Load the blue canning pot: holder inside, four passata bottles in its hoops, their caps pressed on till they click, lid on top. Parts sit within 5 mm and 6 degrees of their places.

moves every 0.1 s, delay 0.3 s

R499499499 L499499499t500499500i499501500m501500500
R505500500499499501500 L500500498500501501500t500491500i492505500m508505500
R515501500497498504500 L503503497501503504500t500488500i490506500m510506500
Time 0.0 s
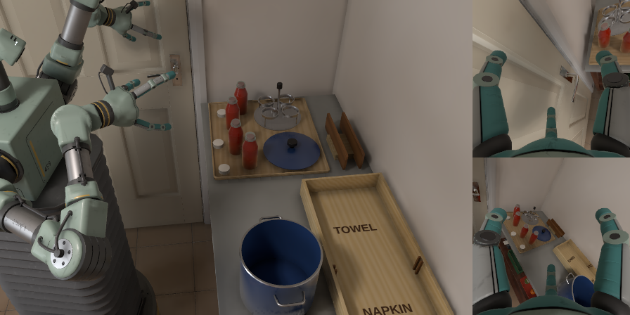C542 R450656483564520574575503434142t500418647i571541647m429541647e424674377 L418683632563550559563511423142t500582647i571459647m429459647e405604554

R528505500495496507500 L507506495502505508500t500489500i490505500m510506500
R538511499494492511500 L512510493504508512500t500492500i490505500m509505500
R542518497494489512500 L515512491505511516500t500494500i490506500m510506500
R540523494496485513500 L516513490505513518500t500495500i491506500m510506500
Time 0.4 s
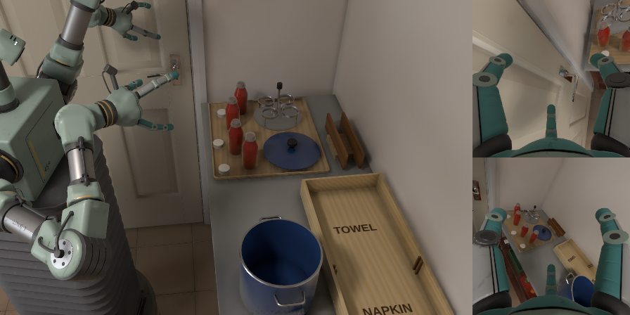C542 R453656483563523574576503435142t500418647i571541647m429541647e424674377 L419683632563551558561513422128t500572647i562464647m438464647e406604554

R532529489499484511500 L516513489505513519500t500495500i491506500m510505500e524513483
R523535483502483509500 L516513489505513519500t500493500i490506500m510506500
R513541478504484505500 L517514488505513519500t500492500i490505500m510506500
R503547474504486501500 L519516487505514518500t500491500i490505500m510506500
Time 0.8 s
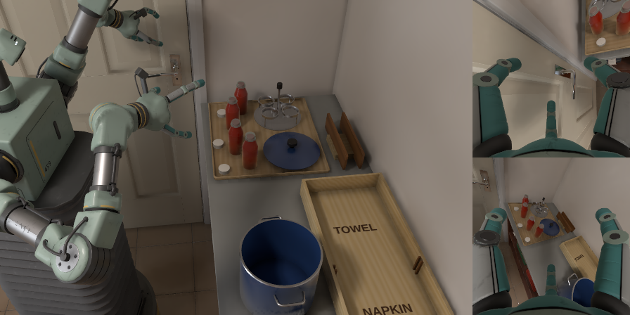C542 R466663482549536579582510444142t500418647i571541647m429541647e425678378 L424688629560559554548527417105t500564647i551471647m449471647e412608550

R498553476504488498500 L521518486504515517500t500492500i490506500m510506500
R495557480503490495500 L522518487504516517500t500492500i490506500m510506500
R494555485501491495500 L521518488503517517500t500492500i489506500m511506500
R493550487500493496500 L520518489503517517500t500489500i489506500m511506500e517516486
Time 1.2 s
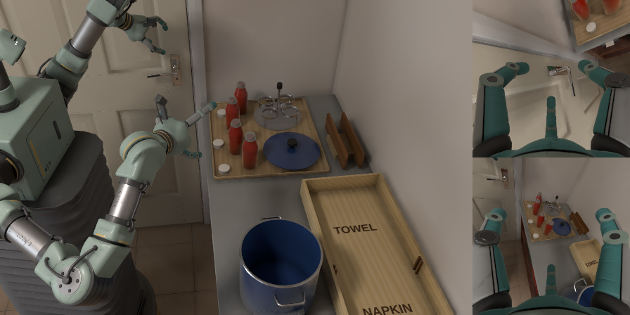C542 R470677476532536588590517460142t500418647i571541647m429541647e422692374 L430693625554568549528539413081t500554647i540477647m461477647e420612545

R492539489499495498500 L520518489503517517500t500488500i490506500m509505500
R492528490498497499500 L521518488503517517500t500488500i495503500
R492516493 L522518487502516515500t500487500i497502500
R495508496 L523519486502516514500t500498499i497502499m503502499
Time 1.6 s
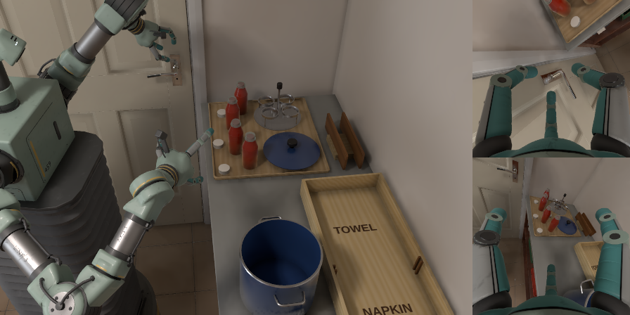C542 R469694470526533591594513469142t500418647i571541647m429541647e414706369 L437700621549577542504546411055t500543647i527484647m473484647e427618541

L524520486501516513500t500489496i485509493m515509493
L525522486501517513500t500495500i499500500m501500500
L525523486500519513500t500490498i491505496m509505496e514517494
L525523487500520513500t500483494i484509491m516509491e513517497
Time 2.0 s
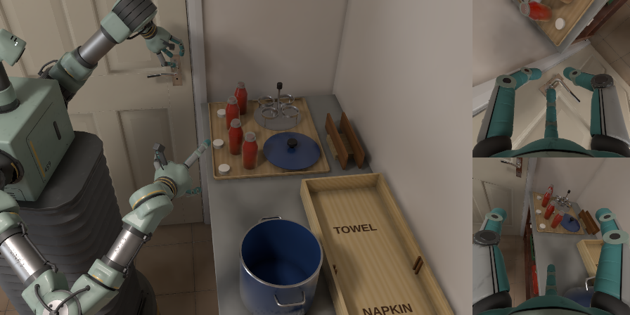C542 R467700468524534591595512471142t500418647i571541647m429541647e411710367 L445706617542584535479547414039t500532647i522487647m478487646e432624536

L523524489500520513500t500501501i506497502m494497502e512517500
L521527493500519513500
L517527497499516511500
L512524500499513509500
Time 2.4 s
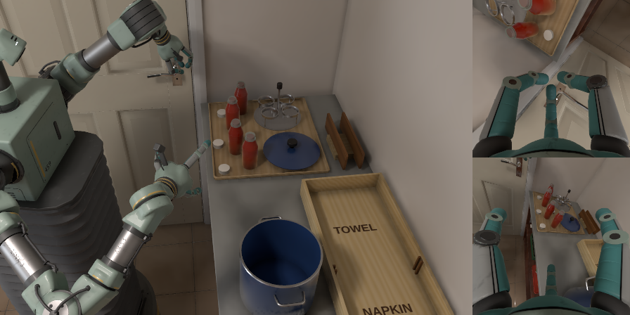C542 R467700468524534591595512471142t500418647i571541647m429541647e410710367 L453714612535589528455542421007t500516642i508495640m492495640e437629534

L507517502500508505500
L502509501500505503500
hold
hold
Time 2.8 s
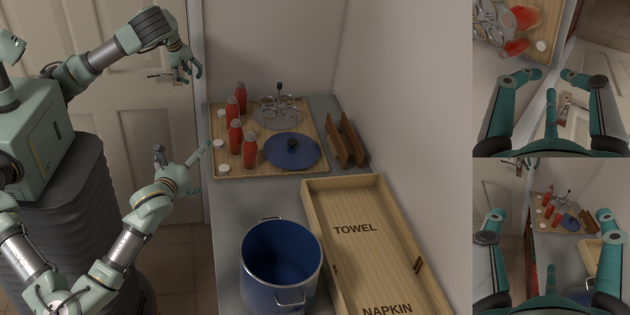C542 R467701468524534591595512471142t500418647i571541647m429541647e410711367 L459723611528594521437535430035t500525647i522487646m478487646e441635536

hold
hold
hold
hold
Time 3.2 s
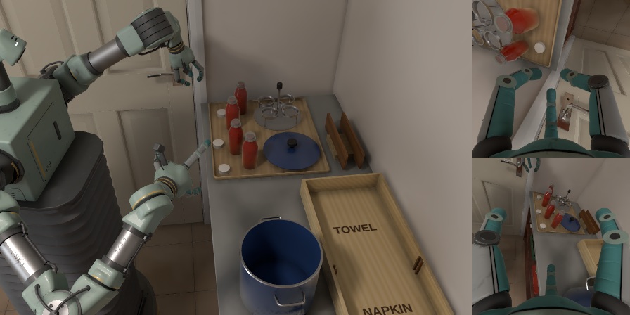C542 R467700468524534591595512471142t500418647i571541647m429541647e411710367 L459725611527594521434534432036t500526647i523487647m478487647e442637537

R498498500 L498498501
hold
hold
R498498500
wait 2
B500501499
B503507495
B507517488
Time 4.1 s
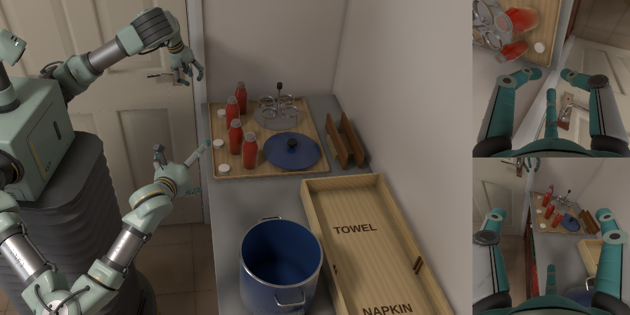C542 R467700468524534591595512471142t500418647i571541647m429541647e410710367 L459724611527594521435534432036t500526647i523487647m478487647e442637537

B513529479
B518539472
B522548465
B524554461
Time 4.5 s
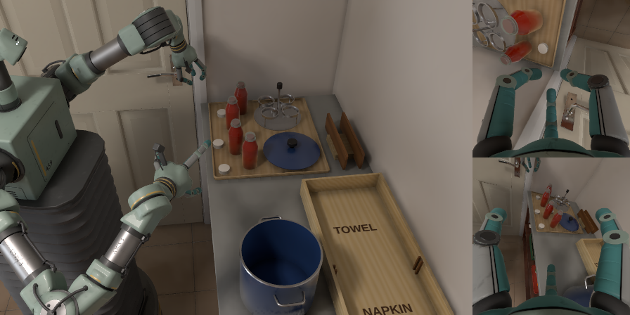C542 R468700468526533591594512468142t500418647i571541647m429541647e410710369 L464723611528594521433534434036t500526647i523487647m478487647e444637538

B527558457
B528560456
B528559456
B526556458
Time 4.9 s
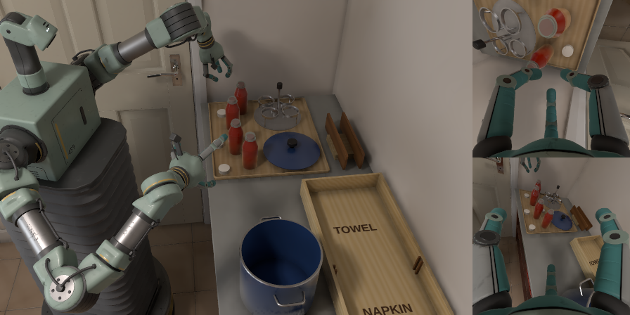C542 R479700476535534587590512459142t500418647i571541647m429541647e410710381 L490725619529594517426534441036t500526647i523487647m478487647e461637547

B524551462
R497499499500500500500 B520545467
B516536474
B511525482
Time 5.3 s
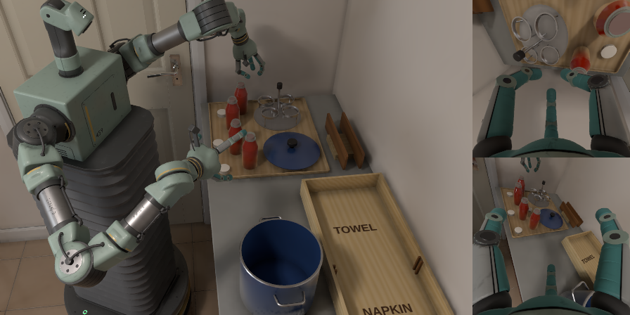C542 R492700482546534582584512447142t500418647i571541647m429541647e411710397 L521725623531594513419534451036t500526647i523487647m478487647e482637554

B506513490
hold
hold
hold
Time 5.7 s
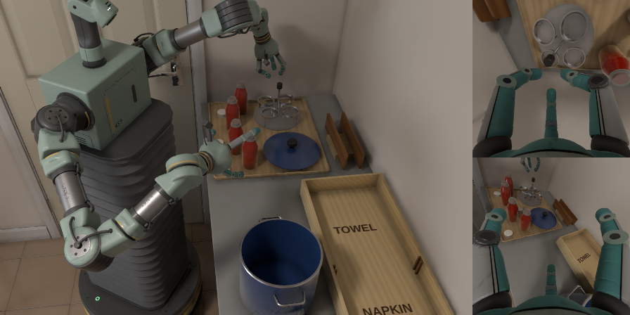C542 R500701485552535578580512442142t500418647i571541647m429541647e413710406 L538725623532594511416533457036t500526647i523487647m478487647e496637557

hold
hold
R502499503
hold
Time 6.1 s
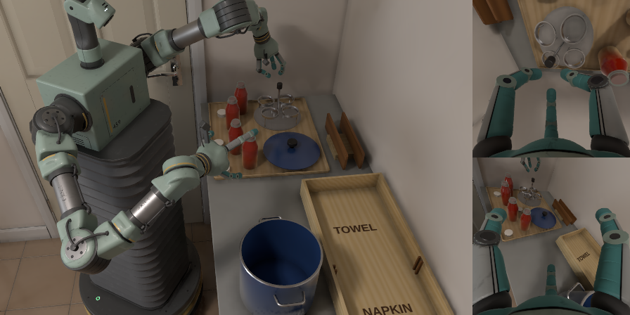C542 R498700483552534578580512441142t500418647i571541647m429541647e412710407 L537724622533594511416534457036t500526647i523487647m478487647e497637557

R498498500
hold
hold
hold
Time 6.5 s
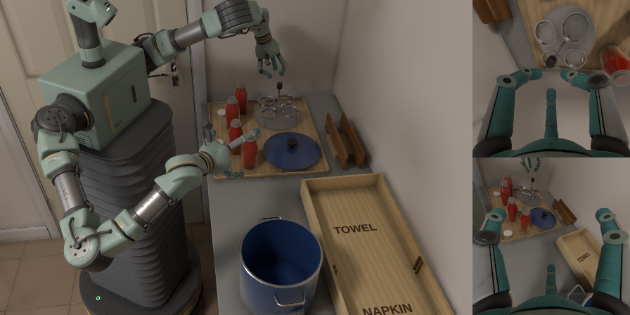C542 R499700485552534578580512442142t500418647i571541647m429541647e413710407 L538725623532594511416534457036t500526647i523487647m478487647e498637557

hold
hold
L502506500
L505515499
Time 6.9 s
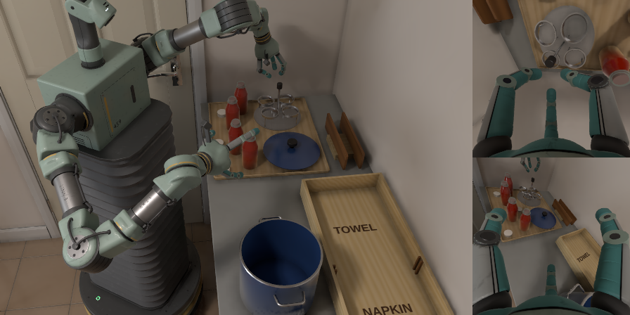C542 R499700484552534578580512442142t500418647i571541647m429541647e413710407 L538724622532594511416534457036t500526647i523487647m478487647e497637557

L509526498
L512533498
L511532499e515527502
L509527501t500496500i496502500m504502500
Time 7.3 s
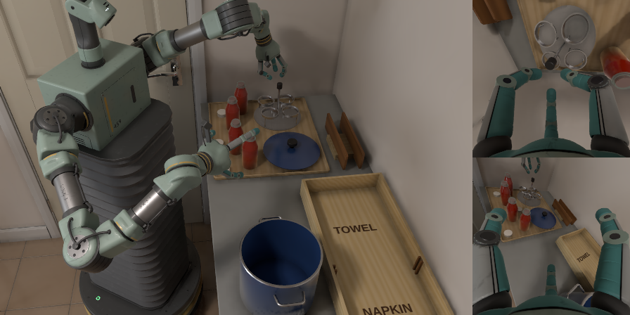C542 R499700484552534578580512442142t500418647i571541647m429541647e413710407 L539727622532594511416534457036t500526647i523487647m478487647e498638557

L505517502t500495500
Lt500495500i496502500m504502500
Lt500495500i496503500m504503500
L499500500t500495500i496503500m504502500
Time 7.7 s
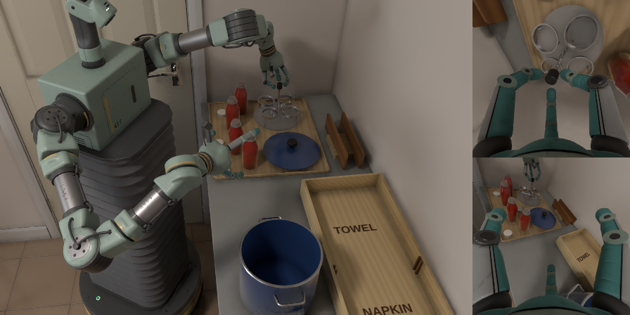C542 R499700484552534578580512442142t500418647i571541647m429541647e413710407 L543737622532594511416534457032t500524647i521488647m479488647e503646558

Lt500501500i496503500m504503500
Lt500501500i495502500m505502500
Li500500499m505502500
Lt500498499i498501499m502501499
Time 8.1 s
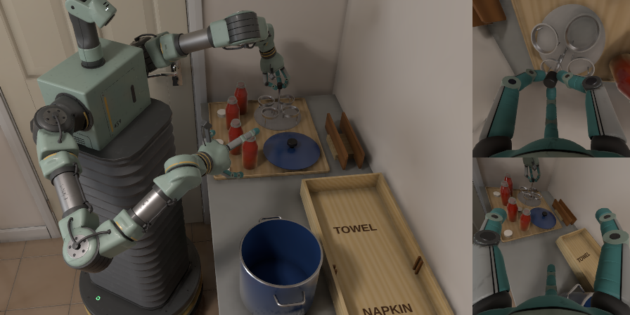C542 R499700484552534578580512442142t500418647i571541647m429541647e413710407 L543739622532594511416534457022t500518647i517491647m484491647e504648559

L499495500t500492497i490505495m509505495
L499487500t500487494i484509491m514508491
L501476495499502500500
L505464486499505500500t500487495i484509491m516508491
L509458475500510500500t500486494i482510490m517509490
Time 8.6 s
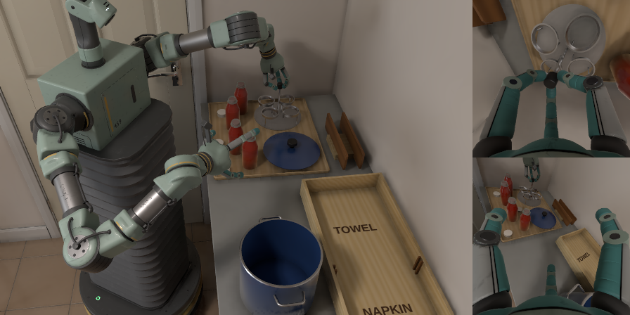C542 R499700484552534578580512441142t500418647i571541647m429541647e413710407 L543739622532594511416534457019t500519646i516492647m486492647e504648558

L513457465500516501500t500485492i480511488m519510488e480476484
L516459458500520501500t500485492e479477484
L517462457500522502500m519509488e481479487
L518464456500523502500e483482489
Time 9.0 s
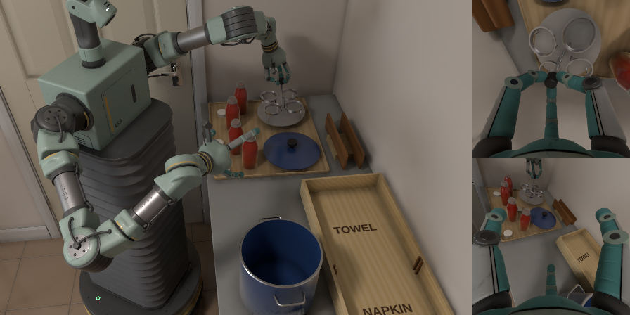C542 R499700485552534578580512442142t500418647i571541647m429541647e413710407 L545730619532594509414533461017t500518646i514492646m487493646e501643556

L519463456500523502500e485484491
L519462455500523501500e485486492
L519461453500522500500e487488492
L518462454499522500500e489490495
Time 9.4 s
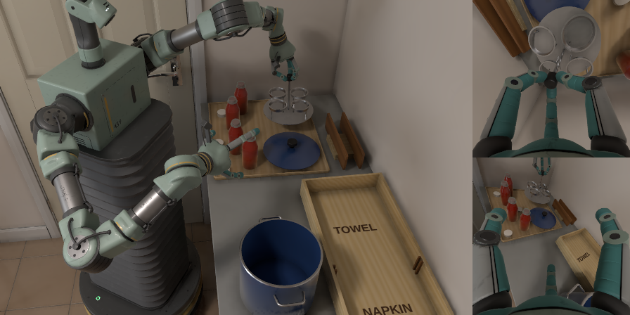C542 R499700484552534578580512442142t500418647i571541647m429541647e413710407 L550720606532595502408532479016t500517646i514492646m487493646e494635551

L517464457499523499500e491490499
L516467461499523498500e494491504
L515469464499523498500e496492507
L515470465499523498500e498493508
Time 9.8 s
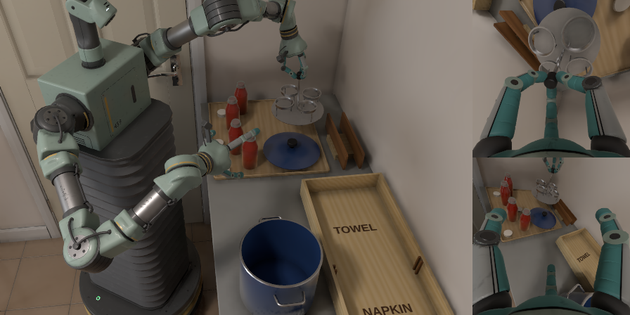C542 R499700484552534578580512442142t500418647i571541647m429541647e413710407 L557708592530595495405530503016t500517646i514492646m487493646e489630549

L514471466499522498500
L513473468499520498500
L510477473499515498500
L507483481499510499500m519508489
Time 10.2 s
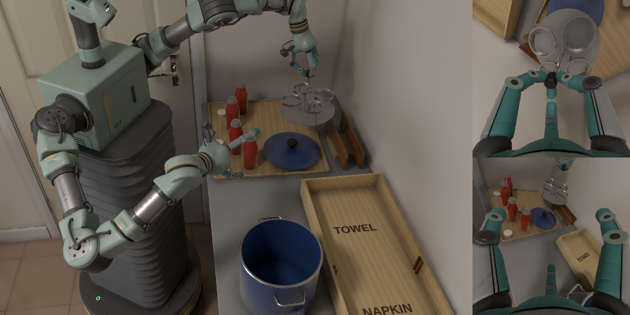C542 R499700484552534578580512442142t500418647i571541647m429541647e413710407 L563697577528595485410532530016t500517646i514492646m487493646e486627550

L503489490
hold
hold
hold
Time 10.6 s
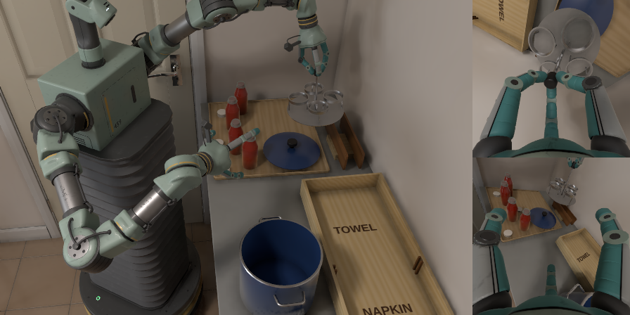C542 R499700484552534578580512442142t500418647i571541647m429541647e413710407 L567690567527594479418533546016t500517646i514492646m487493646e486626552

B500500499
B501495493
B502487481
B504478466
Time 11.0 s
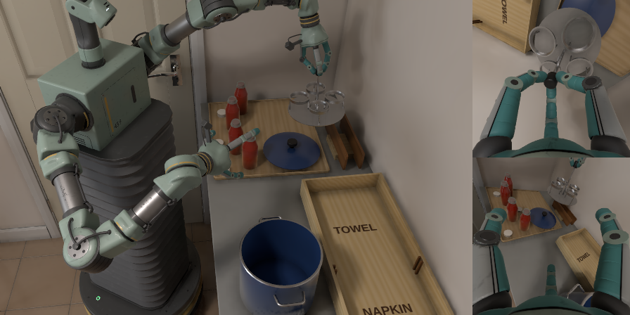C542 R499700484552534578580512442142t500418647i571541647m429541647e413710407 L568689566526594478418533547016t500517646i514492646m487493646e487626552

Li479511487m519508489 B505469452
B506462441
B507456434
L496497500500500499500 B507452428
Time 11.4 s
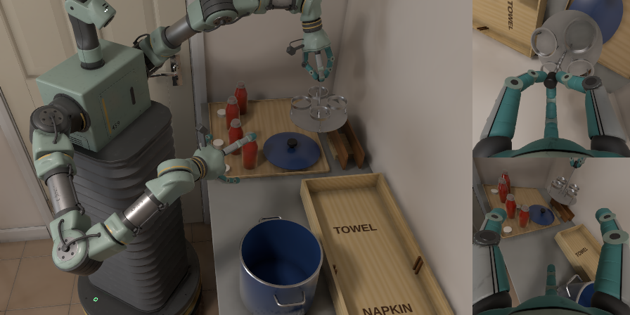C542 R495700476556535575577512437142t500418647i571541647m429541647e404710401 L568690554525594476421534551016t500517646i514492646m487493646e486626543

B507450424
L498497504 B506451424
B506453427
B506456433
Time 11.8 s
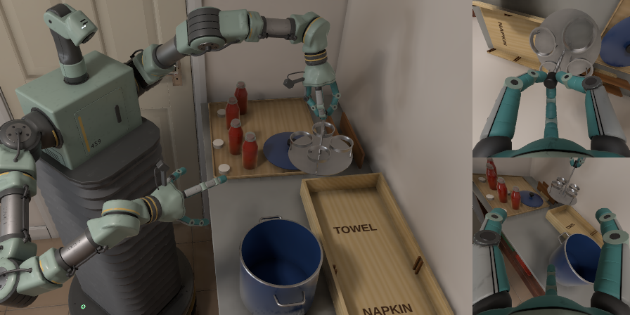C542 R475701438569534564564512424142t500418647i571541647m429541647e372710384 L561689501520594473432533565016t500517646i514492646m487493646e478625507

B506461441
B505469452
B504477464
B502486478
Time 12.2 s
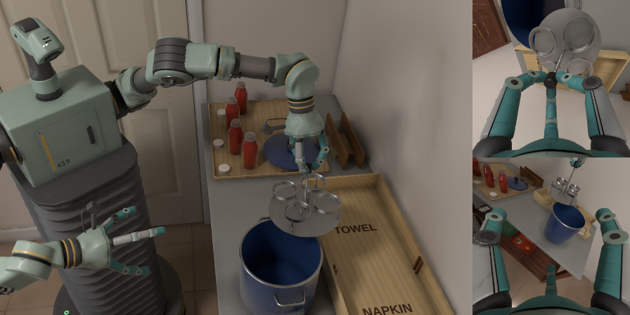C542 R443700404581534547546512412142t500418647i571541647m429541647e332710373 L541689447515594469448534578016t500517646i514492646m487493646e462625471

hold
hold
hold
hold
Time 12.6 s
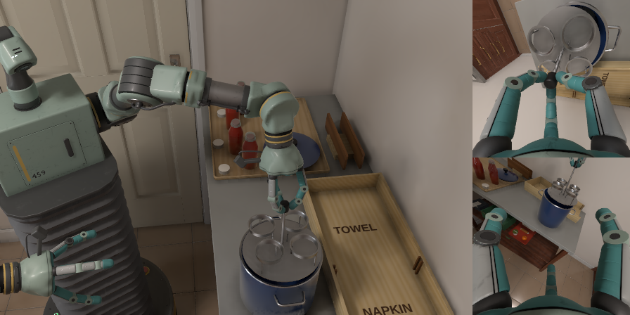C542 R424700388586534538536512408142t500418647i571541647m429541647e311710370 L526689420511594468457534584016t500517646i514492646m487493646e452625453

Li479511487m519507490
hold
hold
hold
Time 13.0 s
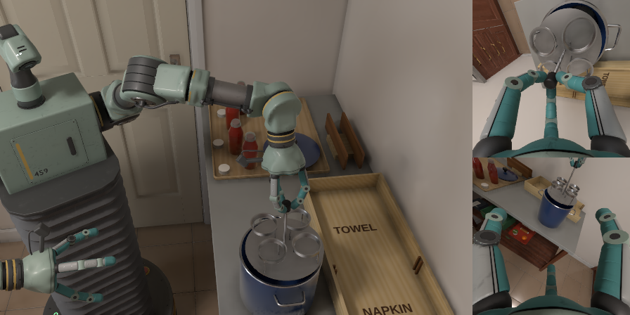C542 R426700390586534538536512407142t500418647i571541647m429541647e311710370 L528689422511594467457534583016t500517646i514492646m487493646e451625453

hold
L501503504501501500500
L502507504503502501500
L502512505504502501500
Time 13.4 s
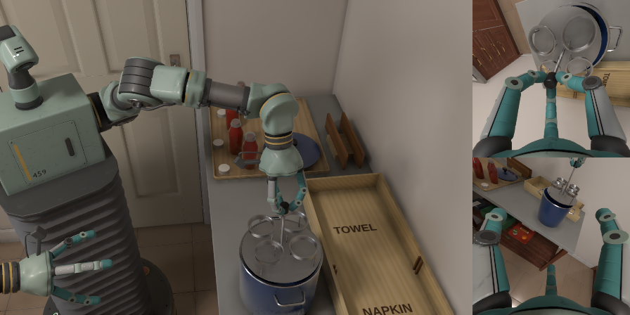C542 R424700389586534538536512407142t500418647i571541647m429541647e310710370 L526689420511594468457534584016t500517646i514492646m487492646e451625453

L502514504504502501500
L501515504
L500516503
L499522502
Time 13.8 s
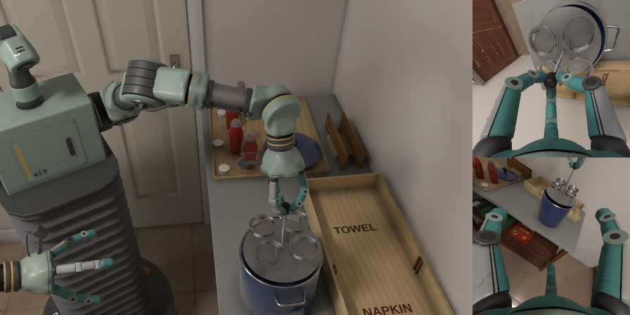C542 R425700389586534538536512407142t500418647i571541647m429541647e311710370 L527691421510595470458532585016t500517646i514492646m487492646e452627453

L499530501
L499540501e507518489
L499549501t499486493i478511486e509522488
L499555502e510525488
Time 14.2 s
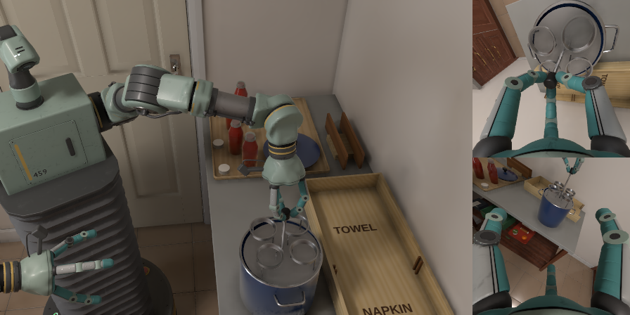C542 R425700389586534538536512407142t500418647i571541647m429541647e311710370 L528697422509595472459529586016t500517646i514492646m487492646e453629451

L499557502e509533483
L499556502e508537481
L499554502
L499546502
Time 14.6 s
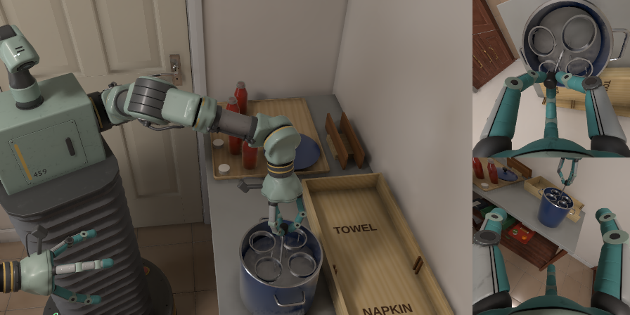C542 R425700389586534538536512407142t500418647i571541647m429541647e311710370 L528712422509596472459529586016t500517646i514492646m487492646e455635447

L499537501
L499527502
L499520502t499489495i483508490m515505492
Lt500496499i494503498m505502498
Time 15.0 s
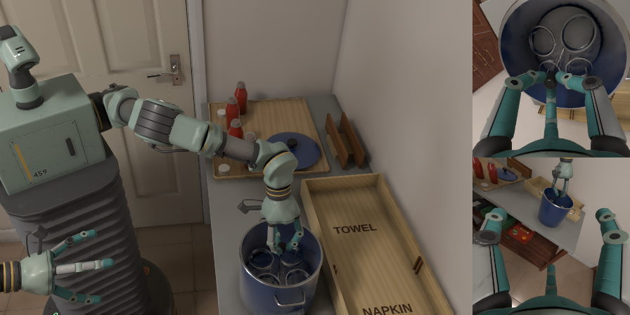C542 R425700389586534538536512407142t500418647i571541647m429541647e311710370 L528731422509596472459529586016t500517646i514491646m487492646e458646442

Lt500501500i501500500m499500500e501510496
L499499501t500502500i502499500m498499500
Lt500503500i502499500m498499500
hold
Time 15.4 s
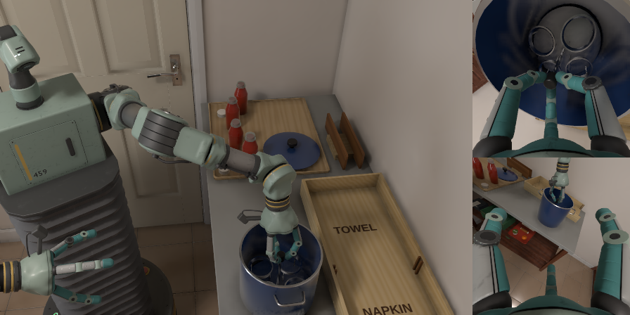C542 R425700389586534538536512407142t500418647i571541647m429541647e311710370 L528739422509596472459529586017t500517646i514491646m486492646e459651441

L499499501t500502500i501499500m499499500
Lt500500499
Lt500501500i502499500m498498500
Lm498499500
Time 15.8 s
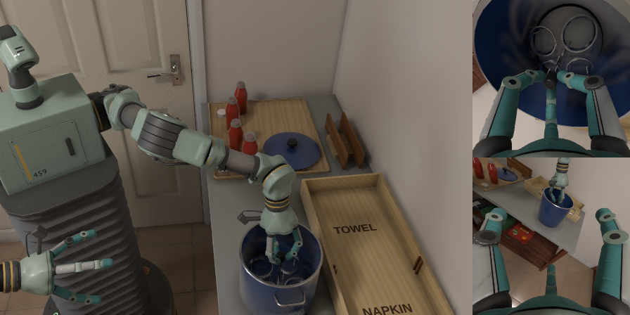C542 R425700389586534538536512407142t500418647i571541647m429541647e311710370 L528739422509595472459530586023t500520646i516490647m484491647e459651440

L499498501t500504501i504499500m496498500
L499495502i503499500
L499491503
L498484506
L497477509t500504500i504498500m496498500
L496467518501500499500t500504500
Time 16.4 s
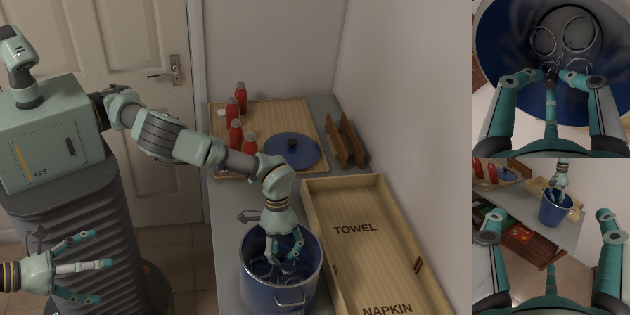C542 R425700389586534538536512407142t500418647i571541647m429541647e311710370 L528739422509595472459529586031t500524647i520488647m480488647e459651440

L494461529
L492466545502499497500i502499500m498499500e491469513
L491476558504498496500e492470514
L490485567505497495500
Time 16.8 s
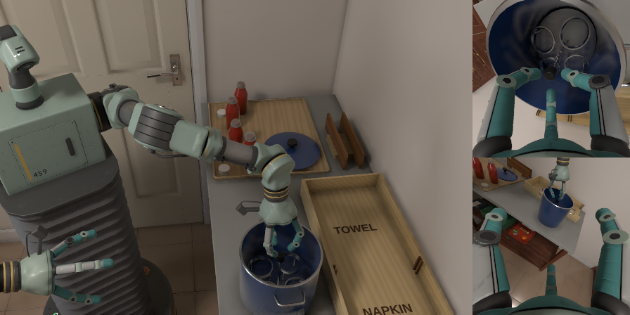C542 R425700389586534538536512407142t500418647i571541647m429541647e311710370 L527731425509596472459529586038t500527647i523486647m477487647e457647441

L490489570506496494500
L490492571506496494500
L490493571507496493500e498483513
L490494572507496493500e501483515
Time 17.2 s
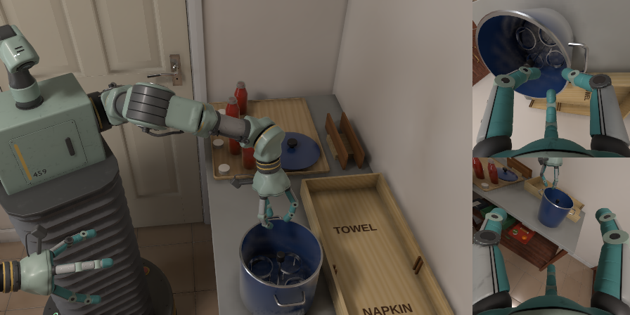C542 R425700389586534538536512407142t500418647i571541647m429541647e311710370 L524723443515596476458528586041t500528647i525486647m475486647e454636446

L490495572507496493500e504484517
L490498573507496493500e509486519
L490499572506496494500e513487522
L491501572506496496500e519487528
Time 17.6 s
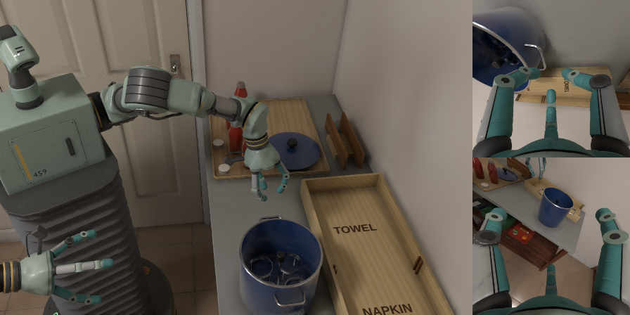C542 R425700389586534538536512407142t500418647i571541647m429541647e311710370 L522721466523596483456525586041t500528647i525486647m475486647e453629451

L491502572505497499500
L491503572505497502500
L491504572504497505500
L491505572504496507500e532498540
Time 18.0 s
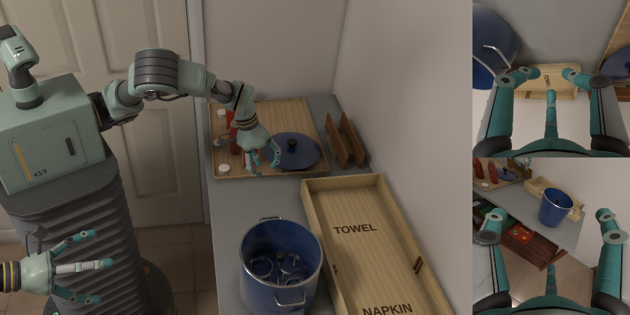C542 R425700389586534538536512407142t500418647i571541647m429541647e311710370 L519721489530595491454523586041t500528647i525486647m475486647e457624459

L491505572504496508500e532500541
L491506571505496508500e531503541
L491507571505497508500
L492508569505497507500
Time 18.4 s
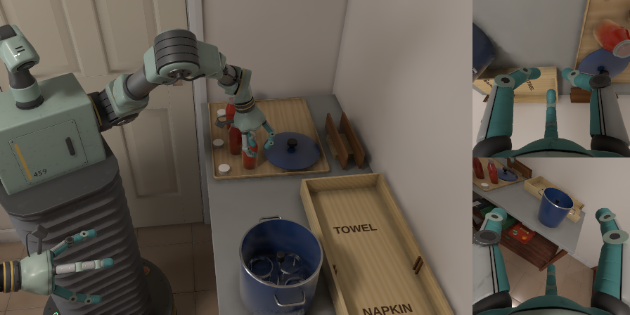C542 R425700389586534538536512407142t500418647i571541647m429541647e311710370 L516723513525597496450516585041t500528647i525486647m475486647e466620472

L492507566504497507500
L493506555503497505500
L494504541502498504500
L495502524
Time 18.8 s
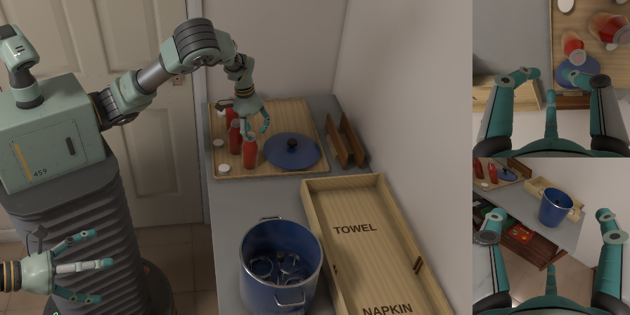C542 R425700389586534538536512407142t500418647i571541647m429541647e311710370 L513726535516599501446508584041t500528647i525486647m475486647e476621487

hold
L498499504501500500500
hold
hold
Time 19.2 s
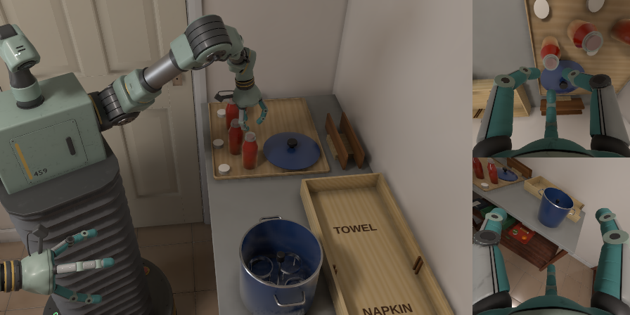C542 R425700389586534538536512407142t500418647i571541647m429541647e311710370 L512727548512599503444504583041t500528647i525486647m475486647e483624497

hold
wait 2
L498498500
hold
L497498499
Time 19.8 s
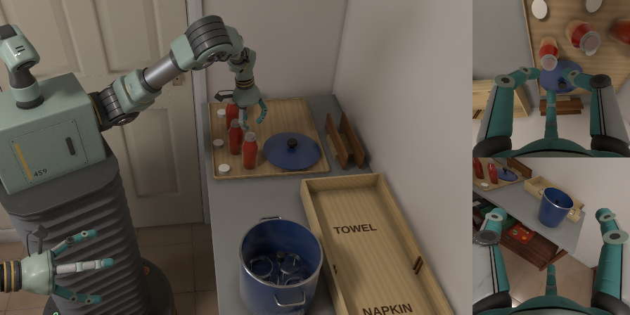C542 R425700389586534538536512407142t500418647i571541647m429541647e311710370 L512728549512599504444503583041t500528647i525486647m475486647e483625497

hold
L498498500
hold
hold
L500506501498500501500e504503506
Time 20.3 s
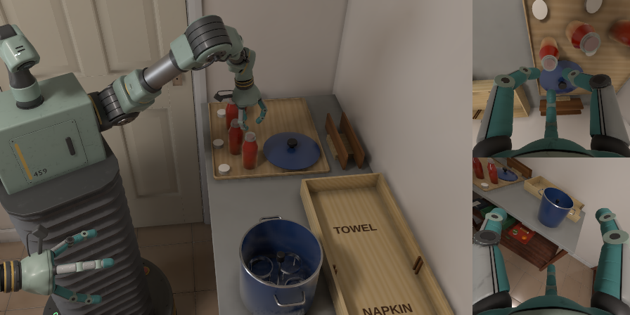C542 R425700389586534538536512407142t500418647i571541647m429541647e311710370 L511727549512599504444503583041t500528647i525486647m475486647e483624497

L501515501496500503500e510509512
L501526501493500506500e518517520
L502532502492500507500e522523522
L502532501494500506500e520522519
L501527501t500496500i496502500m504502500e515518512
L500517499t500495500i495503500m505503500
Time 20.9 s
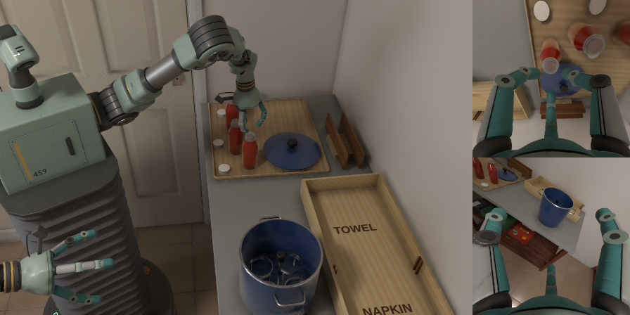C542 R425700389586534538536512407142t500418647i571541647m429541647e311710370 L512731548509600501444504583041t500528647i525486647m475486647e485626500

L498508499t500495500
L498502499t500495500i495503500m505503500
Lt500495500i495503500m505503500
Lt500501500i495503500m505503500
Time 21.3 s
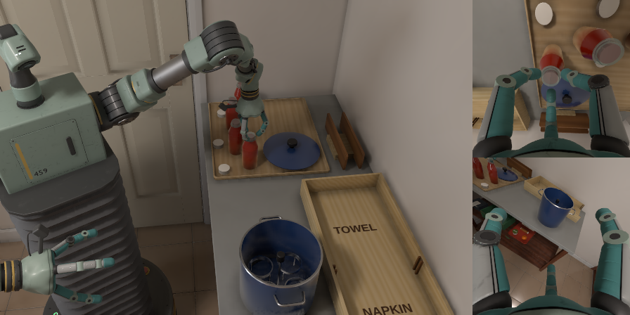C542 R425700389586534538536512407142t500418647i571541647m429541647e311710370 L512741549503600495444506582035t500525647i522487647m478487647e491632506

L499499501t500497499i496502498m504502498
Lt500491496i491506494m510506494
Lt500486494i485508491m516509491
L498494501t500486494i484509491m517509491
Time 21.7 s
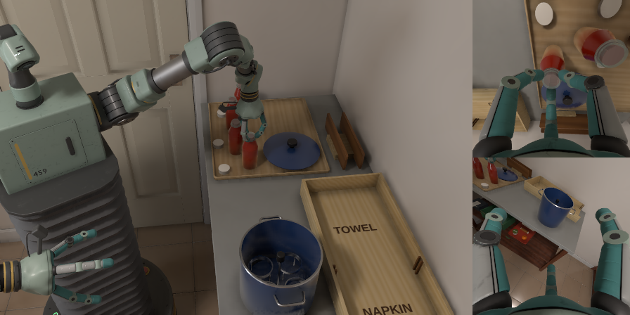C542 R425700389586534538536512407142t500418647i571541647m429541647e311710370 L512742548504600495444506583028t500523647i518490648m481489648e491633506

L498486501
L499475494m516510491
L501465483500499499500
L503458469499498498500
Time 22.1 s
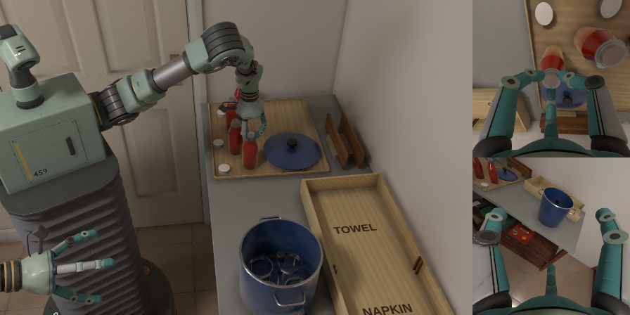C542 R425700389586534538536512407142t500418647i571541647m429541647e311710370 L512742548503600495444506583025t500521646i518490646m482489646e491633506

L505457456499497497500
L507458448500497497500e470485447
L507460443500497497500e467488444
L508460443500496497500e465491445
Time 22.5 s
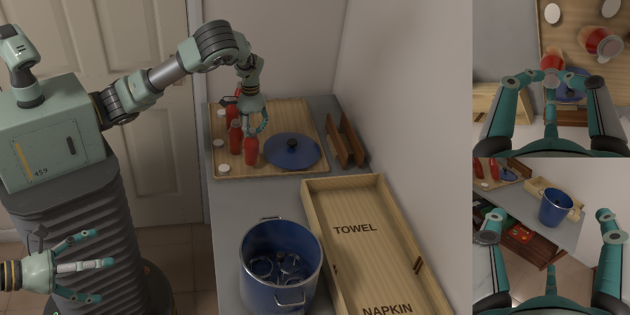C542 R425700389586534538536512407142t500418647i571541647m429541647e311710370 L513732543505600495443507582025t500521646i518490646m482490646e487629499

L507461443499496496500e464494447
L508461442499495496500e463498449
L507462441499495496500e463501452
L508464440499495496500e463504454
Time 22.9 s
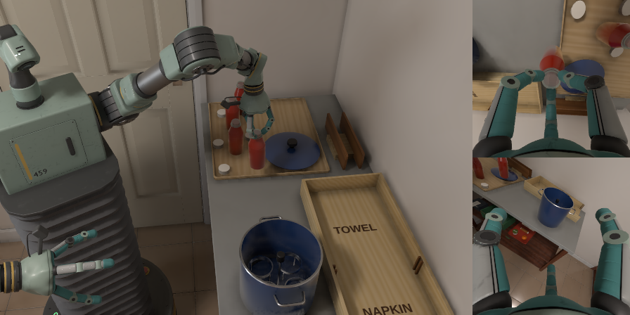C542 R425700389586534538536512407142t500418647i571541647m429541647e311710370 L517719524508600496440508579025t500521646i518490646m482490646e477624482

L508466439499496496500e465507457
L508469438500496496500e467510460
L509472437500496496500e470513463
L509475436499496497500e473515466
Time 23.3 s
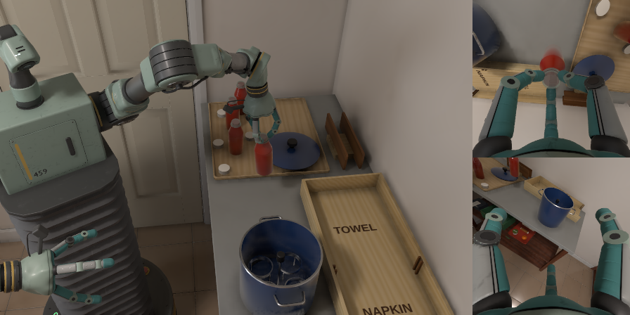C542 R425700389586534538536512407142t500418647i571541647m429541647e311710370 L520708505513599496436512576025t500521646i517490646m482490646e465623467

L509477435499496497500e477517470
L509480435498496498500e482518473
L509482434498496499500e487519477
L510485434498496500500e492520480
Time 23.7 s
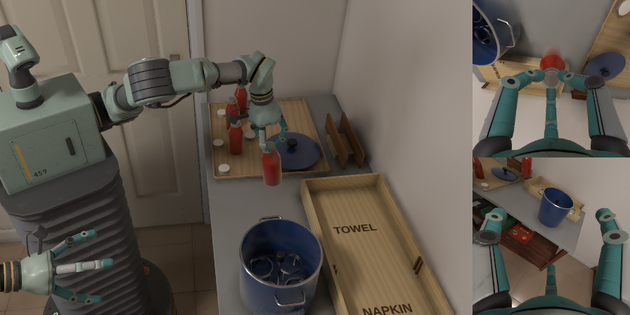C542 R425700389586534538536512407142t500418647i571541647m429541647e311710370 L523700485517599497433514573025t500521646i517490646m482490646e454626454

L510487433497496500500e496521483
L510489433497495500500i485510492e501522485
L510491433497495500500e504522487
L510492434497494500500e508523489
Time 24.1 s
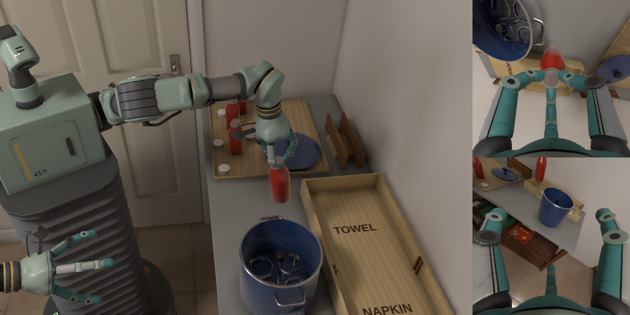C542 R425700389586534538536512407142t500418647i571541647m429541647e311710370 L527695463518598496430515569025t500521646i517490646m482490646e449632446

L510494434497495500500e513525491
L510496435497495500500e518525494
L510497436497495500500e522524499
L508497444497496500500
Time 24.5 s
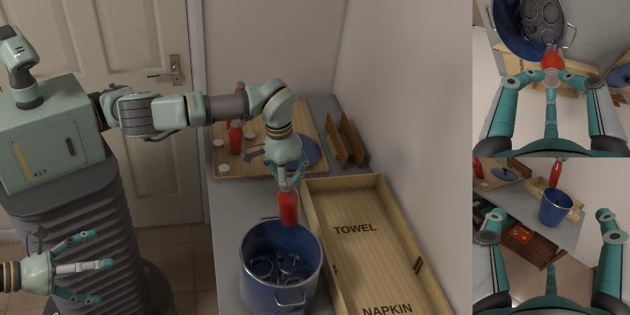C542 R425700389586534538536512407142t500418647i571541647m429541647e311710370 L531692441518598495426517565025t500521646i518490646m482490646e450639442

L506498456
L503497472m515511491
L501497486499499499500
hold
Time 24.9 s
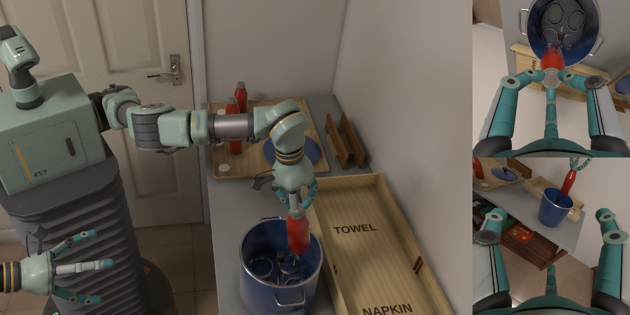C542 R425700389586534538536512407142t500418647i571541647m429541647e310710370 L534692420517598493422518560025t500521646i518490646m482490646e455646441

hold
hold
hold
hold
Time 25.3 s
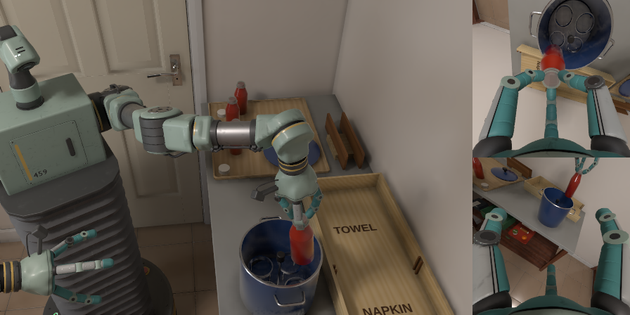C542 R425700389586534538536512407142t500418647i571541647m429541647e310710370 L535692414518598493421519559025t500521646i517490646m482490646e459648441

L499498502499500500500
L500502502
L502509501500500502500
L505522499501500504500
L509536497503500508500
L512548497503501509500
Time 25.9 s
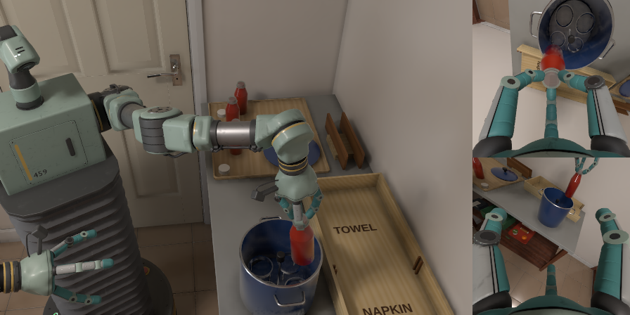C542 R425700389586534538536512407142t500418647i571541647m429541647e311710370 L535692414518598492422519559025t500521646i517490646m482490646e459649441

L511556498503500509500
L508556500502500506500
L503553501
L499545502
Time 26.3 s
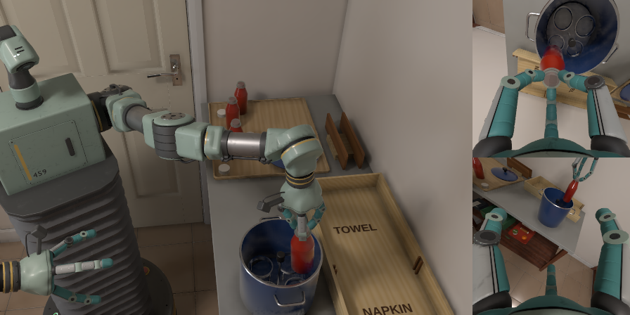C542 R425700389586534538536512407142t500418647i571541647m429541647e311710370 L538702413511599495421512560025t500521646i517490646m482490646e467656444

L497538501
L496533501e501520495
L496532501e501517497
L497530502e501518497
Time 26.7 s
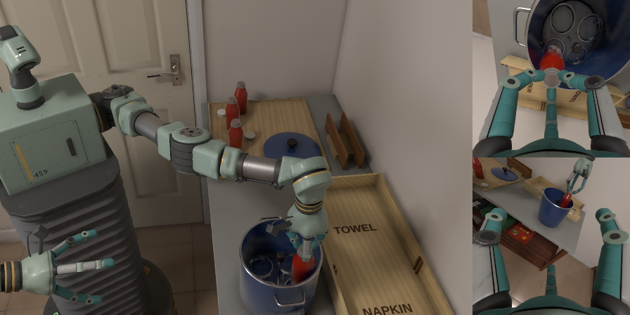C542 R425700389586534538536512407142t500418647i571541647m429541647e310710370 L541721413505600497420506560025t500521646i517490646m482490646e472667444

L497528501i486511492e502518498
L497523501
L497518501
L497514502t500493497i493505496m508505496
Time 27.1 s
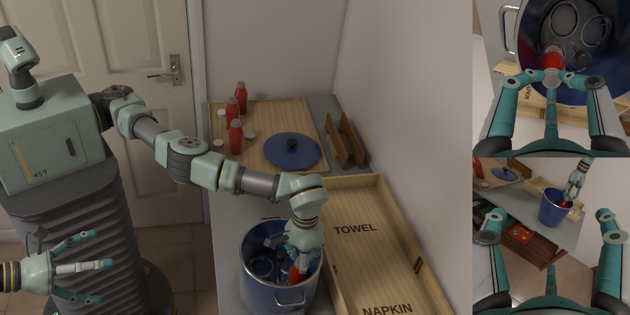C542 R425700389586534538536512407142t500418647i571541647m429541647e310710370 L540733412505600497420506560025t500521646i517490646m482490646e471672442

L498506502t500499500i499500500m500500501
Lt500501500i501499500m499499500
Lt500502500i502499500m498499500
Lm499500499
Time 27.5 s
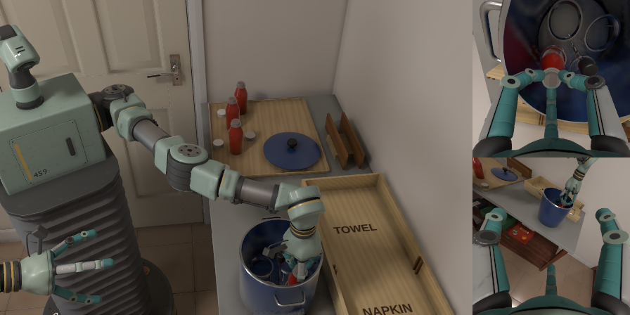C542 R425700389586534538536512407142t500418647i571541647m429541647e310710370 L540740412506600497420506560025t500521647i518490646m482490646e470676441

hold
hold
hold
hold
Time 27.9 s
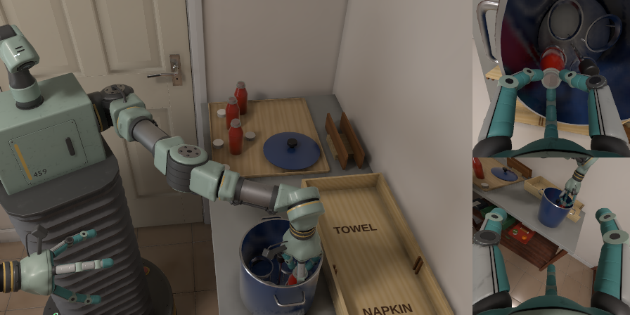C542 R425700389586534538536512407142t500418647i571541647m429541647e310710370 L540741412506600497420507560031t500523647i520489646m480488647e470677441

hold
L498498503
Lm501502500
hold
Li499500500m501502499
L498499502m501501499
hold
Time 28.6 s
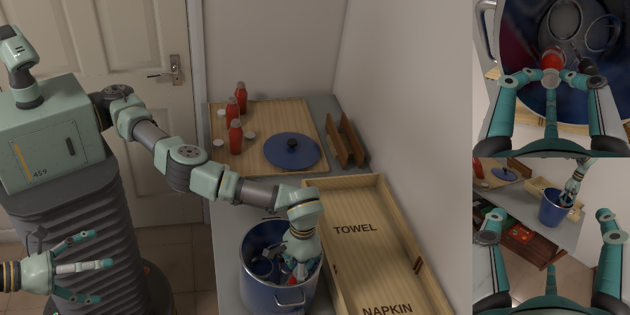C542 R425700389586534538536512407142t500418647i571541647m429541647e310710370 L540741412506600497420507560031t500524647i520488646m479488647e470676441

hold
L498495502t500502500i501500500m499499500
L498490502i501500499m498499500
L498482502i502499499
L497473503
L496460507t500501500i501499500m499499500
L493450514t500503500i503498501m497498500
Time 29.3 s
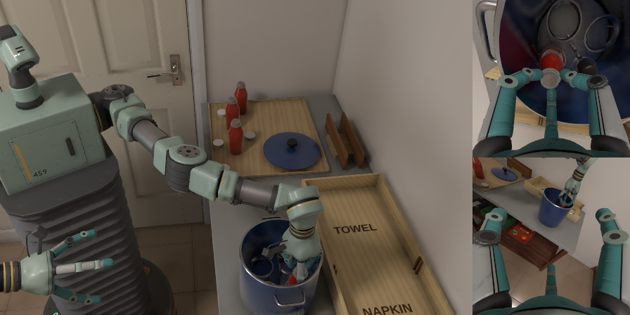C542 R425700389586534538536512407142t500418647i571541647m429541647e310710370 L539740413506600497420507560033t500525647i521488646m479489646e470676440

L490454529501502499500
L486465545501503499500e476466493
L483481559502505498500e471468492
L481492567503506497500
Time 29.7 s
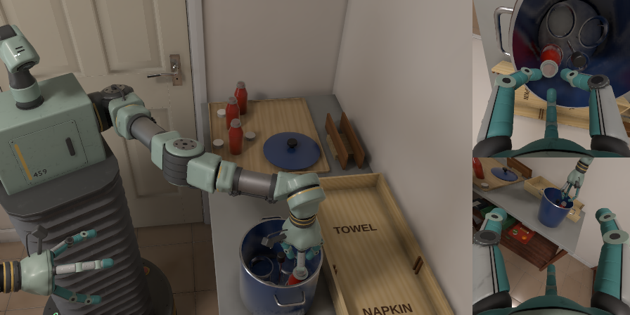C542 R425700389586534538536512407142t500418647i571541647m429541647e310710370 L539729414506600497420507560036t500526647i522487646m477488646e468669440

L480499571503507496500
L480502573504508496500
L481503574504508495500
L481503574504508495500e491482503
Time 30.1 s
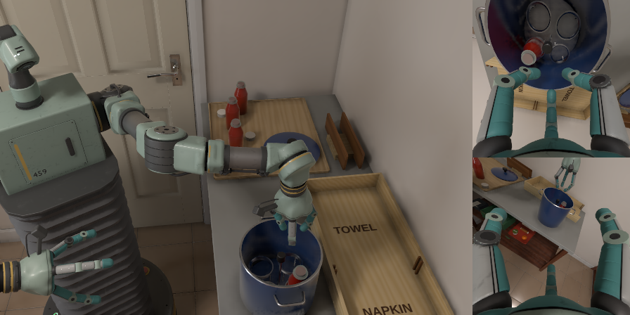C542 R425700389586534538536512407142t500418647i571541647m429541647e310710370 L534721430508600497423508563041t500528647i524486647m475486646e459658437

L481502574504508495500
L480502573504508495500
L480503573504508495500
L481503573504508495500e510481515
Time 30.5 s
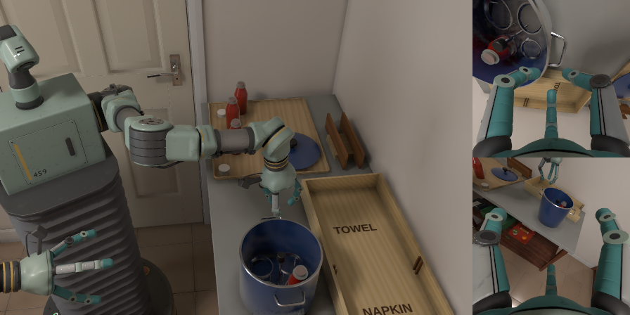C542 R425700389586534538536512407142t500418647i571541647m429541647e311710370 L528722453514599500429510570041t500528647i524486647m475486646e453652437

L481503573504508495500e515479520
L481502573504508496500e520477525
L481503573504508496500e524478529
L481503573504508496500e528478535
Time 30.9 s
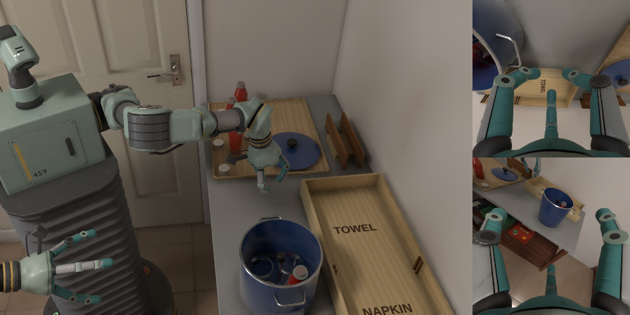C542 R425700389586534538536512407142t500418647i571541647m429541647e311710370 L522723477520598502437511577041t500528647i525486647m475486646e454645440

L481503573504508496500e530478541
L480503573503507496500
L480502573503507497500
L480503573503507499500
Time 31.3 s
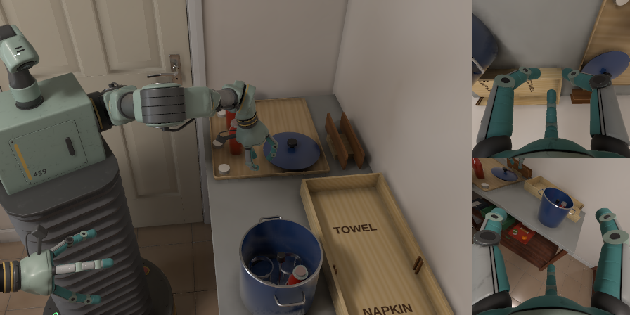C542 R425700389586534538536512407142t500418647i571541647m429541647e311710370 L516724500525597504444511582041t500528647i525486647m475486646e461636450

L481503573503507502500e533484563
L482503573503508506500e530488566
L482502572503509509500e527492566
L482502572504510511500e524498563
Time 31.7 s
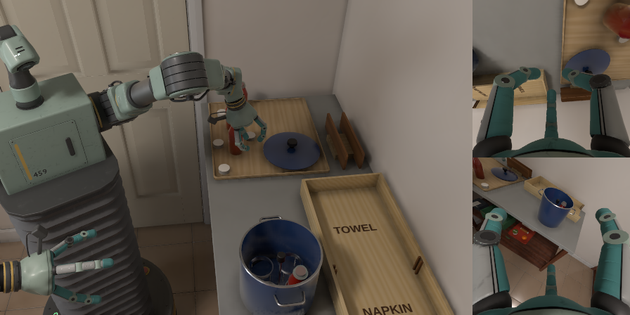C542 R425700389586534538536512407142t500418647i571541647m429541647e311710370 L510725523529596504452511587041t500528647i525486647m475486646e472629468

L482502571504510511500e521502559
L483502567504509510500e518506554
L486502556503507508500
L489501542502505506500
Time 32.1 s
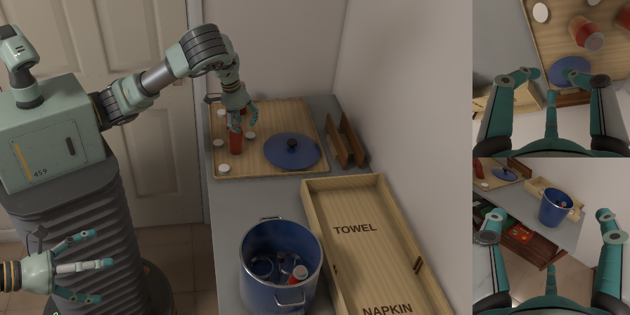C542 R425700389586534538536512407142t500418647i571541647m429541647e311710370 L505726547521598505460504591041t500528647i525486647m475486646e481625491

L492500525
L495499512
hold
hold
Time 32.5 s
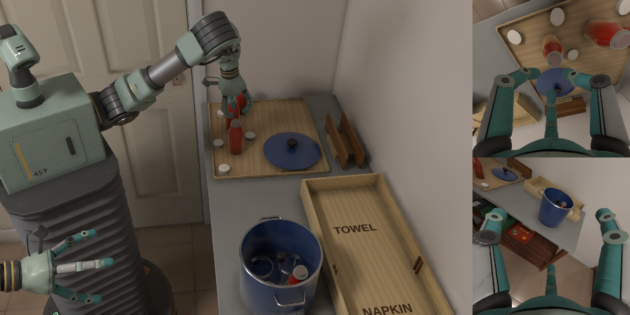C542 R425700389586534538536512407142t500418647i571541647m429541647e311710370 L500727566512599506468498595041t500528647i525486647m475486646e486627507

hold
hold
hold
hold
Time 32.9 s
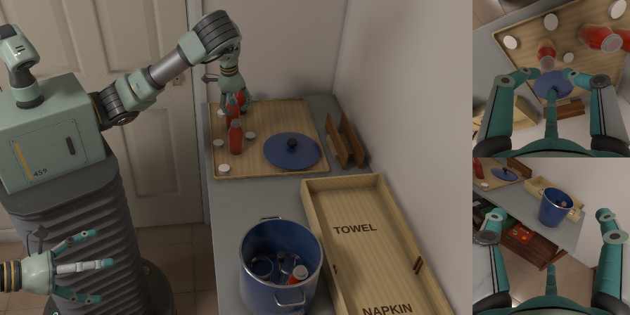C542 R425700389586534538536512407142t500418647i571541647m429541647e311710370 L499727569511599507469497595041t500528647i525486647m475486646e487627510

hold
L499498499
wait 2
L499499500
hold
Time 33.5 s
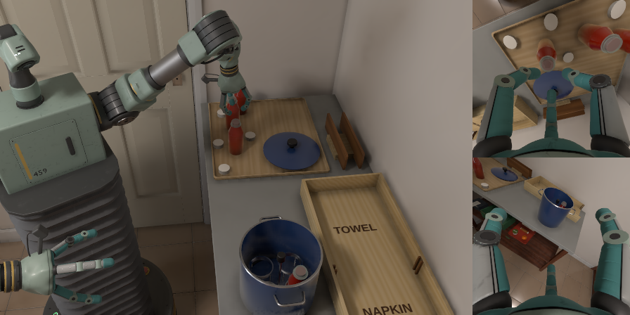C542 R425700389586534538536512407142t500418647i571541647m429541647e311710370 L499727569511599507469497595041t500528647i525486647m475486646e487627509

hold
L499506501497500502500
L500514501495500504500
L501525501491500506500
L501532501489501507500
L501532501491500506500
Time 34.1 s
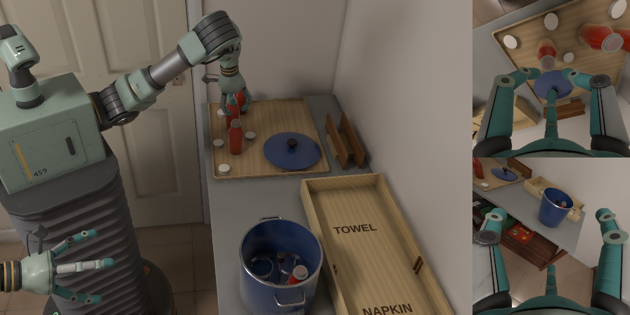C542 R425700389586534538536512407142t500418647i571541647m429541647e311710370 L499728568510599506469497595041t500528647i525486647m475486646e487627509

L500528500t500495500i496502500m503501500
L499518500m504502500
Lt500495500i496503500
L498502500t500495500i496503500m504502500
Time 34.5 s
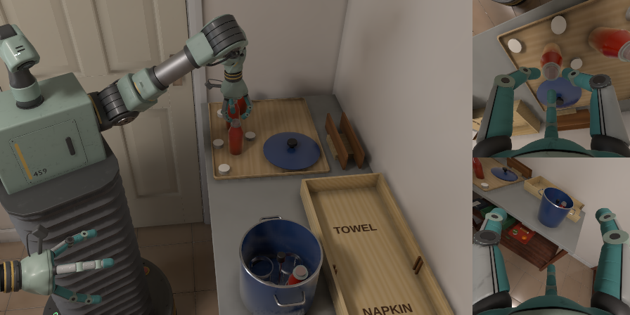C542 R425700389586534538536512407142t500418647i571541647m429541647e311710370 L500737568503600496469505595041t500528647i525486647m475486646e492634517

Lt500495500i496503500m504502500
Lt500497500i495502500m504502500
Lt500498499i498501499m501500500
Lt500493497i493504496m507503497
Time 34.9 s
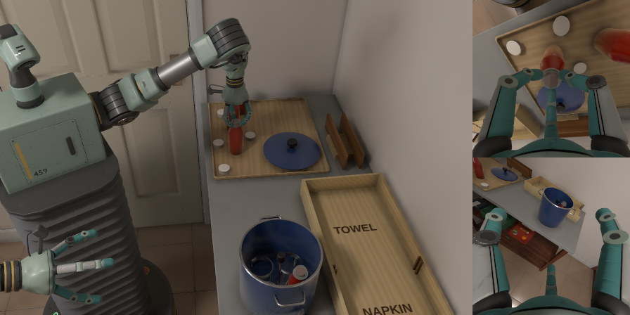C542 R425700389586534538536512407142t500418647i571541647m429541647e311710370 L500742568502600494469506595031t500523647i520489647m479488646e494637520

Lt500488495i487508493m513507494
L499494500t500486493i483510491m516509491
L499486499m515509492
L500475493500501499500t500487494e490484486
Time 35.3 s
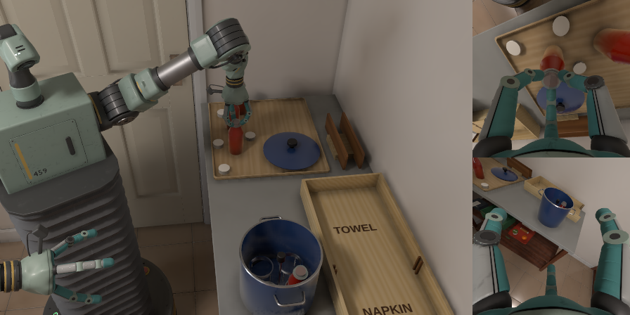C542 R425700389586534538536512407142t500418647i571541647m429541647e311710370 L500742568502600494469506595027t500521647i518489646m481489646e494637520

L500465481500503499500
L501459465500505498500
L502458451501508498500
L503460442501510497500
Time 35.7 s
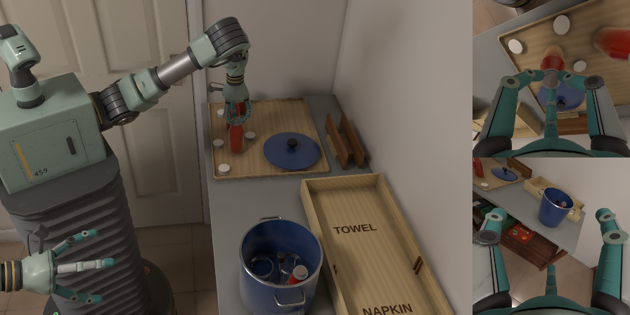C542 R425700389586534538536512407142t500418647i571541647m429541647e311710370 L500738567502600494469506595025t500520646i518490646m482489646e493635518

L503462437501511497500
L504463437501512497500e463478439
L503463437501512497500e459481441
L503463437500513497500e456484443
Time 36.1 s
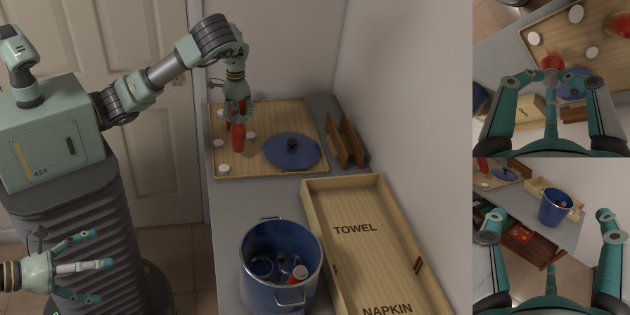C542 R425700389586534538536512407142t500418647i571541647m429541647e311710370 L502726552504600495478506597025t500520646i518490646m482489646e485626503

L503464436500513496500e454489445
L504465435500513496500e453493447
L504467434501513496500e452497450
L504469434501512497500e453501453
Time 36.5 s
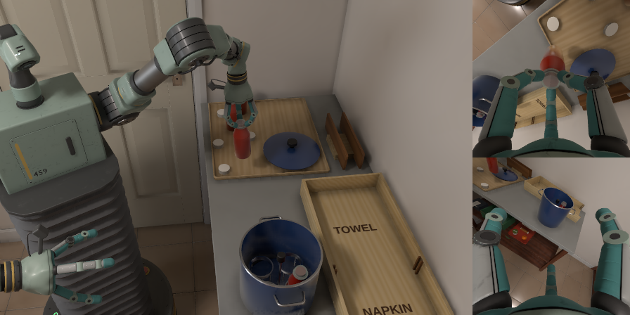C542 R425700389586534538536512407142t500418647i571541647m429541647e311710370 L504715531507600496492505600025t500520646i518490646m482489646e473619484

L504471433501512497500e455504457
L504474433501511497500e457508460
L504476432500510497500e460510464
L505479431500510498500e465512468
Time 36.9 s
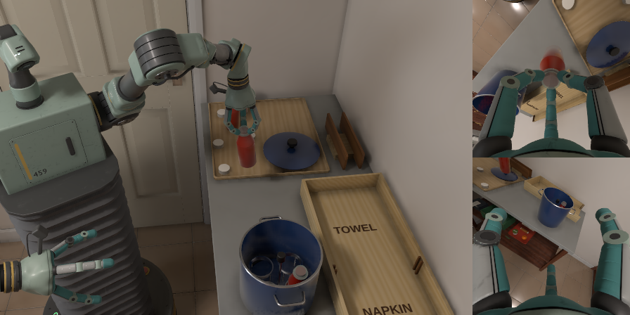C542 R425700389586534538536512407142t500418647i571541647m429541647e311710370 L506705509510599496506504600025t500520646i518490646m482489646e458618467

L505481430499510498500e470513472
L506483430499511499500e475514476
L505485430499512500500e480514479
L505488430499514500500e485514482
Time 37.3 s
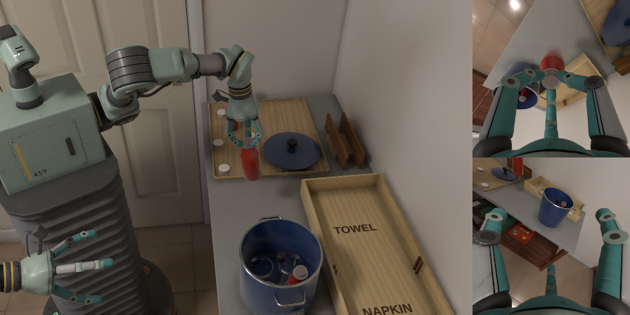C542 R425700389586534538536512407142t500418647i571541647m429541647e311710370 L508698487512599496518502598025t500520646i518490646m482489646e444620455

L506490429499514500500e489514484
L506492429499515500500e494515486
L506493429499515500500e499516487
L506495429499515499500e503517487
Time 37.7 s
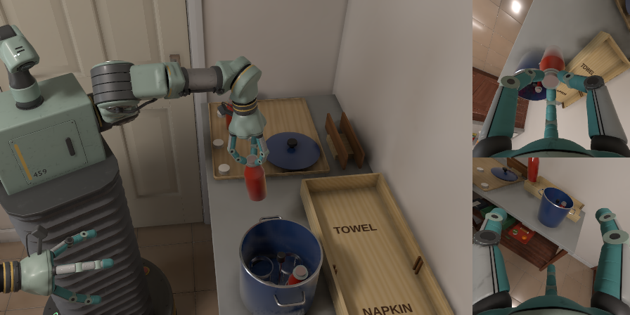C542 R425700389586534538536512407142t500418647i571541647m429541647e311710370 L510694464512599494531502595025t500520646i518490646m482489646e437624448

L506496429499515499500e507518488
L505497430499514499500e511519489
L505497432499513500500e516521490
L504498440499511500500e518520492
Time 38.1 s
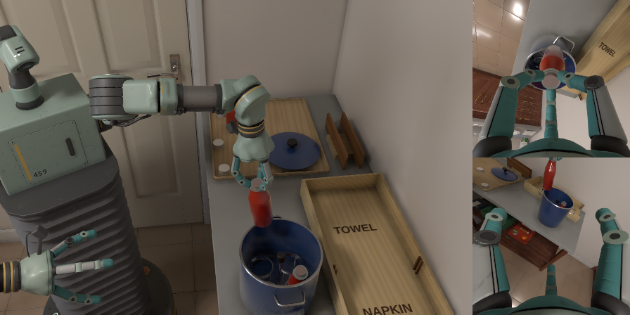C542 R425700389586534538536512407142t500418647i571541647m429541647e311710370 L512692440510599492546503589025t500520646i518490646m481489646e436629443

L504498453499508500500e518517494
L502498469e514512497
L501497485
L500497495499501499500
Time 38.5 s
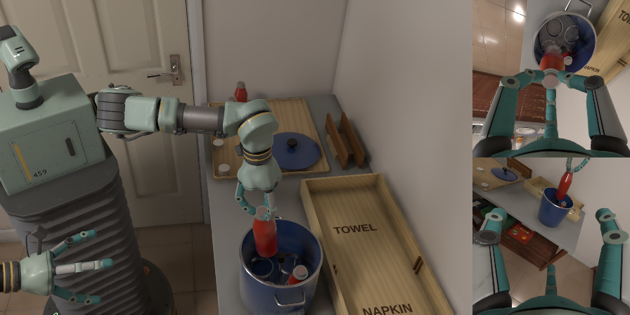C542 R425700389586534538536512407142t500418647i571541647m429541647e311710370 L514692418509599490558503581025t500520646i518490646m482489646e439635440

L499497500t500488495i484511491m516509491
hold
hold
hold
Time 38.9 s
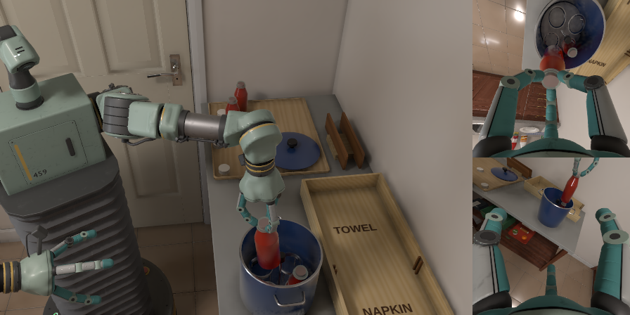C542 R425700389586534538536512407142t500418647i571541647m429541647e310710370 L515692412509599490561503580025t500520646i518490646m482489646e442637440

hold
hold
L500497503i484510491m514509492
hold
L500497503
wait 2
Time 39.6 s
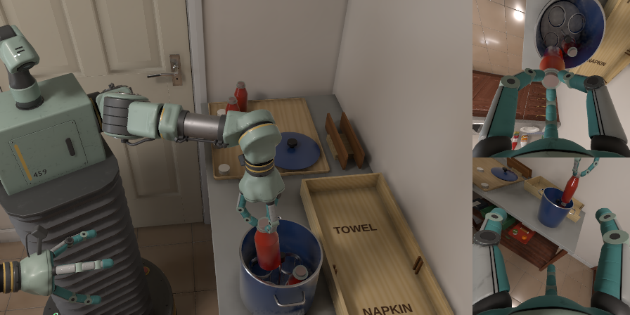C542 R425700389586534538536512407142t500418647i571541647m429541647e311710370 L515692412509599489561503579025t500520646i518490646m482489646e442637439

L501505501501500501500
L504515500502500503500
L508531497503500507500
L511544495505500510500
L512553495505500510500
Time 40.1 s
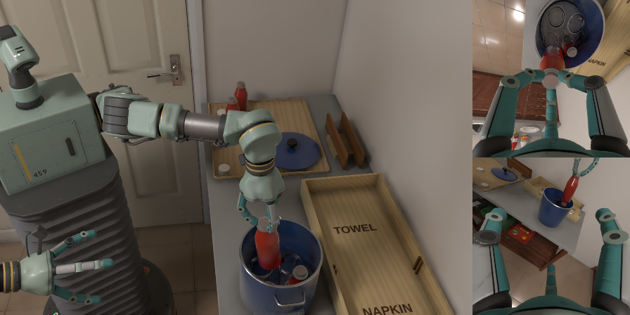C542 R425700389586534538536512407142t500418647i571541647m429541647e311710370 L515692412509599490561503579025t500520646i518490646m482490646e442637440

L510557496504500508500
L506555499
L502550500e511531493
L499542502e506525493
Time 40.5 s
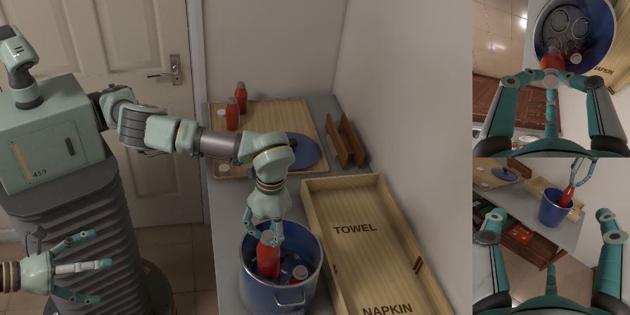C542 R425700389586534538536512407142t500418647i571541647m429541647e311710370 L518705410500600494561504579025t500520646i518490646m482490646e451646438

L498535501e505521495
L498532502
L498531502
L497529502
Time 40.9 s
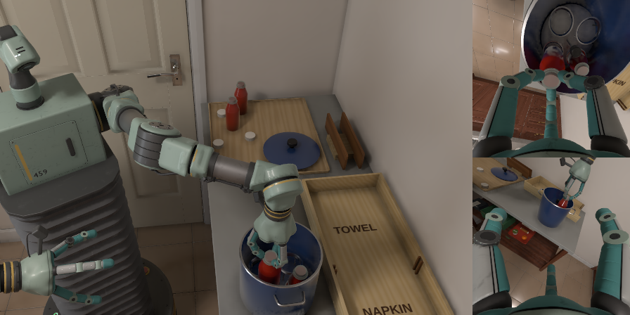C542 R425700389586534538536512407142t500418647i571541647m429541647e310710370 L520723410496600496560505580025t500520646i518490646m482490646e455656436

L497526501
L497521501
L498517501t500490496i488507494m511507495
L499510502t500497499i496503498m504502498
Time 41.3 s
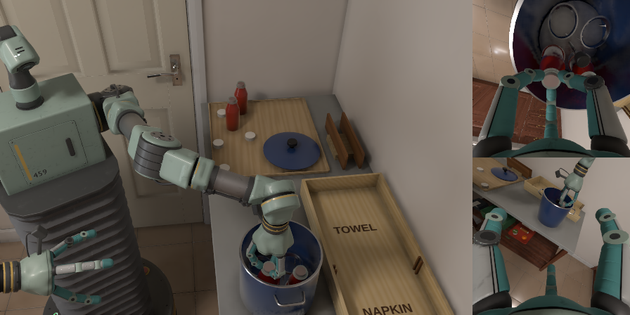C542 R425700389586534538536512407142t500418647i571541647m429541647e310710370 L519734410496600496560505580025t500520646i518490646m482490646e455661434

L499504502t500501500i501500500m499500500
Lt500502500i502499500m498499500
hold
hold
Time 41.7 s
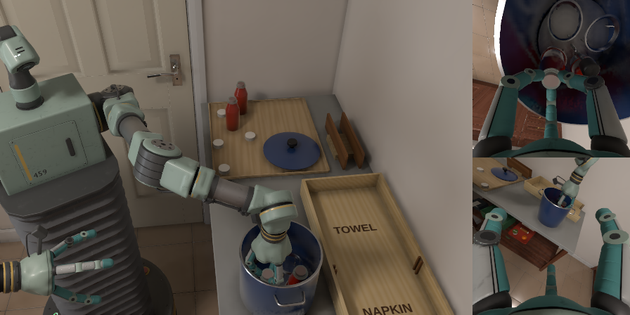C542 R425700389586534538536512407142t500418647i571541647m429541647e311710370 L519741410496600496560505580026t500521647i518490646m482490646e455666433

hold
L500495502t500502500i502499500m498499500
L500490502
L500482502t500503500i502499500m499499500
L500475504t500504500i503498500m498499500
L499467510i503498500m498499500
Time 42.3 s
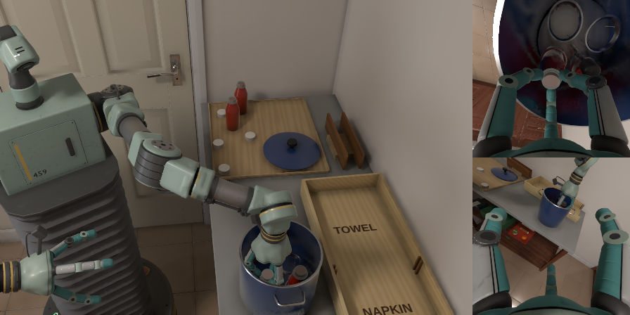C542 R425700389586534538536512407142t500418647i571541647m429541647e311710370 L519741410496600496560505580032t500524647i521489646m479488646e455666433

L499463519501500500500i502498500
L497469536501502499500e492471506
L495480552502503498500m499499501e488471505
L492491565502504497500e486473504
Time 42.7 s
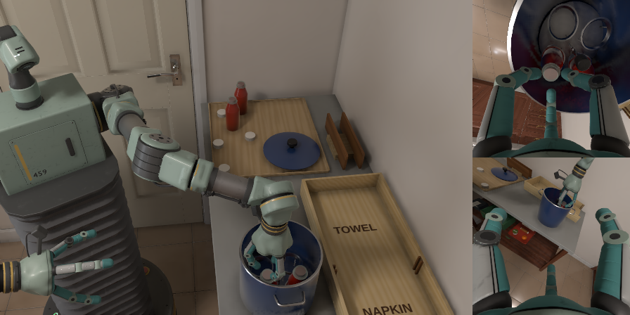C542 R425700389586534538536512407142t500418647i571541647m429541647e311710370 L519733411496600496560505580039t500528647i524487646m477487646e455662434

L491497570503505496500e488477504
L491499572503506496500e491479506
L491499573504506496500e495481507
L491499574504506496500e498481509
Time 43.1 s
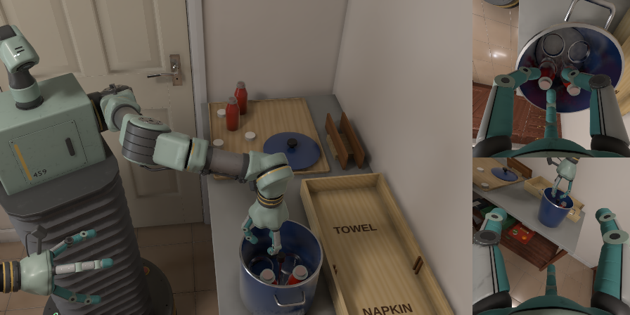C542 R425700389586534538536512407142t500418647i571541647m429541647e311710370 L518727427499600498563503578040t500528647i524486646m475486647e451652436

L491499573504506496500e502481511
L491499573504506496500e505481513
L490500573504506495500e508482515
L491500573504507495500e511481518
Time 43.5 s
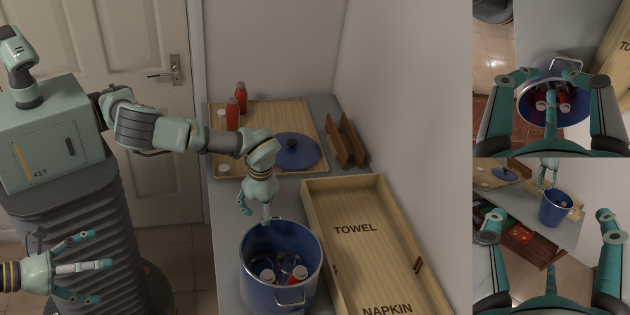C542 R425700389586534538536512407142t500418647i571541647m429541647e311710370 L515727450504600501568497573041t500528647i524486646m475486647e448644438

L491500574504507495500e515481521
L491499573504507495500e519480525
L490499573504506495500e522479530
L490499573504506495500e524477536
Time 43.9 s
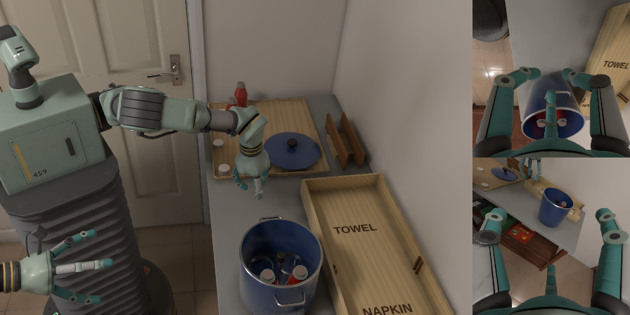C542 R425700389586534538536512407142t500418647i571541647m429541647e311710370 L513727471508600504572491569041t500528647i524486646m475486647e450637443

L490500573505507495500e526476542
L491500573505507495500
L491499573504507496500
L491500573504506496500
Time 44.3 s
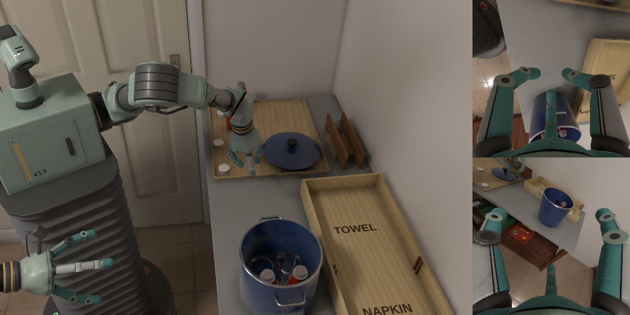C542 R425700389586534538536512407142t500418647i571541647m429541647e311710370 L510727497515599507577483562041t500528647i524486646m475486647e457628454

L490500573504506496500
L490500573504506496500e519480574
L489500573504506496500
L489500573503505496500
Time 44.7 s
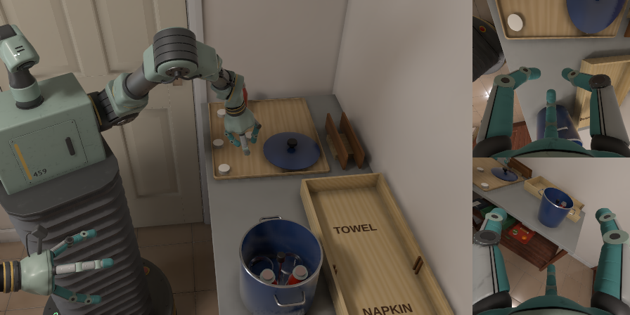C542 R425700389586534538536512407142t500418647i571541647m429541647e311710370 L507727520521597510580477555041t500528647i524486646m475486647e466620473

L489501572503505497500e517502557
L490500572502505500500e523513541
L491500572502506503500e524518537
L492499572502507506500e525522536
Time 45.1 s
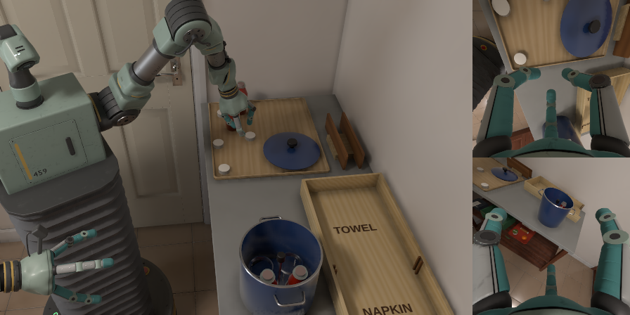C542 R425700389586534538536512407142t500418647i571541647m429541647e311710370 L504727544526596512582472549041t500528647i524486646m475486647e471613498

L491499573501508508500e524525538
L491499574501508510500e524527539
L490499573501508510500e525533538
L491498571501508510500e523534538
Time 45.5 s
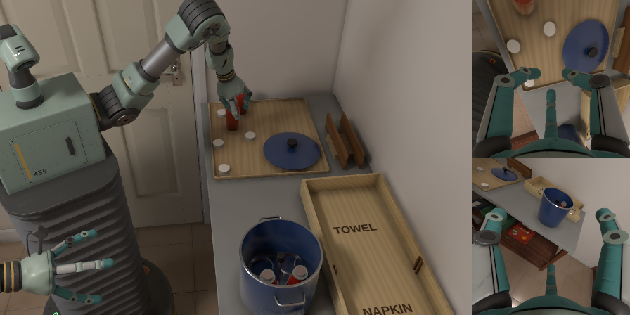C542 R425700389586534538536512407142t500418647i571541647m429541647e311710370 L502727567524596512586474543041t500528647i524486646m475486647e478617513

L491499567501508509500e522538536
L492498555501506507500e517533531
L493499541500504504500e513527522
L496498525500502502500
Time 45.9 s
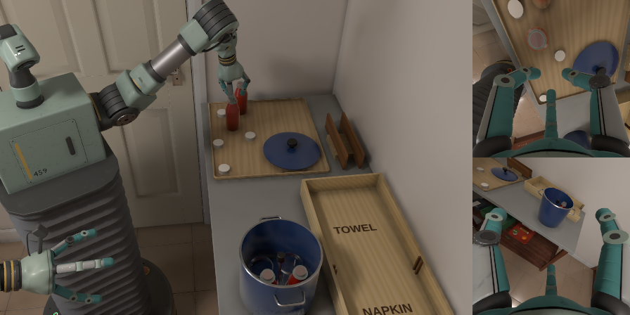C542 R425700389586534538536512407142t500418647i571541647m429541647e311710370 L499728590514599510592483535041t500528647i524486646m475486647e486627527

L497498512
hold
hold
hold
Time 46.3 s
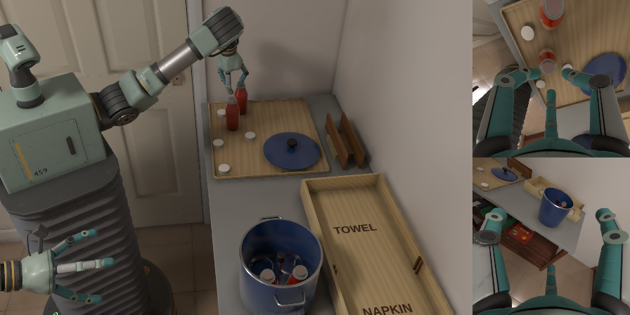C542 R425700389586534538536512407142t500418647i571541647m429541647e311710370 L497728603509599509595488530041t500528647i524486646m475486647e490636536

hold
hold
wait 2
L498499499
hold
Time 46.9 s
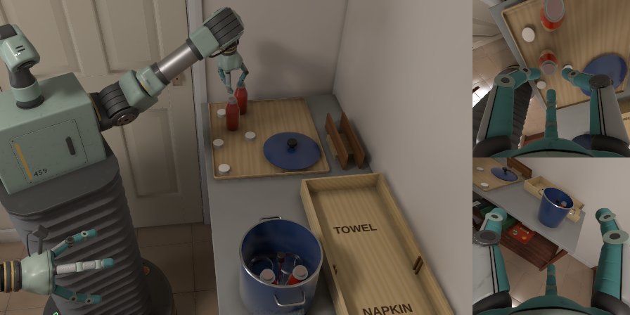C542 R425700389586534538536512407142t500418647i571541647m429541647e311710370 L497728604509599510595488530041t500528647i524486646m475486647e491637536

hold
hold
hold
L499503501499500502500
L499508501497500504500
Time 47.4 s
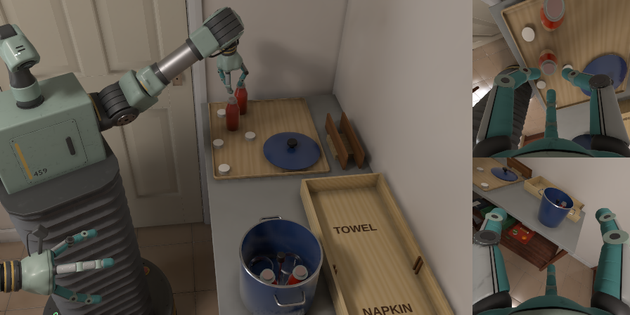C542 R425700389586534538536512407142t500418647i571541647m429541647e311710370 L497728603509599510595488530041t500528647i524486646m475486647e490637536

L499515501495500507500
L499520502493500509500
L499524502492500510500
L499525502493500509500
L499523501495500506500
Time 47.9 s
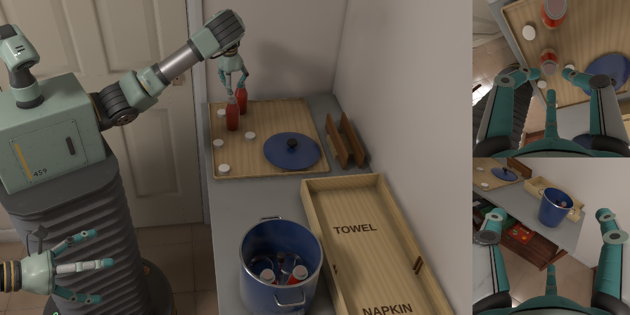C542 R425700389586534538536512407142t500418647i571541647m429541647e311710370 L497730603505600507595493530041t500528647i524486646m475486647e492640537

L498519500t500495500i497502500m505503500
L498512500i496502500
L498506500t500494500i496502500m505503500
L498502501t500494500i496502500m505503499
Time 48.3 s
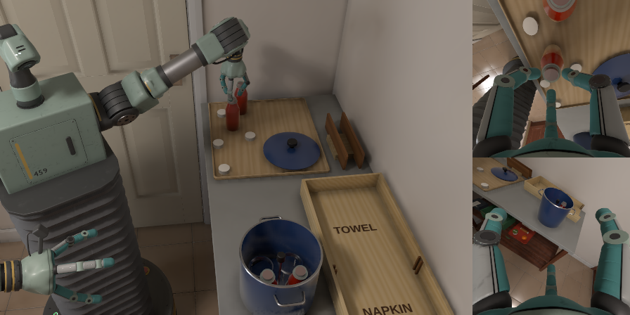C542 R425700389586534538536512407142t500418647i571541647m429541647e311710370 L497738604495600499595505530041t500528647i524486646m475486647e494647542

Lt500497500i496502500m505503500
Lt500501500i496502500m505503500
Lt500496498i497502498m504503498
Lt500490496i491505496m510506495
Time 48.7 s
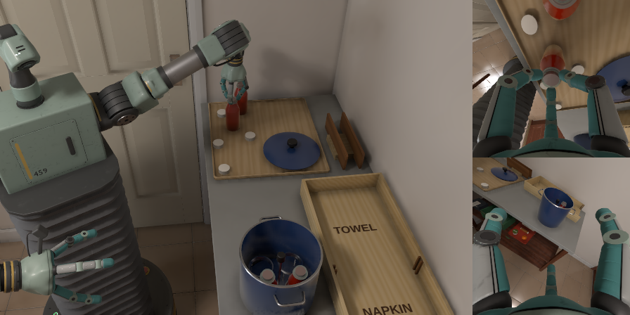C542 R425700389586534538536512407142t500418647i571541647m429541647e311710370 L497742604494600498595506531029t500522647i520488647m481489647e495650544

Lt500484493i486508492m516508491
L498494500t500489496i490506495m512506494
L498486500t500489495i488507494m513508493
L499476492500501500500i488508494
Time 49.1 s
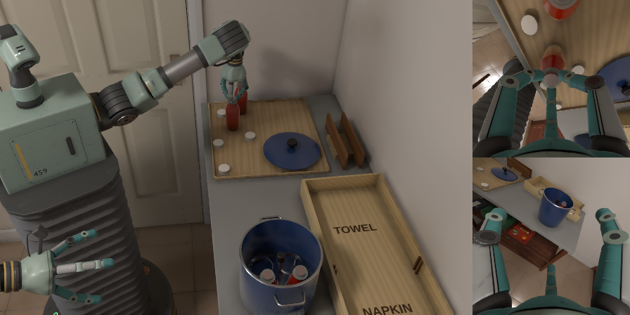C542 R425700389586534538536512407142t500418647i571541647m429541647e311710370 L497742604494600498595506530026t500521647i519489646m483490647e495650544

L501468480501502500500t500487495i486509493m514510492
L502465463501504499500t500486494i485509492m515510491
L503466447500506499500
L503469437500508498500
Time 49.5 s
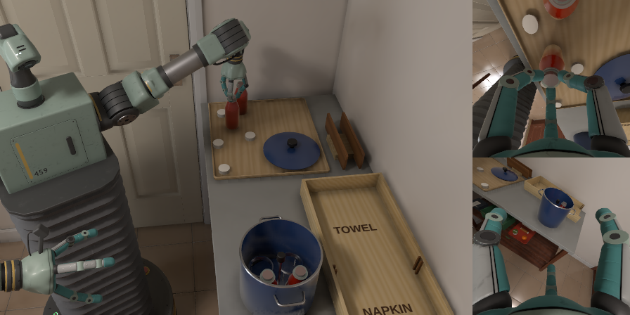C542 R425700390586534538536512407142t500418647i571541647m429541647e311710370 L497738603494600498595506530025t500520646i519489646m483490647e494648543

L503472433500509498500
L503473432500510498500
L504474432500511498500
L504474431500511498500
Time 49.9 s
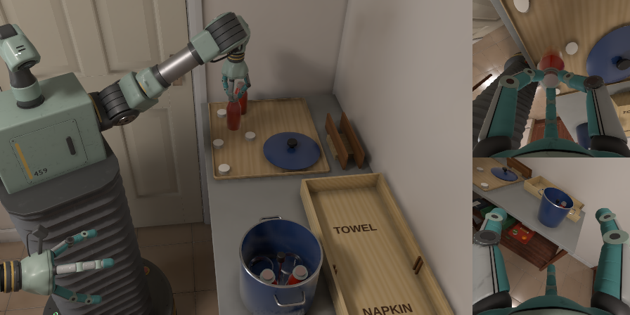C542 R425700389586534538536512407142t500418647i571541647m429541647e311710370 L498728586496600500597504524025t500520647i519489646m483490647e492637528

L504473431501511498500
L503473430501511497500
L503473431500512497500
L503473431500512497500
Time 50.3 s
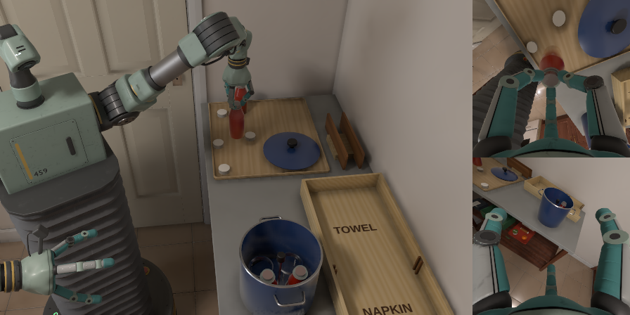C542 R425700389586534538536512407142t500418647i571541647m429541647e311710370 L501720564498600501599502512025t500520647i519489646m483490646e487627508

L503473432500512498500
L503474432500512498500m514511491
L503474431500512498500
L503475430500511497500
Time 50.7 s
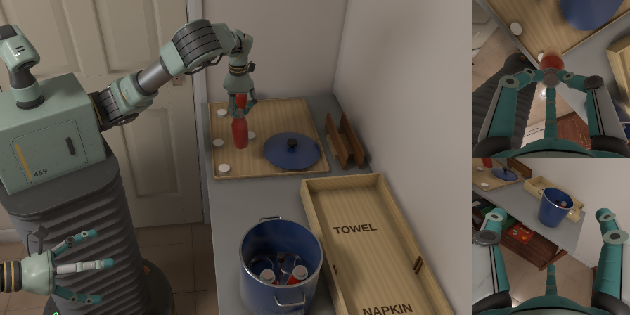C542 R425700389586534538536512407142t500418647i571541647m429541647e311710370 L503712541502600502600498499025t500520647i519489646m483490646e477622487

L503476430500511497500
L504477430500510497500
L504479430500510498500
L504480430500510498500
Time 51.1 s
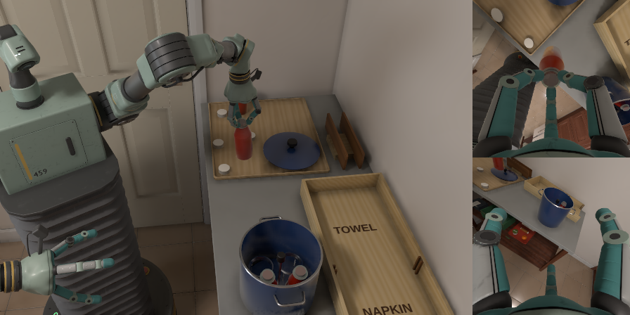C542 R425700389586534538536512407142t500418647i571541647m429541647e311710370 L504705519505600503599496486025t500520647i518489646m483490646e463620468

L504482430500509498500
L505483429500509498500
L505485429500510499500
L505486429500512500500
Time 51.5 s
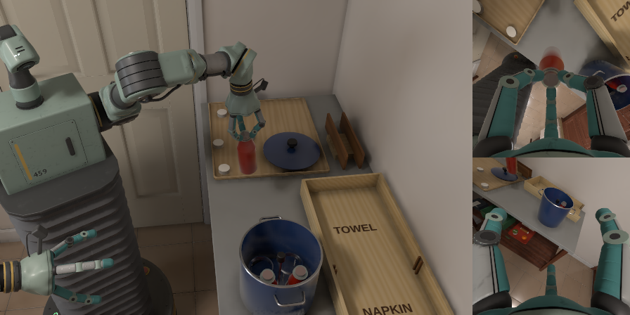C542 R425700389586534538536512407142t500418647i571541647m429541647e311710370 L506699496507600503597494475025t500520647i518489646m483490646e449623455

L505488429499514500500
L505489429499515500500
L505491429499515500500
L504493429499515500500
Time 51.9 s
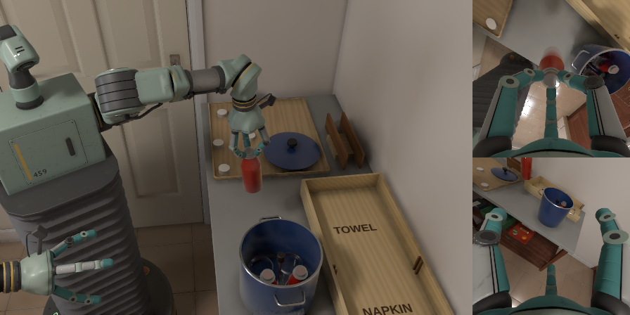C542 R425700389586534538536512407142t500418647i571541647m429541647e311710370 L508694472508600502593493464025t500520647i518489646m483490646e439627446

L504495431499514500500i486510493
L504496439499512500500
L503496451499509500500
L502497468499506499500
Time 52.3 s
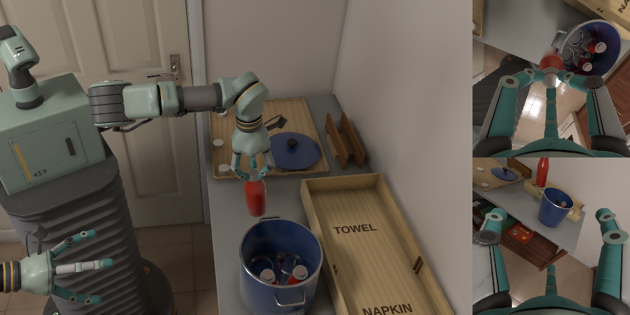C542 R425700389586534538536512407142t500418647i571541647m429541647e311710370 L510692449508600501585493448025t500520647i518489646m483490646e435631441

L501497484
hold
hold
hold
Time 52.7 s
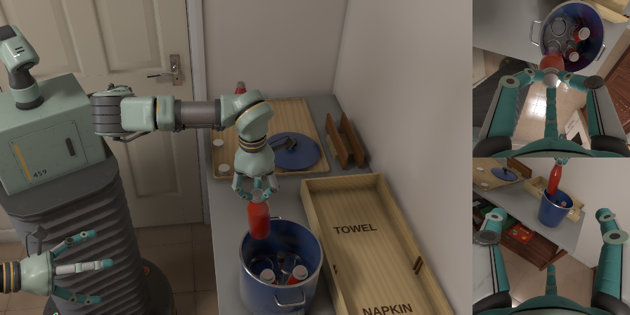C542 R425700389586534538536512407142t500418647i571541647m429541647e311710370 L512692433508600499580493440025t500520647i519490646m483490646e436635439

hold
hold
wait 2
L500498503
hold
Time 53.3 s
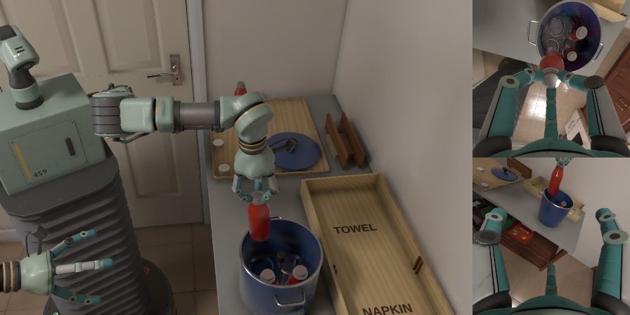C542 R425700389586534538536512407142t500418647i571541647m429541647e311710370 L512692432509600499579492440025t500520647i519490646m483490646e436636439

hold
hold
hold
L501505500500500501500i485510492m514511492
L503514499501500502500
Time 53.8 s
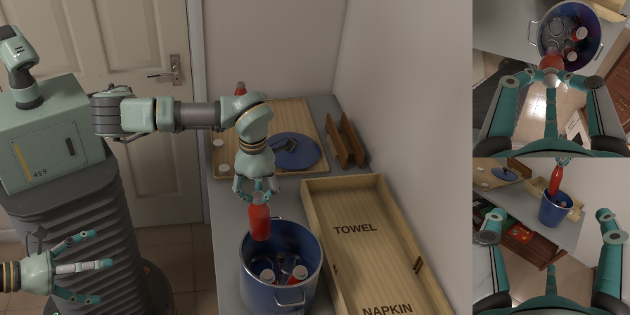C542 R425700389586534538536512407142t500418647i571541647m429541647e311710370 L512692432509600499579492440025t500520647i519490646m483490646e436636439

L507530497502500504500
L510543496503500506500e526526493
L511553496503500506500e527531492
L509557497503500505500
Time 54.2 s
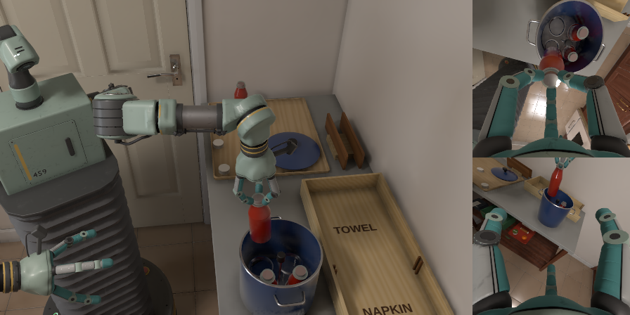C542 R425700389586534538536512407142t500418647i571541647m429541647e311710370 L512695432508600500580494440025t500520647i519490646m483490646e437637438

L506555498
L502550500
L499542501
L498535502
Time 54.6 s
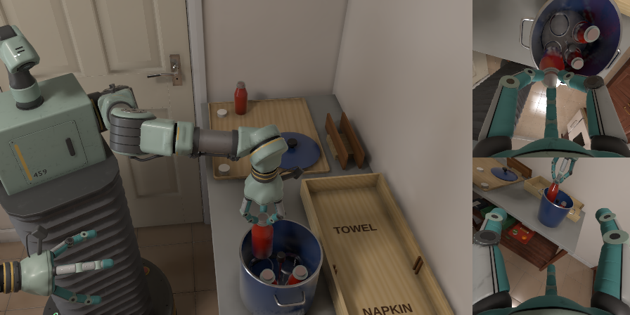C542 R425700389586534538536512407142t500418647i571541647m429541647e311710370 L516712430501600503580501440025t500520647i519490646m483490646e444645436

L498532502
L498531501
L498529501
L499526501
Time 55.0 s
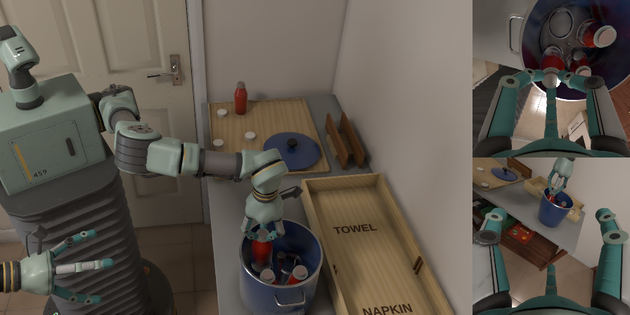C542 R425700389586534538536512407142t500418647i571541647m429541647e311710370 L516727430500600504580502440025t500520647i518490646m483490646e446654433

L499521502
L499517502t500489495i489508494m510509494
Lt500496498i496503498m504503498
Lt500501500i501500500m499500500
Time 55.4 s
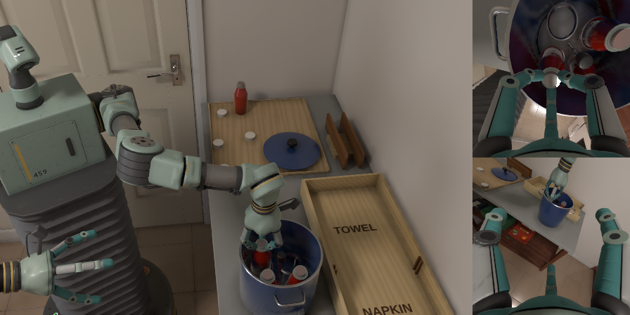C542 R425700389586534538536512407142t500418647i571541647m429541647e311710370 L516737430500600504580502440025t500520647i518490646m483490646e446661431

Lt500502500i502499500m498499500
Lt500502500i502499500m498499500
hold
Li500499500
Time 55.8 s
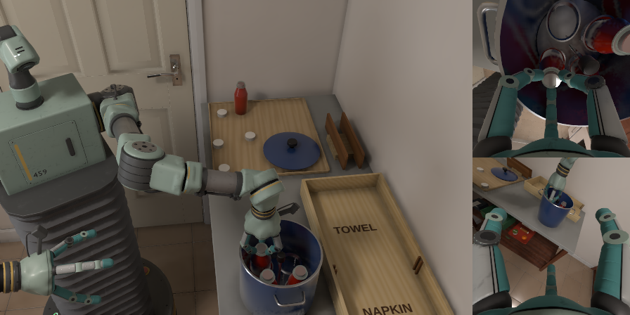C542 R425700389586534538536512407142t500418647i571541647m429541647e311710370 L516741430501600503580502440028t500522647i520489646m482490647e447664430

Li499500500
Lm499499500
L499497501t500502500i501499500m497498500
L499493501i502499500m497497500
L499487501m496497500
L499480500
L499469502
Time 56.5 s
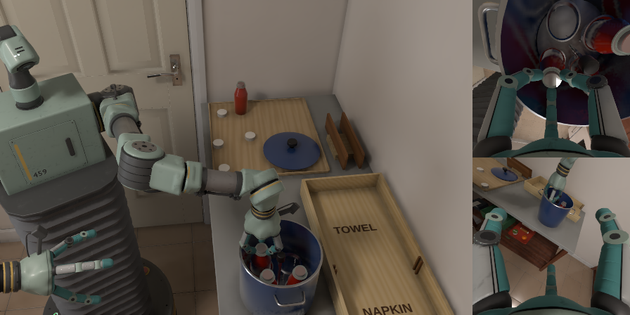C542 R425700389586534538536512407142t500418647i571541647m429541647e311710370 L516740430501600504580502440032t500525647i521488646m480489646e447664430

L499456505m500500501
L499452516t500502499i502499500m499499500
L498457531500499498500e497467511
L497471548500499497500t500502500i502499500e496471510
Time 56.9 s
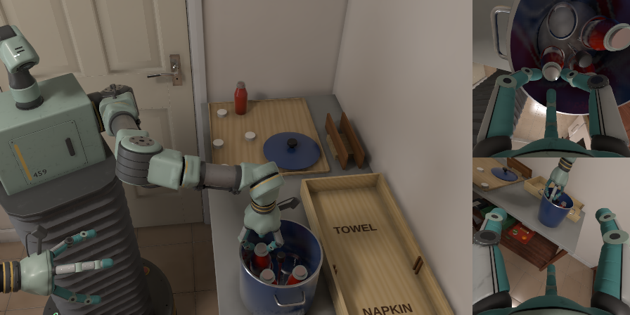C542 R425700389586534538536512407142t500418647i571541647m429541647e311710370 L515734430501600504580502440036t500526647i522487646m476487646e446661431

L497485561500499496500
L496495569500499495500
L496500572500498494500
L496502573500498493500
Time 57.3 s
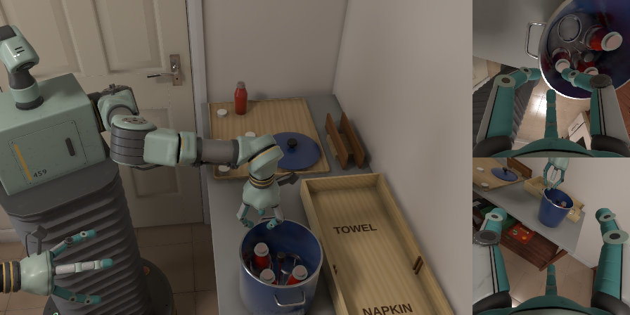C542 R425700389586534538536512407142t500418647i571541647m429541647e311710370 L515721440503600503580500440040t500528646i524486646m476486646e444650434

L496502573501498493500
L496502573501498493500
L495502574501498493500
L495502574500498493500
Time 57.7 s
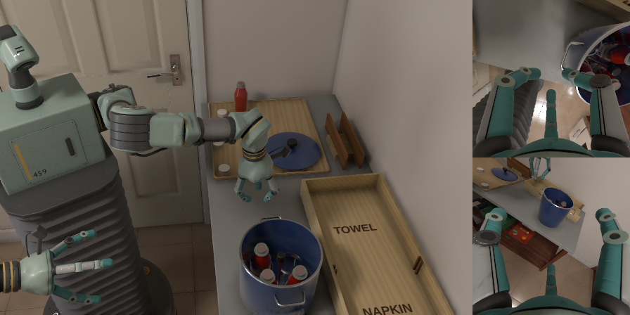C542 R425700389586534538536512407142t500418647i571541647m429541647e311710370 L514721462510599503581494442040t500528647i524486646m476486646e445644437

L495502573500498493500
L496502573500498493500
L496502573501498493500
L495502573501498493500e536481543
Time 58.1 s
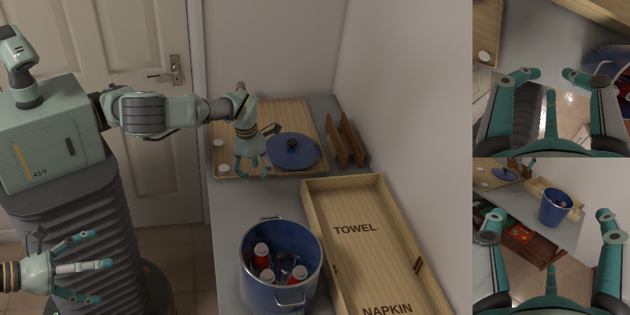C542 R425700389586534538536512407142t500418647i571541647m429541647e311710370 L513722486517598503581487443040t500528647i524486646m476486646e451639442

L495502573501498494500
L495502573501498494500
L495502573
L495502573501498498500
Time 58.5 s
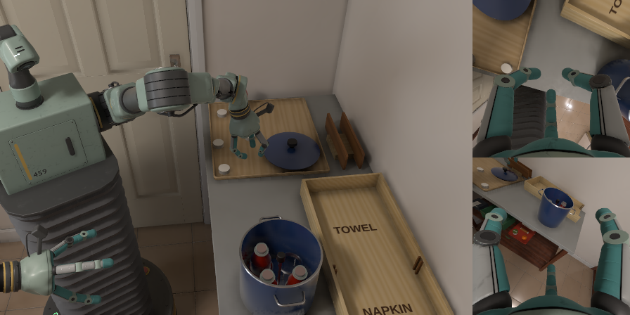C542 R425700389586534538536512407142t500418647i571541647m429541647e311710370 L512723509525597504581481445040t500528647i524486646m476486646e462632455

L496502572501498500500
L496502572501498502500
L496502572501498503500e525500562
L496502572501498504500e522503561
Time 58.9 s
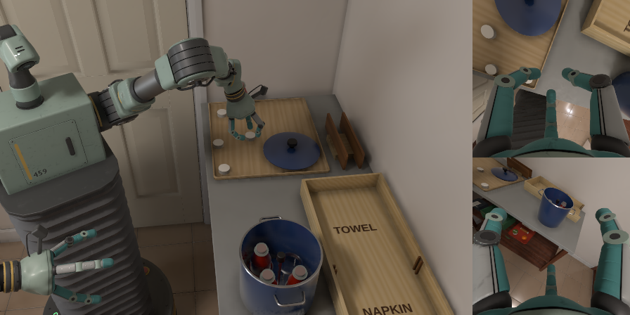C542 R425700389586534538536512407142t500418647i571541647m429541647e311710370 L511724532529596505582478447040t500528647i524486646m476486646e474626474

L496502572501498504500
L496502572502498505500
L496502572502498505500
L496501572502498505500
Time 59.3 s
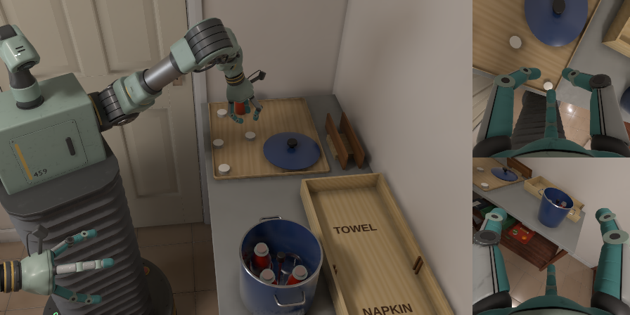C542 R425700389586534538536512407142t500418647i571541647m429541647e311710370 L510725556525597506583481448040t500528647i524486646m476486646e483625495

L495501572502497504500
L495501572502497504500
L495502572502497504500
L496502572502498505500
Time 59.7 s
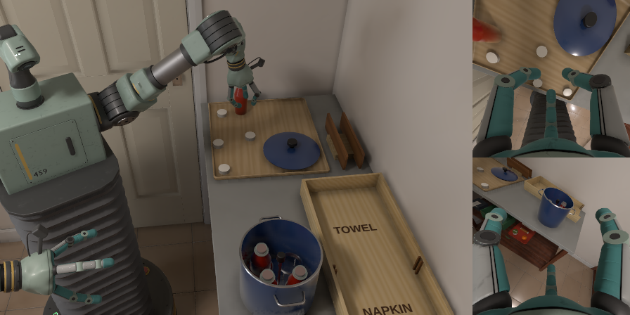C542 R425700389586534538536512407142t500418647i571541647m429541647e311710370 L509726579520598508585487450040t500528647i524486646m476486646e489629514

L496502572502498505500
L496501571501498504500e506540550
L495501569501498503500e506547548
L495501561501499503500e506551541
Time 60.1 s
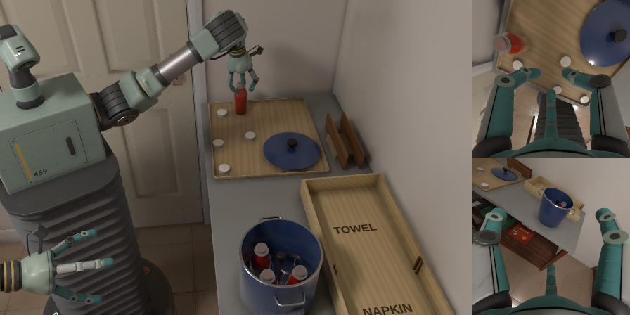C542 R425700389586534538536512407142t500418647i571541647m429541647e311710370 L508727602514598510588492452040t500528647i524486646m476486646e492637532

L497501548501499502500e504546532
L498500532e502534521
Le501519510
L498499507501500500500
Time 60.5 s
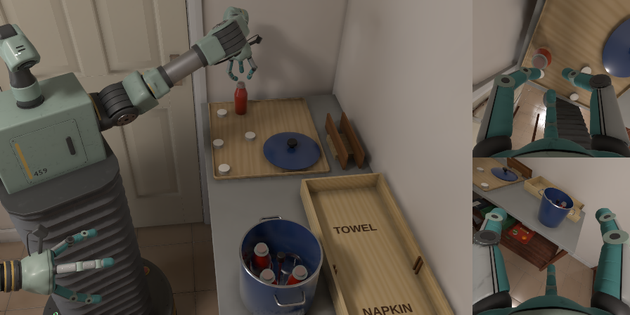C542 R425700389586534538536512407142t500418647i571541647m429541647e311710370 L506728624510599511589496454040t500528647i524486646m476486646e493651549

hold
hold
hold
hold
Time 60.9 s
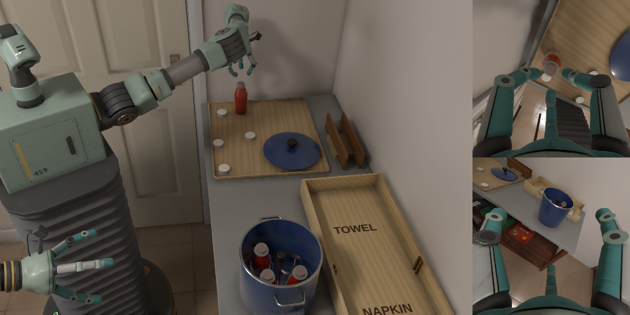C542 R425700389586534538536512407142t500418647i571541647m429541647e311710370 L506728630509599511589497454040t500528647i524486646m476486646e494660554

hold
L498498500
hold
L498498499
hold
L498498500
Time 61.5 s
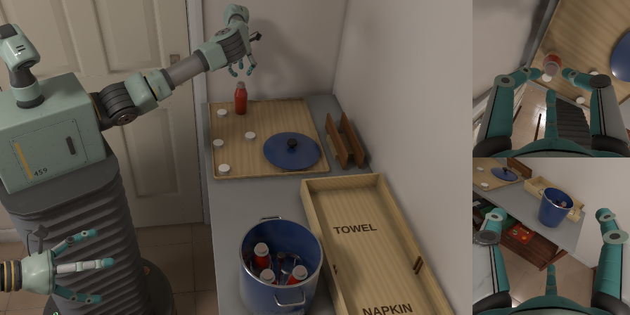C542 R425700389586534538536512407142t500418647i571541647m429541647e311710370 L506728630509599512589497454040t500528647i524486646m476486646e494660554

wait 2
L498503501499500501500
L499508501498500504500
L499516502495500507500
L500521503494500510500e499530515
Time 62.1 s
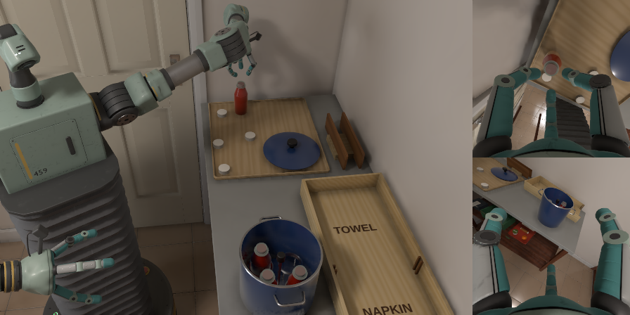C542 R425700389586534538536512407142t500418647i571541647m429541647e311710370 L506728630509599512589497454040t500528647i524486646m476486646e494660554

L499524504494500510500e499536516
L498525503495499509500
L498522502
L498518501498500502500t500495500i497502500m503502500
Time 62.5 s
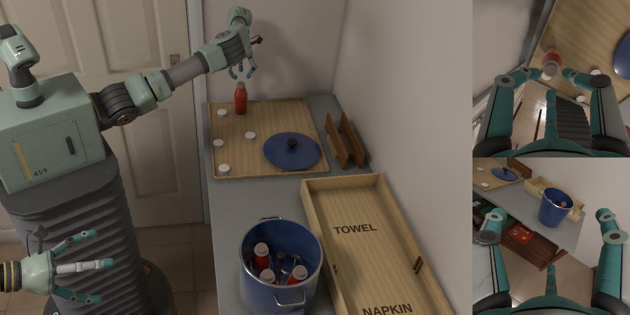C542 R425700389586534538536512407142t500418647i571541647m429541647e311710370 L506732630503600508589501454040t500528647i524486646m476486646e493665557

L498511501t500494500i496502500m504502500
L498506501t500494500i496502500m504502500
Lt500494500i496502500m504502500
Lt500499500i496502500m504502500
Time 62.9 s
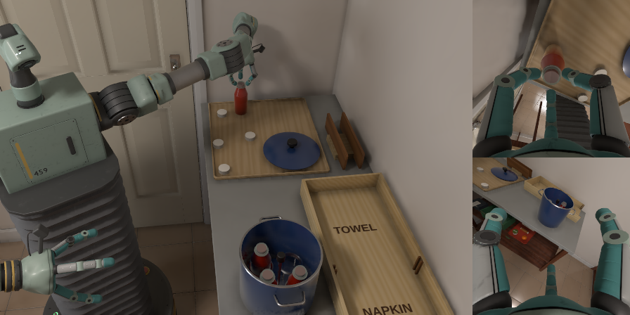C542 R425700389586534538536512407142t500418647i571541647m429541647e311710370 L506740630495600503589506455039t500527647i524486646m476486646e493674561

Li496502500m504502500
Li501500500m504503500
Lt500494498i496502498m503502498
Lt500488496i490505495m509505496
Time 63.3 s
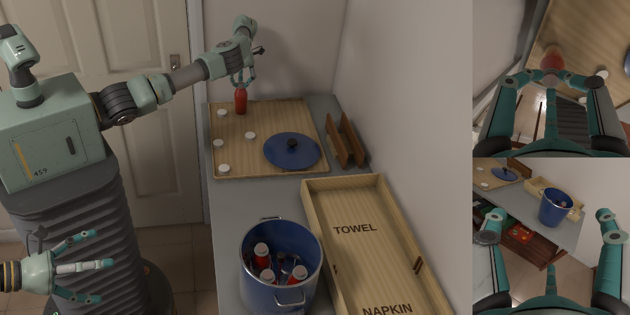C542 R425700389586534538536512407142t500418647i571541647m429541647e311710370 L506742630495600503589506454029t500521647i520488647m480488646e493674561

L498495500t500484493i483509491m514508492
L498486500t500489496i488507495m510506495
L499476493500501500500t500491496i489508495m510507495
L502468480500503500500t500489496i488509494m512508494
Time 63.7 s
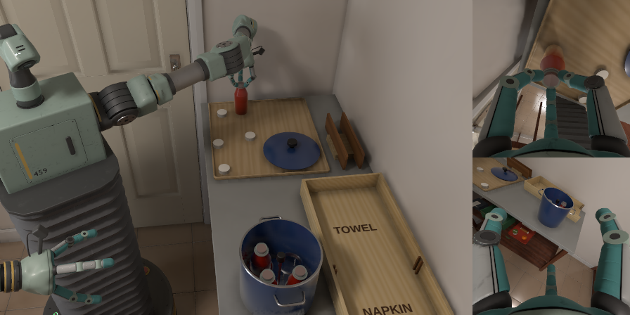C542 R425700389586534538536512407142t500418647i571541647m429541647e311710370 L506742630495600503589506454026t500520647i518489646m482489646e493674561

L504465463501506499500t500488495i486509493m514509493
L506468447501510499500t500486494i484510492m515509492
L507471435501513499500
L507475430501515499500i485510492
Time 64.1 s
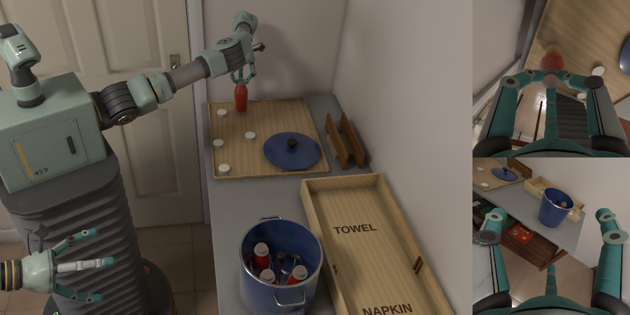C542 R425700390586534538536512407142t500418647i571541647m429541647e311710370 L506736627495600503588506453025t500520647i518489646m482489646e494670559

L507477429501516499500
L507477429501516499500
L507477429501517499500
L507476430501518499500
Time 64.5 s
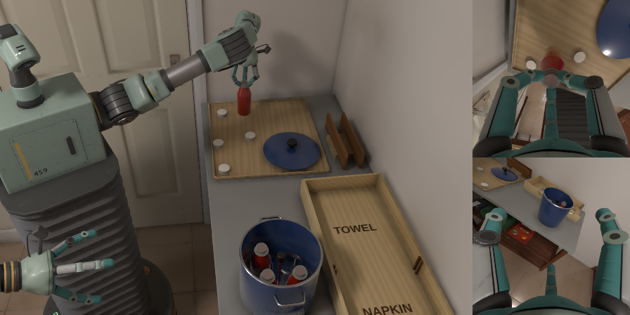C542 R425700389586534538536512407142t500418647i571541647m429541647e311710370 L509727607497600505581505441025t500520647i518489646m482489646e497653541

L507476430501518498500e487474434
L507476430501518498500
L507476430501518498500
L507476430501519498500
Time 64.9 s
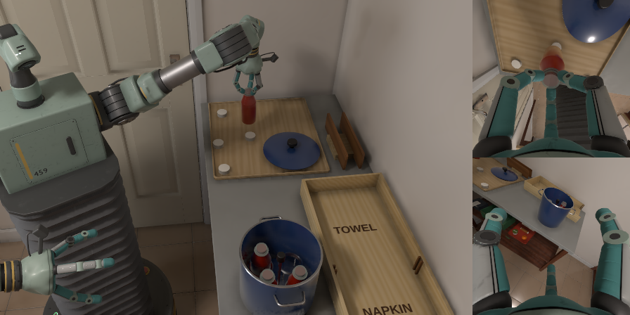C542 R425700389586534538536512407142t500418647i571541647m429541647e311710370 L512720584500600507568505427025t500520647i518489646m482489646e495640519

L506476430501519499500
L506476430501519499500e464477447
L506476430501519498500e461478451
L507475430501519498500
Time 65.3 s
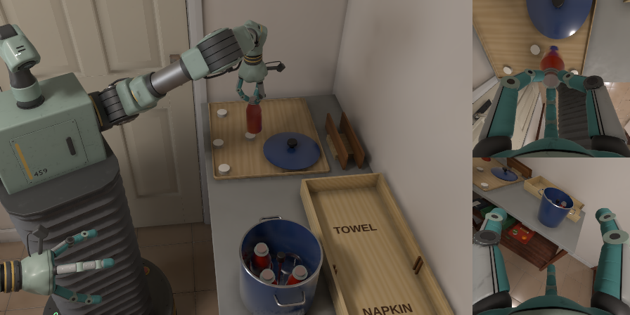C542 R425700389586534538536512407142t500418647i571541647m429541647e311710370 L515713562504600509552505415025t500520647i518489646m482489646e489633498

L507476430501518498500
L507477430501517498500
L507479430501517498500
L507480429501516498500
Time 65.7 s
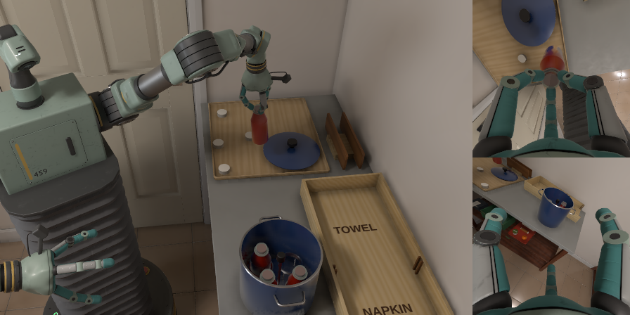C542 R425700389586534538536512407142t500418647i571541647m429541647e311710370 L518706539508599509532506406025t500520647i518489646m482489646e478626481

L507481429501516498500
L507482429500515499500
L507484429500514499500
L508485429500515499500
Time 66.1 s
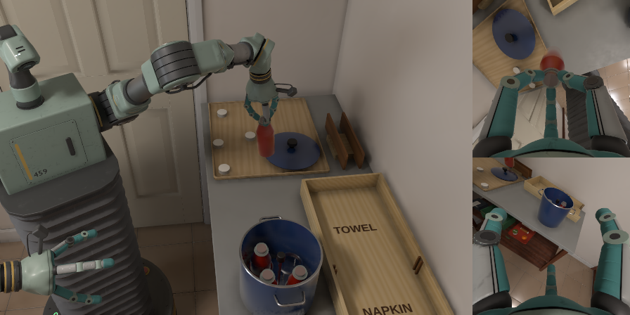C542 R425700389586534538536512407142t500418647i571541647m429541647e311710370 L521700516511599509514507401025t500520647i518489646m482489646e466624467

L508487428501516499500
L508488428501519499500
L508489428501521499500
L508490429500524500500
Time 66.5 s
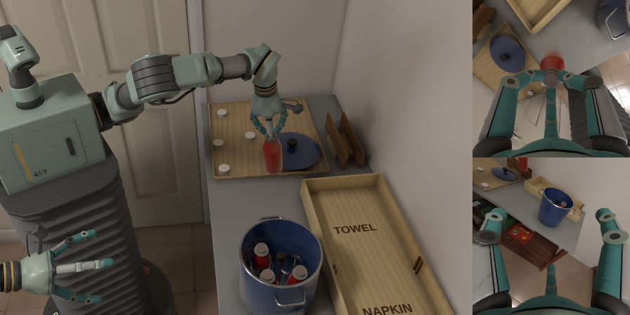C542 R425700389586534538536512407142t500418647i571541647m429541647e311710370 L524696493514599508498508400025t500520647i518489646m483489646e456626456

L507492429500525500500
L508493429500525500500
L508495429501524499500
L508495430501523499500
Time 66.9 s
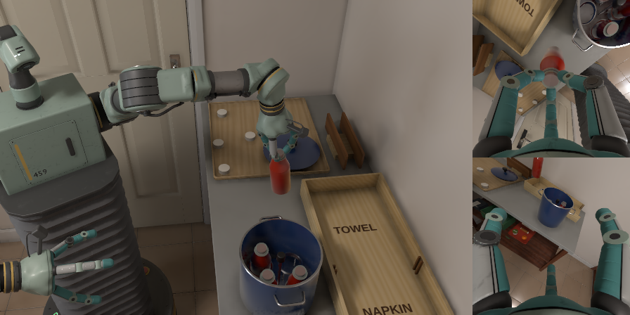C542 R425700389586534538536512407142t500418647i571541647m429541647e311710370 L528693469516599506474510404025t500520647i518489646m483489646e450628450

L506496438500519500500
L505497452500515500500
L503498469499509500500m515510492
L501497484
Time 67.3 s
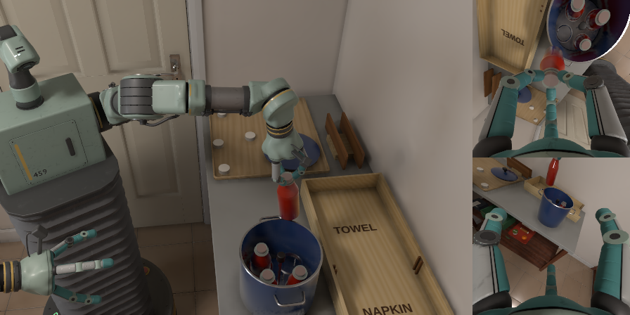C542 R425700389586534538536512407142t500418647i571541647m429541647e311710370 L531692445517599503450511414025t500520647i518489646m483489646e450632447

hold
hold
hold
hold
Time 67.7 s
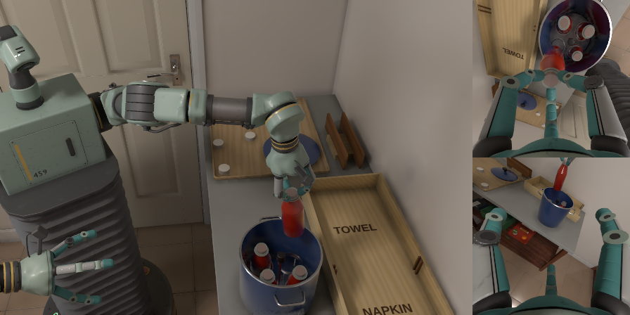C542 R425700389586534538536512407142t500418647i571541647m429541647e311710370 L532692435517599501441511420025t500520647i518489646m482490646e452634446

hold
hold
hold
L499498503
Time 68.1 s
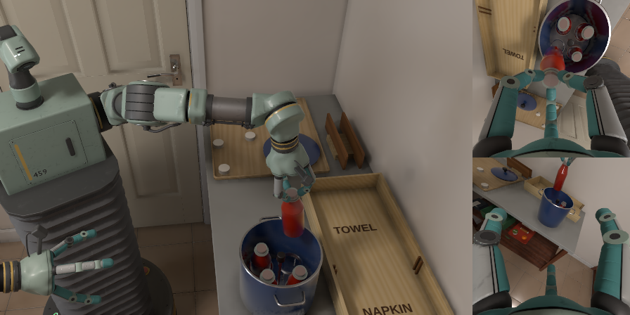C542 R425700389586534538536512407142t500418647i571541647m429541647e311710370 L532692434517599501441511420025t500520647i518489646m482490646e452635446

hold
L499497502
hold
hold
hold
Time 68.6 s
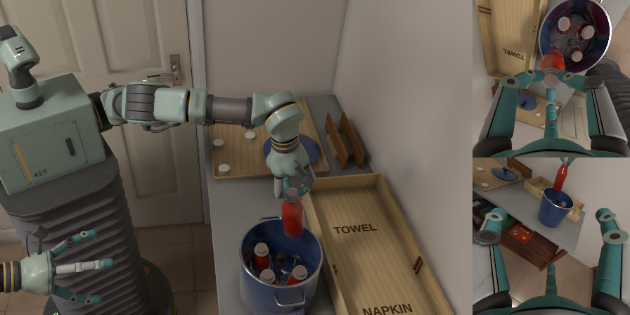C542 R425700389586534538536512407142t500418647i571541647m429541647e311710370 L532692435517599501441511420025t500520647i518489646m482490646e452635446

L501505501501500501500
L504515500501500502500
L508531499502500506500
L511544497502500508500
L511553497502500509500
L509556498501500507500
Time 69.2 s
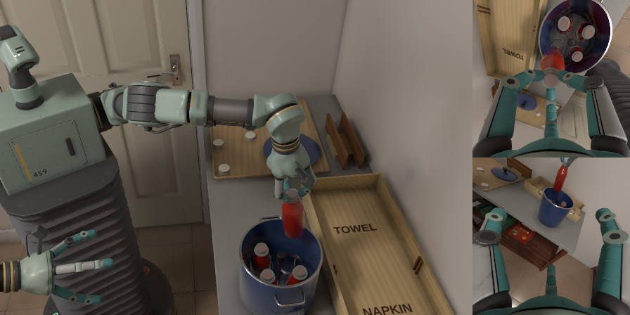C542 R425700389586534538536512407142t500418647i571541647m429541647e311710370 L533694434516599501441511420025t500520647i518489646m482490646e454636446

L505553500501500504500
L501549500
L499541501
L498535501
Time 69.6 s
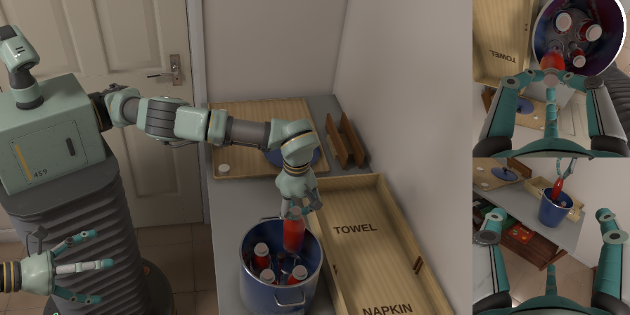C542 R425700389586534538536512407142t500418647i571541647m429541647e311710370 L536710433507600504440507420025t500520647i518489646m482490646e463646445

L498532501
L497532500
L498529500
L498526501
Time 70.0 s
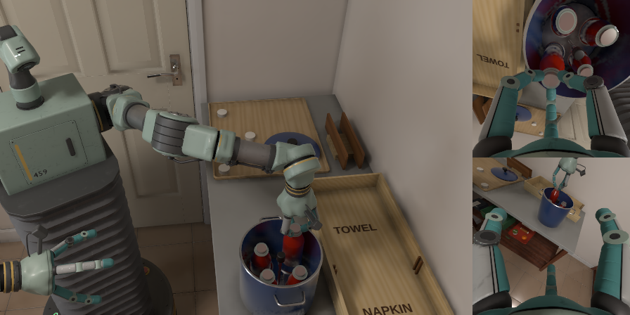C542 R425700389586534538536512407142t500418647i571541647m429541647e311710370 L537725433505600504440507420025t500520647i518489646m482490646e465654443

L498520501
L498517501t500490495i489508494m511508494
L498509501t500497498i496503498m504503498
Lt500501500i501500500m499500500
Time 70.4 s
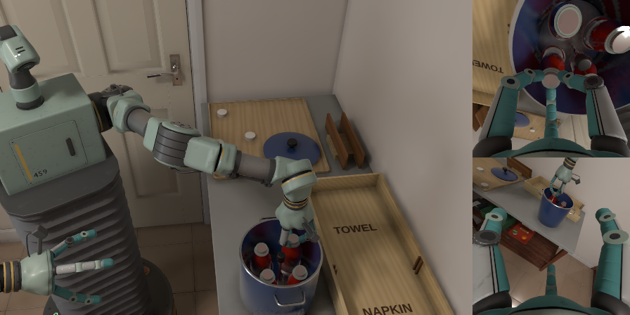C542 R425700389586534538536512407142t500418647i571541647m429541647e311710370 L537736433505600504440507420025t500520647i518489646m482490646e466659441

Lt500502500i502499500m498499500
Lt500502500i502499500m498498500
hold
Lm500499500
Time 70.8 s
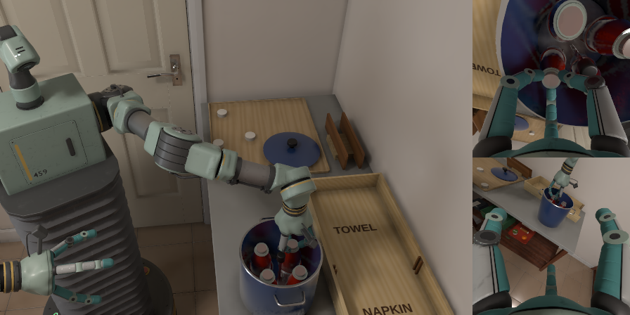C542 R425700389586534538536512407142t500418647i571541647m429541647e311710370 L537741433505600504440507420028t500522647i519489647m481489646e466662440

hold
Li499500499
L499496501t500502500i502499499m498499500
L499493501i502498499
L499486501t500502500
L498479501t500502500i500500501
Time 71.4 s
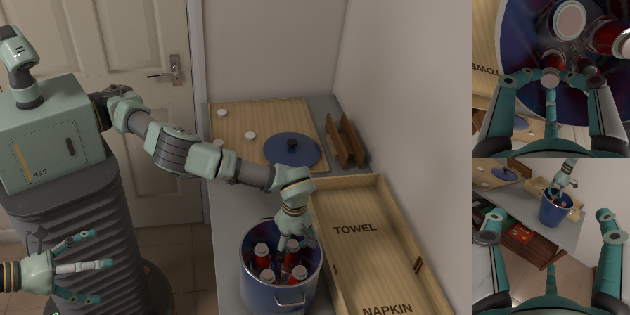C542 R425700389586534538536512407142t500418647i571541647m429541647e311710370 L537741433505600504440507420032t500523647i521488647m480488646e466662440

L497471503t500508500i506497501m493497500
L495463509499499500500
L492464519498494499500
L488470531496488498500i502499500
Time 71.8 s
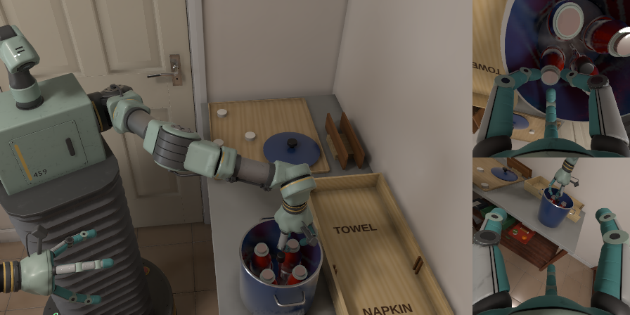C542 R425700389586534538536512407142t500418647i571541647m429541647e311710370 L536738433505600504440506420036t500526647i523486646m478487646e465660441

L486481540495482497500
L485488545494479496500e484483498
L486492545493477495500
L487493544493476495500
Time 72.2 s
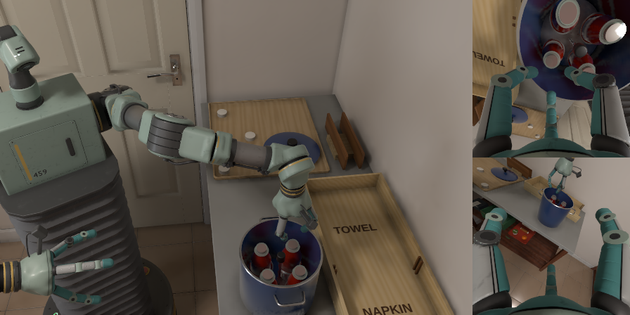C542 R425700389586534538536512407142t500418647i571541647m429541647e311710370 L534727437506600502444506417050t500533647i528483647m472484646e462652442

L487494543493476495500
L487495542493476495500
L486496541493476495500
L486498541493476495500
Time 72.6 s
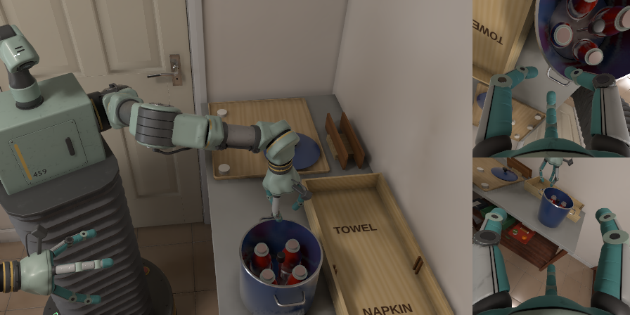C542 R425700389586534538536512407142t500418647i571541647m429541647e311710370 L531724449510599498463502407050t500533647i528483647m472484646e457645442

L485500541493476495500
L485502541493476496500
L484504542493476496500
L483507544493476495500
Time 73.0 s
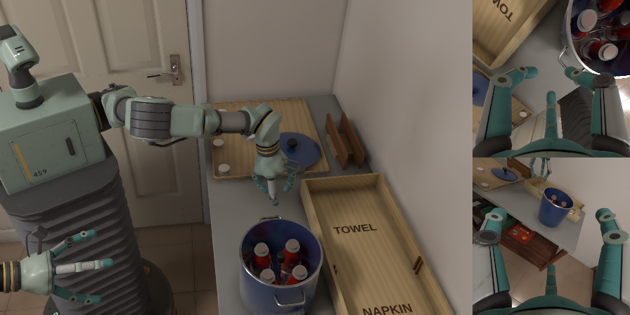C542 R425700389586534538536512407142t500418647i571541647m429541647e311710370 L526723464518598493492494400050t500533647i528483647m472484646e454641442

L481510545494477496500
L480512547495478497500
L479515548496479500500
L478518550497478502500
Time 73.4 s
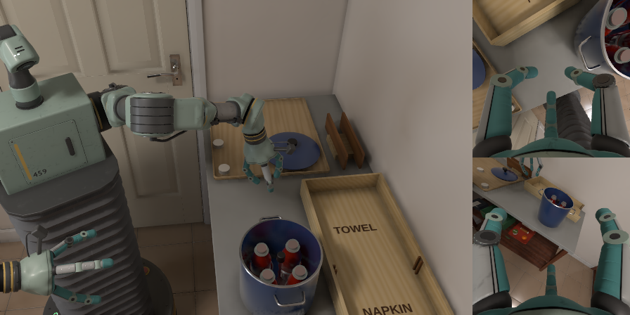C542 R425700389586534538536512407142t500418647i571541647m429541647e311710370 L521724477525596491519486403050t500533647i528483647m472484646e455640444

L478520550498477505500e528509514
L478522548498476506500
L478522545498476507500
L479522543498476507500
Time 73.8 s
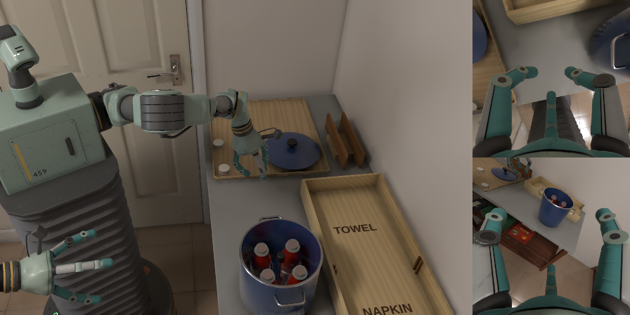C542 R425700389586534538536512407142t500418647i571541647m429541647e311710370 L515729492529595492541480411050t500533647i528483647m472484646e461640447

L480522541498476507500
L480522540498476507500
L480523539498475507500
L480523539498475507500e531520524
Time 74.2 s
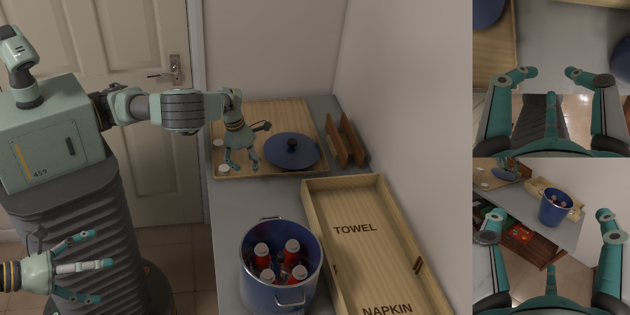C542 R425700389586534538536512407142t500418647i571541647m429541647e311710370 L508736507524597497565482426050t500533647i528483647m472484646e471644453

L480524539498476507500
L480525539498476507500
L479526541498476507500
L478527542498476507500
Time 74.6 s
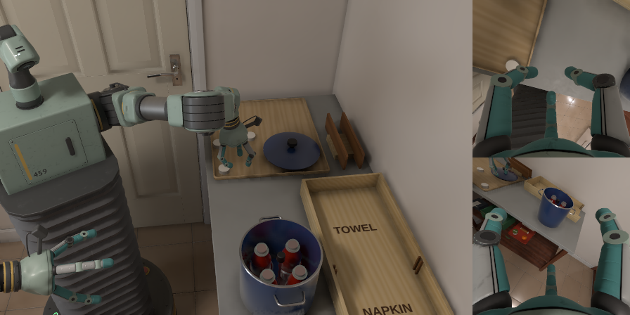C542 R425700389586534538536512407142t500418647i571541647m429541647e311710370 L501744519516599500584486447050t500533647i528483647m472484646e482650460

L479526539498479506500
L482522533499484505500
L487515524499489503500
L492507513500494502500
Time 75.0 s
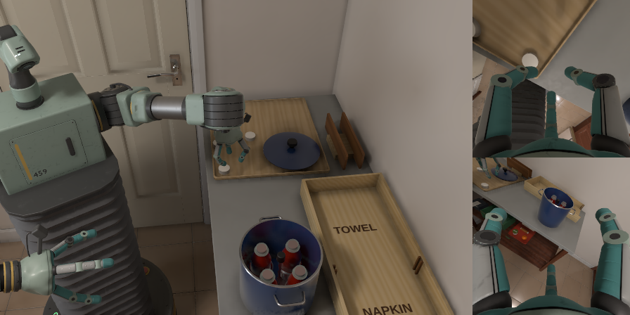C542 R425700389586534538536512407142t500418647i571541647m429541647e311710370 L495753532508600501596492472050t500533647i528483647m472484646e493658472

hold
hold
hold
hold
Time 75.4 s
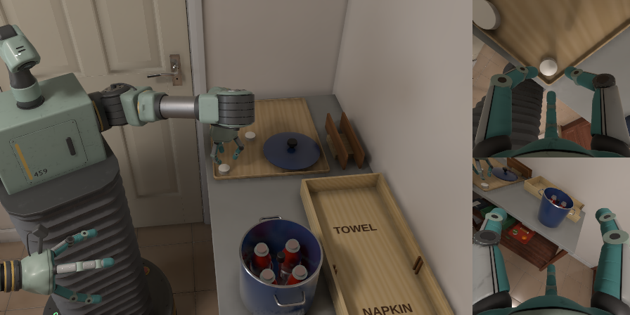C542 R425700389586534538536512407142t500418647i571541647m429541647e311710370 L490759541503600501599497487050t500533647i528483647m472484646e499665482

hold
L499507501500500501500
L498515501500500503500e503511500
L498526500500500505500e504522501
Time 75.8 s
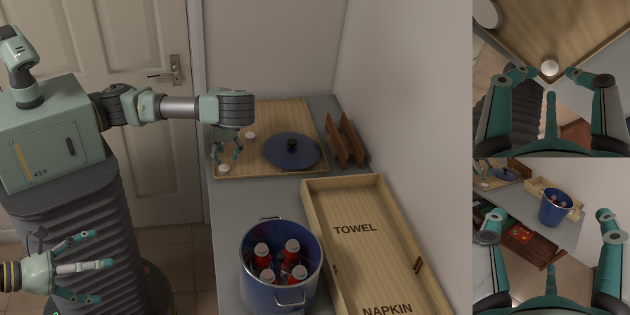C542 R425700389586534538536512407142t500418647i571541647m429541647e311710370 L490759541503600501599497488050t500533647i528483647m472484646e499665482

L498533500499500506500
L498533500499500505500
L498526501t500495500i496502500m503502500
L498516501t500494500i495503500m504502500
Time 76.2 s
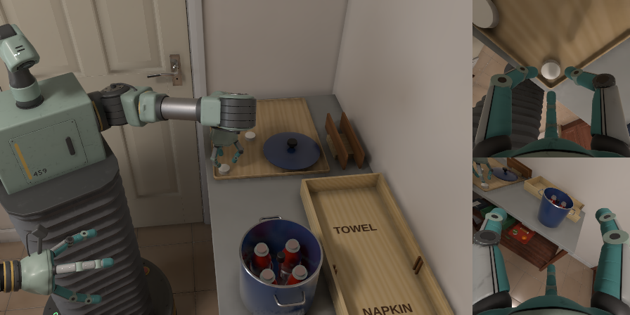C542 R425700389586534538536512407142t500418647i571541647m429541647e311710370 L490765541499600501599501488050t500533647i528483647m472484646e500668483

L498508501t500494500m504502500
L498503500t500494500i495503500m504502500
Lt500494500i495503500m504502500
Lt500499499i498501499m501501499
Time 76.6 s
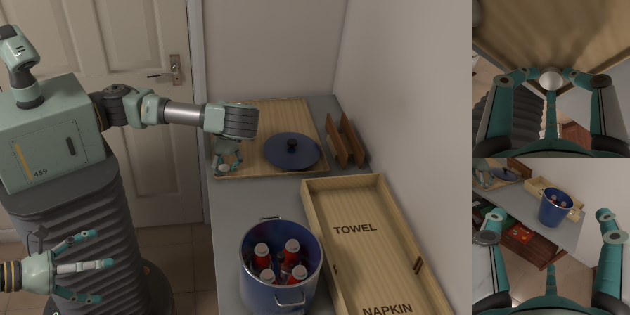C542 R425700389586534538536512407142t500418647i571541647m429541647e311710370 L489773541496600500599504488042t500528647i525485647m474485646e502676484

Lt500495497i492505496m507504497
Lt500490495i486508493m513508494
Lt500486495i483510492m517510493
Lt500487495i484509493m516509493
hold
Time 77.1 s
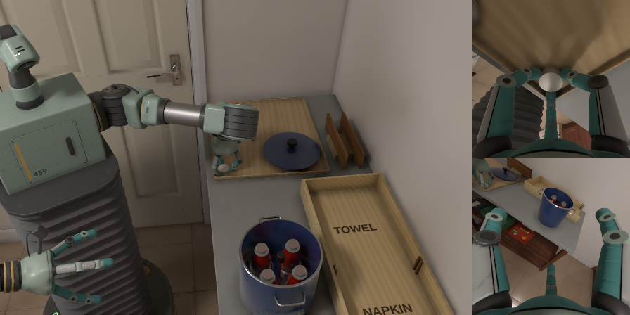C542 R425700389586534538536512407142t500418647i571541647m429541647e311710370 L489774541496600500599504488038t500526647i523487647m476486646e502677484

L498498500
hold
hold
hold
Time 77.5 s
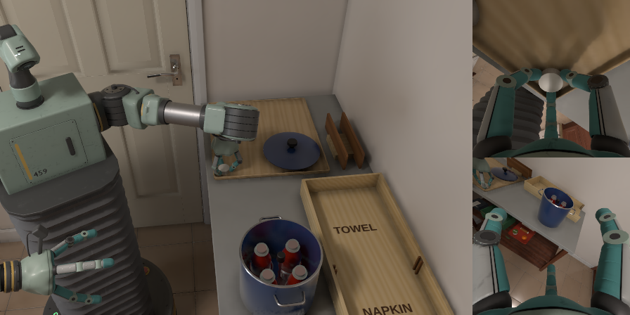C542 R425700389586534538536512407142t500418647i571541647m429541647e311710370 L489774541496600500599504488035t500525646i522487646m477487646e502677484

L499490500
L500481498500501500500
L504470489500505500500
L509465477500510500500
L514464465500516500500
L517466457500520500500
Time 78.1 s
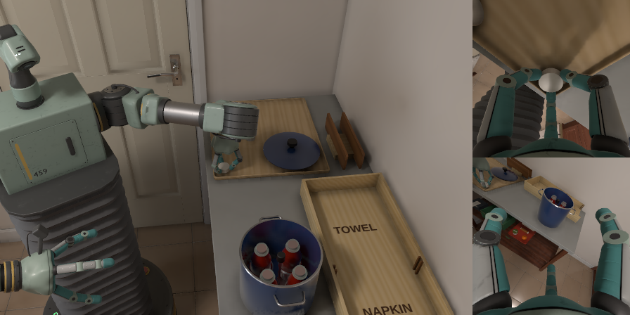C542 R425700389586534538536512407142t500418647i571541647m429541647e311710370 L489771541496600500599504487035t500525646i522487646m477487646e501675483

L518469455500523500500e467468456
L518472456499524499500
L518474458499525499500
L517475460499525500500
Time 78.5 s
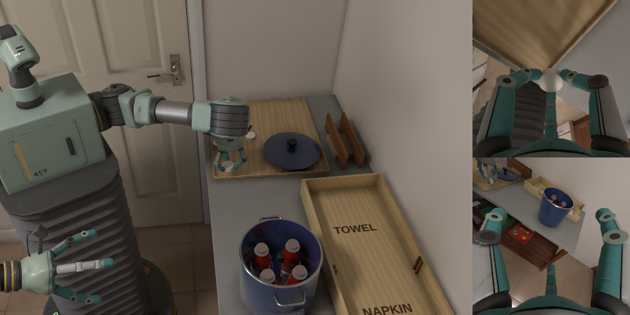C542 R425700389586534538536512407142t500418647i571541647m429541647e311710370 L494760529496600501595504470035t500525646i522487646m477487646e495665472

L517475460499525500500
L516476461499525500500
L517476461499525499500
L516476461499525499500
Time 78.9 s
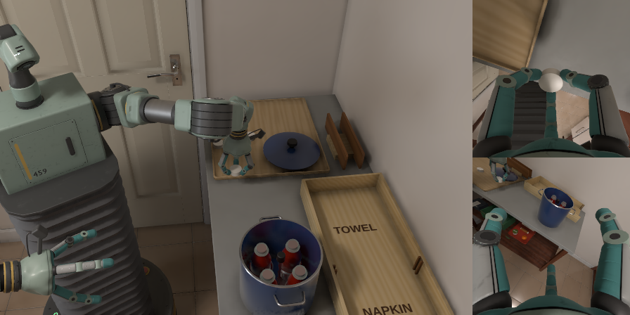C542 R425700389586534538536512407142t500418647i571541647m429541647e311710370 L500752516497600501583504445035t500525646i522487646m477487646e485656461

L516476461500525500500
L516476461500525500500
L517477460500525500500
L518476459499525499500
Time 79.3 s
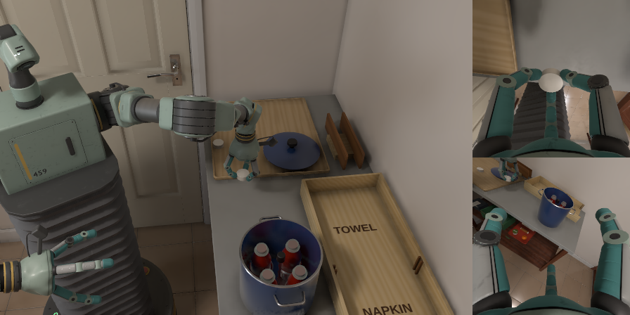C542 R425700389586534538536512407142t500418647i571541647m429541647e311710370 L506744503498600501565503424035t500525646i522487646m477487646e475649454

L519476457499525499500
L520475455499525500500
L521475450499525500500
L523474447499524500500
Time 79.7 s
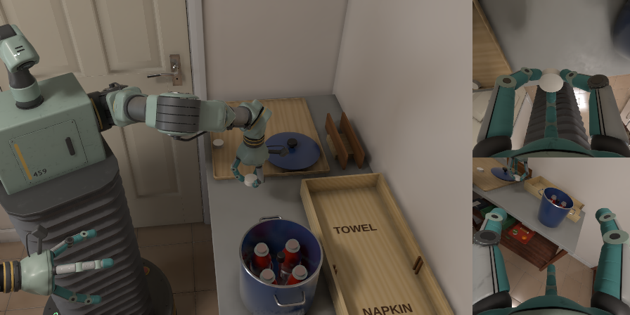C542 R425700389586534538536512407142t500418647i571541647m429541647e311710370 L512737489498600502541503409035t500525646i522487646m477487646e467644449

L523476446500524499500
L522478449500525499500
L520482453500525499500
L519485456500525500500
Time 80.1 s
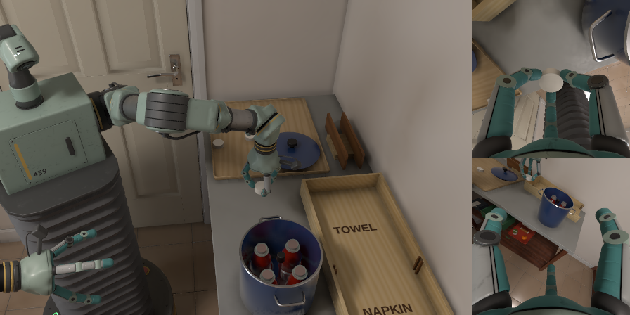C542 R425700389586534538536512407142t500418647i571541647m429541647e311710370 L519729473499600502514502401035t500525646i522487646m477487646e462641447

L518489459500525500500
L517493460500525500500
L517496460500525499500
L518499459500525499500
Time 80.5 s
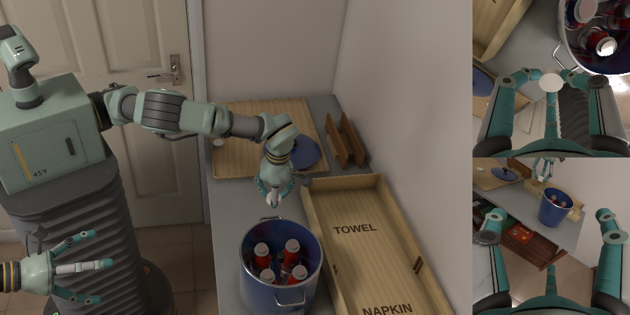C542 R425700389586534538536512407142t500418647i571541647m429541647e311710370 L526724457500600503486503401035t500525646i522487646m477487646e460640447

L518502459500524499500
L517506460500523499500
L514510468500519499500
L509513478500514500500
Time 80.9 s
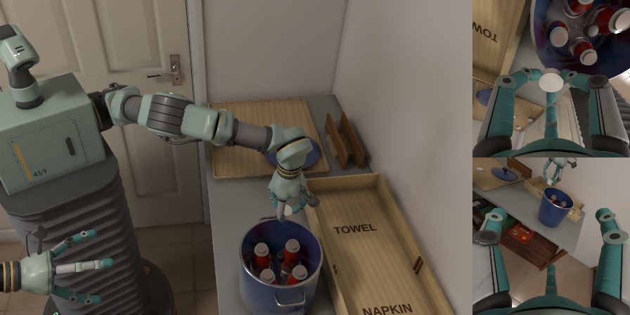C542 R425700389586534538536512407142t500418647i571541647m429541647e311710370 L532723444501600503459503409035t500525646i522487646m477487646e463643447

L505511488499508500500
L501506496499504500500
L500501500
hold
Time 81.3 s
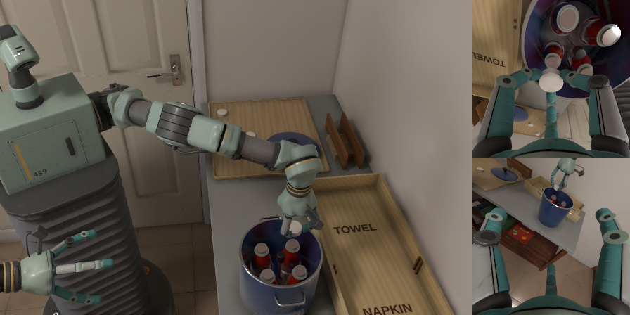C542 R425700389586534538536512407142t500418647i571541647m429541647e311710370 L537726434502600504441504419035t500525646i522487646m477487646e468650447

hold
hold
L498509500501500499500
L498518499
L498523499
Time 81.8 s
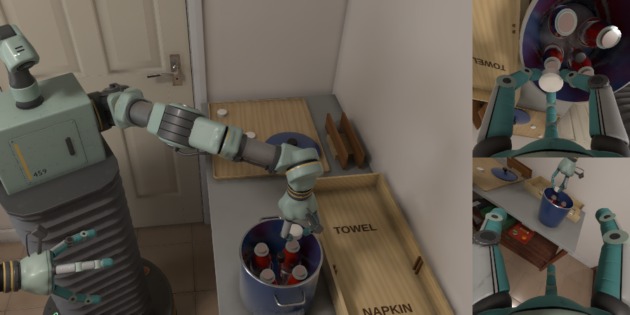C542 R425700389586534538536512407142t500418647i571541647m429541647e310710370 L537728433502600503440504420035t500525646i522487646m477487646e469651447

L498522500
L499517501i483508493m515510493
L498514502
L499511502
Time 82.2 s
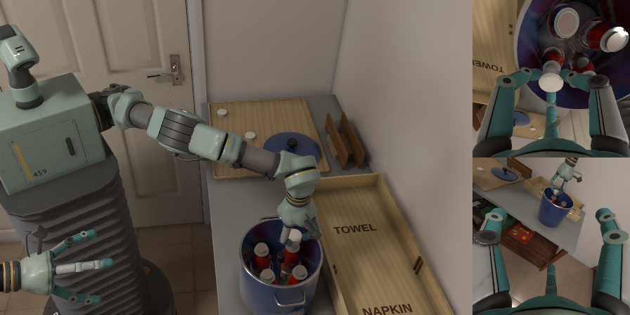C542 R425700389586534538536512407142t500418647i571541647m429541647e311710370 L537733432503600504440505420035t500525646i522487646m477487646e469654446

L499511501t500492497i489505496m511506496
L499513501i489506496
L499515501
L499517501
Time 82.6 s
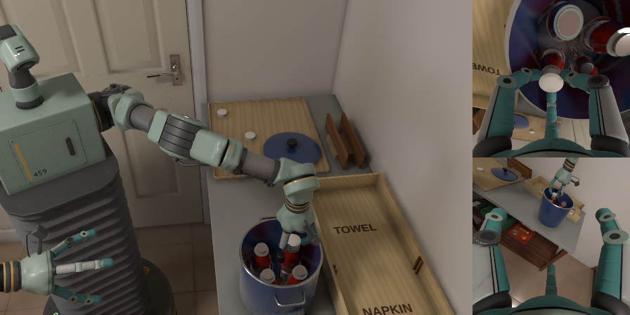C542 R425700389586534538536512407142t500418647i571541647m429541647e311710370 L537738432503600504440505420035t500525646i522487646m477487646e469657445

L499520502i488507495m512507495
L499521502t500491497i487508494m514508494
L500518501t500489496i485510493m515509494
L500512502m516509494
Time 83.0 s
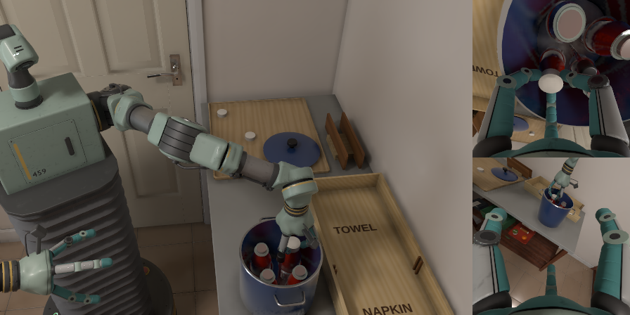C542 R424700389586534538536512407142t500418647i571541647m429541647e311710370 L537741432504600504440505421035t500524646i522486646m477486646e470659444

L500505502
L500497502
L500491502
L500490502
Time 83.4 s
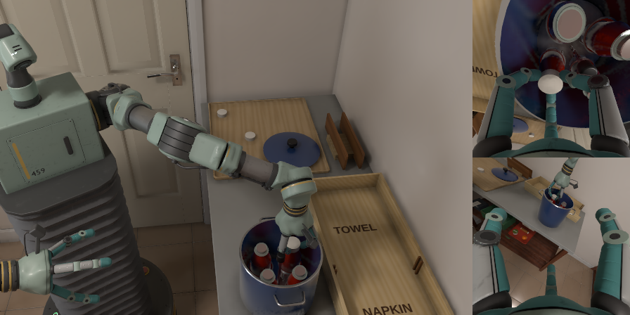C542 R424700389586534538536512407142t500418647i571541647m429541647e311710370 L537741432504600503440505420035t500523645i522486646m477486645e470660444

hold
hold
hold
hold
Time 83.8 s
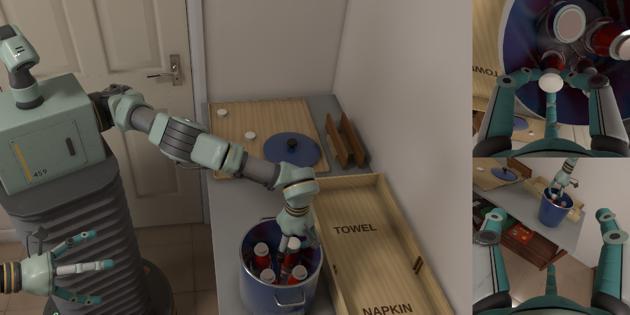C542 R425701389586534538536512407142t500418647i571541647m429541647e311710370 L537740432503600504440505420035t500525646i522487646m477487646e470658444

hold
hold
hold
L497500501t500487495i484508493m514509494
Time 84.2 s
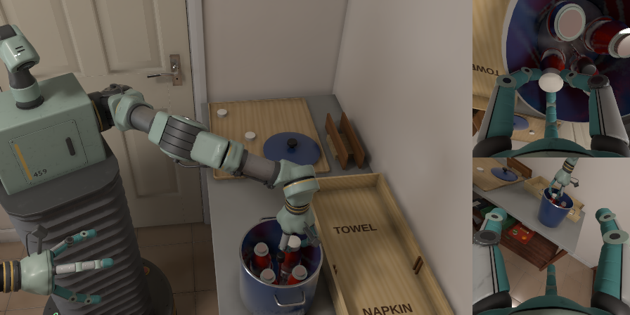C542 R425700389586534538536512407142t500418647i571541647m429541647e310710370 L537739432503600504440505420035t500525646i522487646m477487646e469657445

L496503501t500490496i487506495m511507495
Lt500497499i496502499m504502499
L497499501t500501500i501500500m500499500
L497494501t500502500i502500500m499499500
L498490500t500503500i503499500m498499500
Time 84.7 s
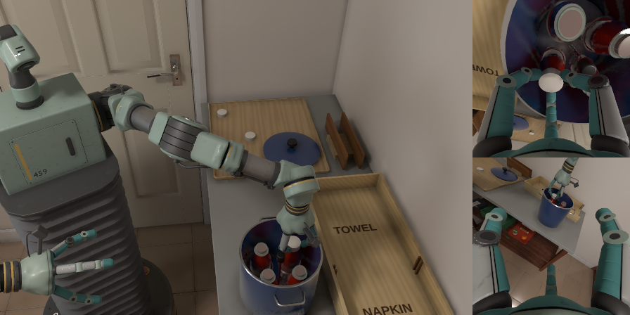C542 R425700389586534538536512407142t500418647i571541647m429541647e310710370 L537740432503600504440505420035t500524646i522487646m477487646e469658444

L498483500t500504500i503499500m497499500
L498476501t500503500
L497463504t500503500m499499500
L495454508500499500500t500503500i502498500m499499500
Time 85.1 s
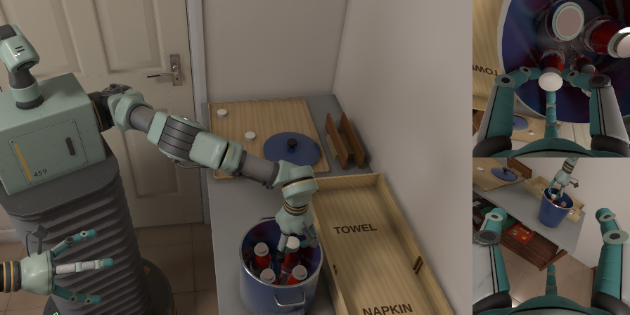C542 R425700389586534538536512407142t500418647i571541647m429541647e310710370 L536739432503600504440505420040t500527646i525486647m475485647e469657444

L491459522499495499500m499499500
L488473537498489499500
L485491550497483498500m499500500
L485503556497478498500
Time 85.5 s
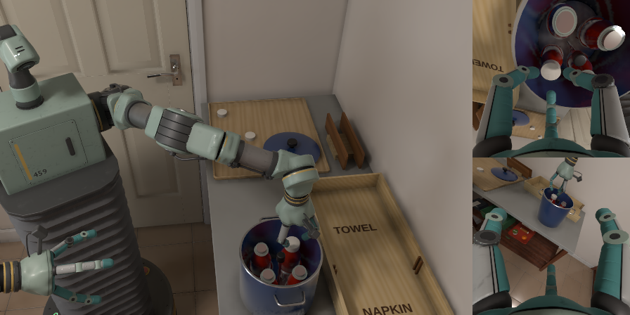C542 R425700389586534538536512407142t500418647i571541647m429541647e310710370 L536729433503600504440505420046t500531646i527485647m473484647e467651445

L485510556497476498500
L485513555497475498500
L486513553497475497500
L486513551497475497500
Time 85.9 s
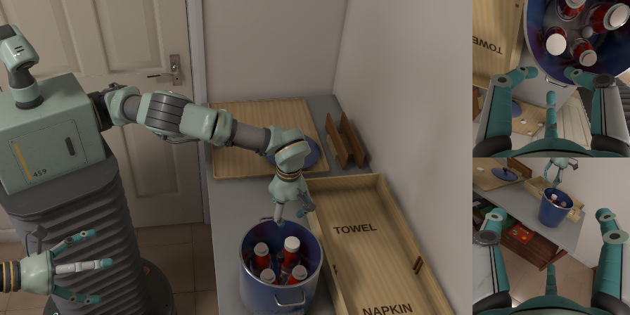C542 R425700389586534538536512407142t500418647i571541647m429541647e311710370 L532724446505600501453503412049t500532646i528484647m472484647e462642447

L486512550497475497500
L486512550497475498500
L485512550497475498500
L485512550497475497500
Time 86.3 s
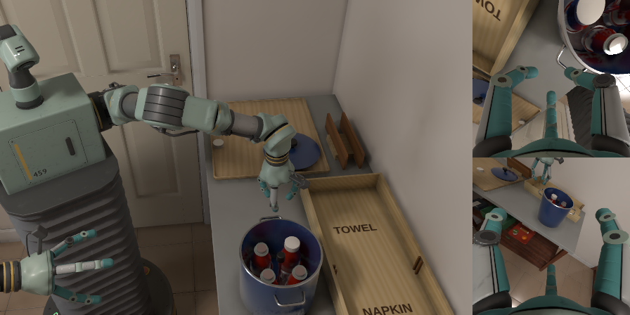C542 R425700389586534538536512407142t500418647i571541647m429541647e311710370 L527728463507600499479501402049t500532646i528484647m472484647e461638449

L484513551497475497500
L482513552497475497500
L481514556497475498500
L479515559497475498500
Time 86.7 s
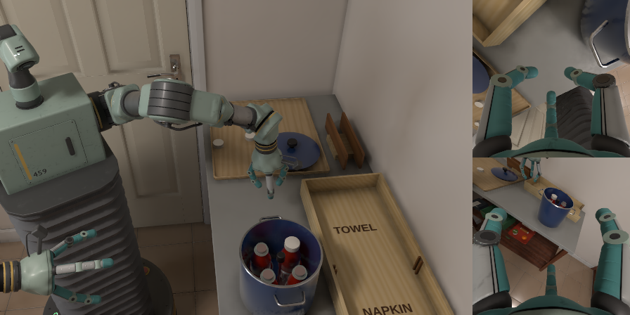C542 R425700389586534538536512407142t500418647i571541647m429541647e311710370 L523733478510599498507497400049t500532646i528484647m472484647e464637452

L477516563497475498500
L475516564498476498500
L475516564499476499500
L475516562499475500500
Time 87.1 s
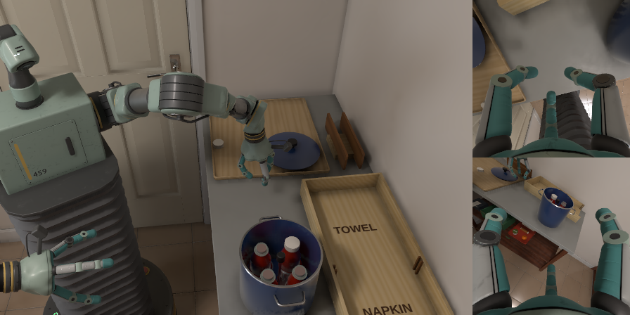C542 R425700389586534538536512407142t500418647i571541647m429541647e311710370 L517737496514599498534493406049t500532646i528484647m472484647e470636458

L476515558499475501500e530512534
L476514555499474501500e529513535
L477513552499475501500e526513535
L477512551499475501500e525514535
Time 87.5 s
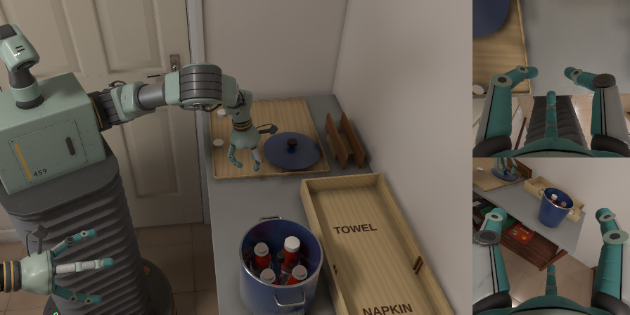C542 R425700389586534538536512407142t500418647i571541647m429541647e311710370 L510743516516599499559490420049t500532646i528484647m472484647e481638469

L477512549499475501500e524516536
L477512549500474501500e522517537
L477512549500474500500
L476512549500474500500
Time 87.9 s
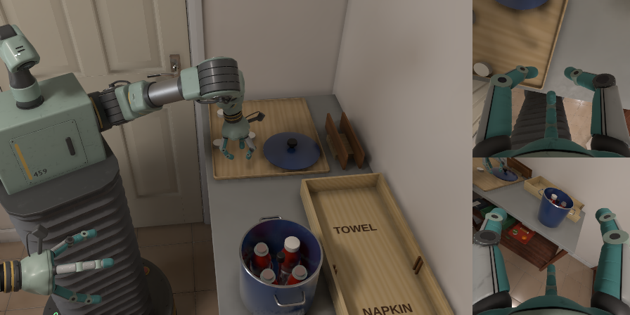C542 R425700389586534538536512407142t500418647i571541647m429541647e311710370 L503748533514599502579490439049t500532646i528484647m472484647e490642482

L476512550499475500500
L475513552499475501500
L474513554499475501500e513520552
L474513554499477501500
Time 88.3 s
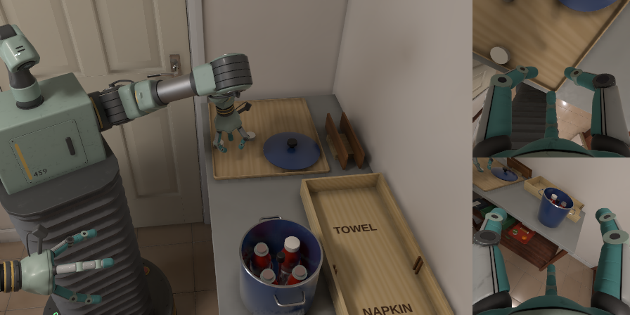C542 R425700389586534538536512407142t500418647i571541647m429541647e311710370 L495752549513599505593490465049t500532646i528484647m472484647e497647495

L477511546499481500500
L482509536500486500500
L488505522
L494501511
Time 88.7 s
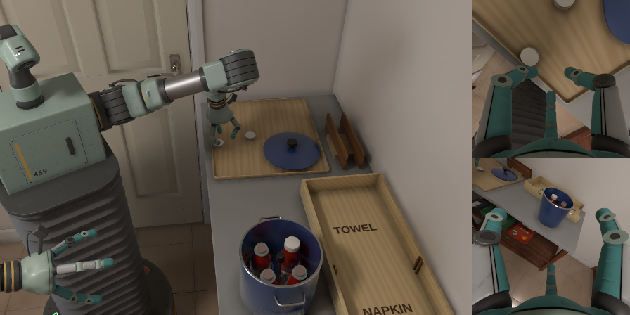C542 R425700389586534538536512407142t500418647i571541647m429541647e311710370 L487757566510599507599491492049t500532646i528484647m472484647e502654512

hold
hold
hold
hold
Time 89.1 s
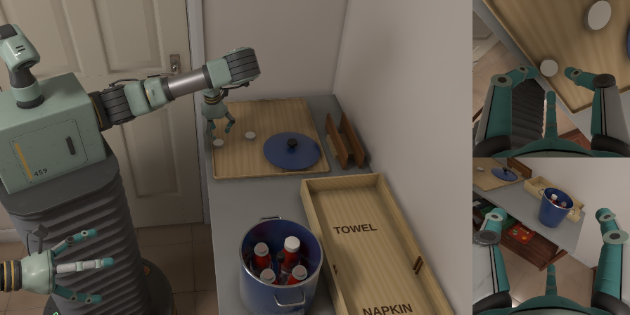C542 R425700389586534538536512407142t500418647i571541647m429541647e311710370 L483759575509599508600491504049t500532646i528484647m472484647e503658522

L500506501498499502500
L501515502496499505500
L502525503494499509500
L503531504493500512500
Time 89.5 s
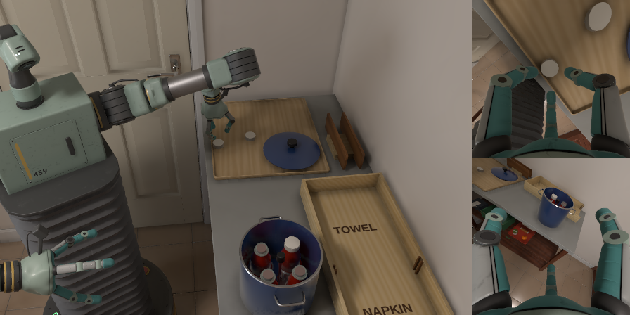C542 R425700389586534538536512407142t500418647i571541647m429541647e311710370 L483759576509599508600491504049t500532646i528484647m472484647e503658522

L502531503494500509500
L500527502t500497500i496502500m504502500
L498518500499500502500t500496500i495503500
L498509500t500496500m504503500
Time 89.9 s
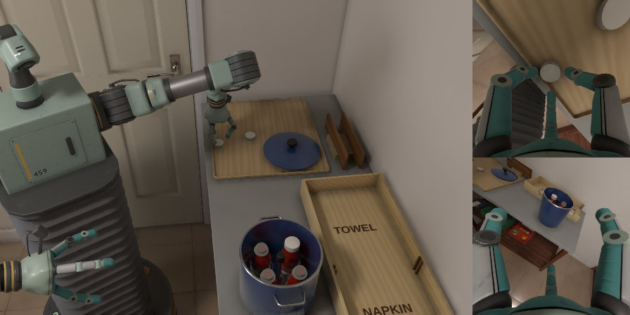C542 R425700389586534538536512407142t500418647i571541647m429541647e311710370 L484768576499600502600501505049t500532646i528484647m472484647e503662525

Lt500496500i495503500m504503500
L499500500t500496500i495503500m504503500
Lt500496500i499500500m501500500
Lt500498499i495502498m505502498
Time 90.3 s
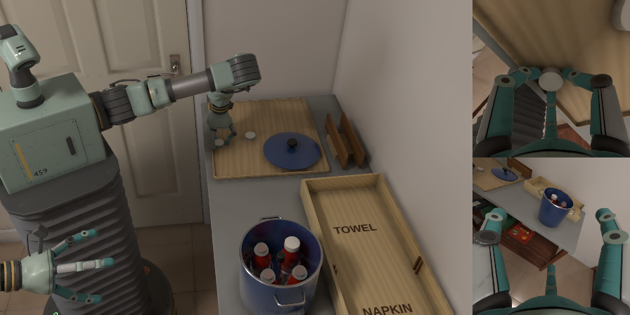C542 R425700389586534538536512407142t500418647i571541647m429541647e311710370 L484774576495600500600505505041t500528646i524486647m475486647e504667529

Lt500493497i489506495m511506495
Lt500489495i483510492m517510492
Lt500488495i483510492m517510492
L499497501
L499490500
L499481498
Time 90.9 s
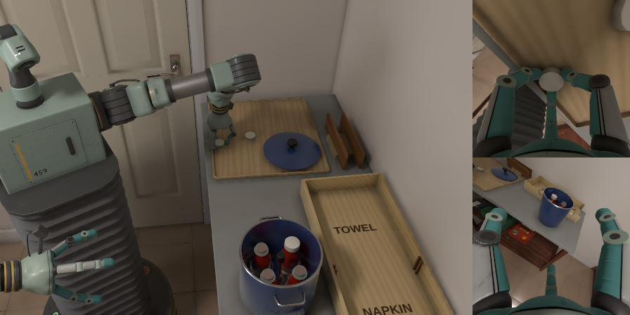C542 R425700389586534538536512407142t500418647i571541647m429541647e311710370 L484774576495600500600505505036t500526646i522487646m477487646e504667529

L501473488500501500500
L504468476500502500500
L508467459500504500500
L510468447499506500500
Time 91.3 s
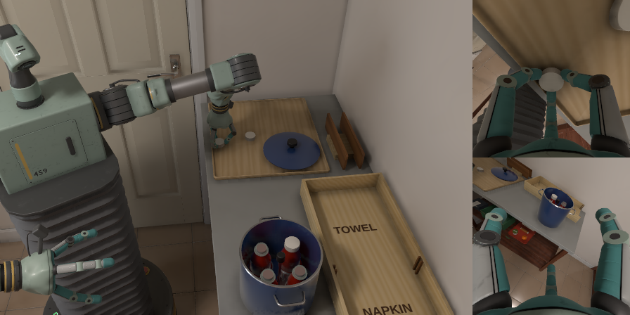C542 R425700389586534538536512407142t500418647i571541647m429541647e311710370 L484772576496600500600504505035t500526646i522488646m477488646e504666528

L512470440499508500500
L512471437499508500500
L512472437500509500500e477470431
L512472437500509500500e472472431
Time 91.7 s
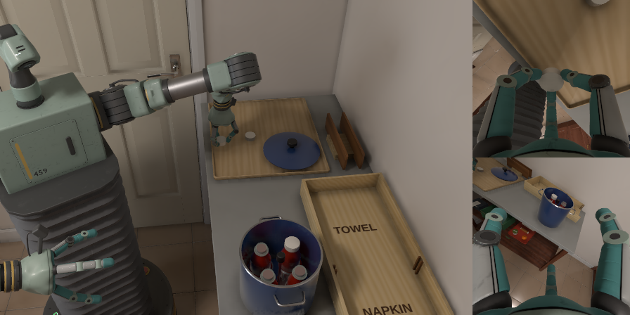C542 R425700389586534538536512407142t500418647i571541647m429541647e311710370 L487762565496600500600504502035t500526646i522488646m478488646e503658514

L512472436500510500500
L512471436499510500500
L511471436499510500500
L512471437499510500500i483508492
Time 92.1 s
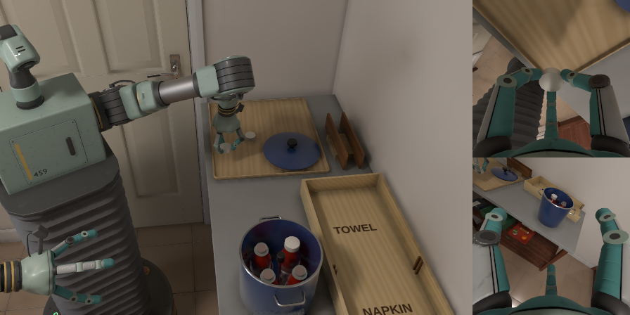C542 R425700389586534538536512407142t500418647i571541647m429541647e311710370 L491753545496600501600504492035t500526646i522488646m478488646e497648493

L512472437499510500500
L513472437500510500500
L513473436500509500500
L513474436500509500500
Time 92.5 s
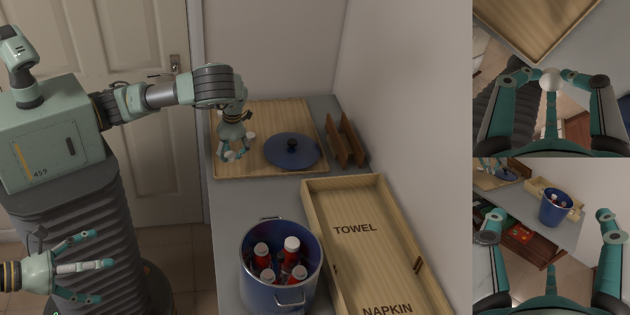C542 R425700389586534538536512407142t500418647i571541647m429541647e311710370 L496744524496600501598504481035t500526646i522488646m477488646e484641472

L513475435499508500500
L513476435499508500500
L513477435499507500500
L513478435499507500500
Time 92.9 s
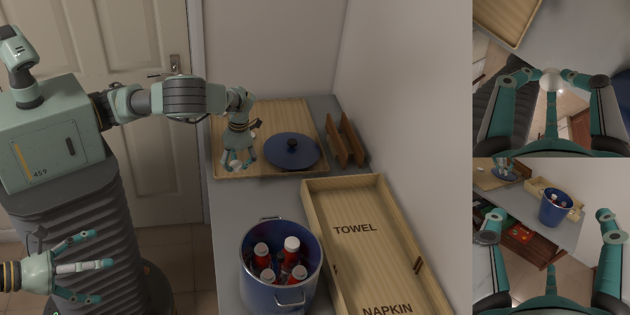C542 R425700389586534538536512407142t500418647i571541647m429541647e311710370 L500736503496600502595504470035t500526646i522487646m477488646e469638455

L514480434500508500500
L514482433500509500500
L514485433500510500500
L514489433499510500500
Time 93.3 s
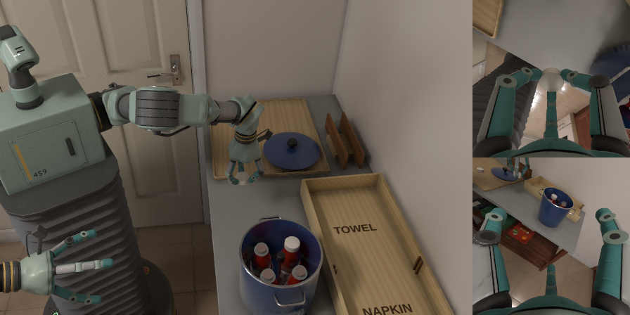C542 R425700389586534538536512407142t500418647i571541647m429541647e311710370 L505728482496600501593504462035t500526646i522487646m477488646e456638445

L514493432499511500500
L514497432499510500500
L514501434500510500500e505520491
L513506439500509500500
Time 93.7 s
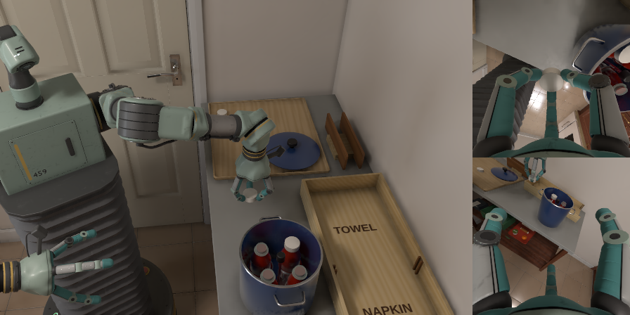C542 R425700389586534538536512407142t500418647i571541647m429541647e311710370 L510723460496600502588505453035t500526646i522487646m477488646e449641440

L510511453499507500500
L506514469499505500500
L503511484
hold
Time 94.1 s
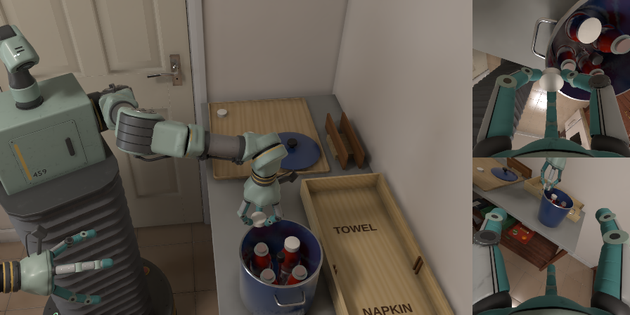C542 R425700389586534538536512407142t500418647i571541647m429541647e311710370 L515723438496600503582505443035t500526646i522487646m477488646e449647437

hold
hold
hold
hold
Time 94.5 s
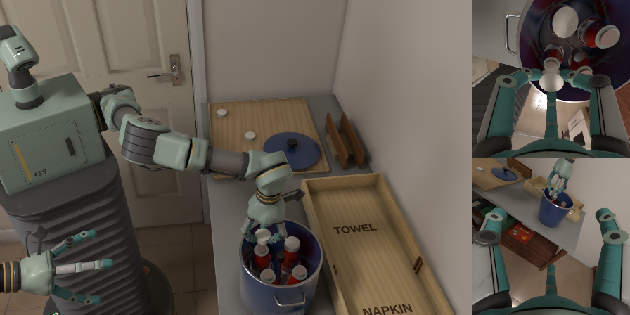C542 R425700389586534538536512407142t500418647i571541647m429541647e310710370 L517727430496600503580505440035t500526646i522487646m477488646e450651435

hold
L500499502
L501499503
hold
L500499502
hold
Li484508493m517508493
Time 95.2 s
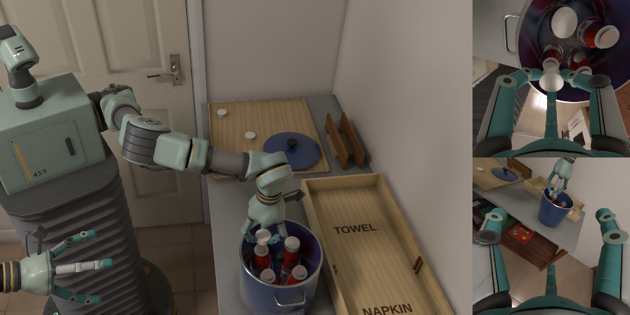C542 R425700389586534538536512407142t500418647i571541647m429541647e311710370 L517728430496600503580505440035t500526646i522487646m477488646e450652435

hold
hold
hold
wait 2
L498508502
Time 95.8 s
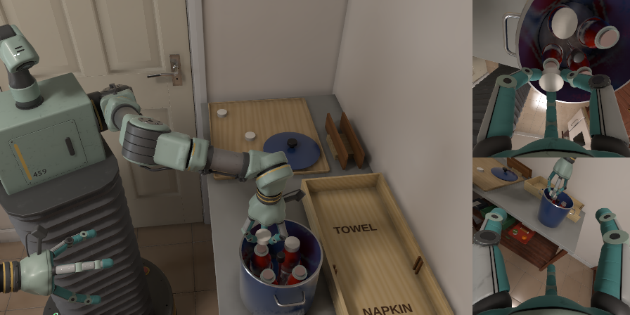C542 R425700389586534538536512407142t500418647i571541647m429541647e311710370 L517728430496600503580505440035t500525646i522487646m477487646e451652435

L497517503
L496523503
L498522502
L499518501
L500514501
L499512502
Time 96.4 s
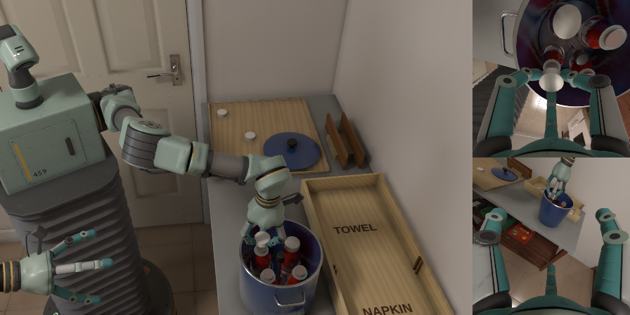C542 R425700389586534538536512407142t500418647i571541647m429541647e311710370 L516732430496600503580505440035t500525646i522487646m477487646e450654434

L499511502
L499512502
L500515501
L500518501
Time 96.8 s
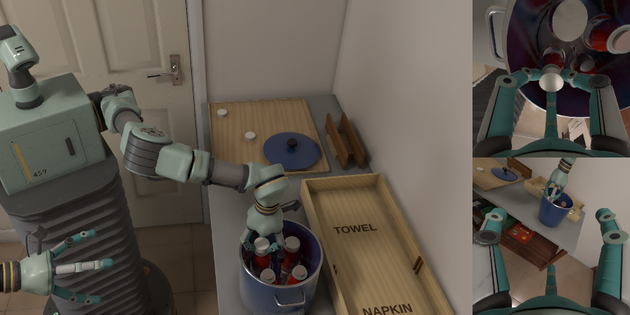C542 R425700389586534538536512407142t500418647i571541647m429541647e311710370 L516738430496600503580505440035t500525646i522487646m477487646e451657433

L500520501
L499520501500500500500i484510493m516510493
L500518502
L499511502
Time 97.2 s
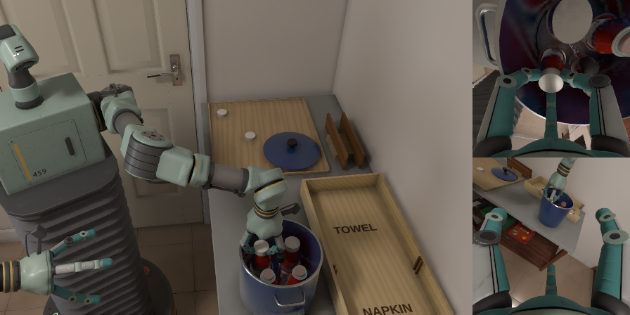C542 R424700389586534538536512407142t500418647i571541647m429541647e311710370 L516741430497600502580504440035t500525645i521487646m478487646e451659433

L499504501
L499497502
L499491502
L499490502
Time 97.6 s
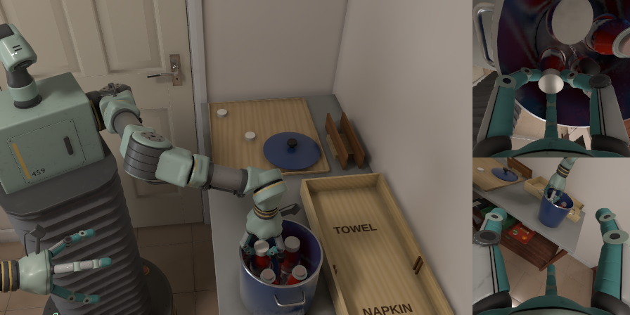C542 R424700389586534538536512407142t500418647i571541647m429541647e311710370 L516741430497600502580503440034t500525645i521487645m478488645e452661433

hold
hold
hold
hold
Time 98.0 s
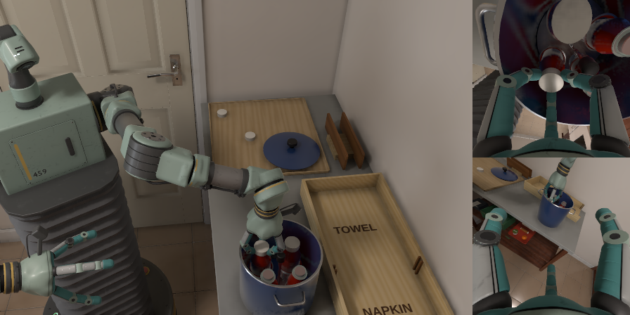C542 R425701389586534538536512407142t500418647i571541647m429541647e311710370 L516740430497600503580504440035t500526645i522488646m477488646e451659433

hold
hold
L500500501
L501503501t500491497i487506495m513506495
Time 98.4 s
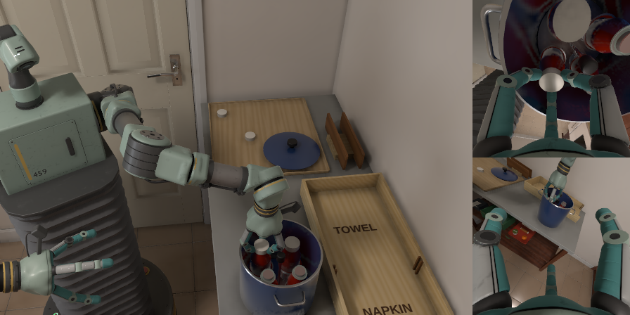C542 R425700389586534538536512407142t500418647i571541647m429541647e310710370 L516739430497600503580504440035t500526645i522488646m477488646e450658433

Lt500497499i496502498m504502498
L500500502t500501500i501500500m499500500
L499494502t500502500i502499500m498499500
L499490502t500503500i502499500m498499500
L500484501t500503500i502499500m498499500
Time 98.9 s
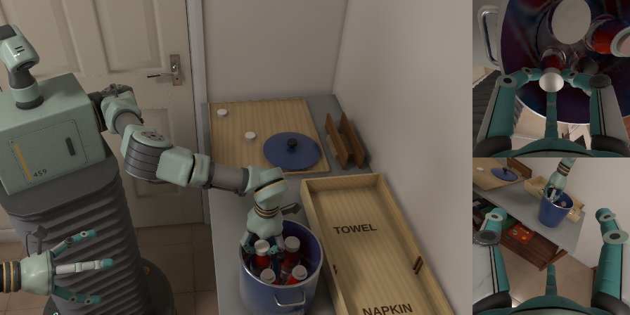C542 R425700389586534538536512407142t500418647i571541647m429541647e310710370 L516740430497600503580504439036t500526646i522488646m477488646e451659433

L500477501t500501500
L501465503t500501500i503498500m498498500
L501455508t500502501i503498500m497498500
L501458521500499499500t500503501i503498500m498498500e499472512
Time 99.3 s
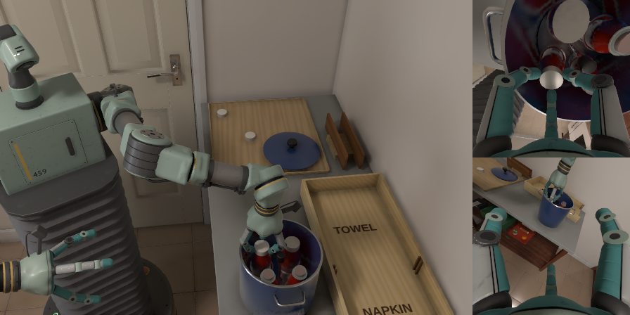C542 R425700389586534538536512407142t500418647i571541647m429541647e310710370 L516738430497600502580504440042t500529646i525486647m475486647e451658433

L500470536499498497500
L499488551499496495500
L498502561498494494500
L498511567498493492500
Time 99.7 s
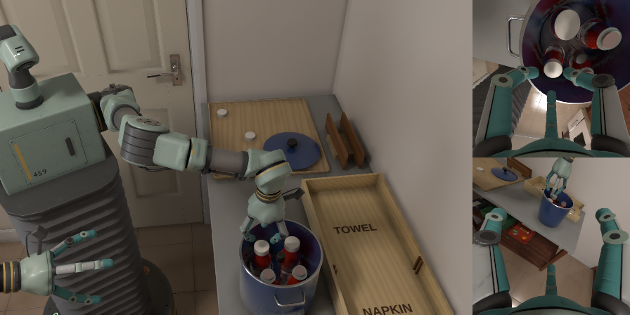C542 R425700389586534538536512407142t500418647i571541647m429541647e311710370 L517726432497600502580504440048t500531647i528484647m472484647e450650436

L498516569498492492500
L498516570498492491500
L497516570498492490500
L497516571498491490500
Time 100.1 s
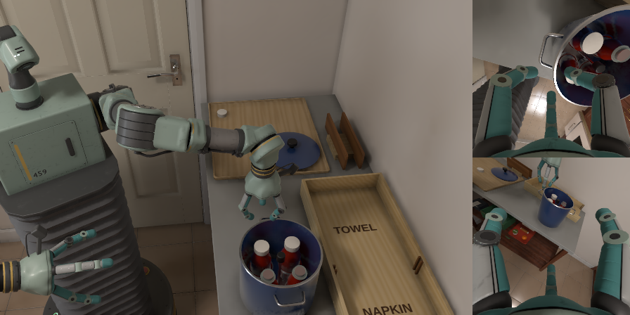C542 R425700389586534538536512407142t500418647i571541647m429541647e311710370 L517725449503600500583497444049t500533647i529484647m472484647e448644438

L497517571498491490500
L497517571498491490500
L497517570499492490500
L497516570499492491500e542500531
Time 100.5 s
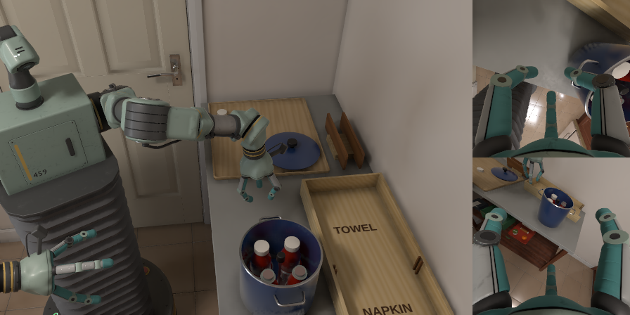C542 R425700389586534538536512407142t500418647i571541647m429541647e311710370 L516730471514599498587487452049t500533647i529484647m472484647e453642442

L497516570499493492500e546502536
L498516570499493494500e549504542
L498517570500494497500e549509545
L498517569500493500500e547512549
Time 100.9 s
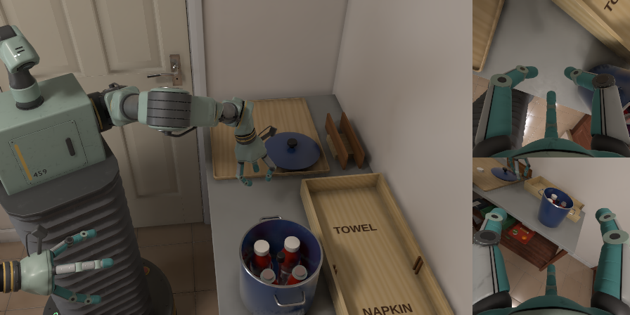C542 R425700389586534538536512407142t500418647i571541647m429541647e311710370 L516736494525597498589476461049t500533647i529484647m472484647e464640450

L498516569501493502500e543513550
L498516568501492504500
L498516569501492505500
L498516569501491505500
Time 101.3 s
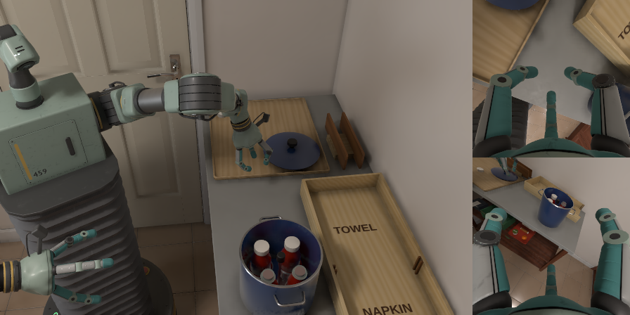C542 R425700389586534538536512407142t500418647i571541647m429541647e311710370 L515741516529596499590472468049t500533647i529484647m472484647e481642465

L498516569501491505500
L498515569502491505500e524520552
L498516568502491506500
L498515568502491506500
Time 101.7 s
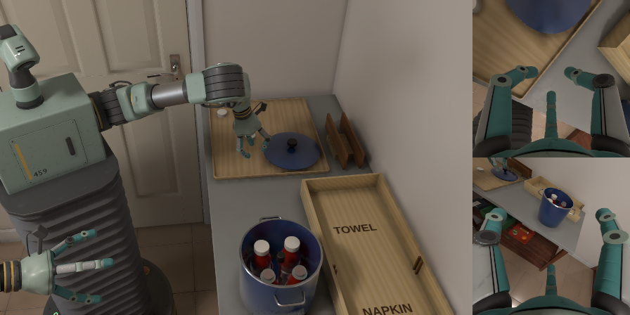C542 R425700389586534538536512407142t500418647i571541647m429541647e311710370 L515747538524597502594477476049t500533647i529484647m472484647e493647483

L498515568501491505500
L498515567501492505500
L498514563501493504500
L498512553501495503500
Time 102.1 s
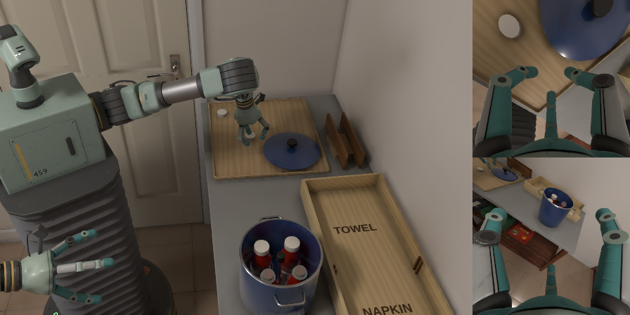C542 R425700389586534538536512407142t500418647i571541647m429541647e311710370 L515753560518598505598483486049t500533647i529484647m472484647e501654501

L498508539501496502500
L498504523
hold
L498499504
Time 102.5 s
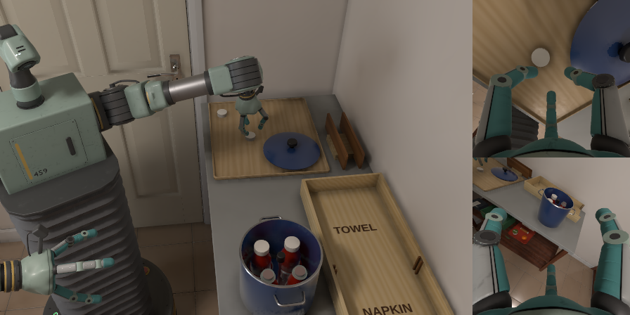C542 R425700389586534538536512407142t500418647i571541647m429541647e311710370 L514758581512599507599489494049t500533647i529484647m472484647e504662518

hold
hold
hold
hold
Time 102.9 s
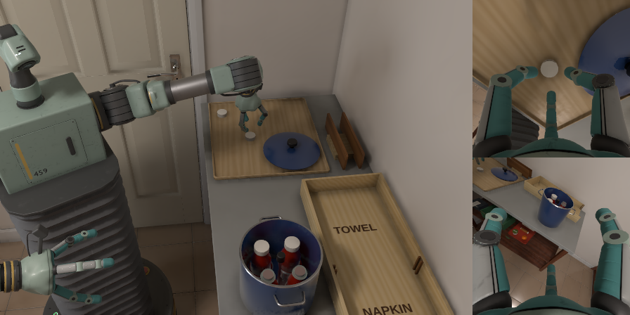C542 R425700389586534538536512407142t500418647i571541647m429541647e311710370 L514759587511599508599490496049t500533647i529484647m472484647e504665523

hold
hold
hold
L498498498
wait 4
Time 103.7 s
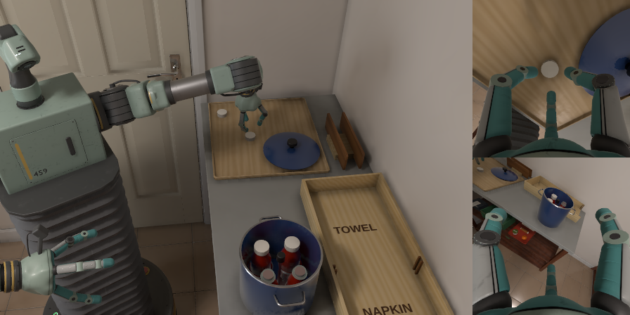C542 R425700389586534538536512407142t500418647i571541647m429541647e311710370 L514759587511599508599490496049t500533647i529484647m472484647e504665523

L499503501499500502500
L499508502498500504500
L500516502496500507500
L501521502495500510500
L501524502495500510500
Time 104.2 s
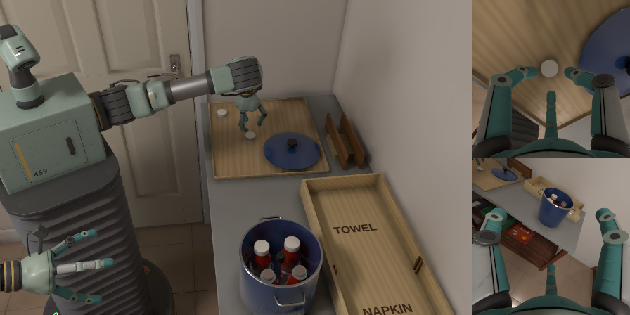C542 R425700389586534538536512407142t500418647i571541647m429541647e311710370 L514760586510599508599490496049t500533647i529484647m472484647e504665522

L500525503496500509500
L499522502497499506500
L498518501t500495500i496502500m504502500
L498512500
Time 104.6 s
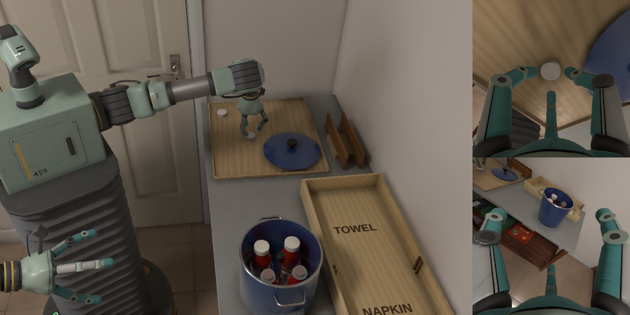C542 R425700389586534538536512407142t500418647i571541647m429541647e311710370 L514766587501600503600499496049t500533647i529484647m472484647e505670527

L498507500t500495500i495502500m504502500
Lt500495500i495503500m504503500
Lt500495500i496503500m504503500
Lt500499500i499501500m501500500
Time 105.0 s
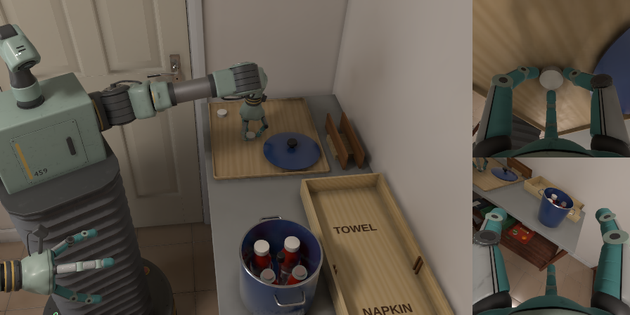C542 R425700389586534538536512407142t500418647i571541647m429541647e311710370 L514773587495600500600505496044t500529647i526485647m474485647e505674530

Lt500495498i493504497m507504497
Lt500490496i487508494m513507494
Lt500486494i483510492m517510492
L499494500
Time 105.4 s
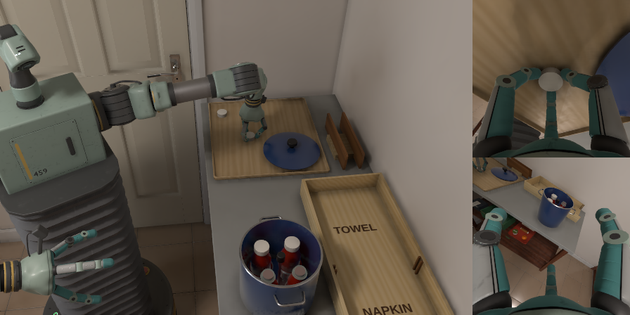C542 R425700389586534538536512407142t500418647i571541647m429541647e311710370 L514774587496600500600504496038t500526647i524486647m476486647e505675531

L499485500
L499475493t500488495
L499467482500498500500m515509493
L500463466500496500500
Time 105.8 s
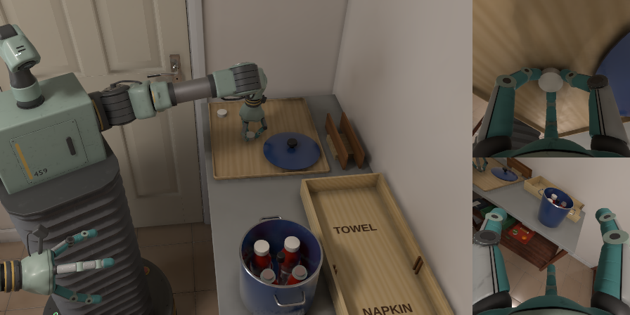C542 R425700389586534538536512407142t500418647i571541647m429541647e311710370 L514774587496600500600504497035t500524646i522487646m478487646e505675531

L500463452500494500500
L500464442500492500500
L500465438500491500500
L500466436500489500500
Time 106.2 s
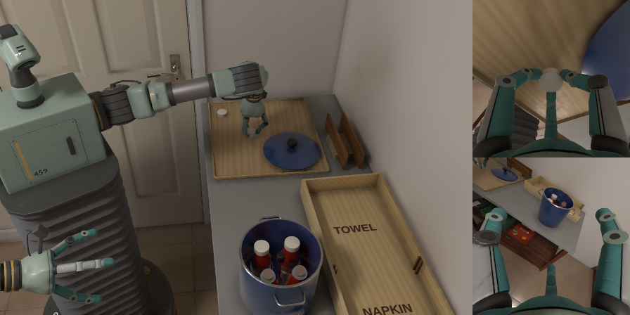C542 R425700389586534538536512407142t500418647i571541647m429541647e311710370 L514764580496600500600504499035t500524646i522487646m478487646e505670524

L499466437499489500500
L499466436499489500500
L499466437499489500500
L500467436500489500500
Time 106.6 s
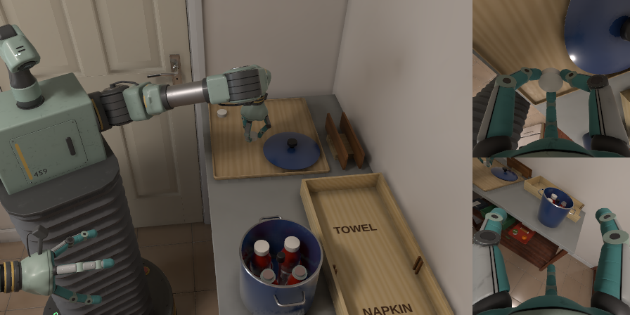C542 R425700389586534538536512407142t500418647i571541647m429541647e311710370 L515753560496600500599504509035t500524646i522487646m478487646e503661504

L500468435500488500500
L500470434499488500500
L500472434499489500500
L500474434499489500500
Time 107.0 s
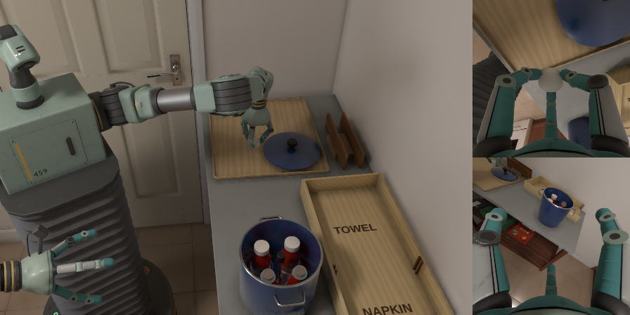C542 R425700389586534538536512407142t500418647i571541647m429541647e311710370 L516742540496600500598504522035t500524646i522487646m478487646e496655483

L500476433500490500500
L500478432500491500500
L500480431499491501500
L500483430499491501500
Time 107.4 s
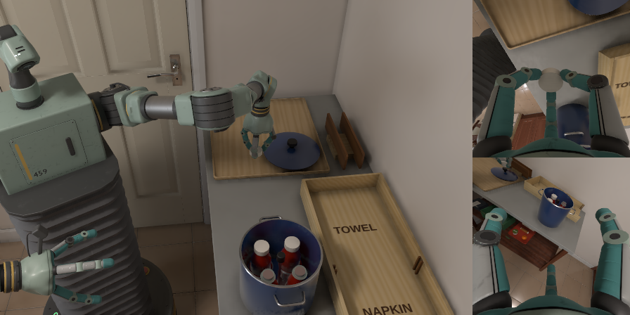C542 R425700389586534538536512407142t500418647i571541647m429541647e311710370 L516734518497600499594503534035t500524646i522487646m478487646e485652465

L500485430499491501500
L501488430499491500500
L501490430499490500500
L501492430499489500500i483508492m515508493
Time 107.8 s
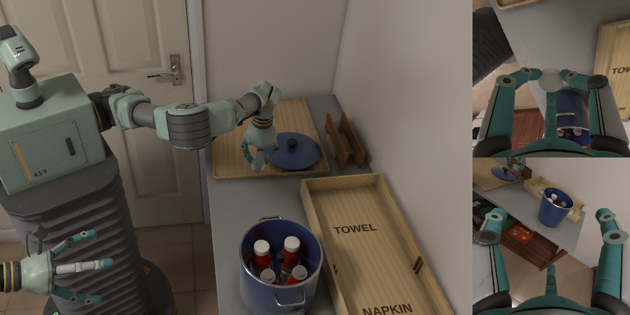C542 R425700389586534538536512407142t500418647i571541647m429541647e311710370 L517728498496600499590504542035t500524646i522487646m478487646e473652450

L500494429500488500500
L500497429500488500500
L500499429499487500500
L501501429499487500500
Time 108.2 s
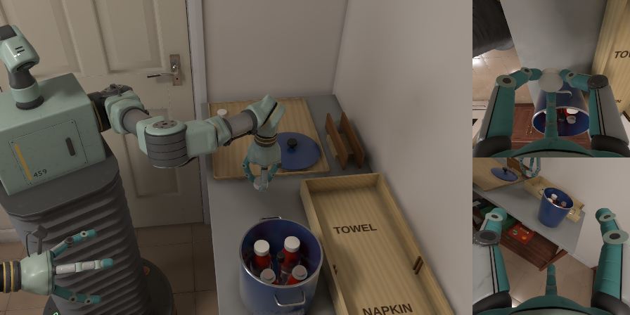C542 R425700389586534538536512407142t500418647i571541647m429541647e311710370 L517725475497600498585504552035t500524646i522487646m478487646e461657439

L501503429499487500500
L501504429499488500500
L501504430499488500500
L500504431499489500500e501519497
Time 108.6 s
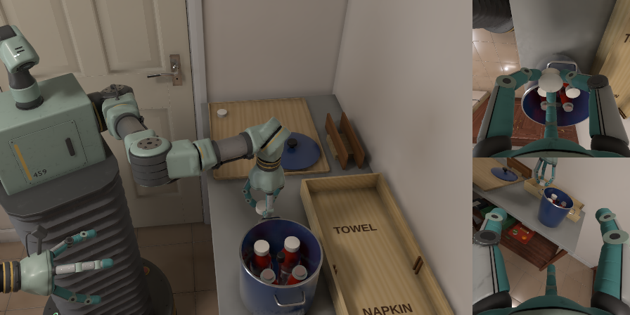C542 R425700389586534538536512407142t500418647i571541647m429541647e311710370 L518725449497600498576504565035t500524646i522487646m478487646e453664433

L500504433499489500500
L500503441499491500500
L500502453499493500500
L500501469
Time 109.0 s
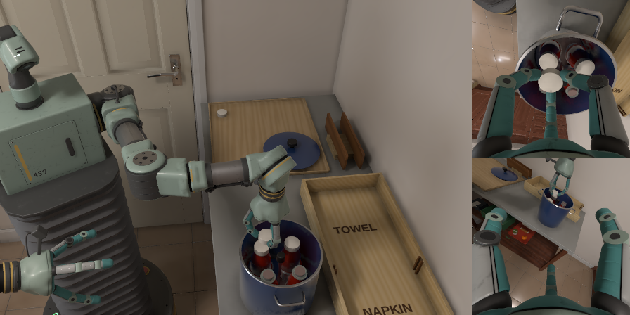C542 R425700389586534538536512407142t500418647i571541647m429541647e311710370 L519726426497600497567504574035t500524646i522487646m478487646e450671430

L500500484499498500500
hold
hold
Li484510492m516508493
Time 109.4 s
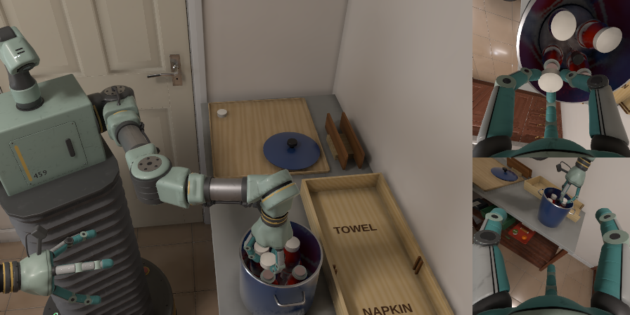C542 R425700389586534538536512407142t500418647i571541647m429541647e311710370 L519727410497600497561504579035t500524646i522487646m478487646e452675430

hold
hold
hold
hold
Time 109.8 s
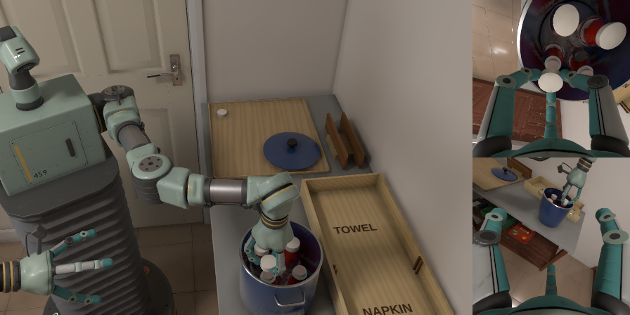C542 R425700389586534538536512407142t500418647i571541647m429541647e311710370 L519727409497600496561505579035t500524646i522487646m478487646e453675431

L500499503
L500499504
hold
hold
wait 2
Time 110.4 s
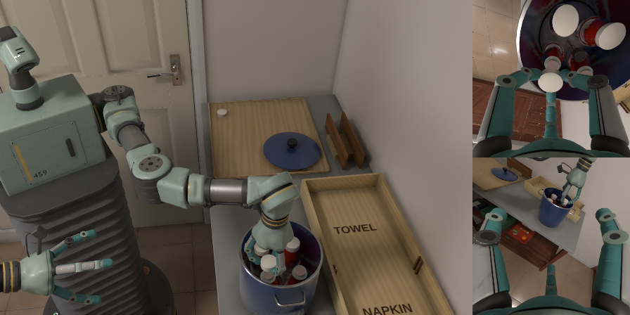C542 R425700389586534538536512407142t500418647i571541647m429541647e311710370 L519727409497600496561505579035t500524646i522487646m478487646e453675431

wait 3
L500509501
L500518501
L500524501
L500523502
L500518502
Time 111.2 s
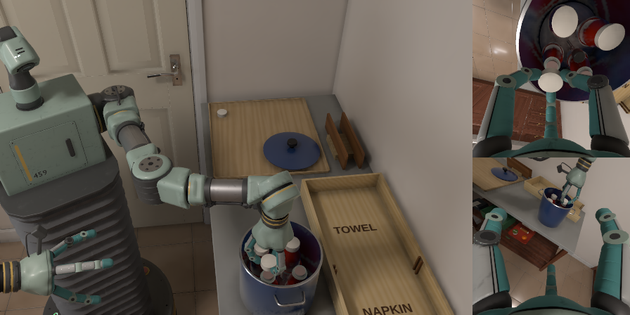C542 R425700389586534538536512407142t500418647i571541647m429541647e311710370 L519728410497600496561505579035t500524646i522487646m478487646e453676430

L500513502
L499511501
L499511502
L499513501i483508492m515509493
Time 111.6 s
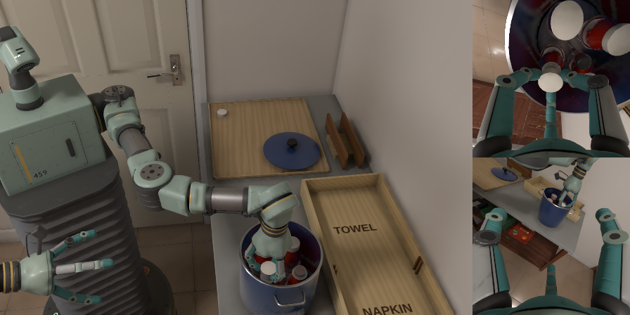C542 R425700389586534538536512407142t500418647i571541647m429541647e311710370 L519736410497600496561505579035t500524646i522487646m478487646e453681430

L499515502
L499517502
L499520502
L500520501i485509494
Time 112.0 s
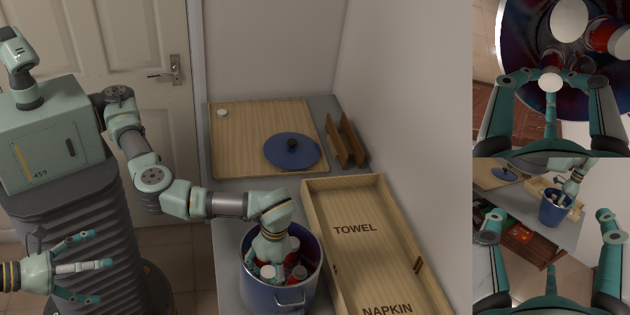C542 R425700389586534538536512407142t500418647i571541647m429541647e311710370 L519740410497600496561505579035t500524646i522487646m478487646e453684430

L500518501
L500511501
L500504501
L500496500
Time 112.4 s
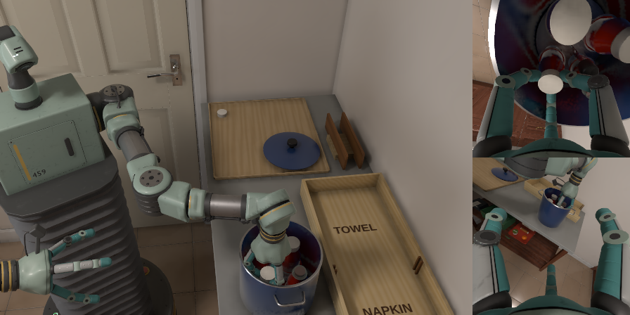C542 R424700389586534538536512407142t500418647i571541647m429541647e311710370 L519741410498600496561504579034t500524645i521486645m477487645e453686430

L499491500501500501500
L499490500
L498491501
hold
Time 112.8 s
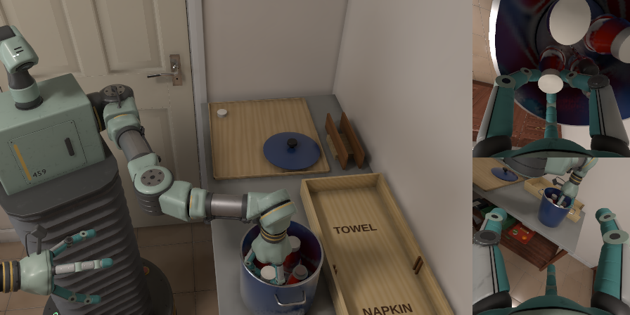C542 R425700389586534538536512407142t500418647i571541647m429541647e311711370 L520741410498600496561504579034t500524645i521486645m478487645e453685430

hold
hold
hold
hold
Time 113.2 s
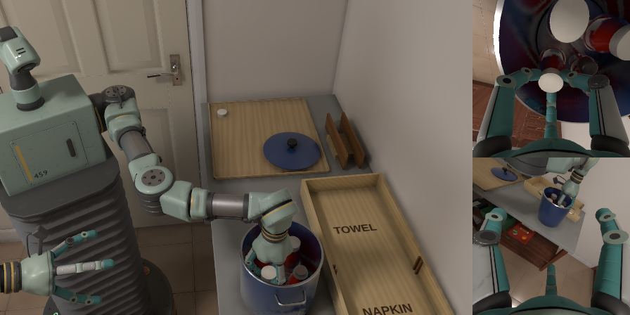C542 R425700389586534538536512407142t500418647i571541647m429541647e311710370 L520740410497600497561504579035t500525646i522487646m478488646e453684430

L500500502
L499502503t500491497i488507495m512507496
Lt500497499i496502499m504502499
Lt500501500i501500500m499500500
L499495502t500502500i502499500m499499500
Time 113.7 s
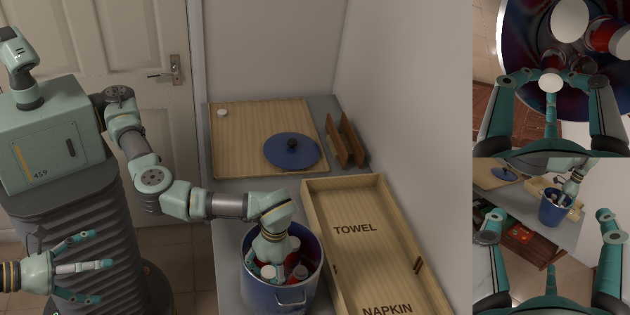C542 R425700389586534538536512407142t500418647i571541647m429541647e311710370 L520740410497600497561504579035t500525646i522487646m478487646e452684430

L499490502t500503500i503498500m498499500
L500483502t500503499m498498499
L500476504
L500468510t500504500i503498500m498498500
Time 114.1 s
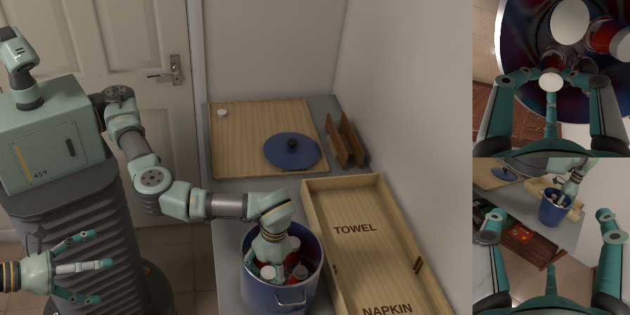C542 R425700389586534538536512407142t500418647i571541647m429541647e311710370 L519740410497600497561504579040t500527646i524486646m475486647e452684430

L499463520500499499500m498499501
L497470538500498498500m498499501
L495480554500496497500
L493491566500495495500i501500500e483489494
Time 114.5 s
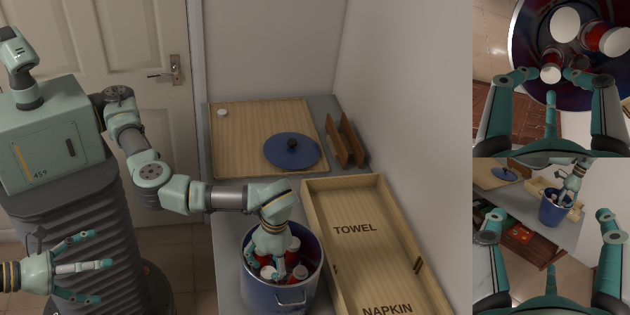C542 R425700389586534538536512407142t500418647i571541647m429541647e311710370 L520732412498600497561504579046t500531646i527484646m473485646e452680430

L493496572500494495500
L492498574500494494500
L492500575501494494500
L492500574501494493500
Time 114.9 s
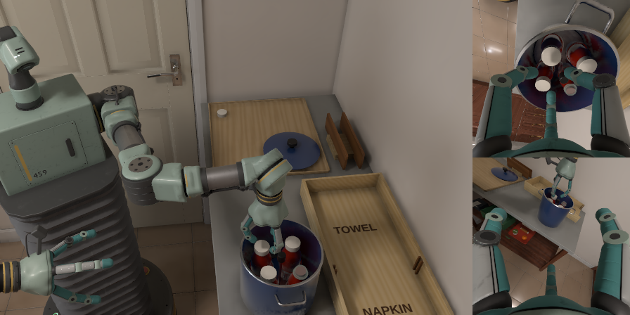C542 R425700389586534538536512407142t500418647i571541647m429541647e311710370 L518726428502600496557502582049t500532646i528483647m472484647e448674429

L493500574501493493500
L493499575501493492500
L493500575501493493500
L492500575501493493500
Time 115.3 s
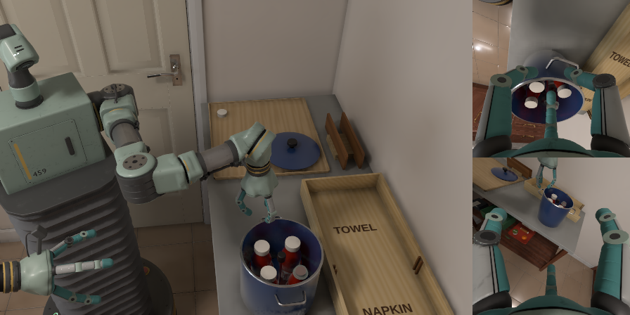C542 R425700389586534538536512407142t500418647i571541647m429541647e310710370 L516726451509599496552498586049t500532646i528484647m472484647e445672428

L492501574500493493500e527493513
L491502574500493493500
L491503574500493493500
L490505574501493493500
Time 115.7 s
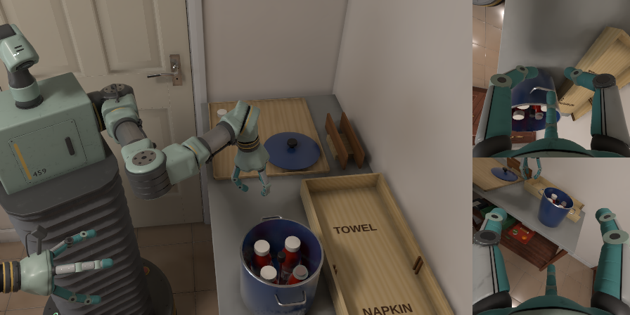C542 R425700389586534538536512407142t500418647i571541647m429541647e310710370 L514726475518598498544494589049t500532646i528483647m472484647e451671430

L490506574501494494500
L489507573501494495500
L488508573501495496500
L488510573501495498500
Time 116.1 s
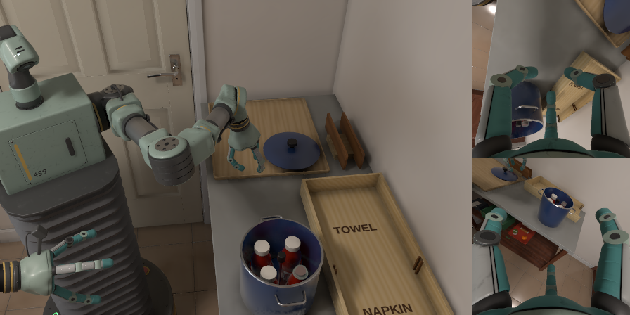C542 R425700389586534538536512407142t500418647i571541647m429541647e311710370 L511728499526597499537491593049t500532646i528483647m472484647e463667437

L488511572501495501500
L487512572501495503500e547495561
L486513571501495504500
L486515571501494504500
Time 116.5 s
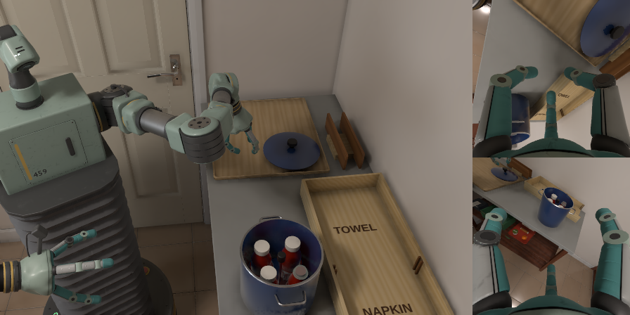C542 R425700389586534538536512407142t500418647i571541647m429541647e311710370 L508731522530595502531489594049t500532646i528483647m472484647e480664451

L485516571501494504500
L485517570501493504500
L485518569501493504500
L484519569502493504500
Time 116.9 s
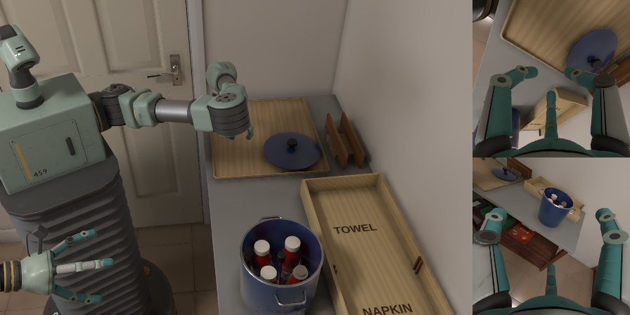C542 R425700389586534538536512407142t500418647i571541647m429541647e311710370 L504735545525597504526489596049t500532646i528483647m472484647e495663473

L484519569502493504500
L483519569502493504500
L483519569501493504500
L483519569501494504500
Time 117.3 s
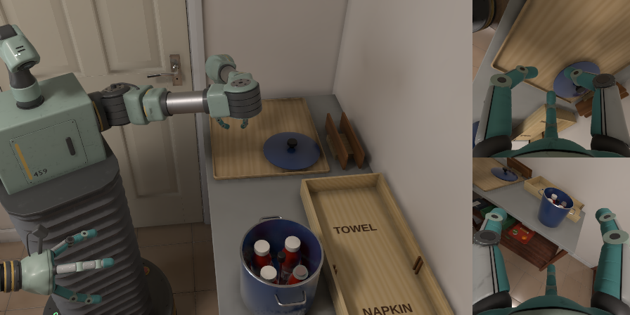C542 R425700389586534538536512407142t500418647i571541647m429541647e311710370 L499742568520598506519490598049t500532646i528483647m472484647e504667496

L483520568501494504500
L483519568502494504500
L483519568502494504500
L484519567502494503500
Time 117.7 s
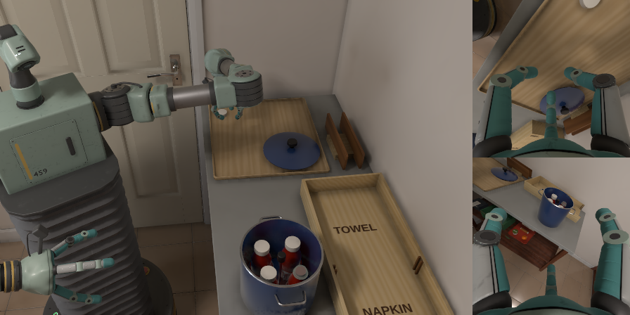C542 R425700389586534538536512407142t500418647i571541647m429541647e311710370 L494749590515599508512490599049t500532646i528483647m472484647e506674518

L485518564501495503500
L487515553501496502500
L490510540
L493505523501498500500
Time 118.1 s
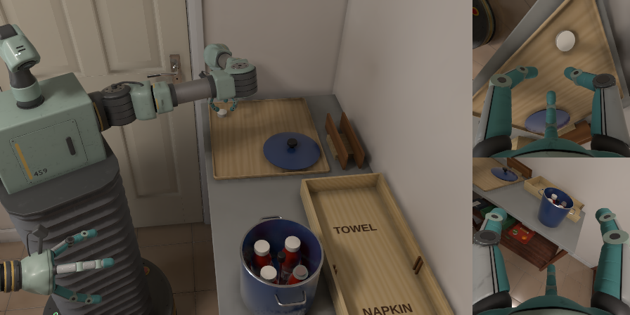C542 R425700389586534538536512407142t500418647i571541647m429541647e311710370 L489755612510599511506489599049t500532646i528483647m472484647e503680539

L496502511501499500500
hold
L499499501
hold
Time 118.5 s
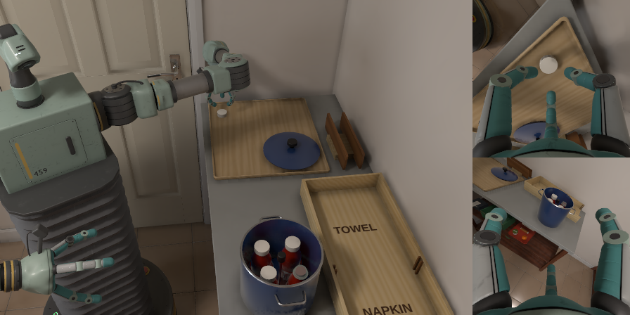C542 R425700389586534538536512407142t500418647i571541647m429541647e311710370 L486759625508599511504489599049t500532646i528483647m472484647e498683552

hold
hold
hold
L498498499
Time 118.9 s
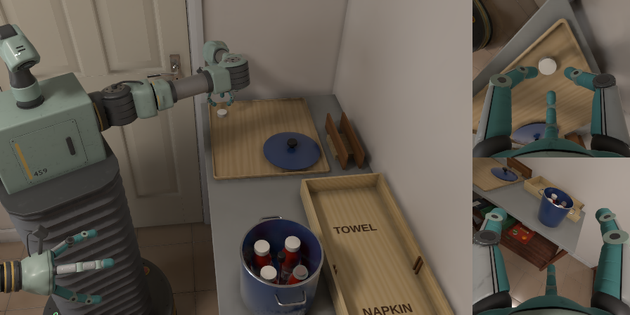C542 R425700389586534538536512407142t500418647i571541647m429541647e311710370 L486759625507599512503488599049t500532646i528483647m472484647e498684553

hold
hold
hold
hold
L499504501498500501500
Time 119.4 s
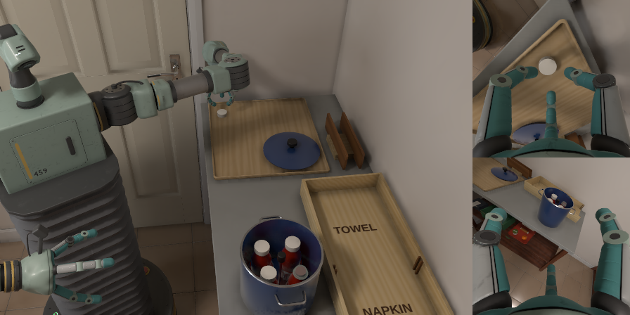C542 R425700389586534538536512407142t500418647i571541647m429541647e311710370 L486759625507599512503488599049t500532646i528483647m472484647e498683553

L499509501496500502500
L499516502492500504500
L499521502489500505500
L499524502489500505500
L499525502490500504500
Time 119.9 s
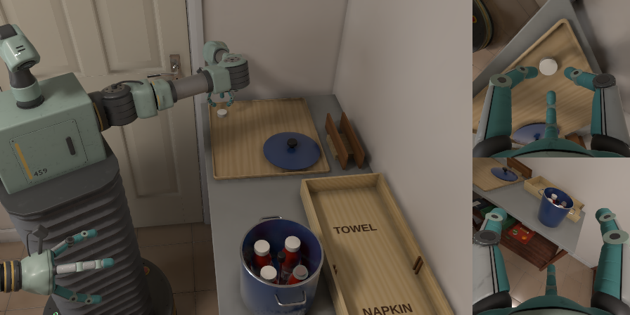C542 R425700389586534538536512407142t500418647i571541647m429541647e311710370 L486761625507599510503490599049t500532646i528483647m472484647e498684554

L500523501
L500519500t500497500i497502500m504502500
L499513500t500496500i496502500m505503500
Li496502500
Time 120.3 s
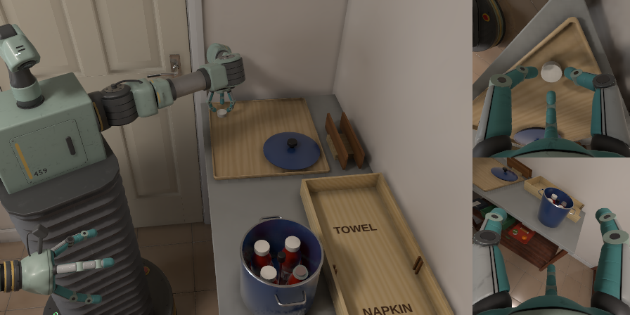C542 R425700389586534538536512407142t500418647i571541647m429541647e311710370 L486768625501600498504501600049t500532646i528483647m472484647e494686561

L498502500500500500500t500496501i496502500m505503500
Lt500496501i496503500m505503500
Lt500495500i496503500m502501500
Lt500497499i496502499m504503498
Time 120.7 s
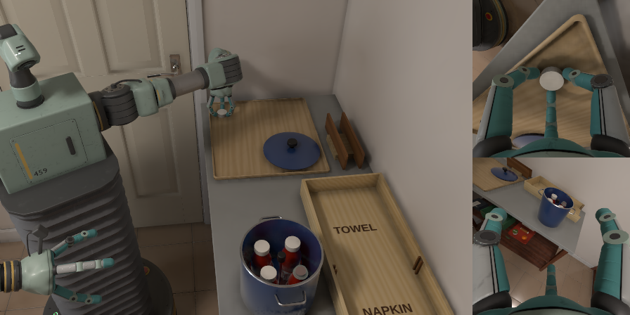C542 R425700389586534538536512407142t500418647i571541647m429541647e311710370 L486774625500600496504504600041t500529646i525485647m476486647e492687564

Lt500492497i490506496m511506495
Lt500488494i484509492m517510491
L499494500t500487494i484510492m517510492
L499485500
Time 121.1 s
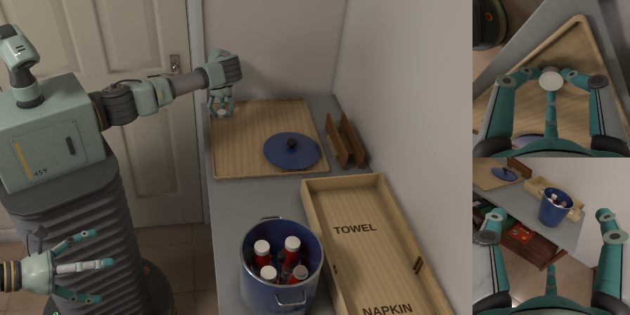C542 R425700389586534538536512407142t500418647i571541647m429541647e311710370 L486774625500600496504504600037t500527647i523486647m478487647e492687564

L501476493500499500500
L504471481500498500500
L508471464500497500500
L512474448500495500500
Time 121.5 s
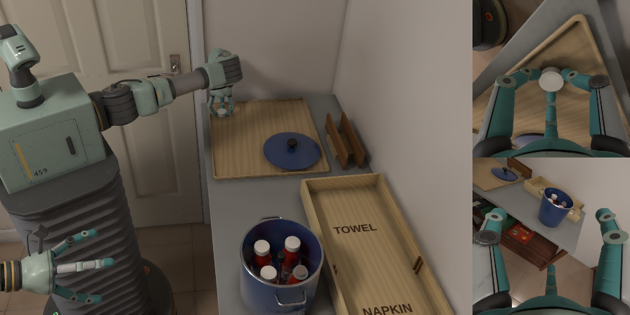C542 R425700389586534538536512407142t500418647i571541647m429541647e311710370 L486773625500600496504504600035t500526646i522487646m479488646e492686563

L514476438500494500500
L515478433499493500500
L515478432499492500500
L515479432499492500500
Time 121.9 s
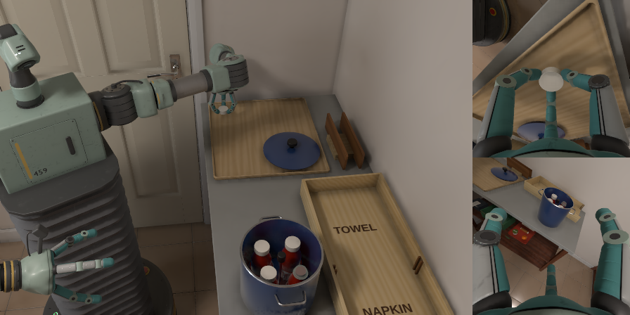C542 R425700389586534538536512407142t500418647i571541647m429541647e311710370 L488764616500600496501504600035t500526646i522487646m479488646e498683552

L515478431499491500500
L515478431499491501500
L516478431499491501500
L516479431499491501500
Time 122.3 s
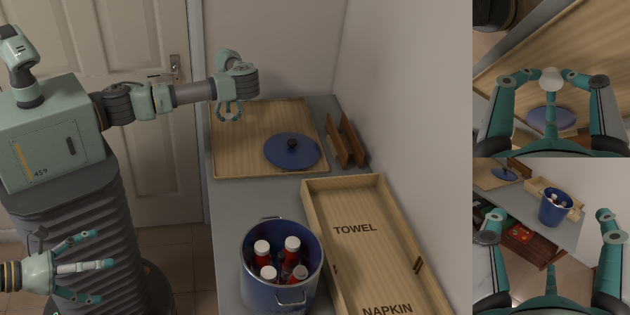C542 R425700389586534538536512407142t500418647i571541647m429541647e311710370 L494757594501600496492504600035t500526646i522487646m479488646e505679531

L515479432500491500500
L515479432500490500500
L515478432500490500500
L516478431499490500500
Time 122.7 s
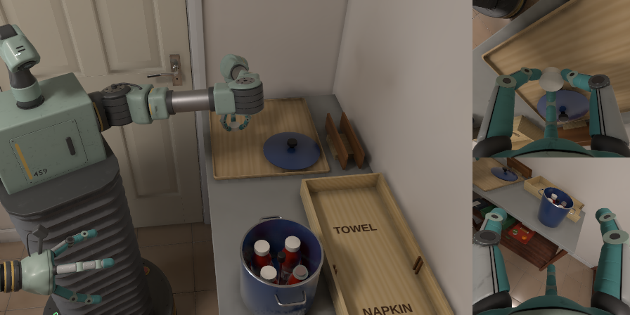C542 R425700389586534538536512407142t500418647i571541647m429541647e311710370 L500751571500600496482504598035t500526646i522487646m479488646e506674507

L516478431499491500500
L516479432499491500500
L515479432499491500500
L515479432499491500500
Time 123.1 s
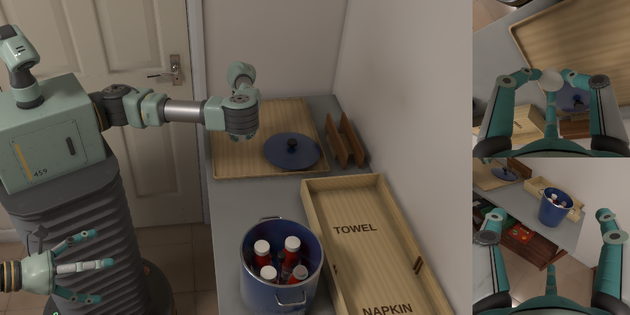C542 R425700389586534538536512407142t500418647i571541647m429541647e311710370 L505744549501600497471504596035t500526646i522487646m479488646e501672483

L515478431500491500500
L516479431500491500500
L516480431500491500500
L516481431499492500500
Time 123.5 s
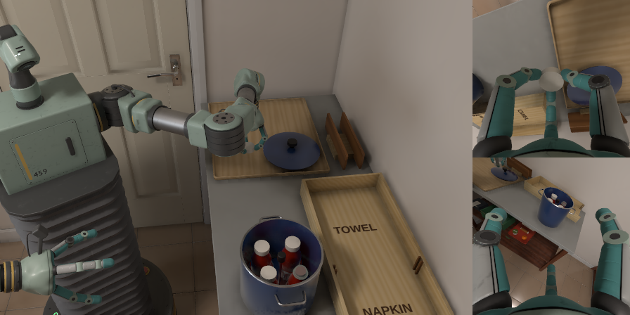C542 R425700389586534538536512407142t500418647i571541647m429541647e311710370 L511738527501600496462504592035t500526646i522487646m479488646e491672463

L516482431499492500500m515510493
L516483431499493500500
L516484430499493500500
L516485430500493500500
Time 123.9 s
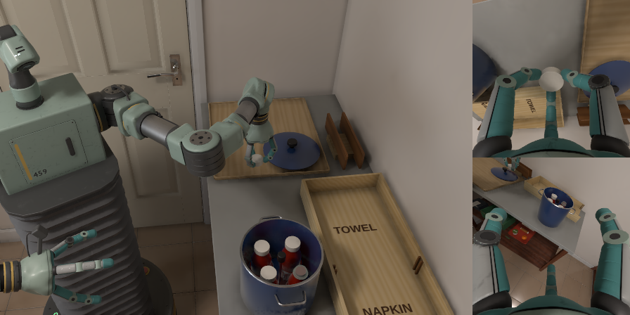C542 R425700389586534538536512407142t500418647i571541647m429541647e311710370 L517731504502600497453503588035t500526646i522487646m479488646e478673448

L516487430500492500500
L516489430500492500500
L517490429499491499500
L517492429499490499500
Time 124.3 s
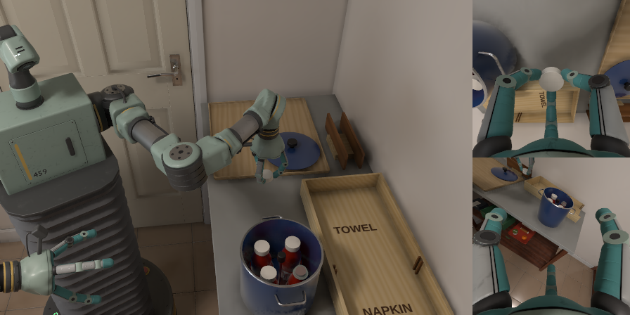C542 R425700389586534538536512407142t500418647i571541647m429541647e311710370 L522726481502600497446504584035t500526646i522487646m479488646e468675439

L517494429499489499500
L517496430499488500500e504515502
L517497430499488500500e510513505
L517498430499488499500e518509510
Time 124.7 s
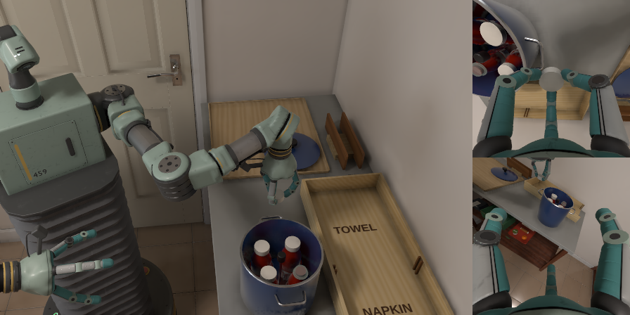C542 R425700389586534538536512407142t500418647i571541647m429541647e311710370 L528723458502600497438503578035t500526646i522487646m479488646e463680436

L516501433499490499500e523508515
Re503502500 L514504439499491499500e529505521
L512506446499492500500
L508511460499493500500
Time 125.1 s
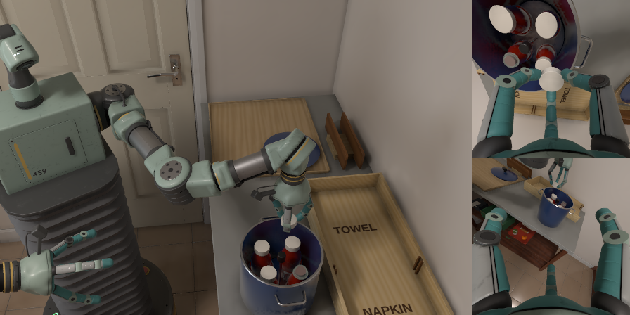C542 R425700389586534538536512407142t500418647i571541647m429541647e310710370 L534722435503600498428503569035t500526646i522487646m479488646e465683437

L505515474
L502512487498497500500
hold
hold
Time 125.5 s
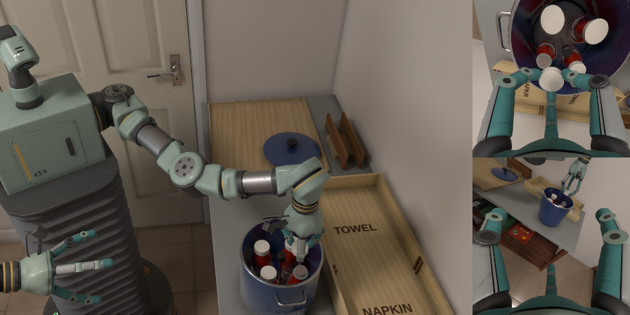C542 R425700389586534538536512407142t500418647i571541647m429541647e311710370 L539724416503600499422503562035t500526646i522487646m479488646e474683443

hold
hold
hold
hold
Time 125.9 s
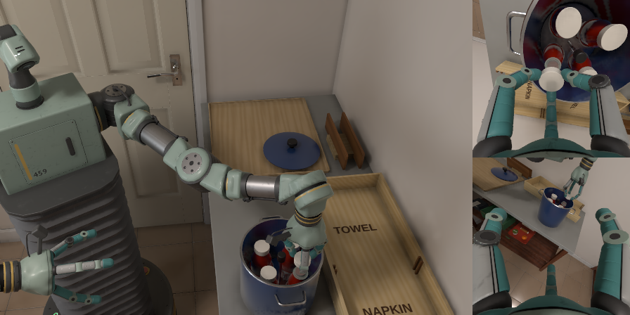C542 R425700389586534538536512407142t500418647i571541647m429541647e311710370 L540728412503600498420504560035t500526646i522487646m479488646e477683446

hold
L498498504
L498498505i485510493m515509494
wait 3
Lt500491497i490508495m510506496
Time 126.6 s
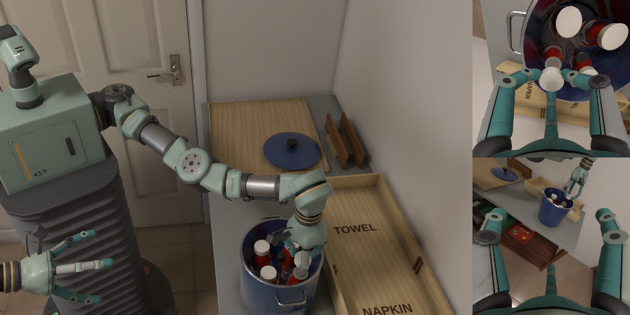C542 R425700389586534538536512407142t500418647i571541647m429541647e311710370 L540727412503600497420504560035t500526646i522487646m479488646e477683446

hold
hold
L497508503500500499500
L497517503
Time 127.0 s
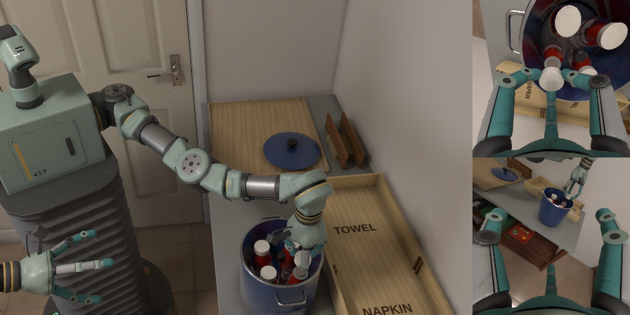C542 R425700389586534538536512407142t500418647i571541647m429541647e311710370 L540727412503600497420504560035t500526646i522487646m479488647e477684446

L497524502
L498523502
L498517502
L498513503
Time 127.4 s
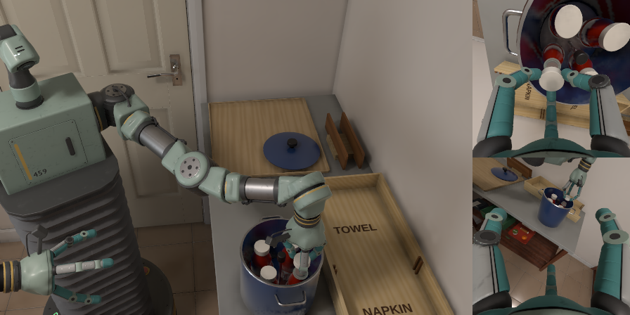C542 R425700389586534538536512407142t500418647i571541647m429541647e311710370 L540731412504600497420505560035t500527646i523488646m479488647e476686445

L497510503
L497511502
L497513502
L498515502
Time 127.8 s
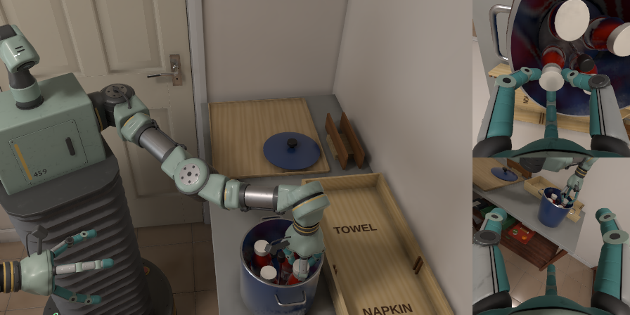C542 R425700389586534538536512407142t500418647i571541647m429541647e311710370 L540737412504600497420505560035t500527646i523488646m479488647e475690445

L498517502
L498520501t500489496i488507495m512508495
L498520501t500488496i486508494m513509494
L498518501t500488495i485508493m516510492
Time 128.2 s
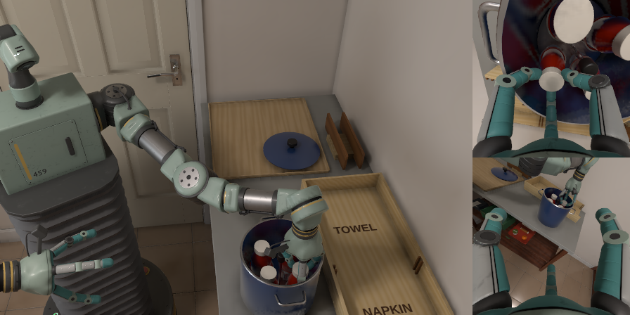C542 R425700389586534538536512407142t500418647i571541647m429541647e311710370 L540740412504600497420505560035t500526646i523488646m479488647e475693444

L498511500t500489496m516510492
L498504500
L498497500i485509494
L498490500
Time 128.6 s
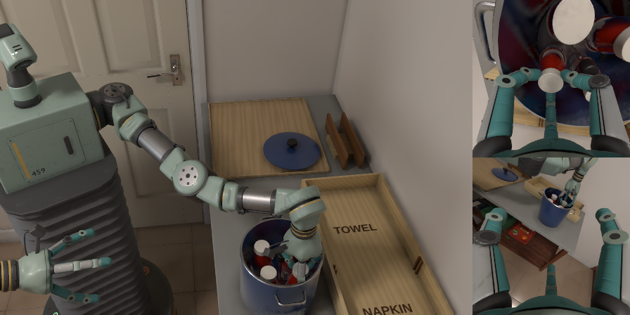C542 R424700389586534538536512407142t500418647i571541647m429541647e311710370 L540741413505600496420506560034t500524645i522487645m479487646e475693445

L498490501
L498490501
hold
hold
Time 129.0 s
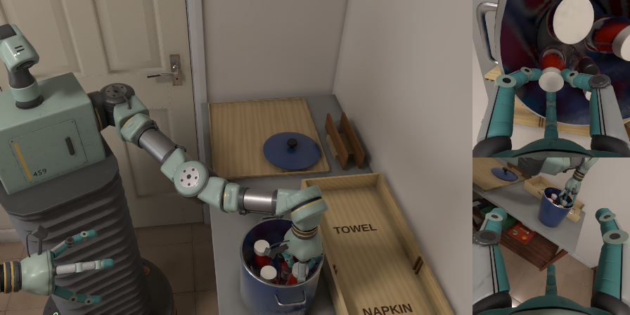C542 R425700389586534538536512407142t500418647i571541647m429541647e311711370 L540741413504600497420505560034t500526646i522488646m479488646e475693445

hold
hold
hold
hold
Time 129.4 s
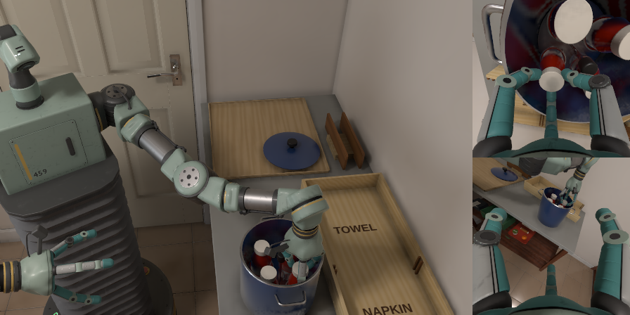C542 R425700389586534538536512407142t500418647i571541647m429541647e311710370 L540739412504600497421505561035t500526646i522488646m479488646e475692444

L498500503t500487495m515508493
L498502504t500490496i489506495m512506495
Lt500497499i496502499m504502499
Lt500501500i501500500m499500500
L498494502t500502500i502499500m498499500
L498490502t500503500i503498500m497499500
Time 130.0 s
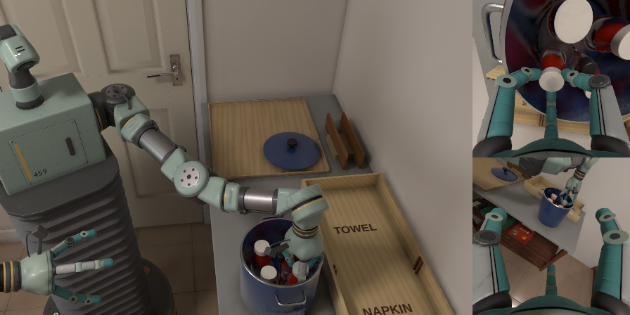C542 R425700389586534538536512407142t500418647i571541647m429541647e311710370 L540740412504600497420505560035t500526646i522488646m479488646e475692444

L498483503t500503500m497498500
L497477504t500503500i503498500m498498499
L497469510i503498500m496497500
L497463518
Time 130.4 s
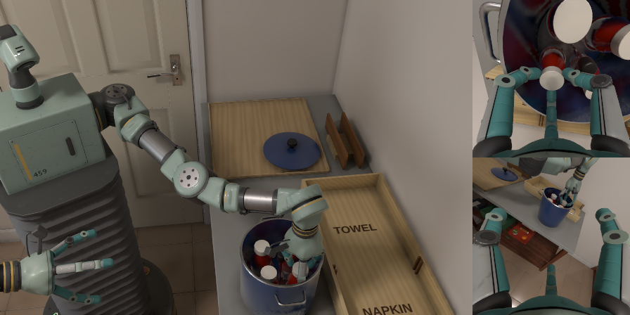C542 R425700389586534538536512407142t500418647i571541647m429541647e311710370 L540739413504600497420505560040t500529646i524487646m476487647e475692444

L499468535500500498500t500501500
L500479551501500497500i501499500
L501490564501500495500
L501496570501500495500
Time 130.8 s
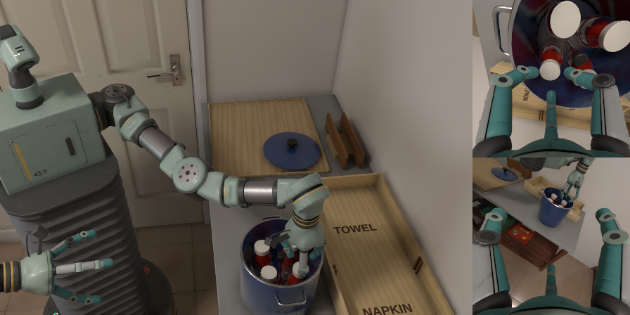C542 R425700389586534538536512407142t500418647i571541647m429541647e311710370 L540731415504600497420505560048t500532646i528485647m473484646e474688443

L501499572501500494500
L502500573502500494500
L502500573502500493500
L502500573502500493500
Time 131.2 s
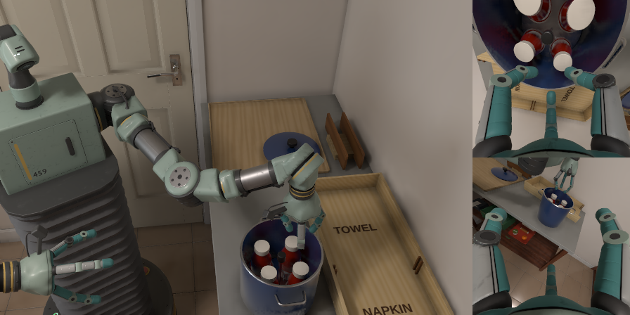C542 R425700389586534538536512407142t500418647i571541647m429541647e311710370 L541725432509600497421509560050t500533647i529484647m472484647e469690440

L502500573502500493500e511504508
L503500573502500493500e513502510
L503500573501499493500e518502514
L503501572501499493500
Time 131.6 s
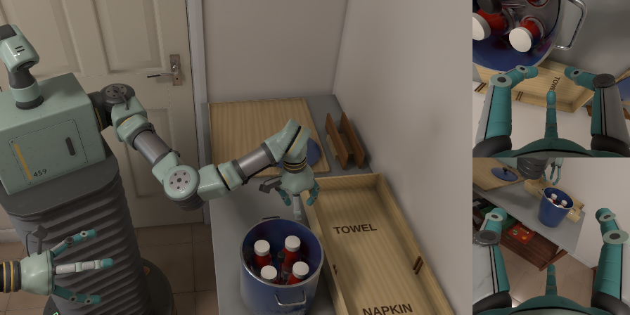C542 R425700389586534538536512407142t500418647i571541647m429541647e311710370 L542726455516599498422514560050t500533647i529484647m472484647e469692440

L502503572501499493500
L503505572501500493500
L503507572501500494500
L503509572501500494500
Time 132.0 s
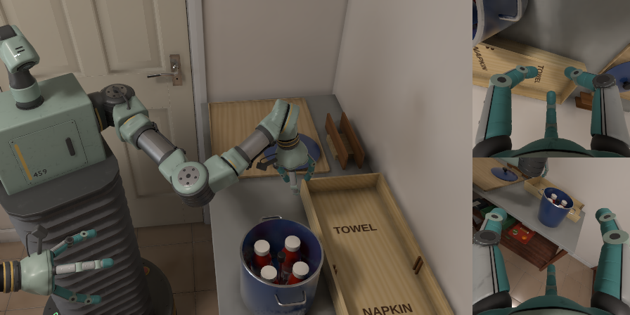C542 R425700389586534538536512407142t500418647i571541647m429541647e311711370 L543726478524597499423519560050t500533647i529484647m472484647e474693444

L502511571502500495500
L502513570502500496500
L502515569502499498500
L503517569503499500500
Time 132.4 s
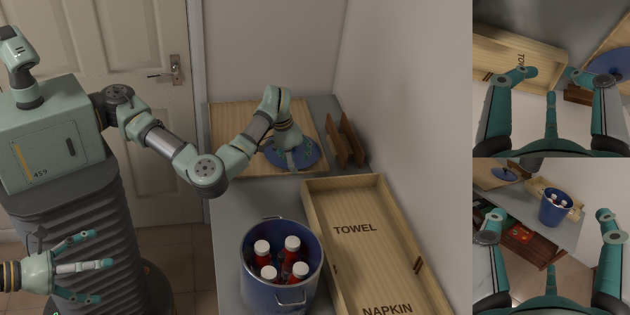C542 R425700389586534538536512407142t500418647i571541647m429541647e311711370 L545729501531595500424524560050t500533647i529484647m472484647e483694452

L503519568503499502500
L503522567504499503500
L503524566504499503500
L503525565504499503500
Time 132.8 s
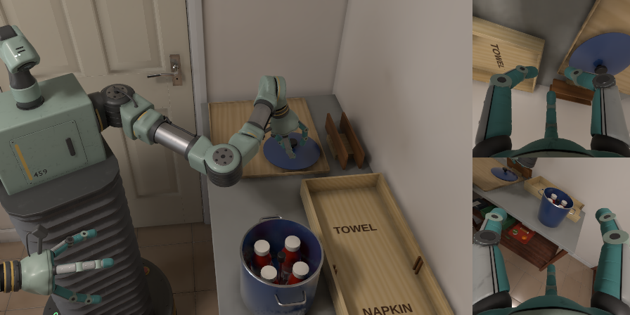C542 R425700389586534538536512407142t500418647i571541647m429541647e311711370 L546734524533594502425525561050t500533647i529484647m472484647e492697465

L503526563504499503500
L502526559504499502500
L501523548
L500517536502500501500
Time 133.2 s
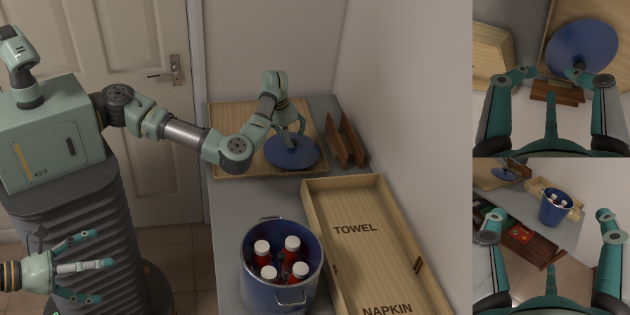C542 R425700389586534538536512407142t500418647i571541647m429541647e311711370 L547742545530595506423520561050t500533647i529484647m472484647e499702481

L500509521
L499503510
hold
hold
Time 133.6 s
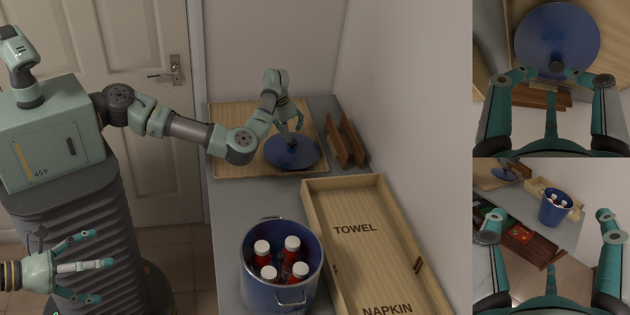C542 R425700389586534538536512407142t500418647i571541647m429541647e311711370 L548750562527596509422516561050t500533647i529484647m472484647e502708495

hold
hold
hold
hold
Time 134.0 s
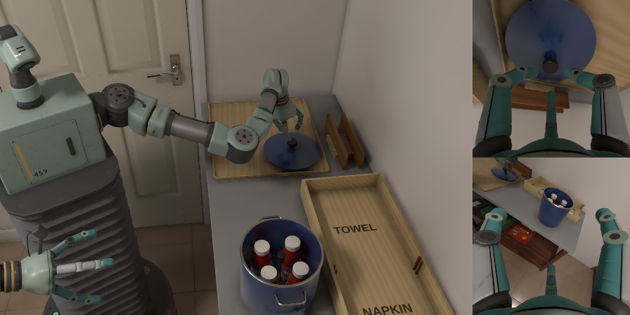C542 R425700389586534538536512407142t500418647i571541647m429541647e311711370 L548751565527596510423515561050t500533647i529484647m472484647e502709498

L499498499
L499498498
hold
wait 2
L501506501
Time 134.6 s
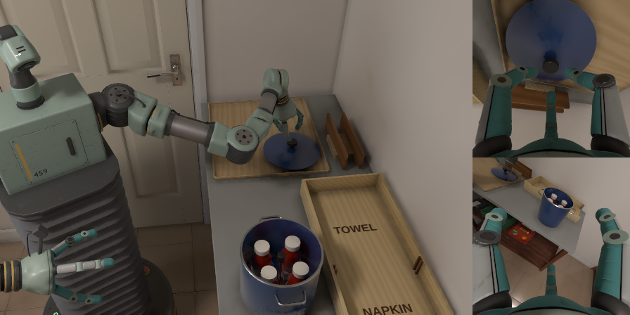C542 R425700389586534538536512407142t500418647i571541647m429541647e311711370 L548751564527596510423515561050t500533647i529484647m472484647e502709497

L503514501
L506525502
L507531503
L507530504501500499500
L506525503t500496500i496502500m504502500
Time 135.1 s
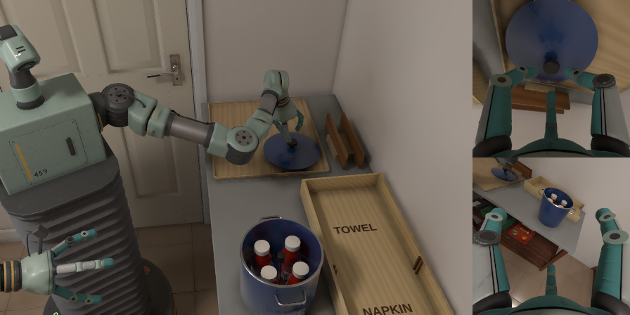C542 R425700389586534538536512407142t500418647i571541647m429541647e311711370 L549753564527596510423516561050t500533647i529484647m472484647e502710498

L503516502t500495500
L501508501t500495500i496502500m504503500
Lt500495500i496502500m504503500
Lt500495500i496502500m504503500
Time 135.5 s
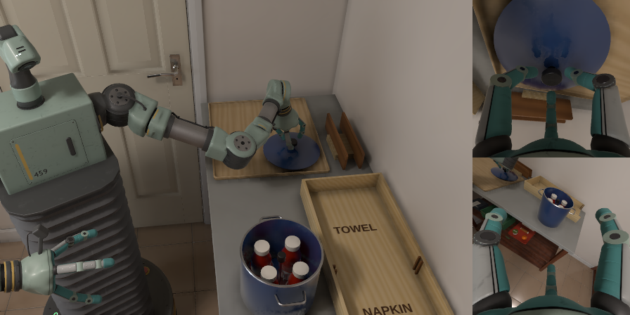C542 R425700389586534538536512407142t500418647i571541647m429541647e311711370 L551763565527596510423515561048t500532647i528484647m472484647e500717500

Lt500495500i496502500m505502500
Lt500501500i496503500m501500500
Lt500499500i499500500m502501500
Lt500491497i491505496m510506496
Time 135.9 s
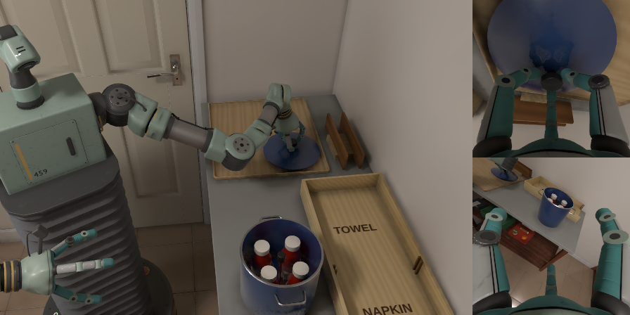C542 R425700389586534538536512407142t500418647i571541647m429541647e311711370 L552765565528595511423515561037t500526647i523487647m477487647e499718500

L499493500t500484494i484509492m518510491
L499485500t500484493i483510491m519511490
L497473493500501500500t500484493i482510491m519512490
L494463482500502500500t500483492i480512489m520513489
L491457465500505500500t500481491i478513487m522515487
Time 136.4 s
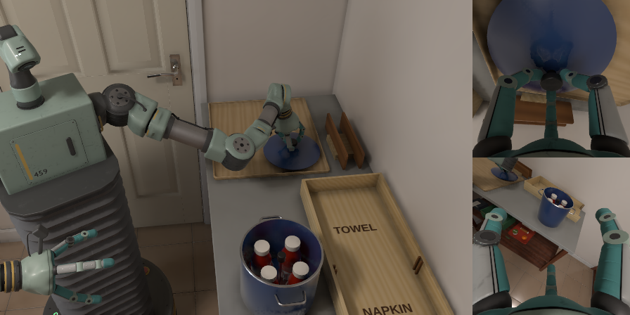C542 R425700389586534538536512407142t500418647i571541647m429541647e311711370 L552765565527596511423515561033t500524647i521488646m479487647e499718500

L489457452500509501500t500480491i477513487m523515486
L489458443500511501500
L488459440499513501500
L488460439499514501500
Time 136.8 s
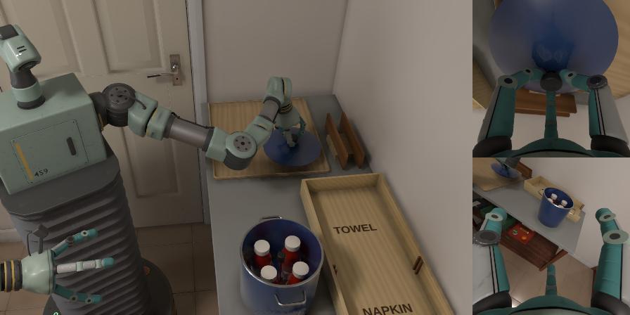C542 R425700389586534538536512407142t500418647i571541647m429541647e311711370 L551755559528596510425515564032t500524646i521488646m479488646e501713495

L488460439499515501500
L487461438500515501500
L487461437500515501500
L487463436500515501500
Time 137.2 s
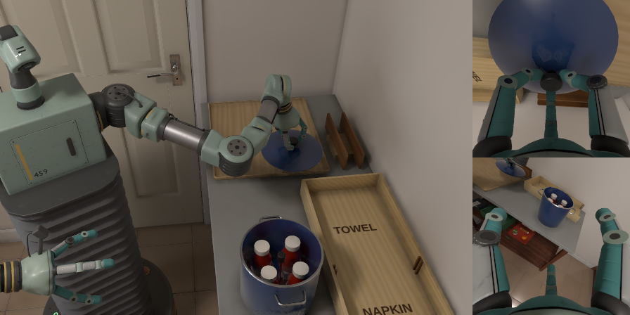C542 R425700389586534538536512407142t500418647i571541647m429541647e311711370 L548742539528596506434515574032t500524646i520488646m480488646e498702479

L487465436500515501500
L487469435499514501500
L487472434499513501500m522516486
L487474433499512501500
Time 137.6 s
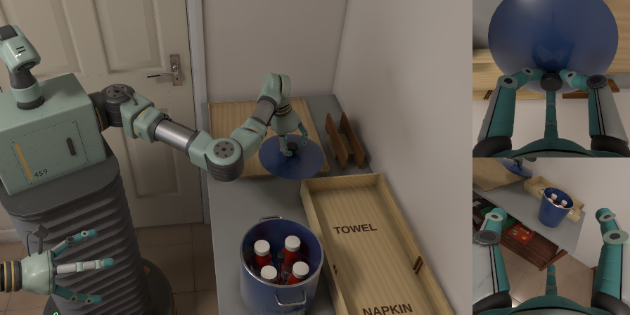C542 R425700389586534538536512407142t500418647i571541647m429541647e311711370 L544731518527596501448514584032t500524646i520488646m480488646e492691463

L486476432500512501500
L486479431500512500500
L486482430500513500500
L486485429499515499500
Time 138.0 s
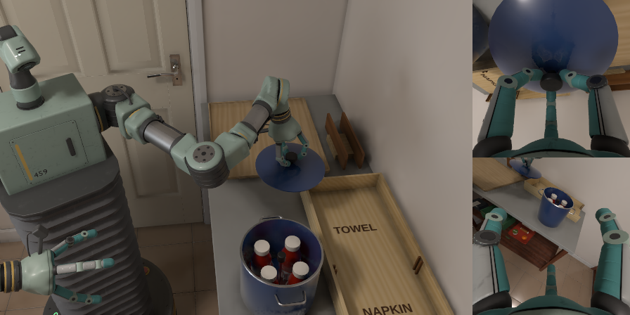C542 R425700389586534538536512407142t500418647i571541647m429541647e311711370 L541724499526596497459514590032t500524646i520488646m479488646e481683450

L486487429499516499500
L486489430499517499500e463496477
L486491430499518499500
L486493430499518498500
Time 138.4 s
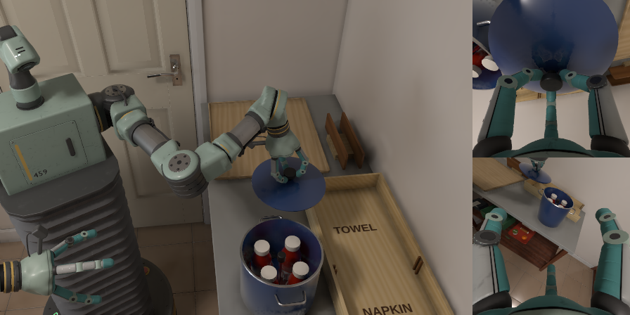C542 R425700389586534538536512407142t500418647i571541647m429541647e311711370 L537718473525596493474514596031t500524646i520488646m479488646e469680439

L486495429499518498500
L486496430499517499500
L487497431499516499500
L488497440499513499500
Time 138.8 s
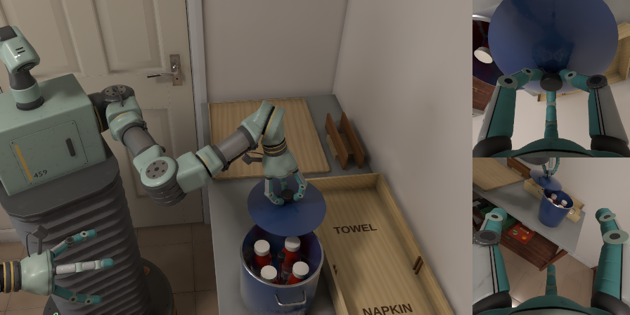C542 R425700389586534538536512407142t500418647i571541647m429541647e311711370 L533715450525596487494515599031t500524646i520488646m479488646e458679432

L490498452499510499500
L493498469
L496498484499503500500
hold
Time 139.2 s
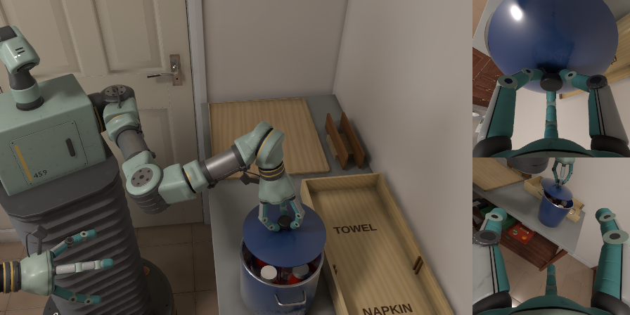C542 R425700389586534538536512407142t500418647i571541647m429541647e311711370 L529715428523596483511515598031t500524646i520488646m479488646e450681429

L499497500499501500500
hold
hold
hold
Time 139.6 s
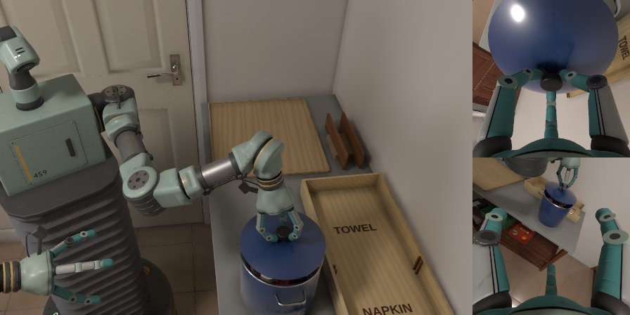C542 R425700389586534538536512407142t500418647i571541647m429541647e311711370 L528715422523596482514515598031t500524646i520488646m479488646e448682428

hold
hold
L500498503
hold
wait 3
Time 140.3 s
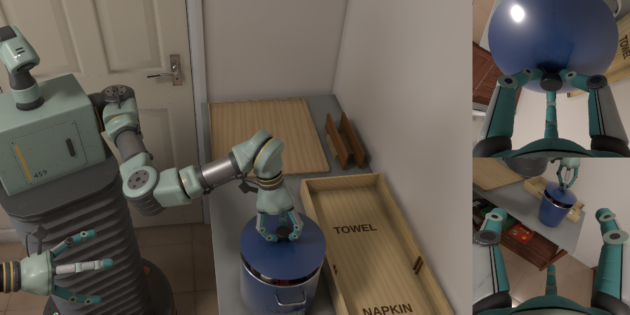C542 R425700389586534538536512407142t500418647i571541647m429541647e311711370 L528715422523595481515516598031t500524646i520488646m479488646e448682428

L499504502
L499510501499500501500
L499515501499500502500
L499515501
L499513502i478514487m522517487
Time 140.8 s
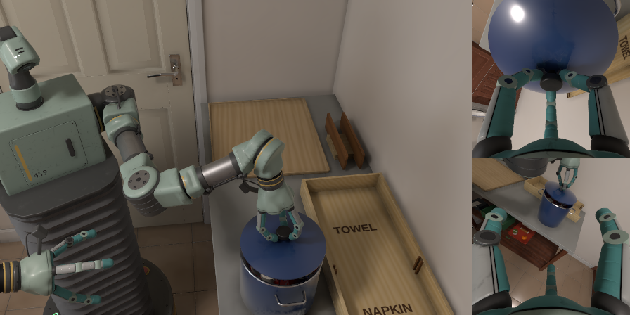C542 R425700389586534538536512407142t500418647i571541647m429541647e311711370 L528716422523595481515516598031t500524646i520488646m479488646e448682428

L499512502t500485493i483511491m517513491
Lt500495498i494504498m506504498
Lt500501500i500499500m500499500
L499499501t500502500i502499500m498499500
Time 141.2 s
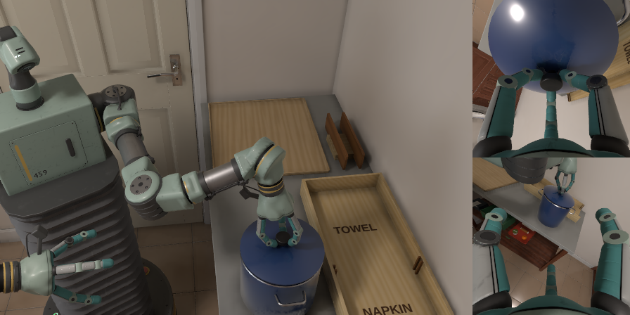C542 R425700389586534538536512407142t500418647i571541647m429541647e311711370 L528722422521596480515517597031t500524646i520488646m479488646e449686428

Lt500503500i503498500m498499500
Lt500503500i503498500m498499500
Lm498499500
hold
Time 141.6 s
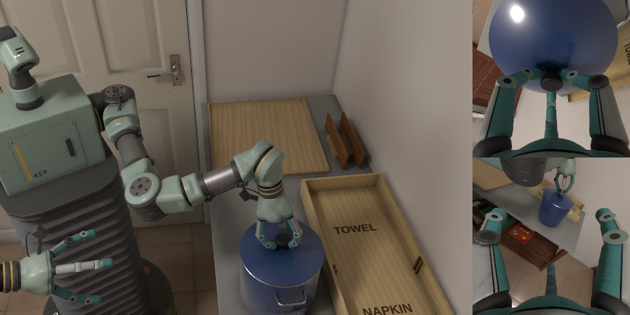C542 R425700389586534538536512407142t500418647i571541647m429541647e311711370 L528723422521596480515517597036t500527647i522487646m477487647e449688428

Lt500501500i501500500m499499500
L499495503i501500500m499499500
L497489504
L494477507t500508500i507496500m493496500
L490465510t500513500i512493500m488493500
L485454515t500512500
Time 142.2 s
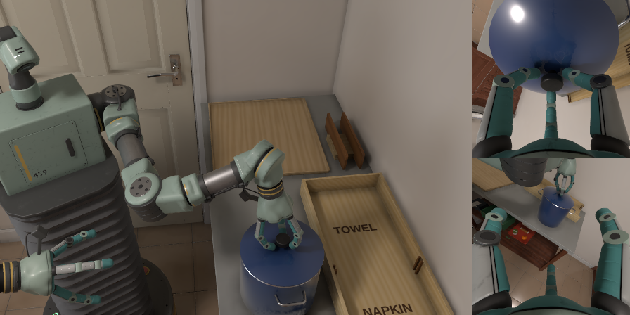C542 R425700389586534538536512407142t500418647i571541647m429541647e311711370 L528723422521596480515517597042t500529647i525485646m475486647e449688428

L479450519
L474450523
L472453524
L474459523
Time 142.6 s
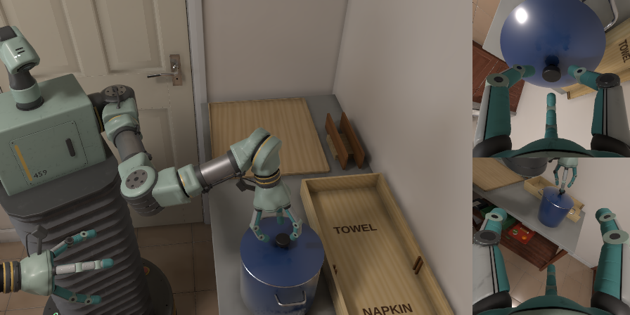C542 R425700389586534538536512407142t500418647i571541647m429541647e311711370 L525714424521596480515517597064t500541647i534480647m465480647e447680428

L479468518
L487479513
L493488507
L498495504
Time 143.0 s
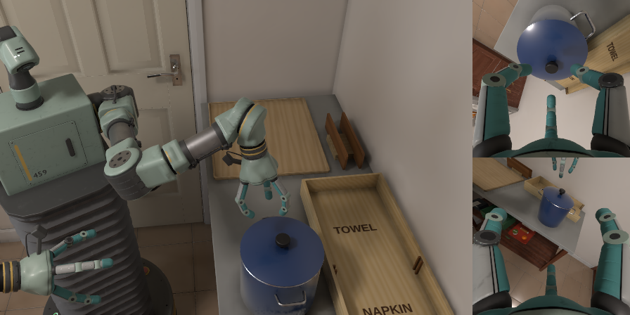C542 R425700389586534538536512407142t500418647i571541647m429541647e311711370 L517699431522596480515517597070t500543647i537479646m463478647e440666427

hold
hold
hold
hold
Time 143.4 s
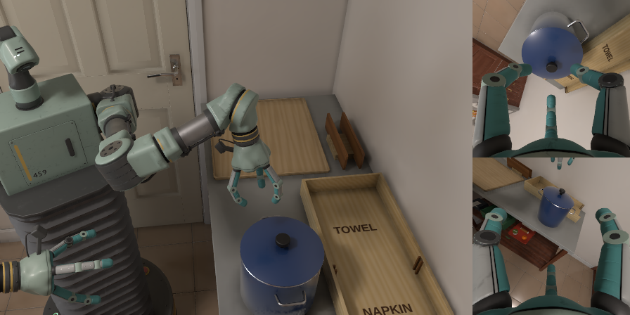C542 R425700389586534538536512407142t500418647i571541647m429541647e311711370 L513694434521596480515517597070t500543647i537479646m463478647e438661428

hold
hold
hold
hold
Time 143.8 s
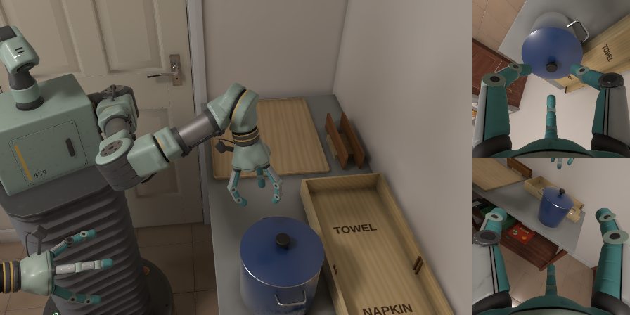C542 R425700389586534538536512407142t500418647i571541647m429541647e311711370 L513694434521596480515517597070t500543647i537479646m463478647e438661428

hold
hold
hold
hold
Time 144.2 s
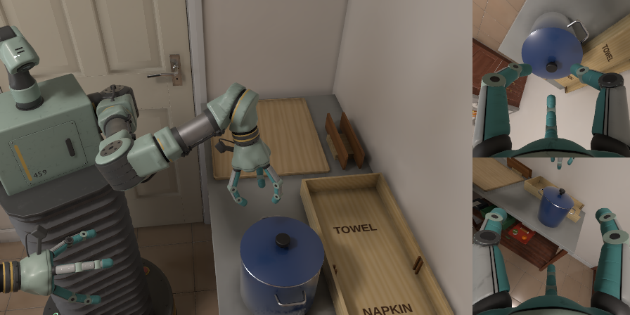C542 R425700389586534538536512407142t500418647i571541647m429541647e311711370 L513694434521596480515517597070t500543647i537479646m463478647e438661428

done
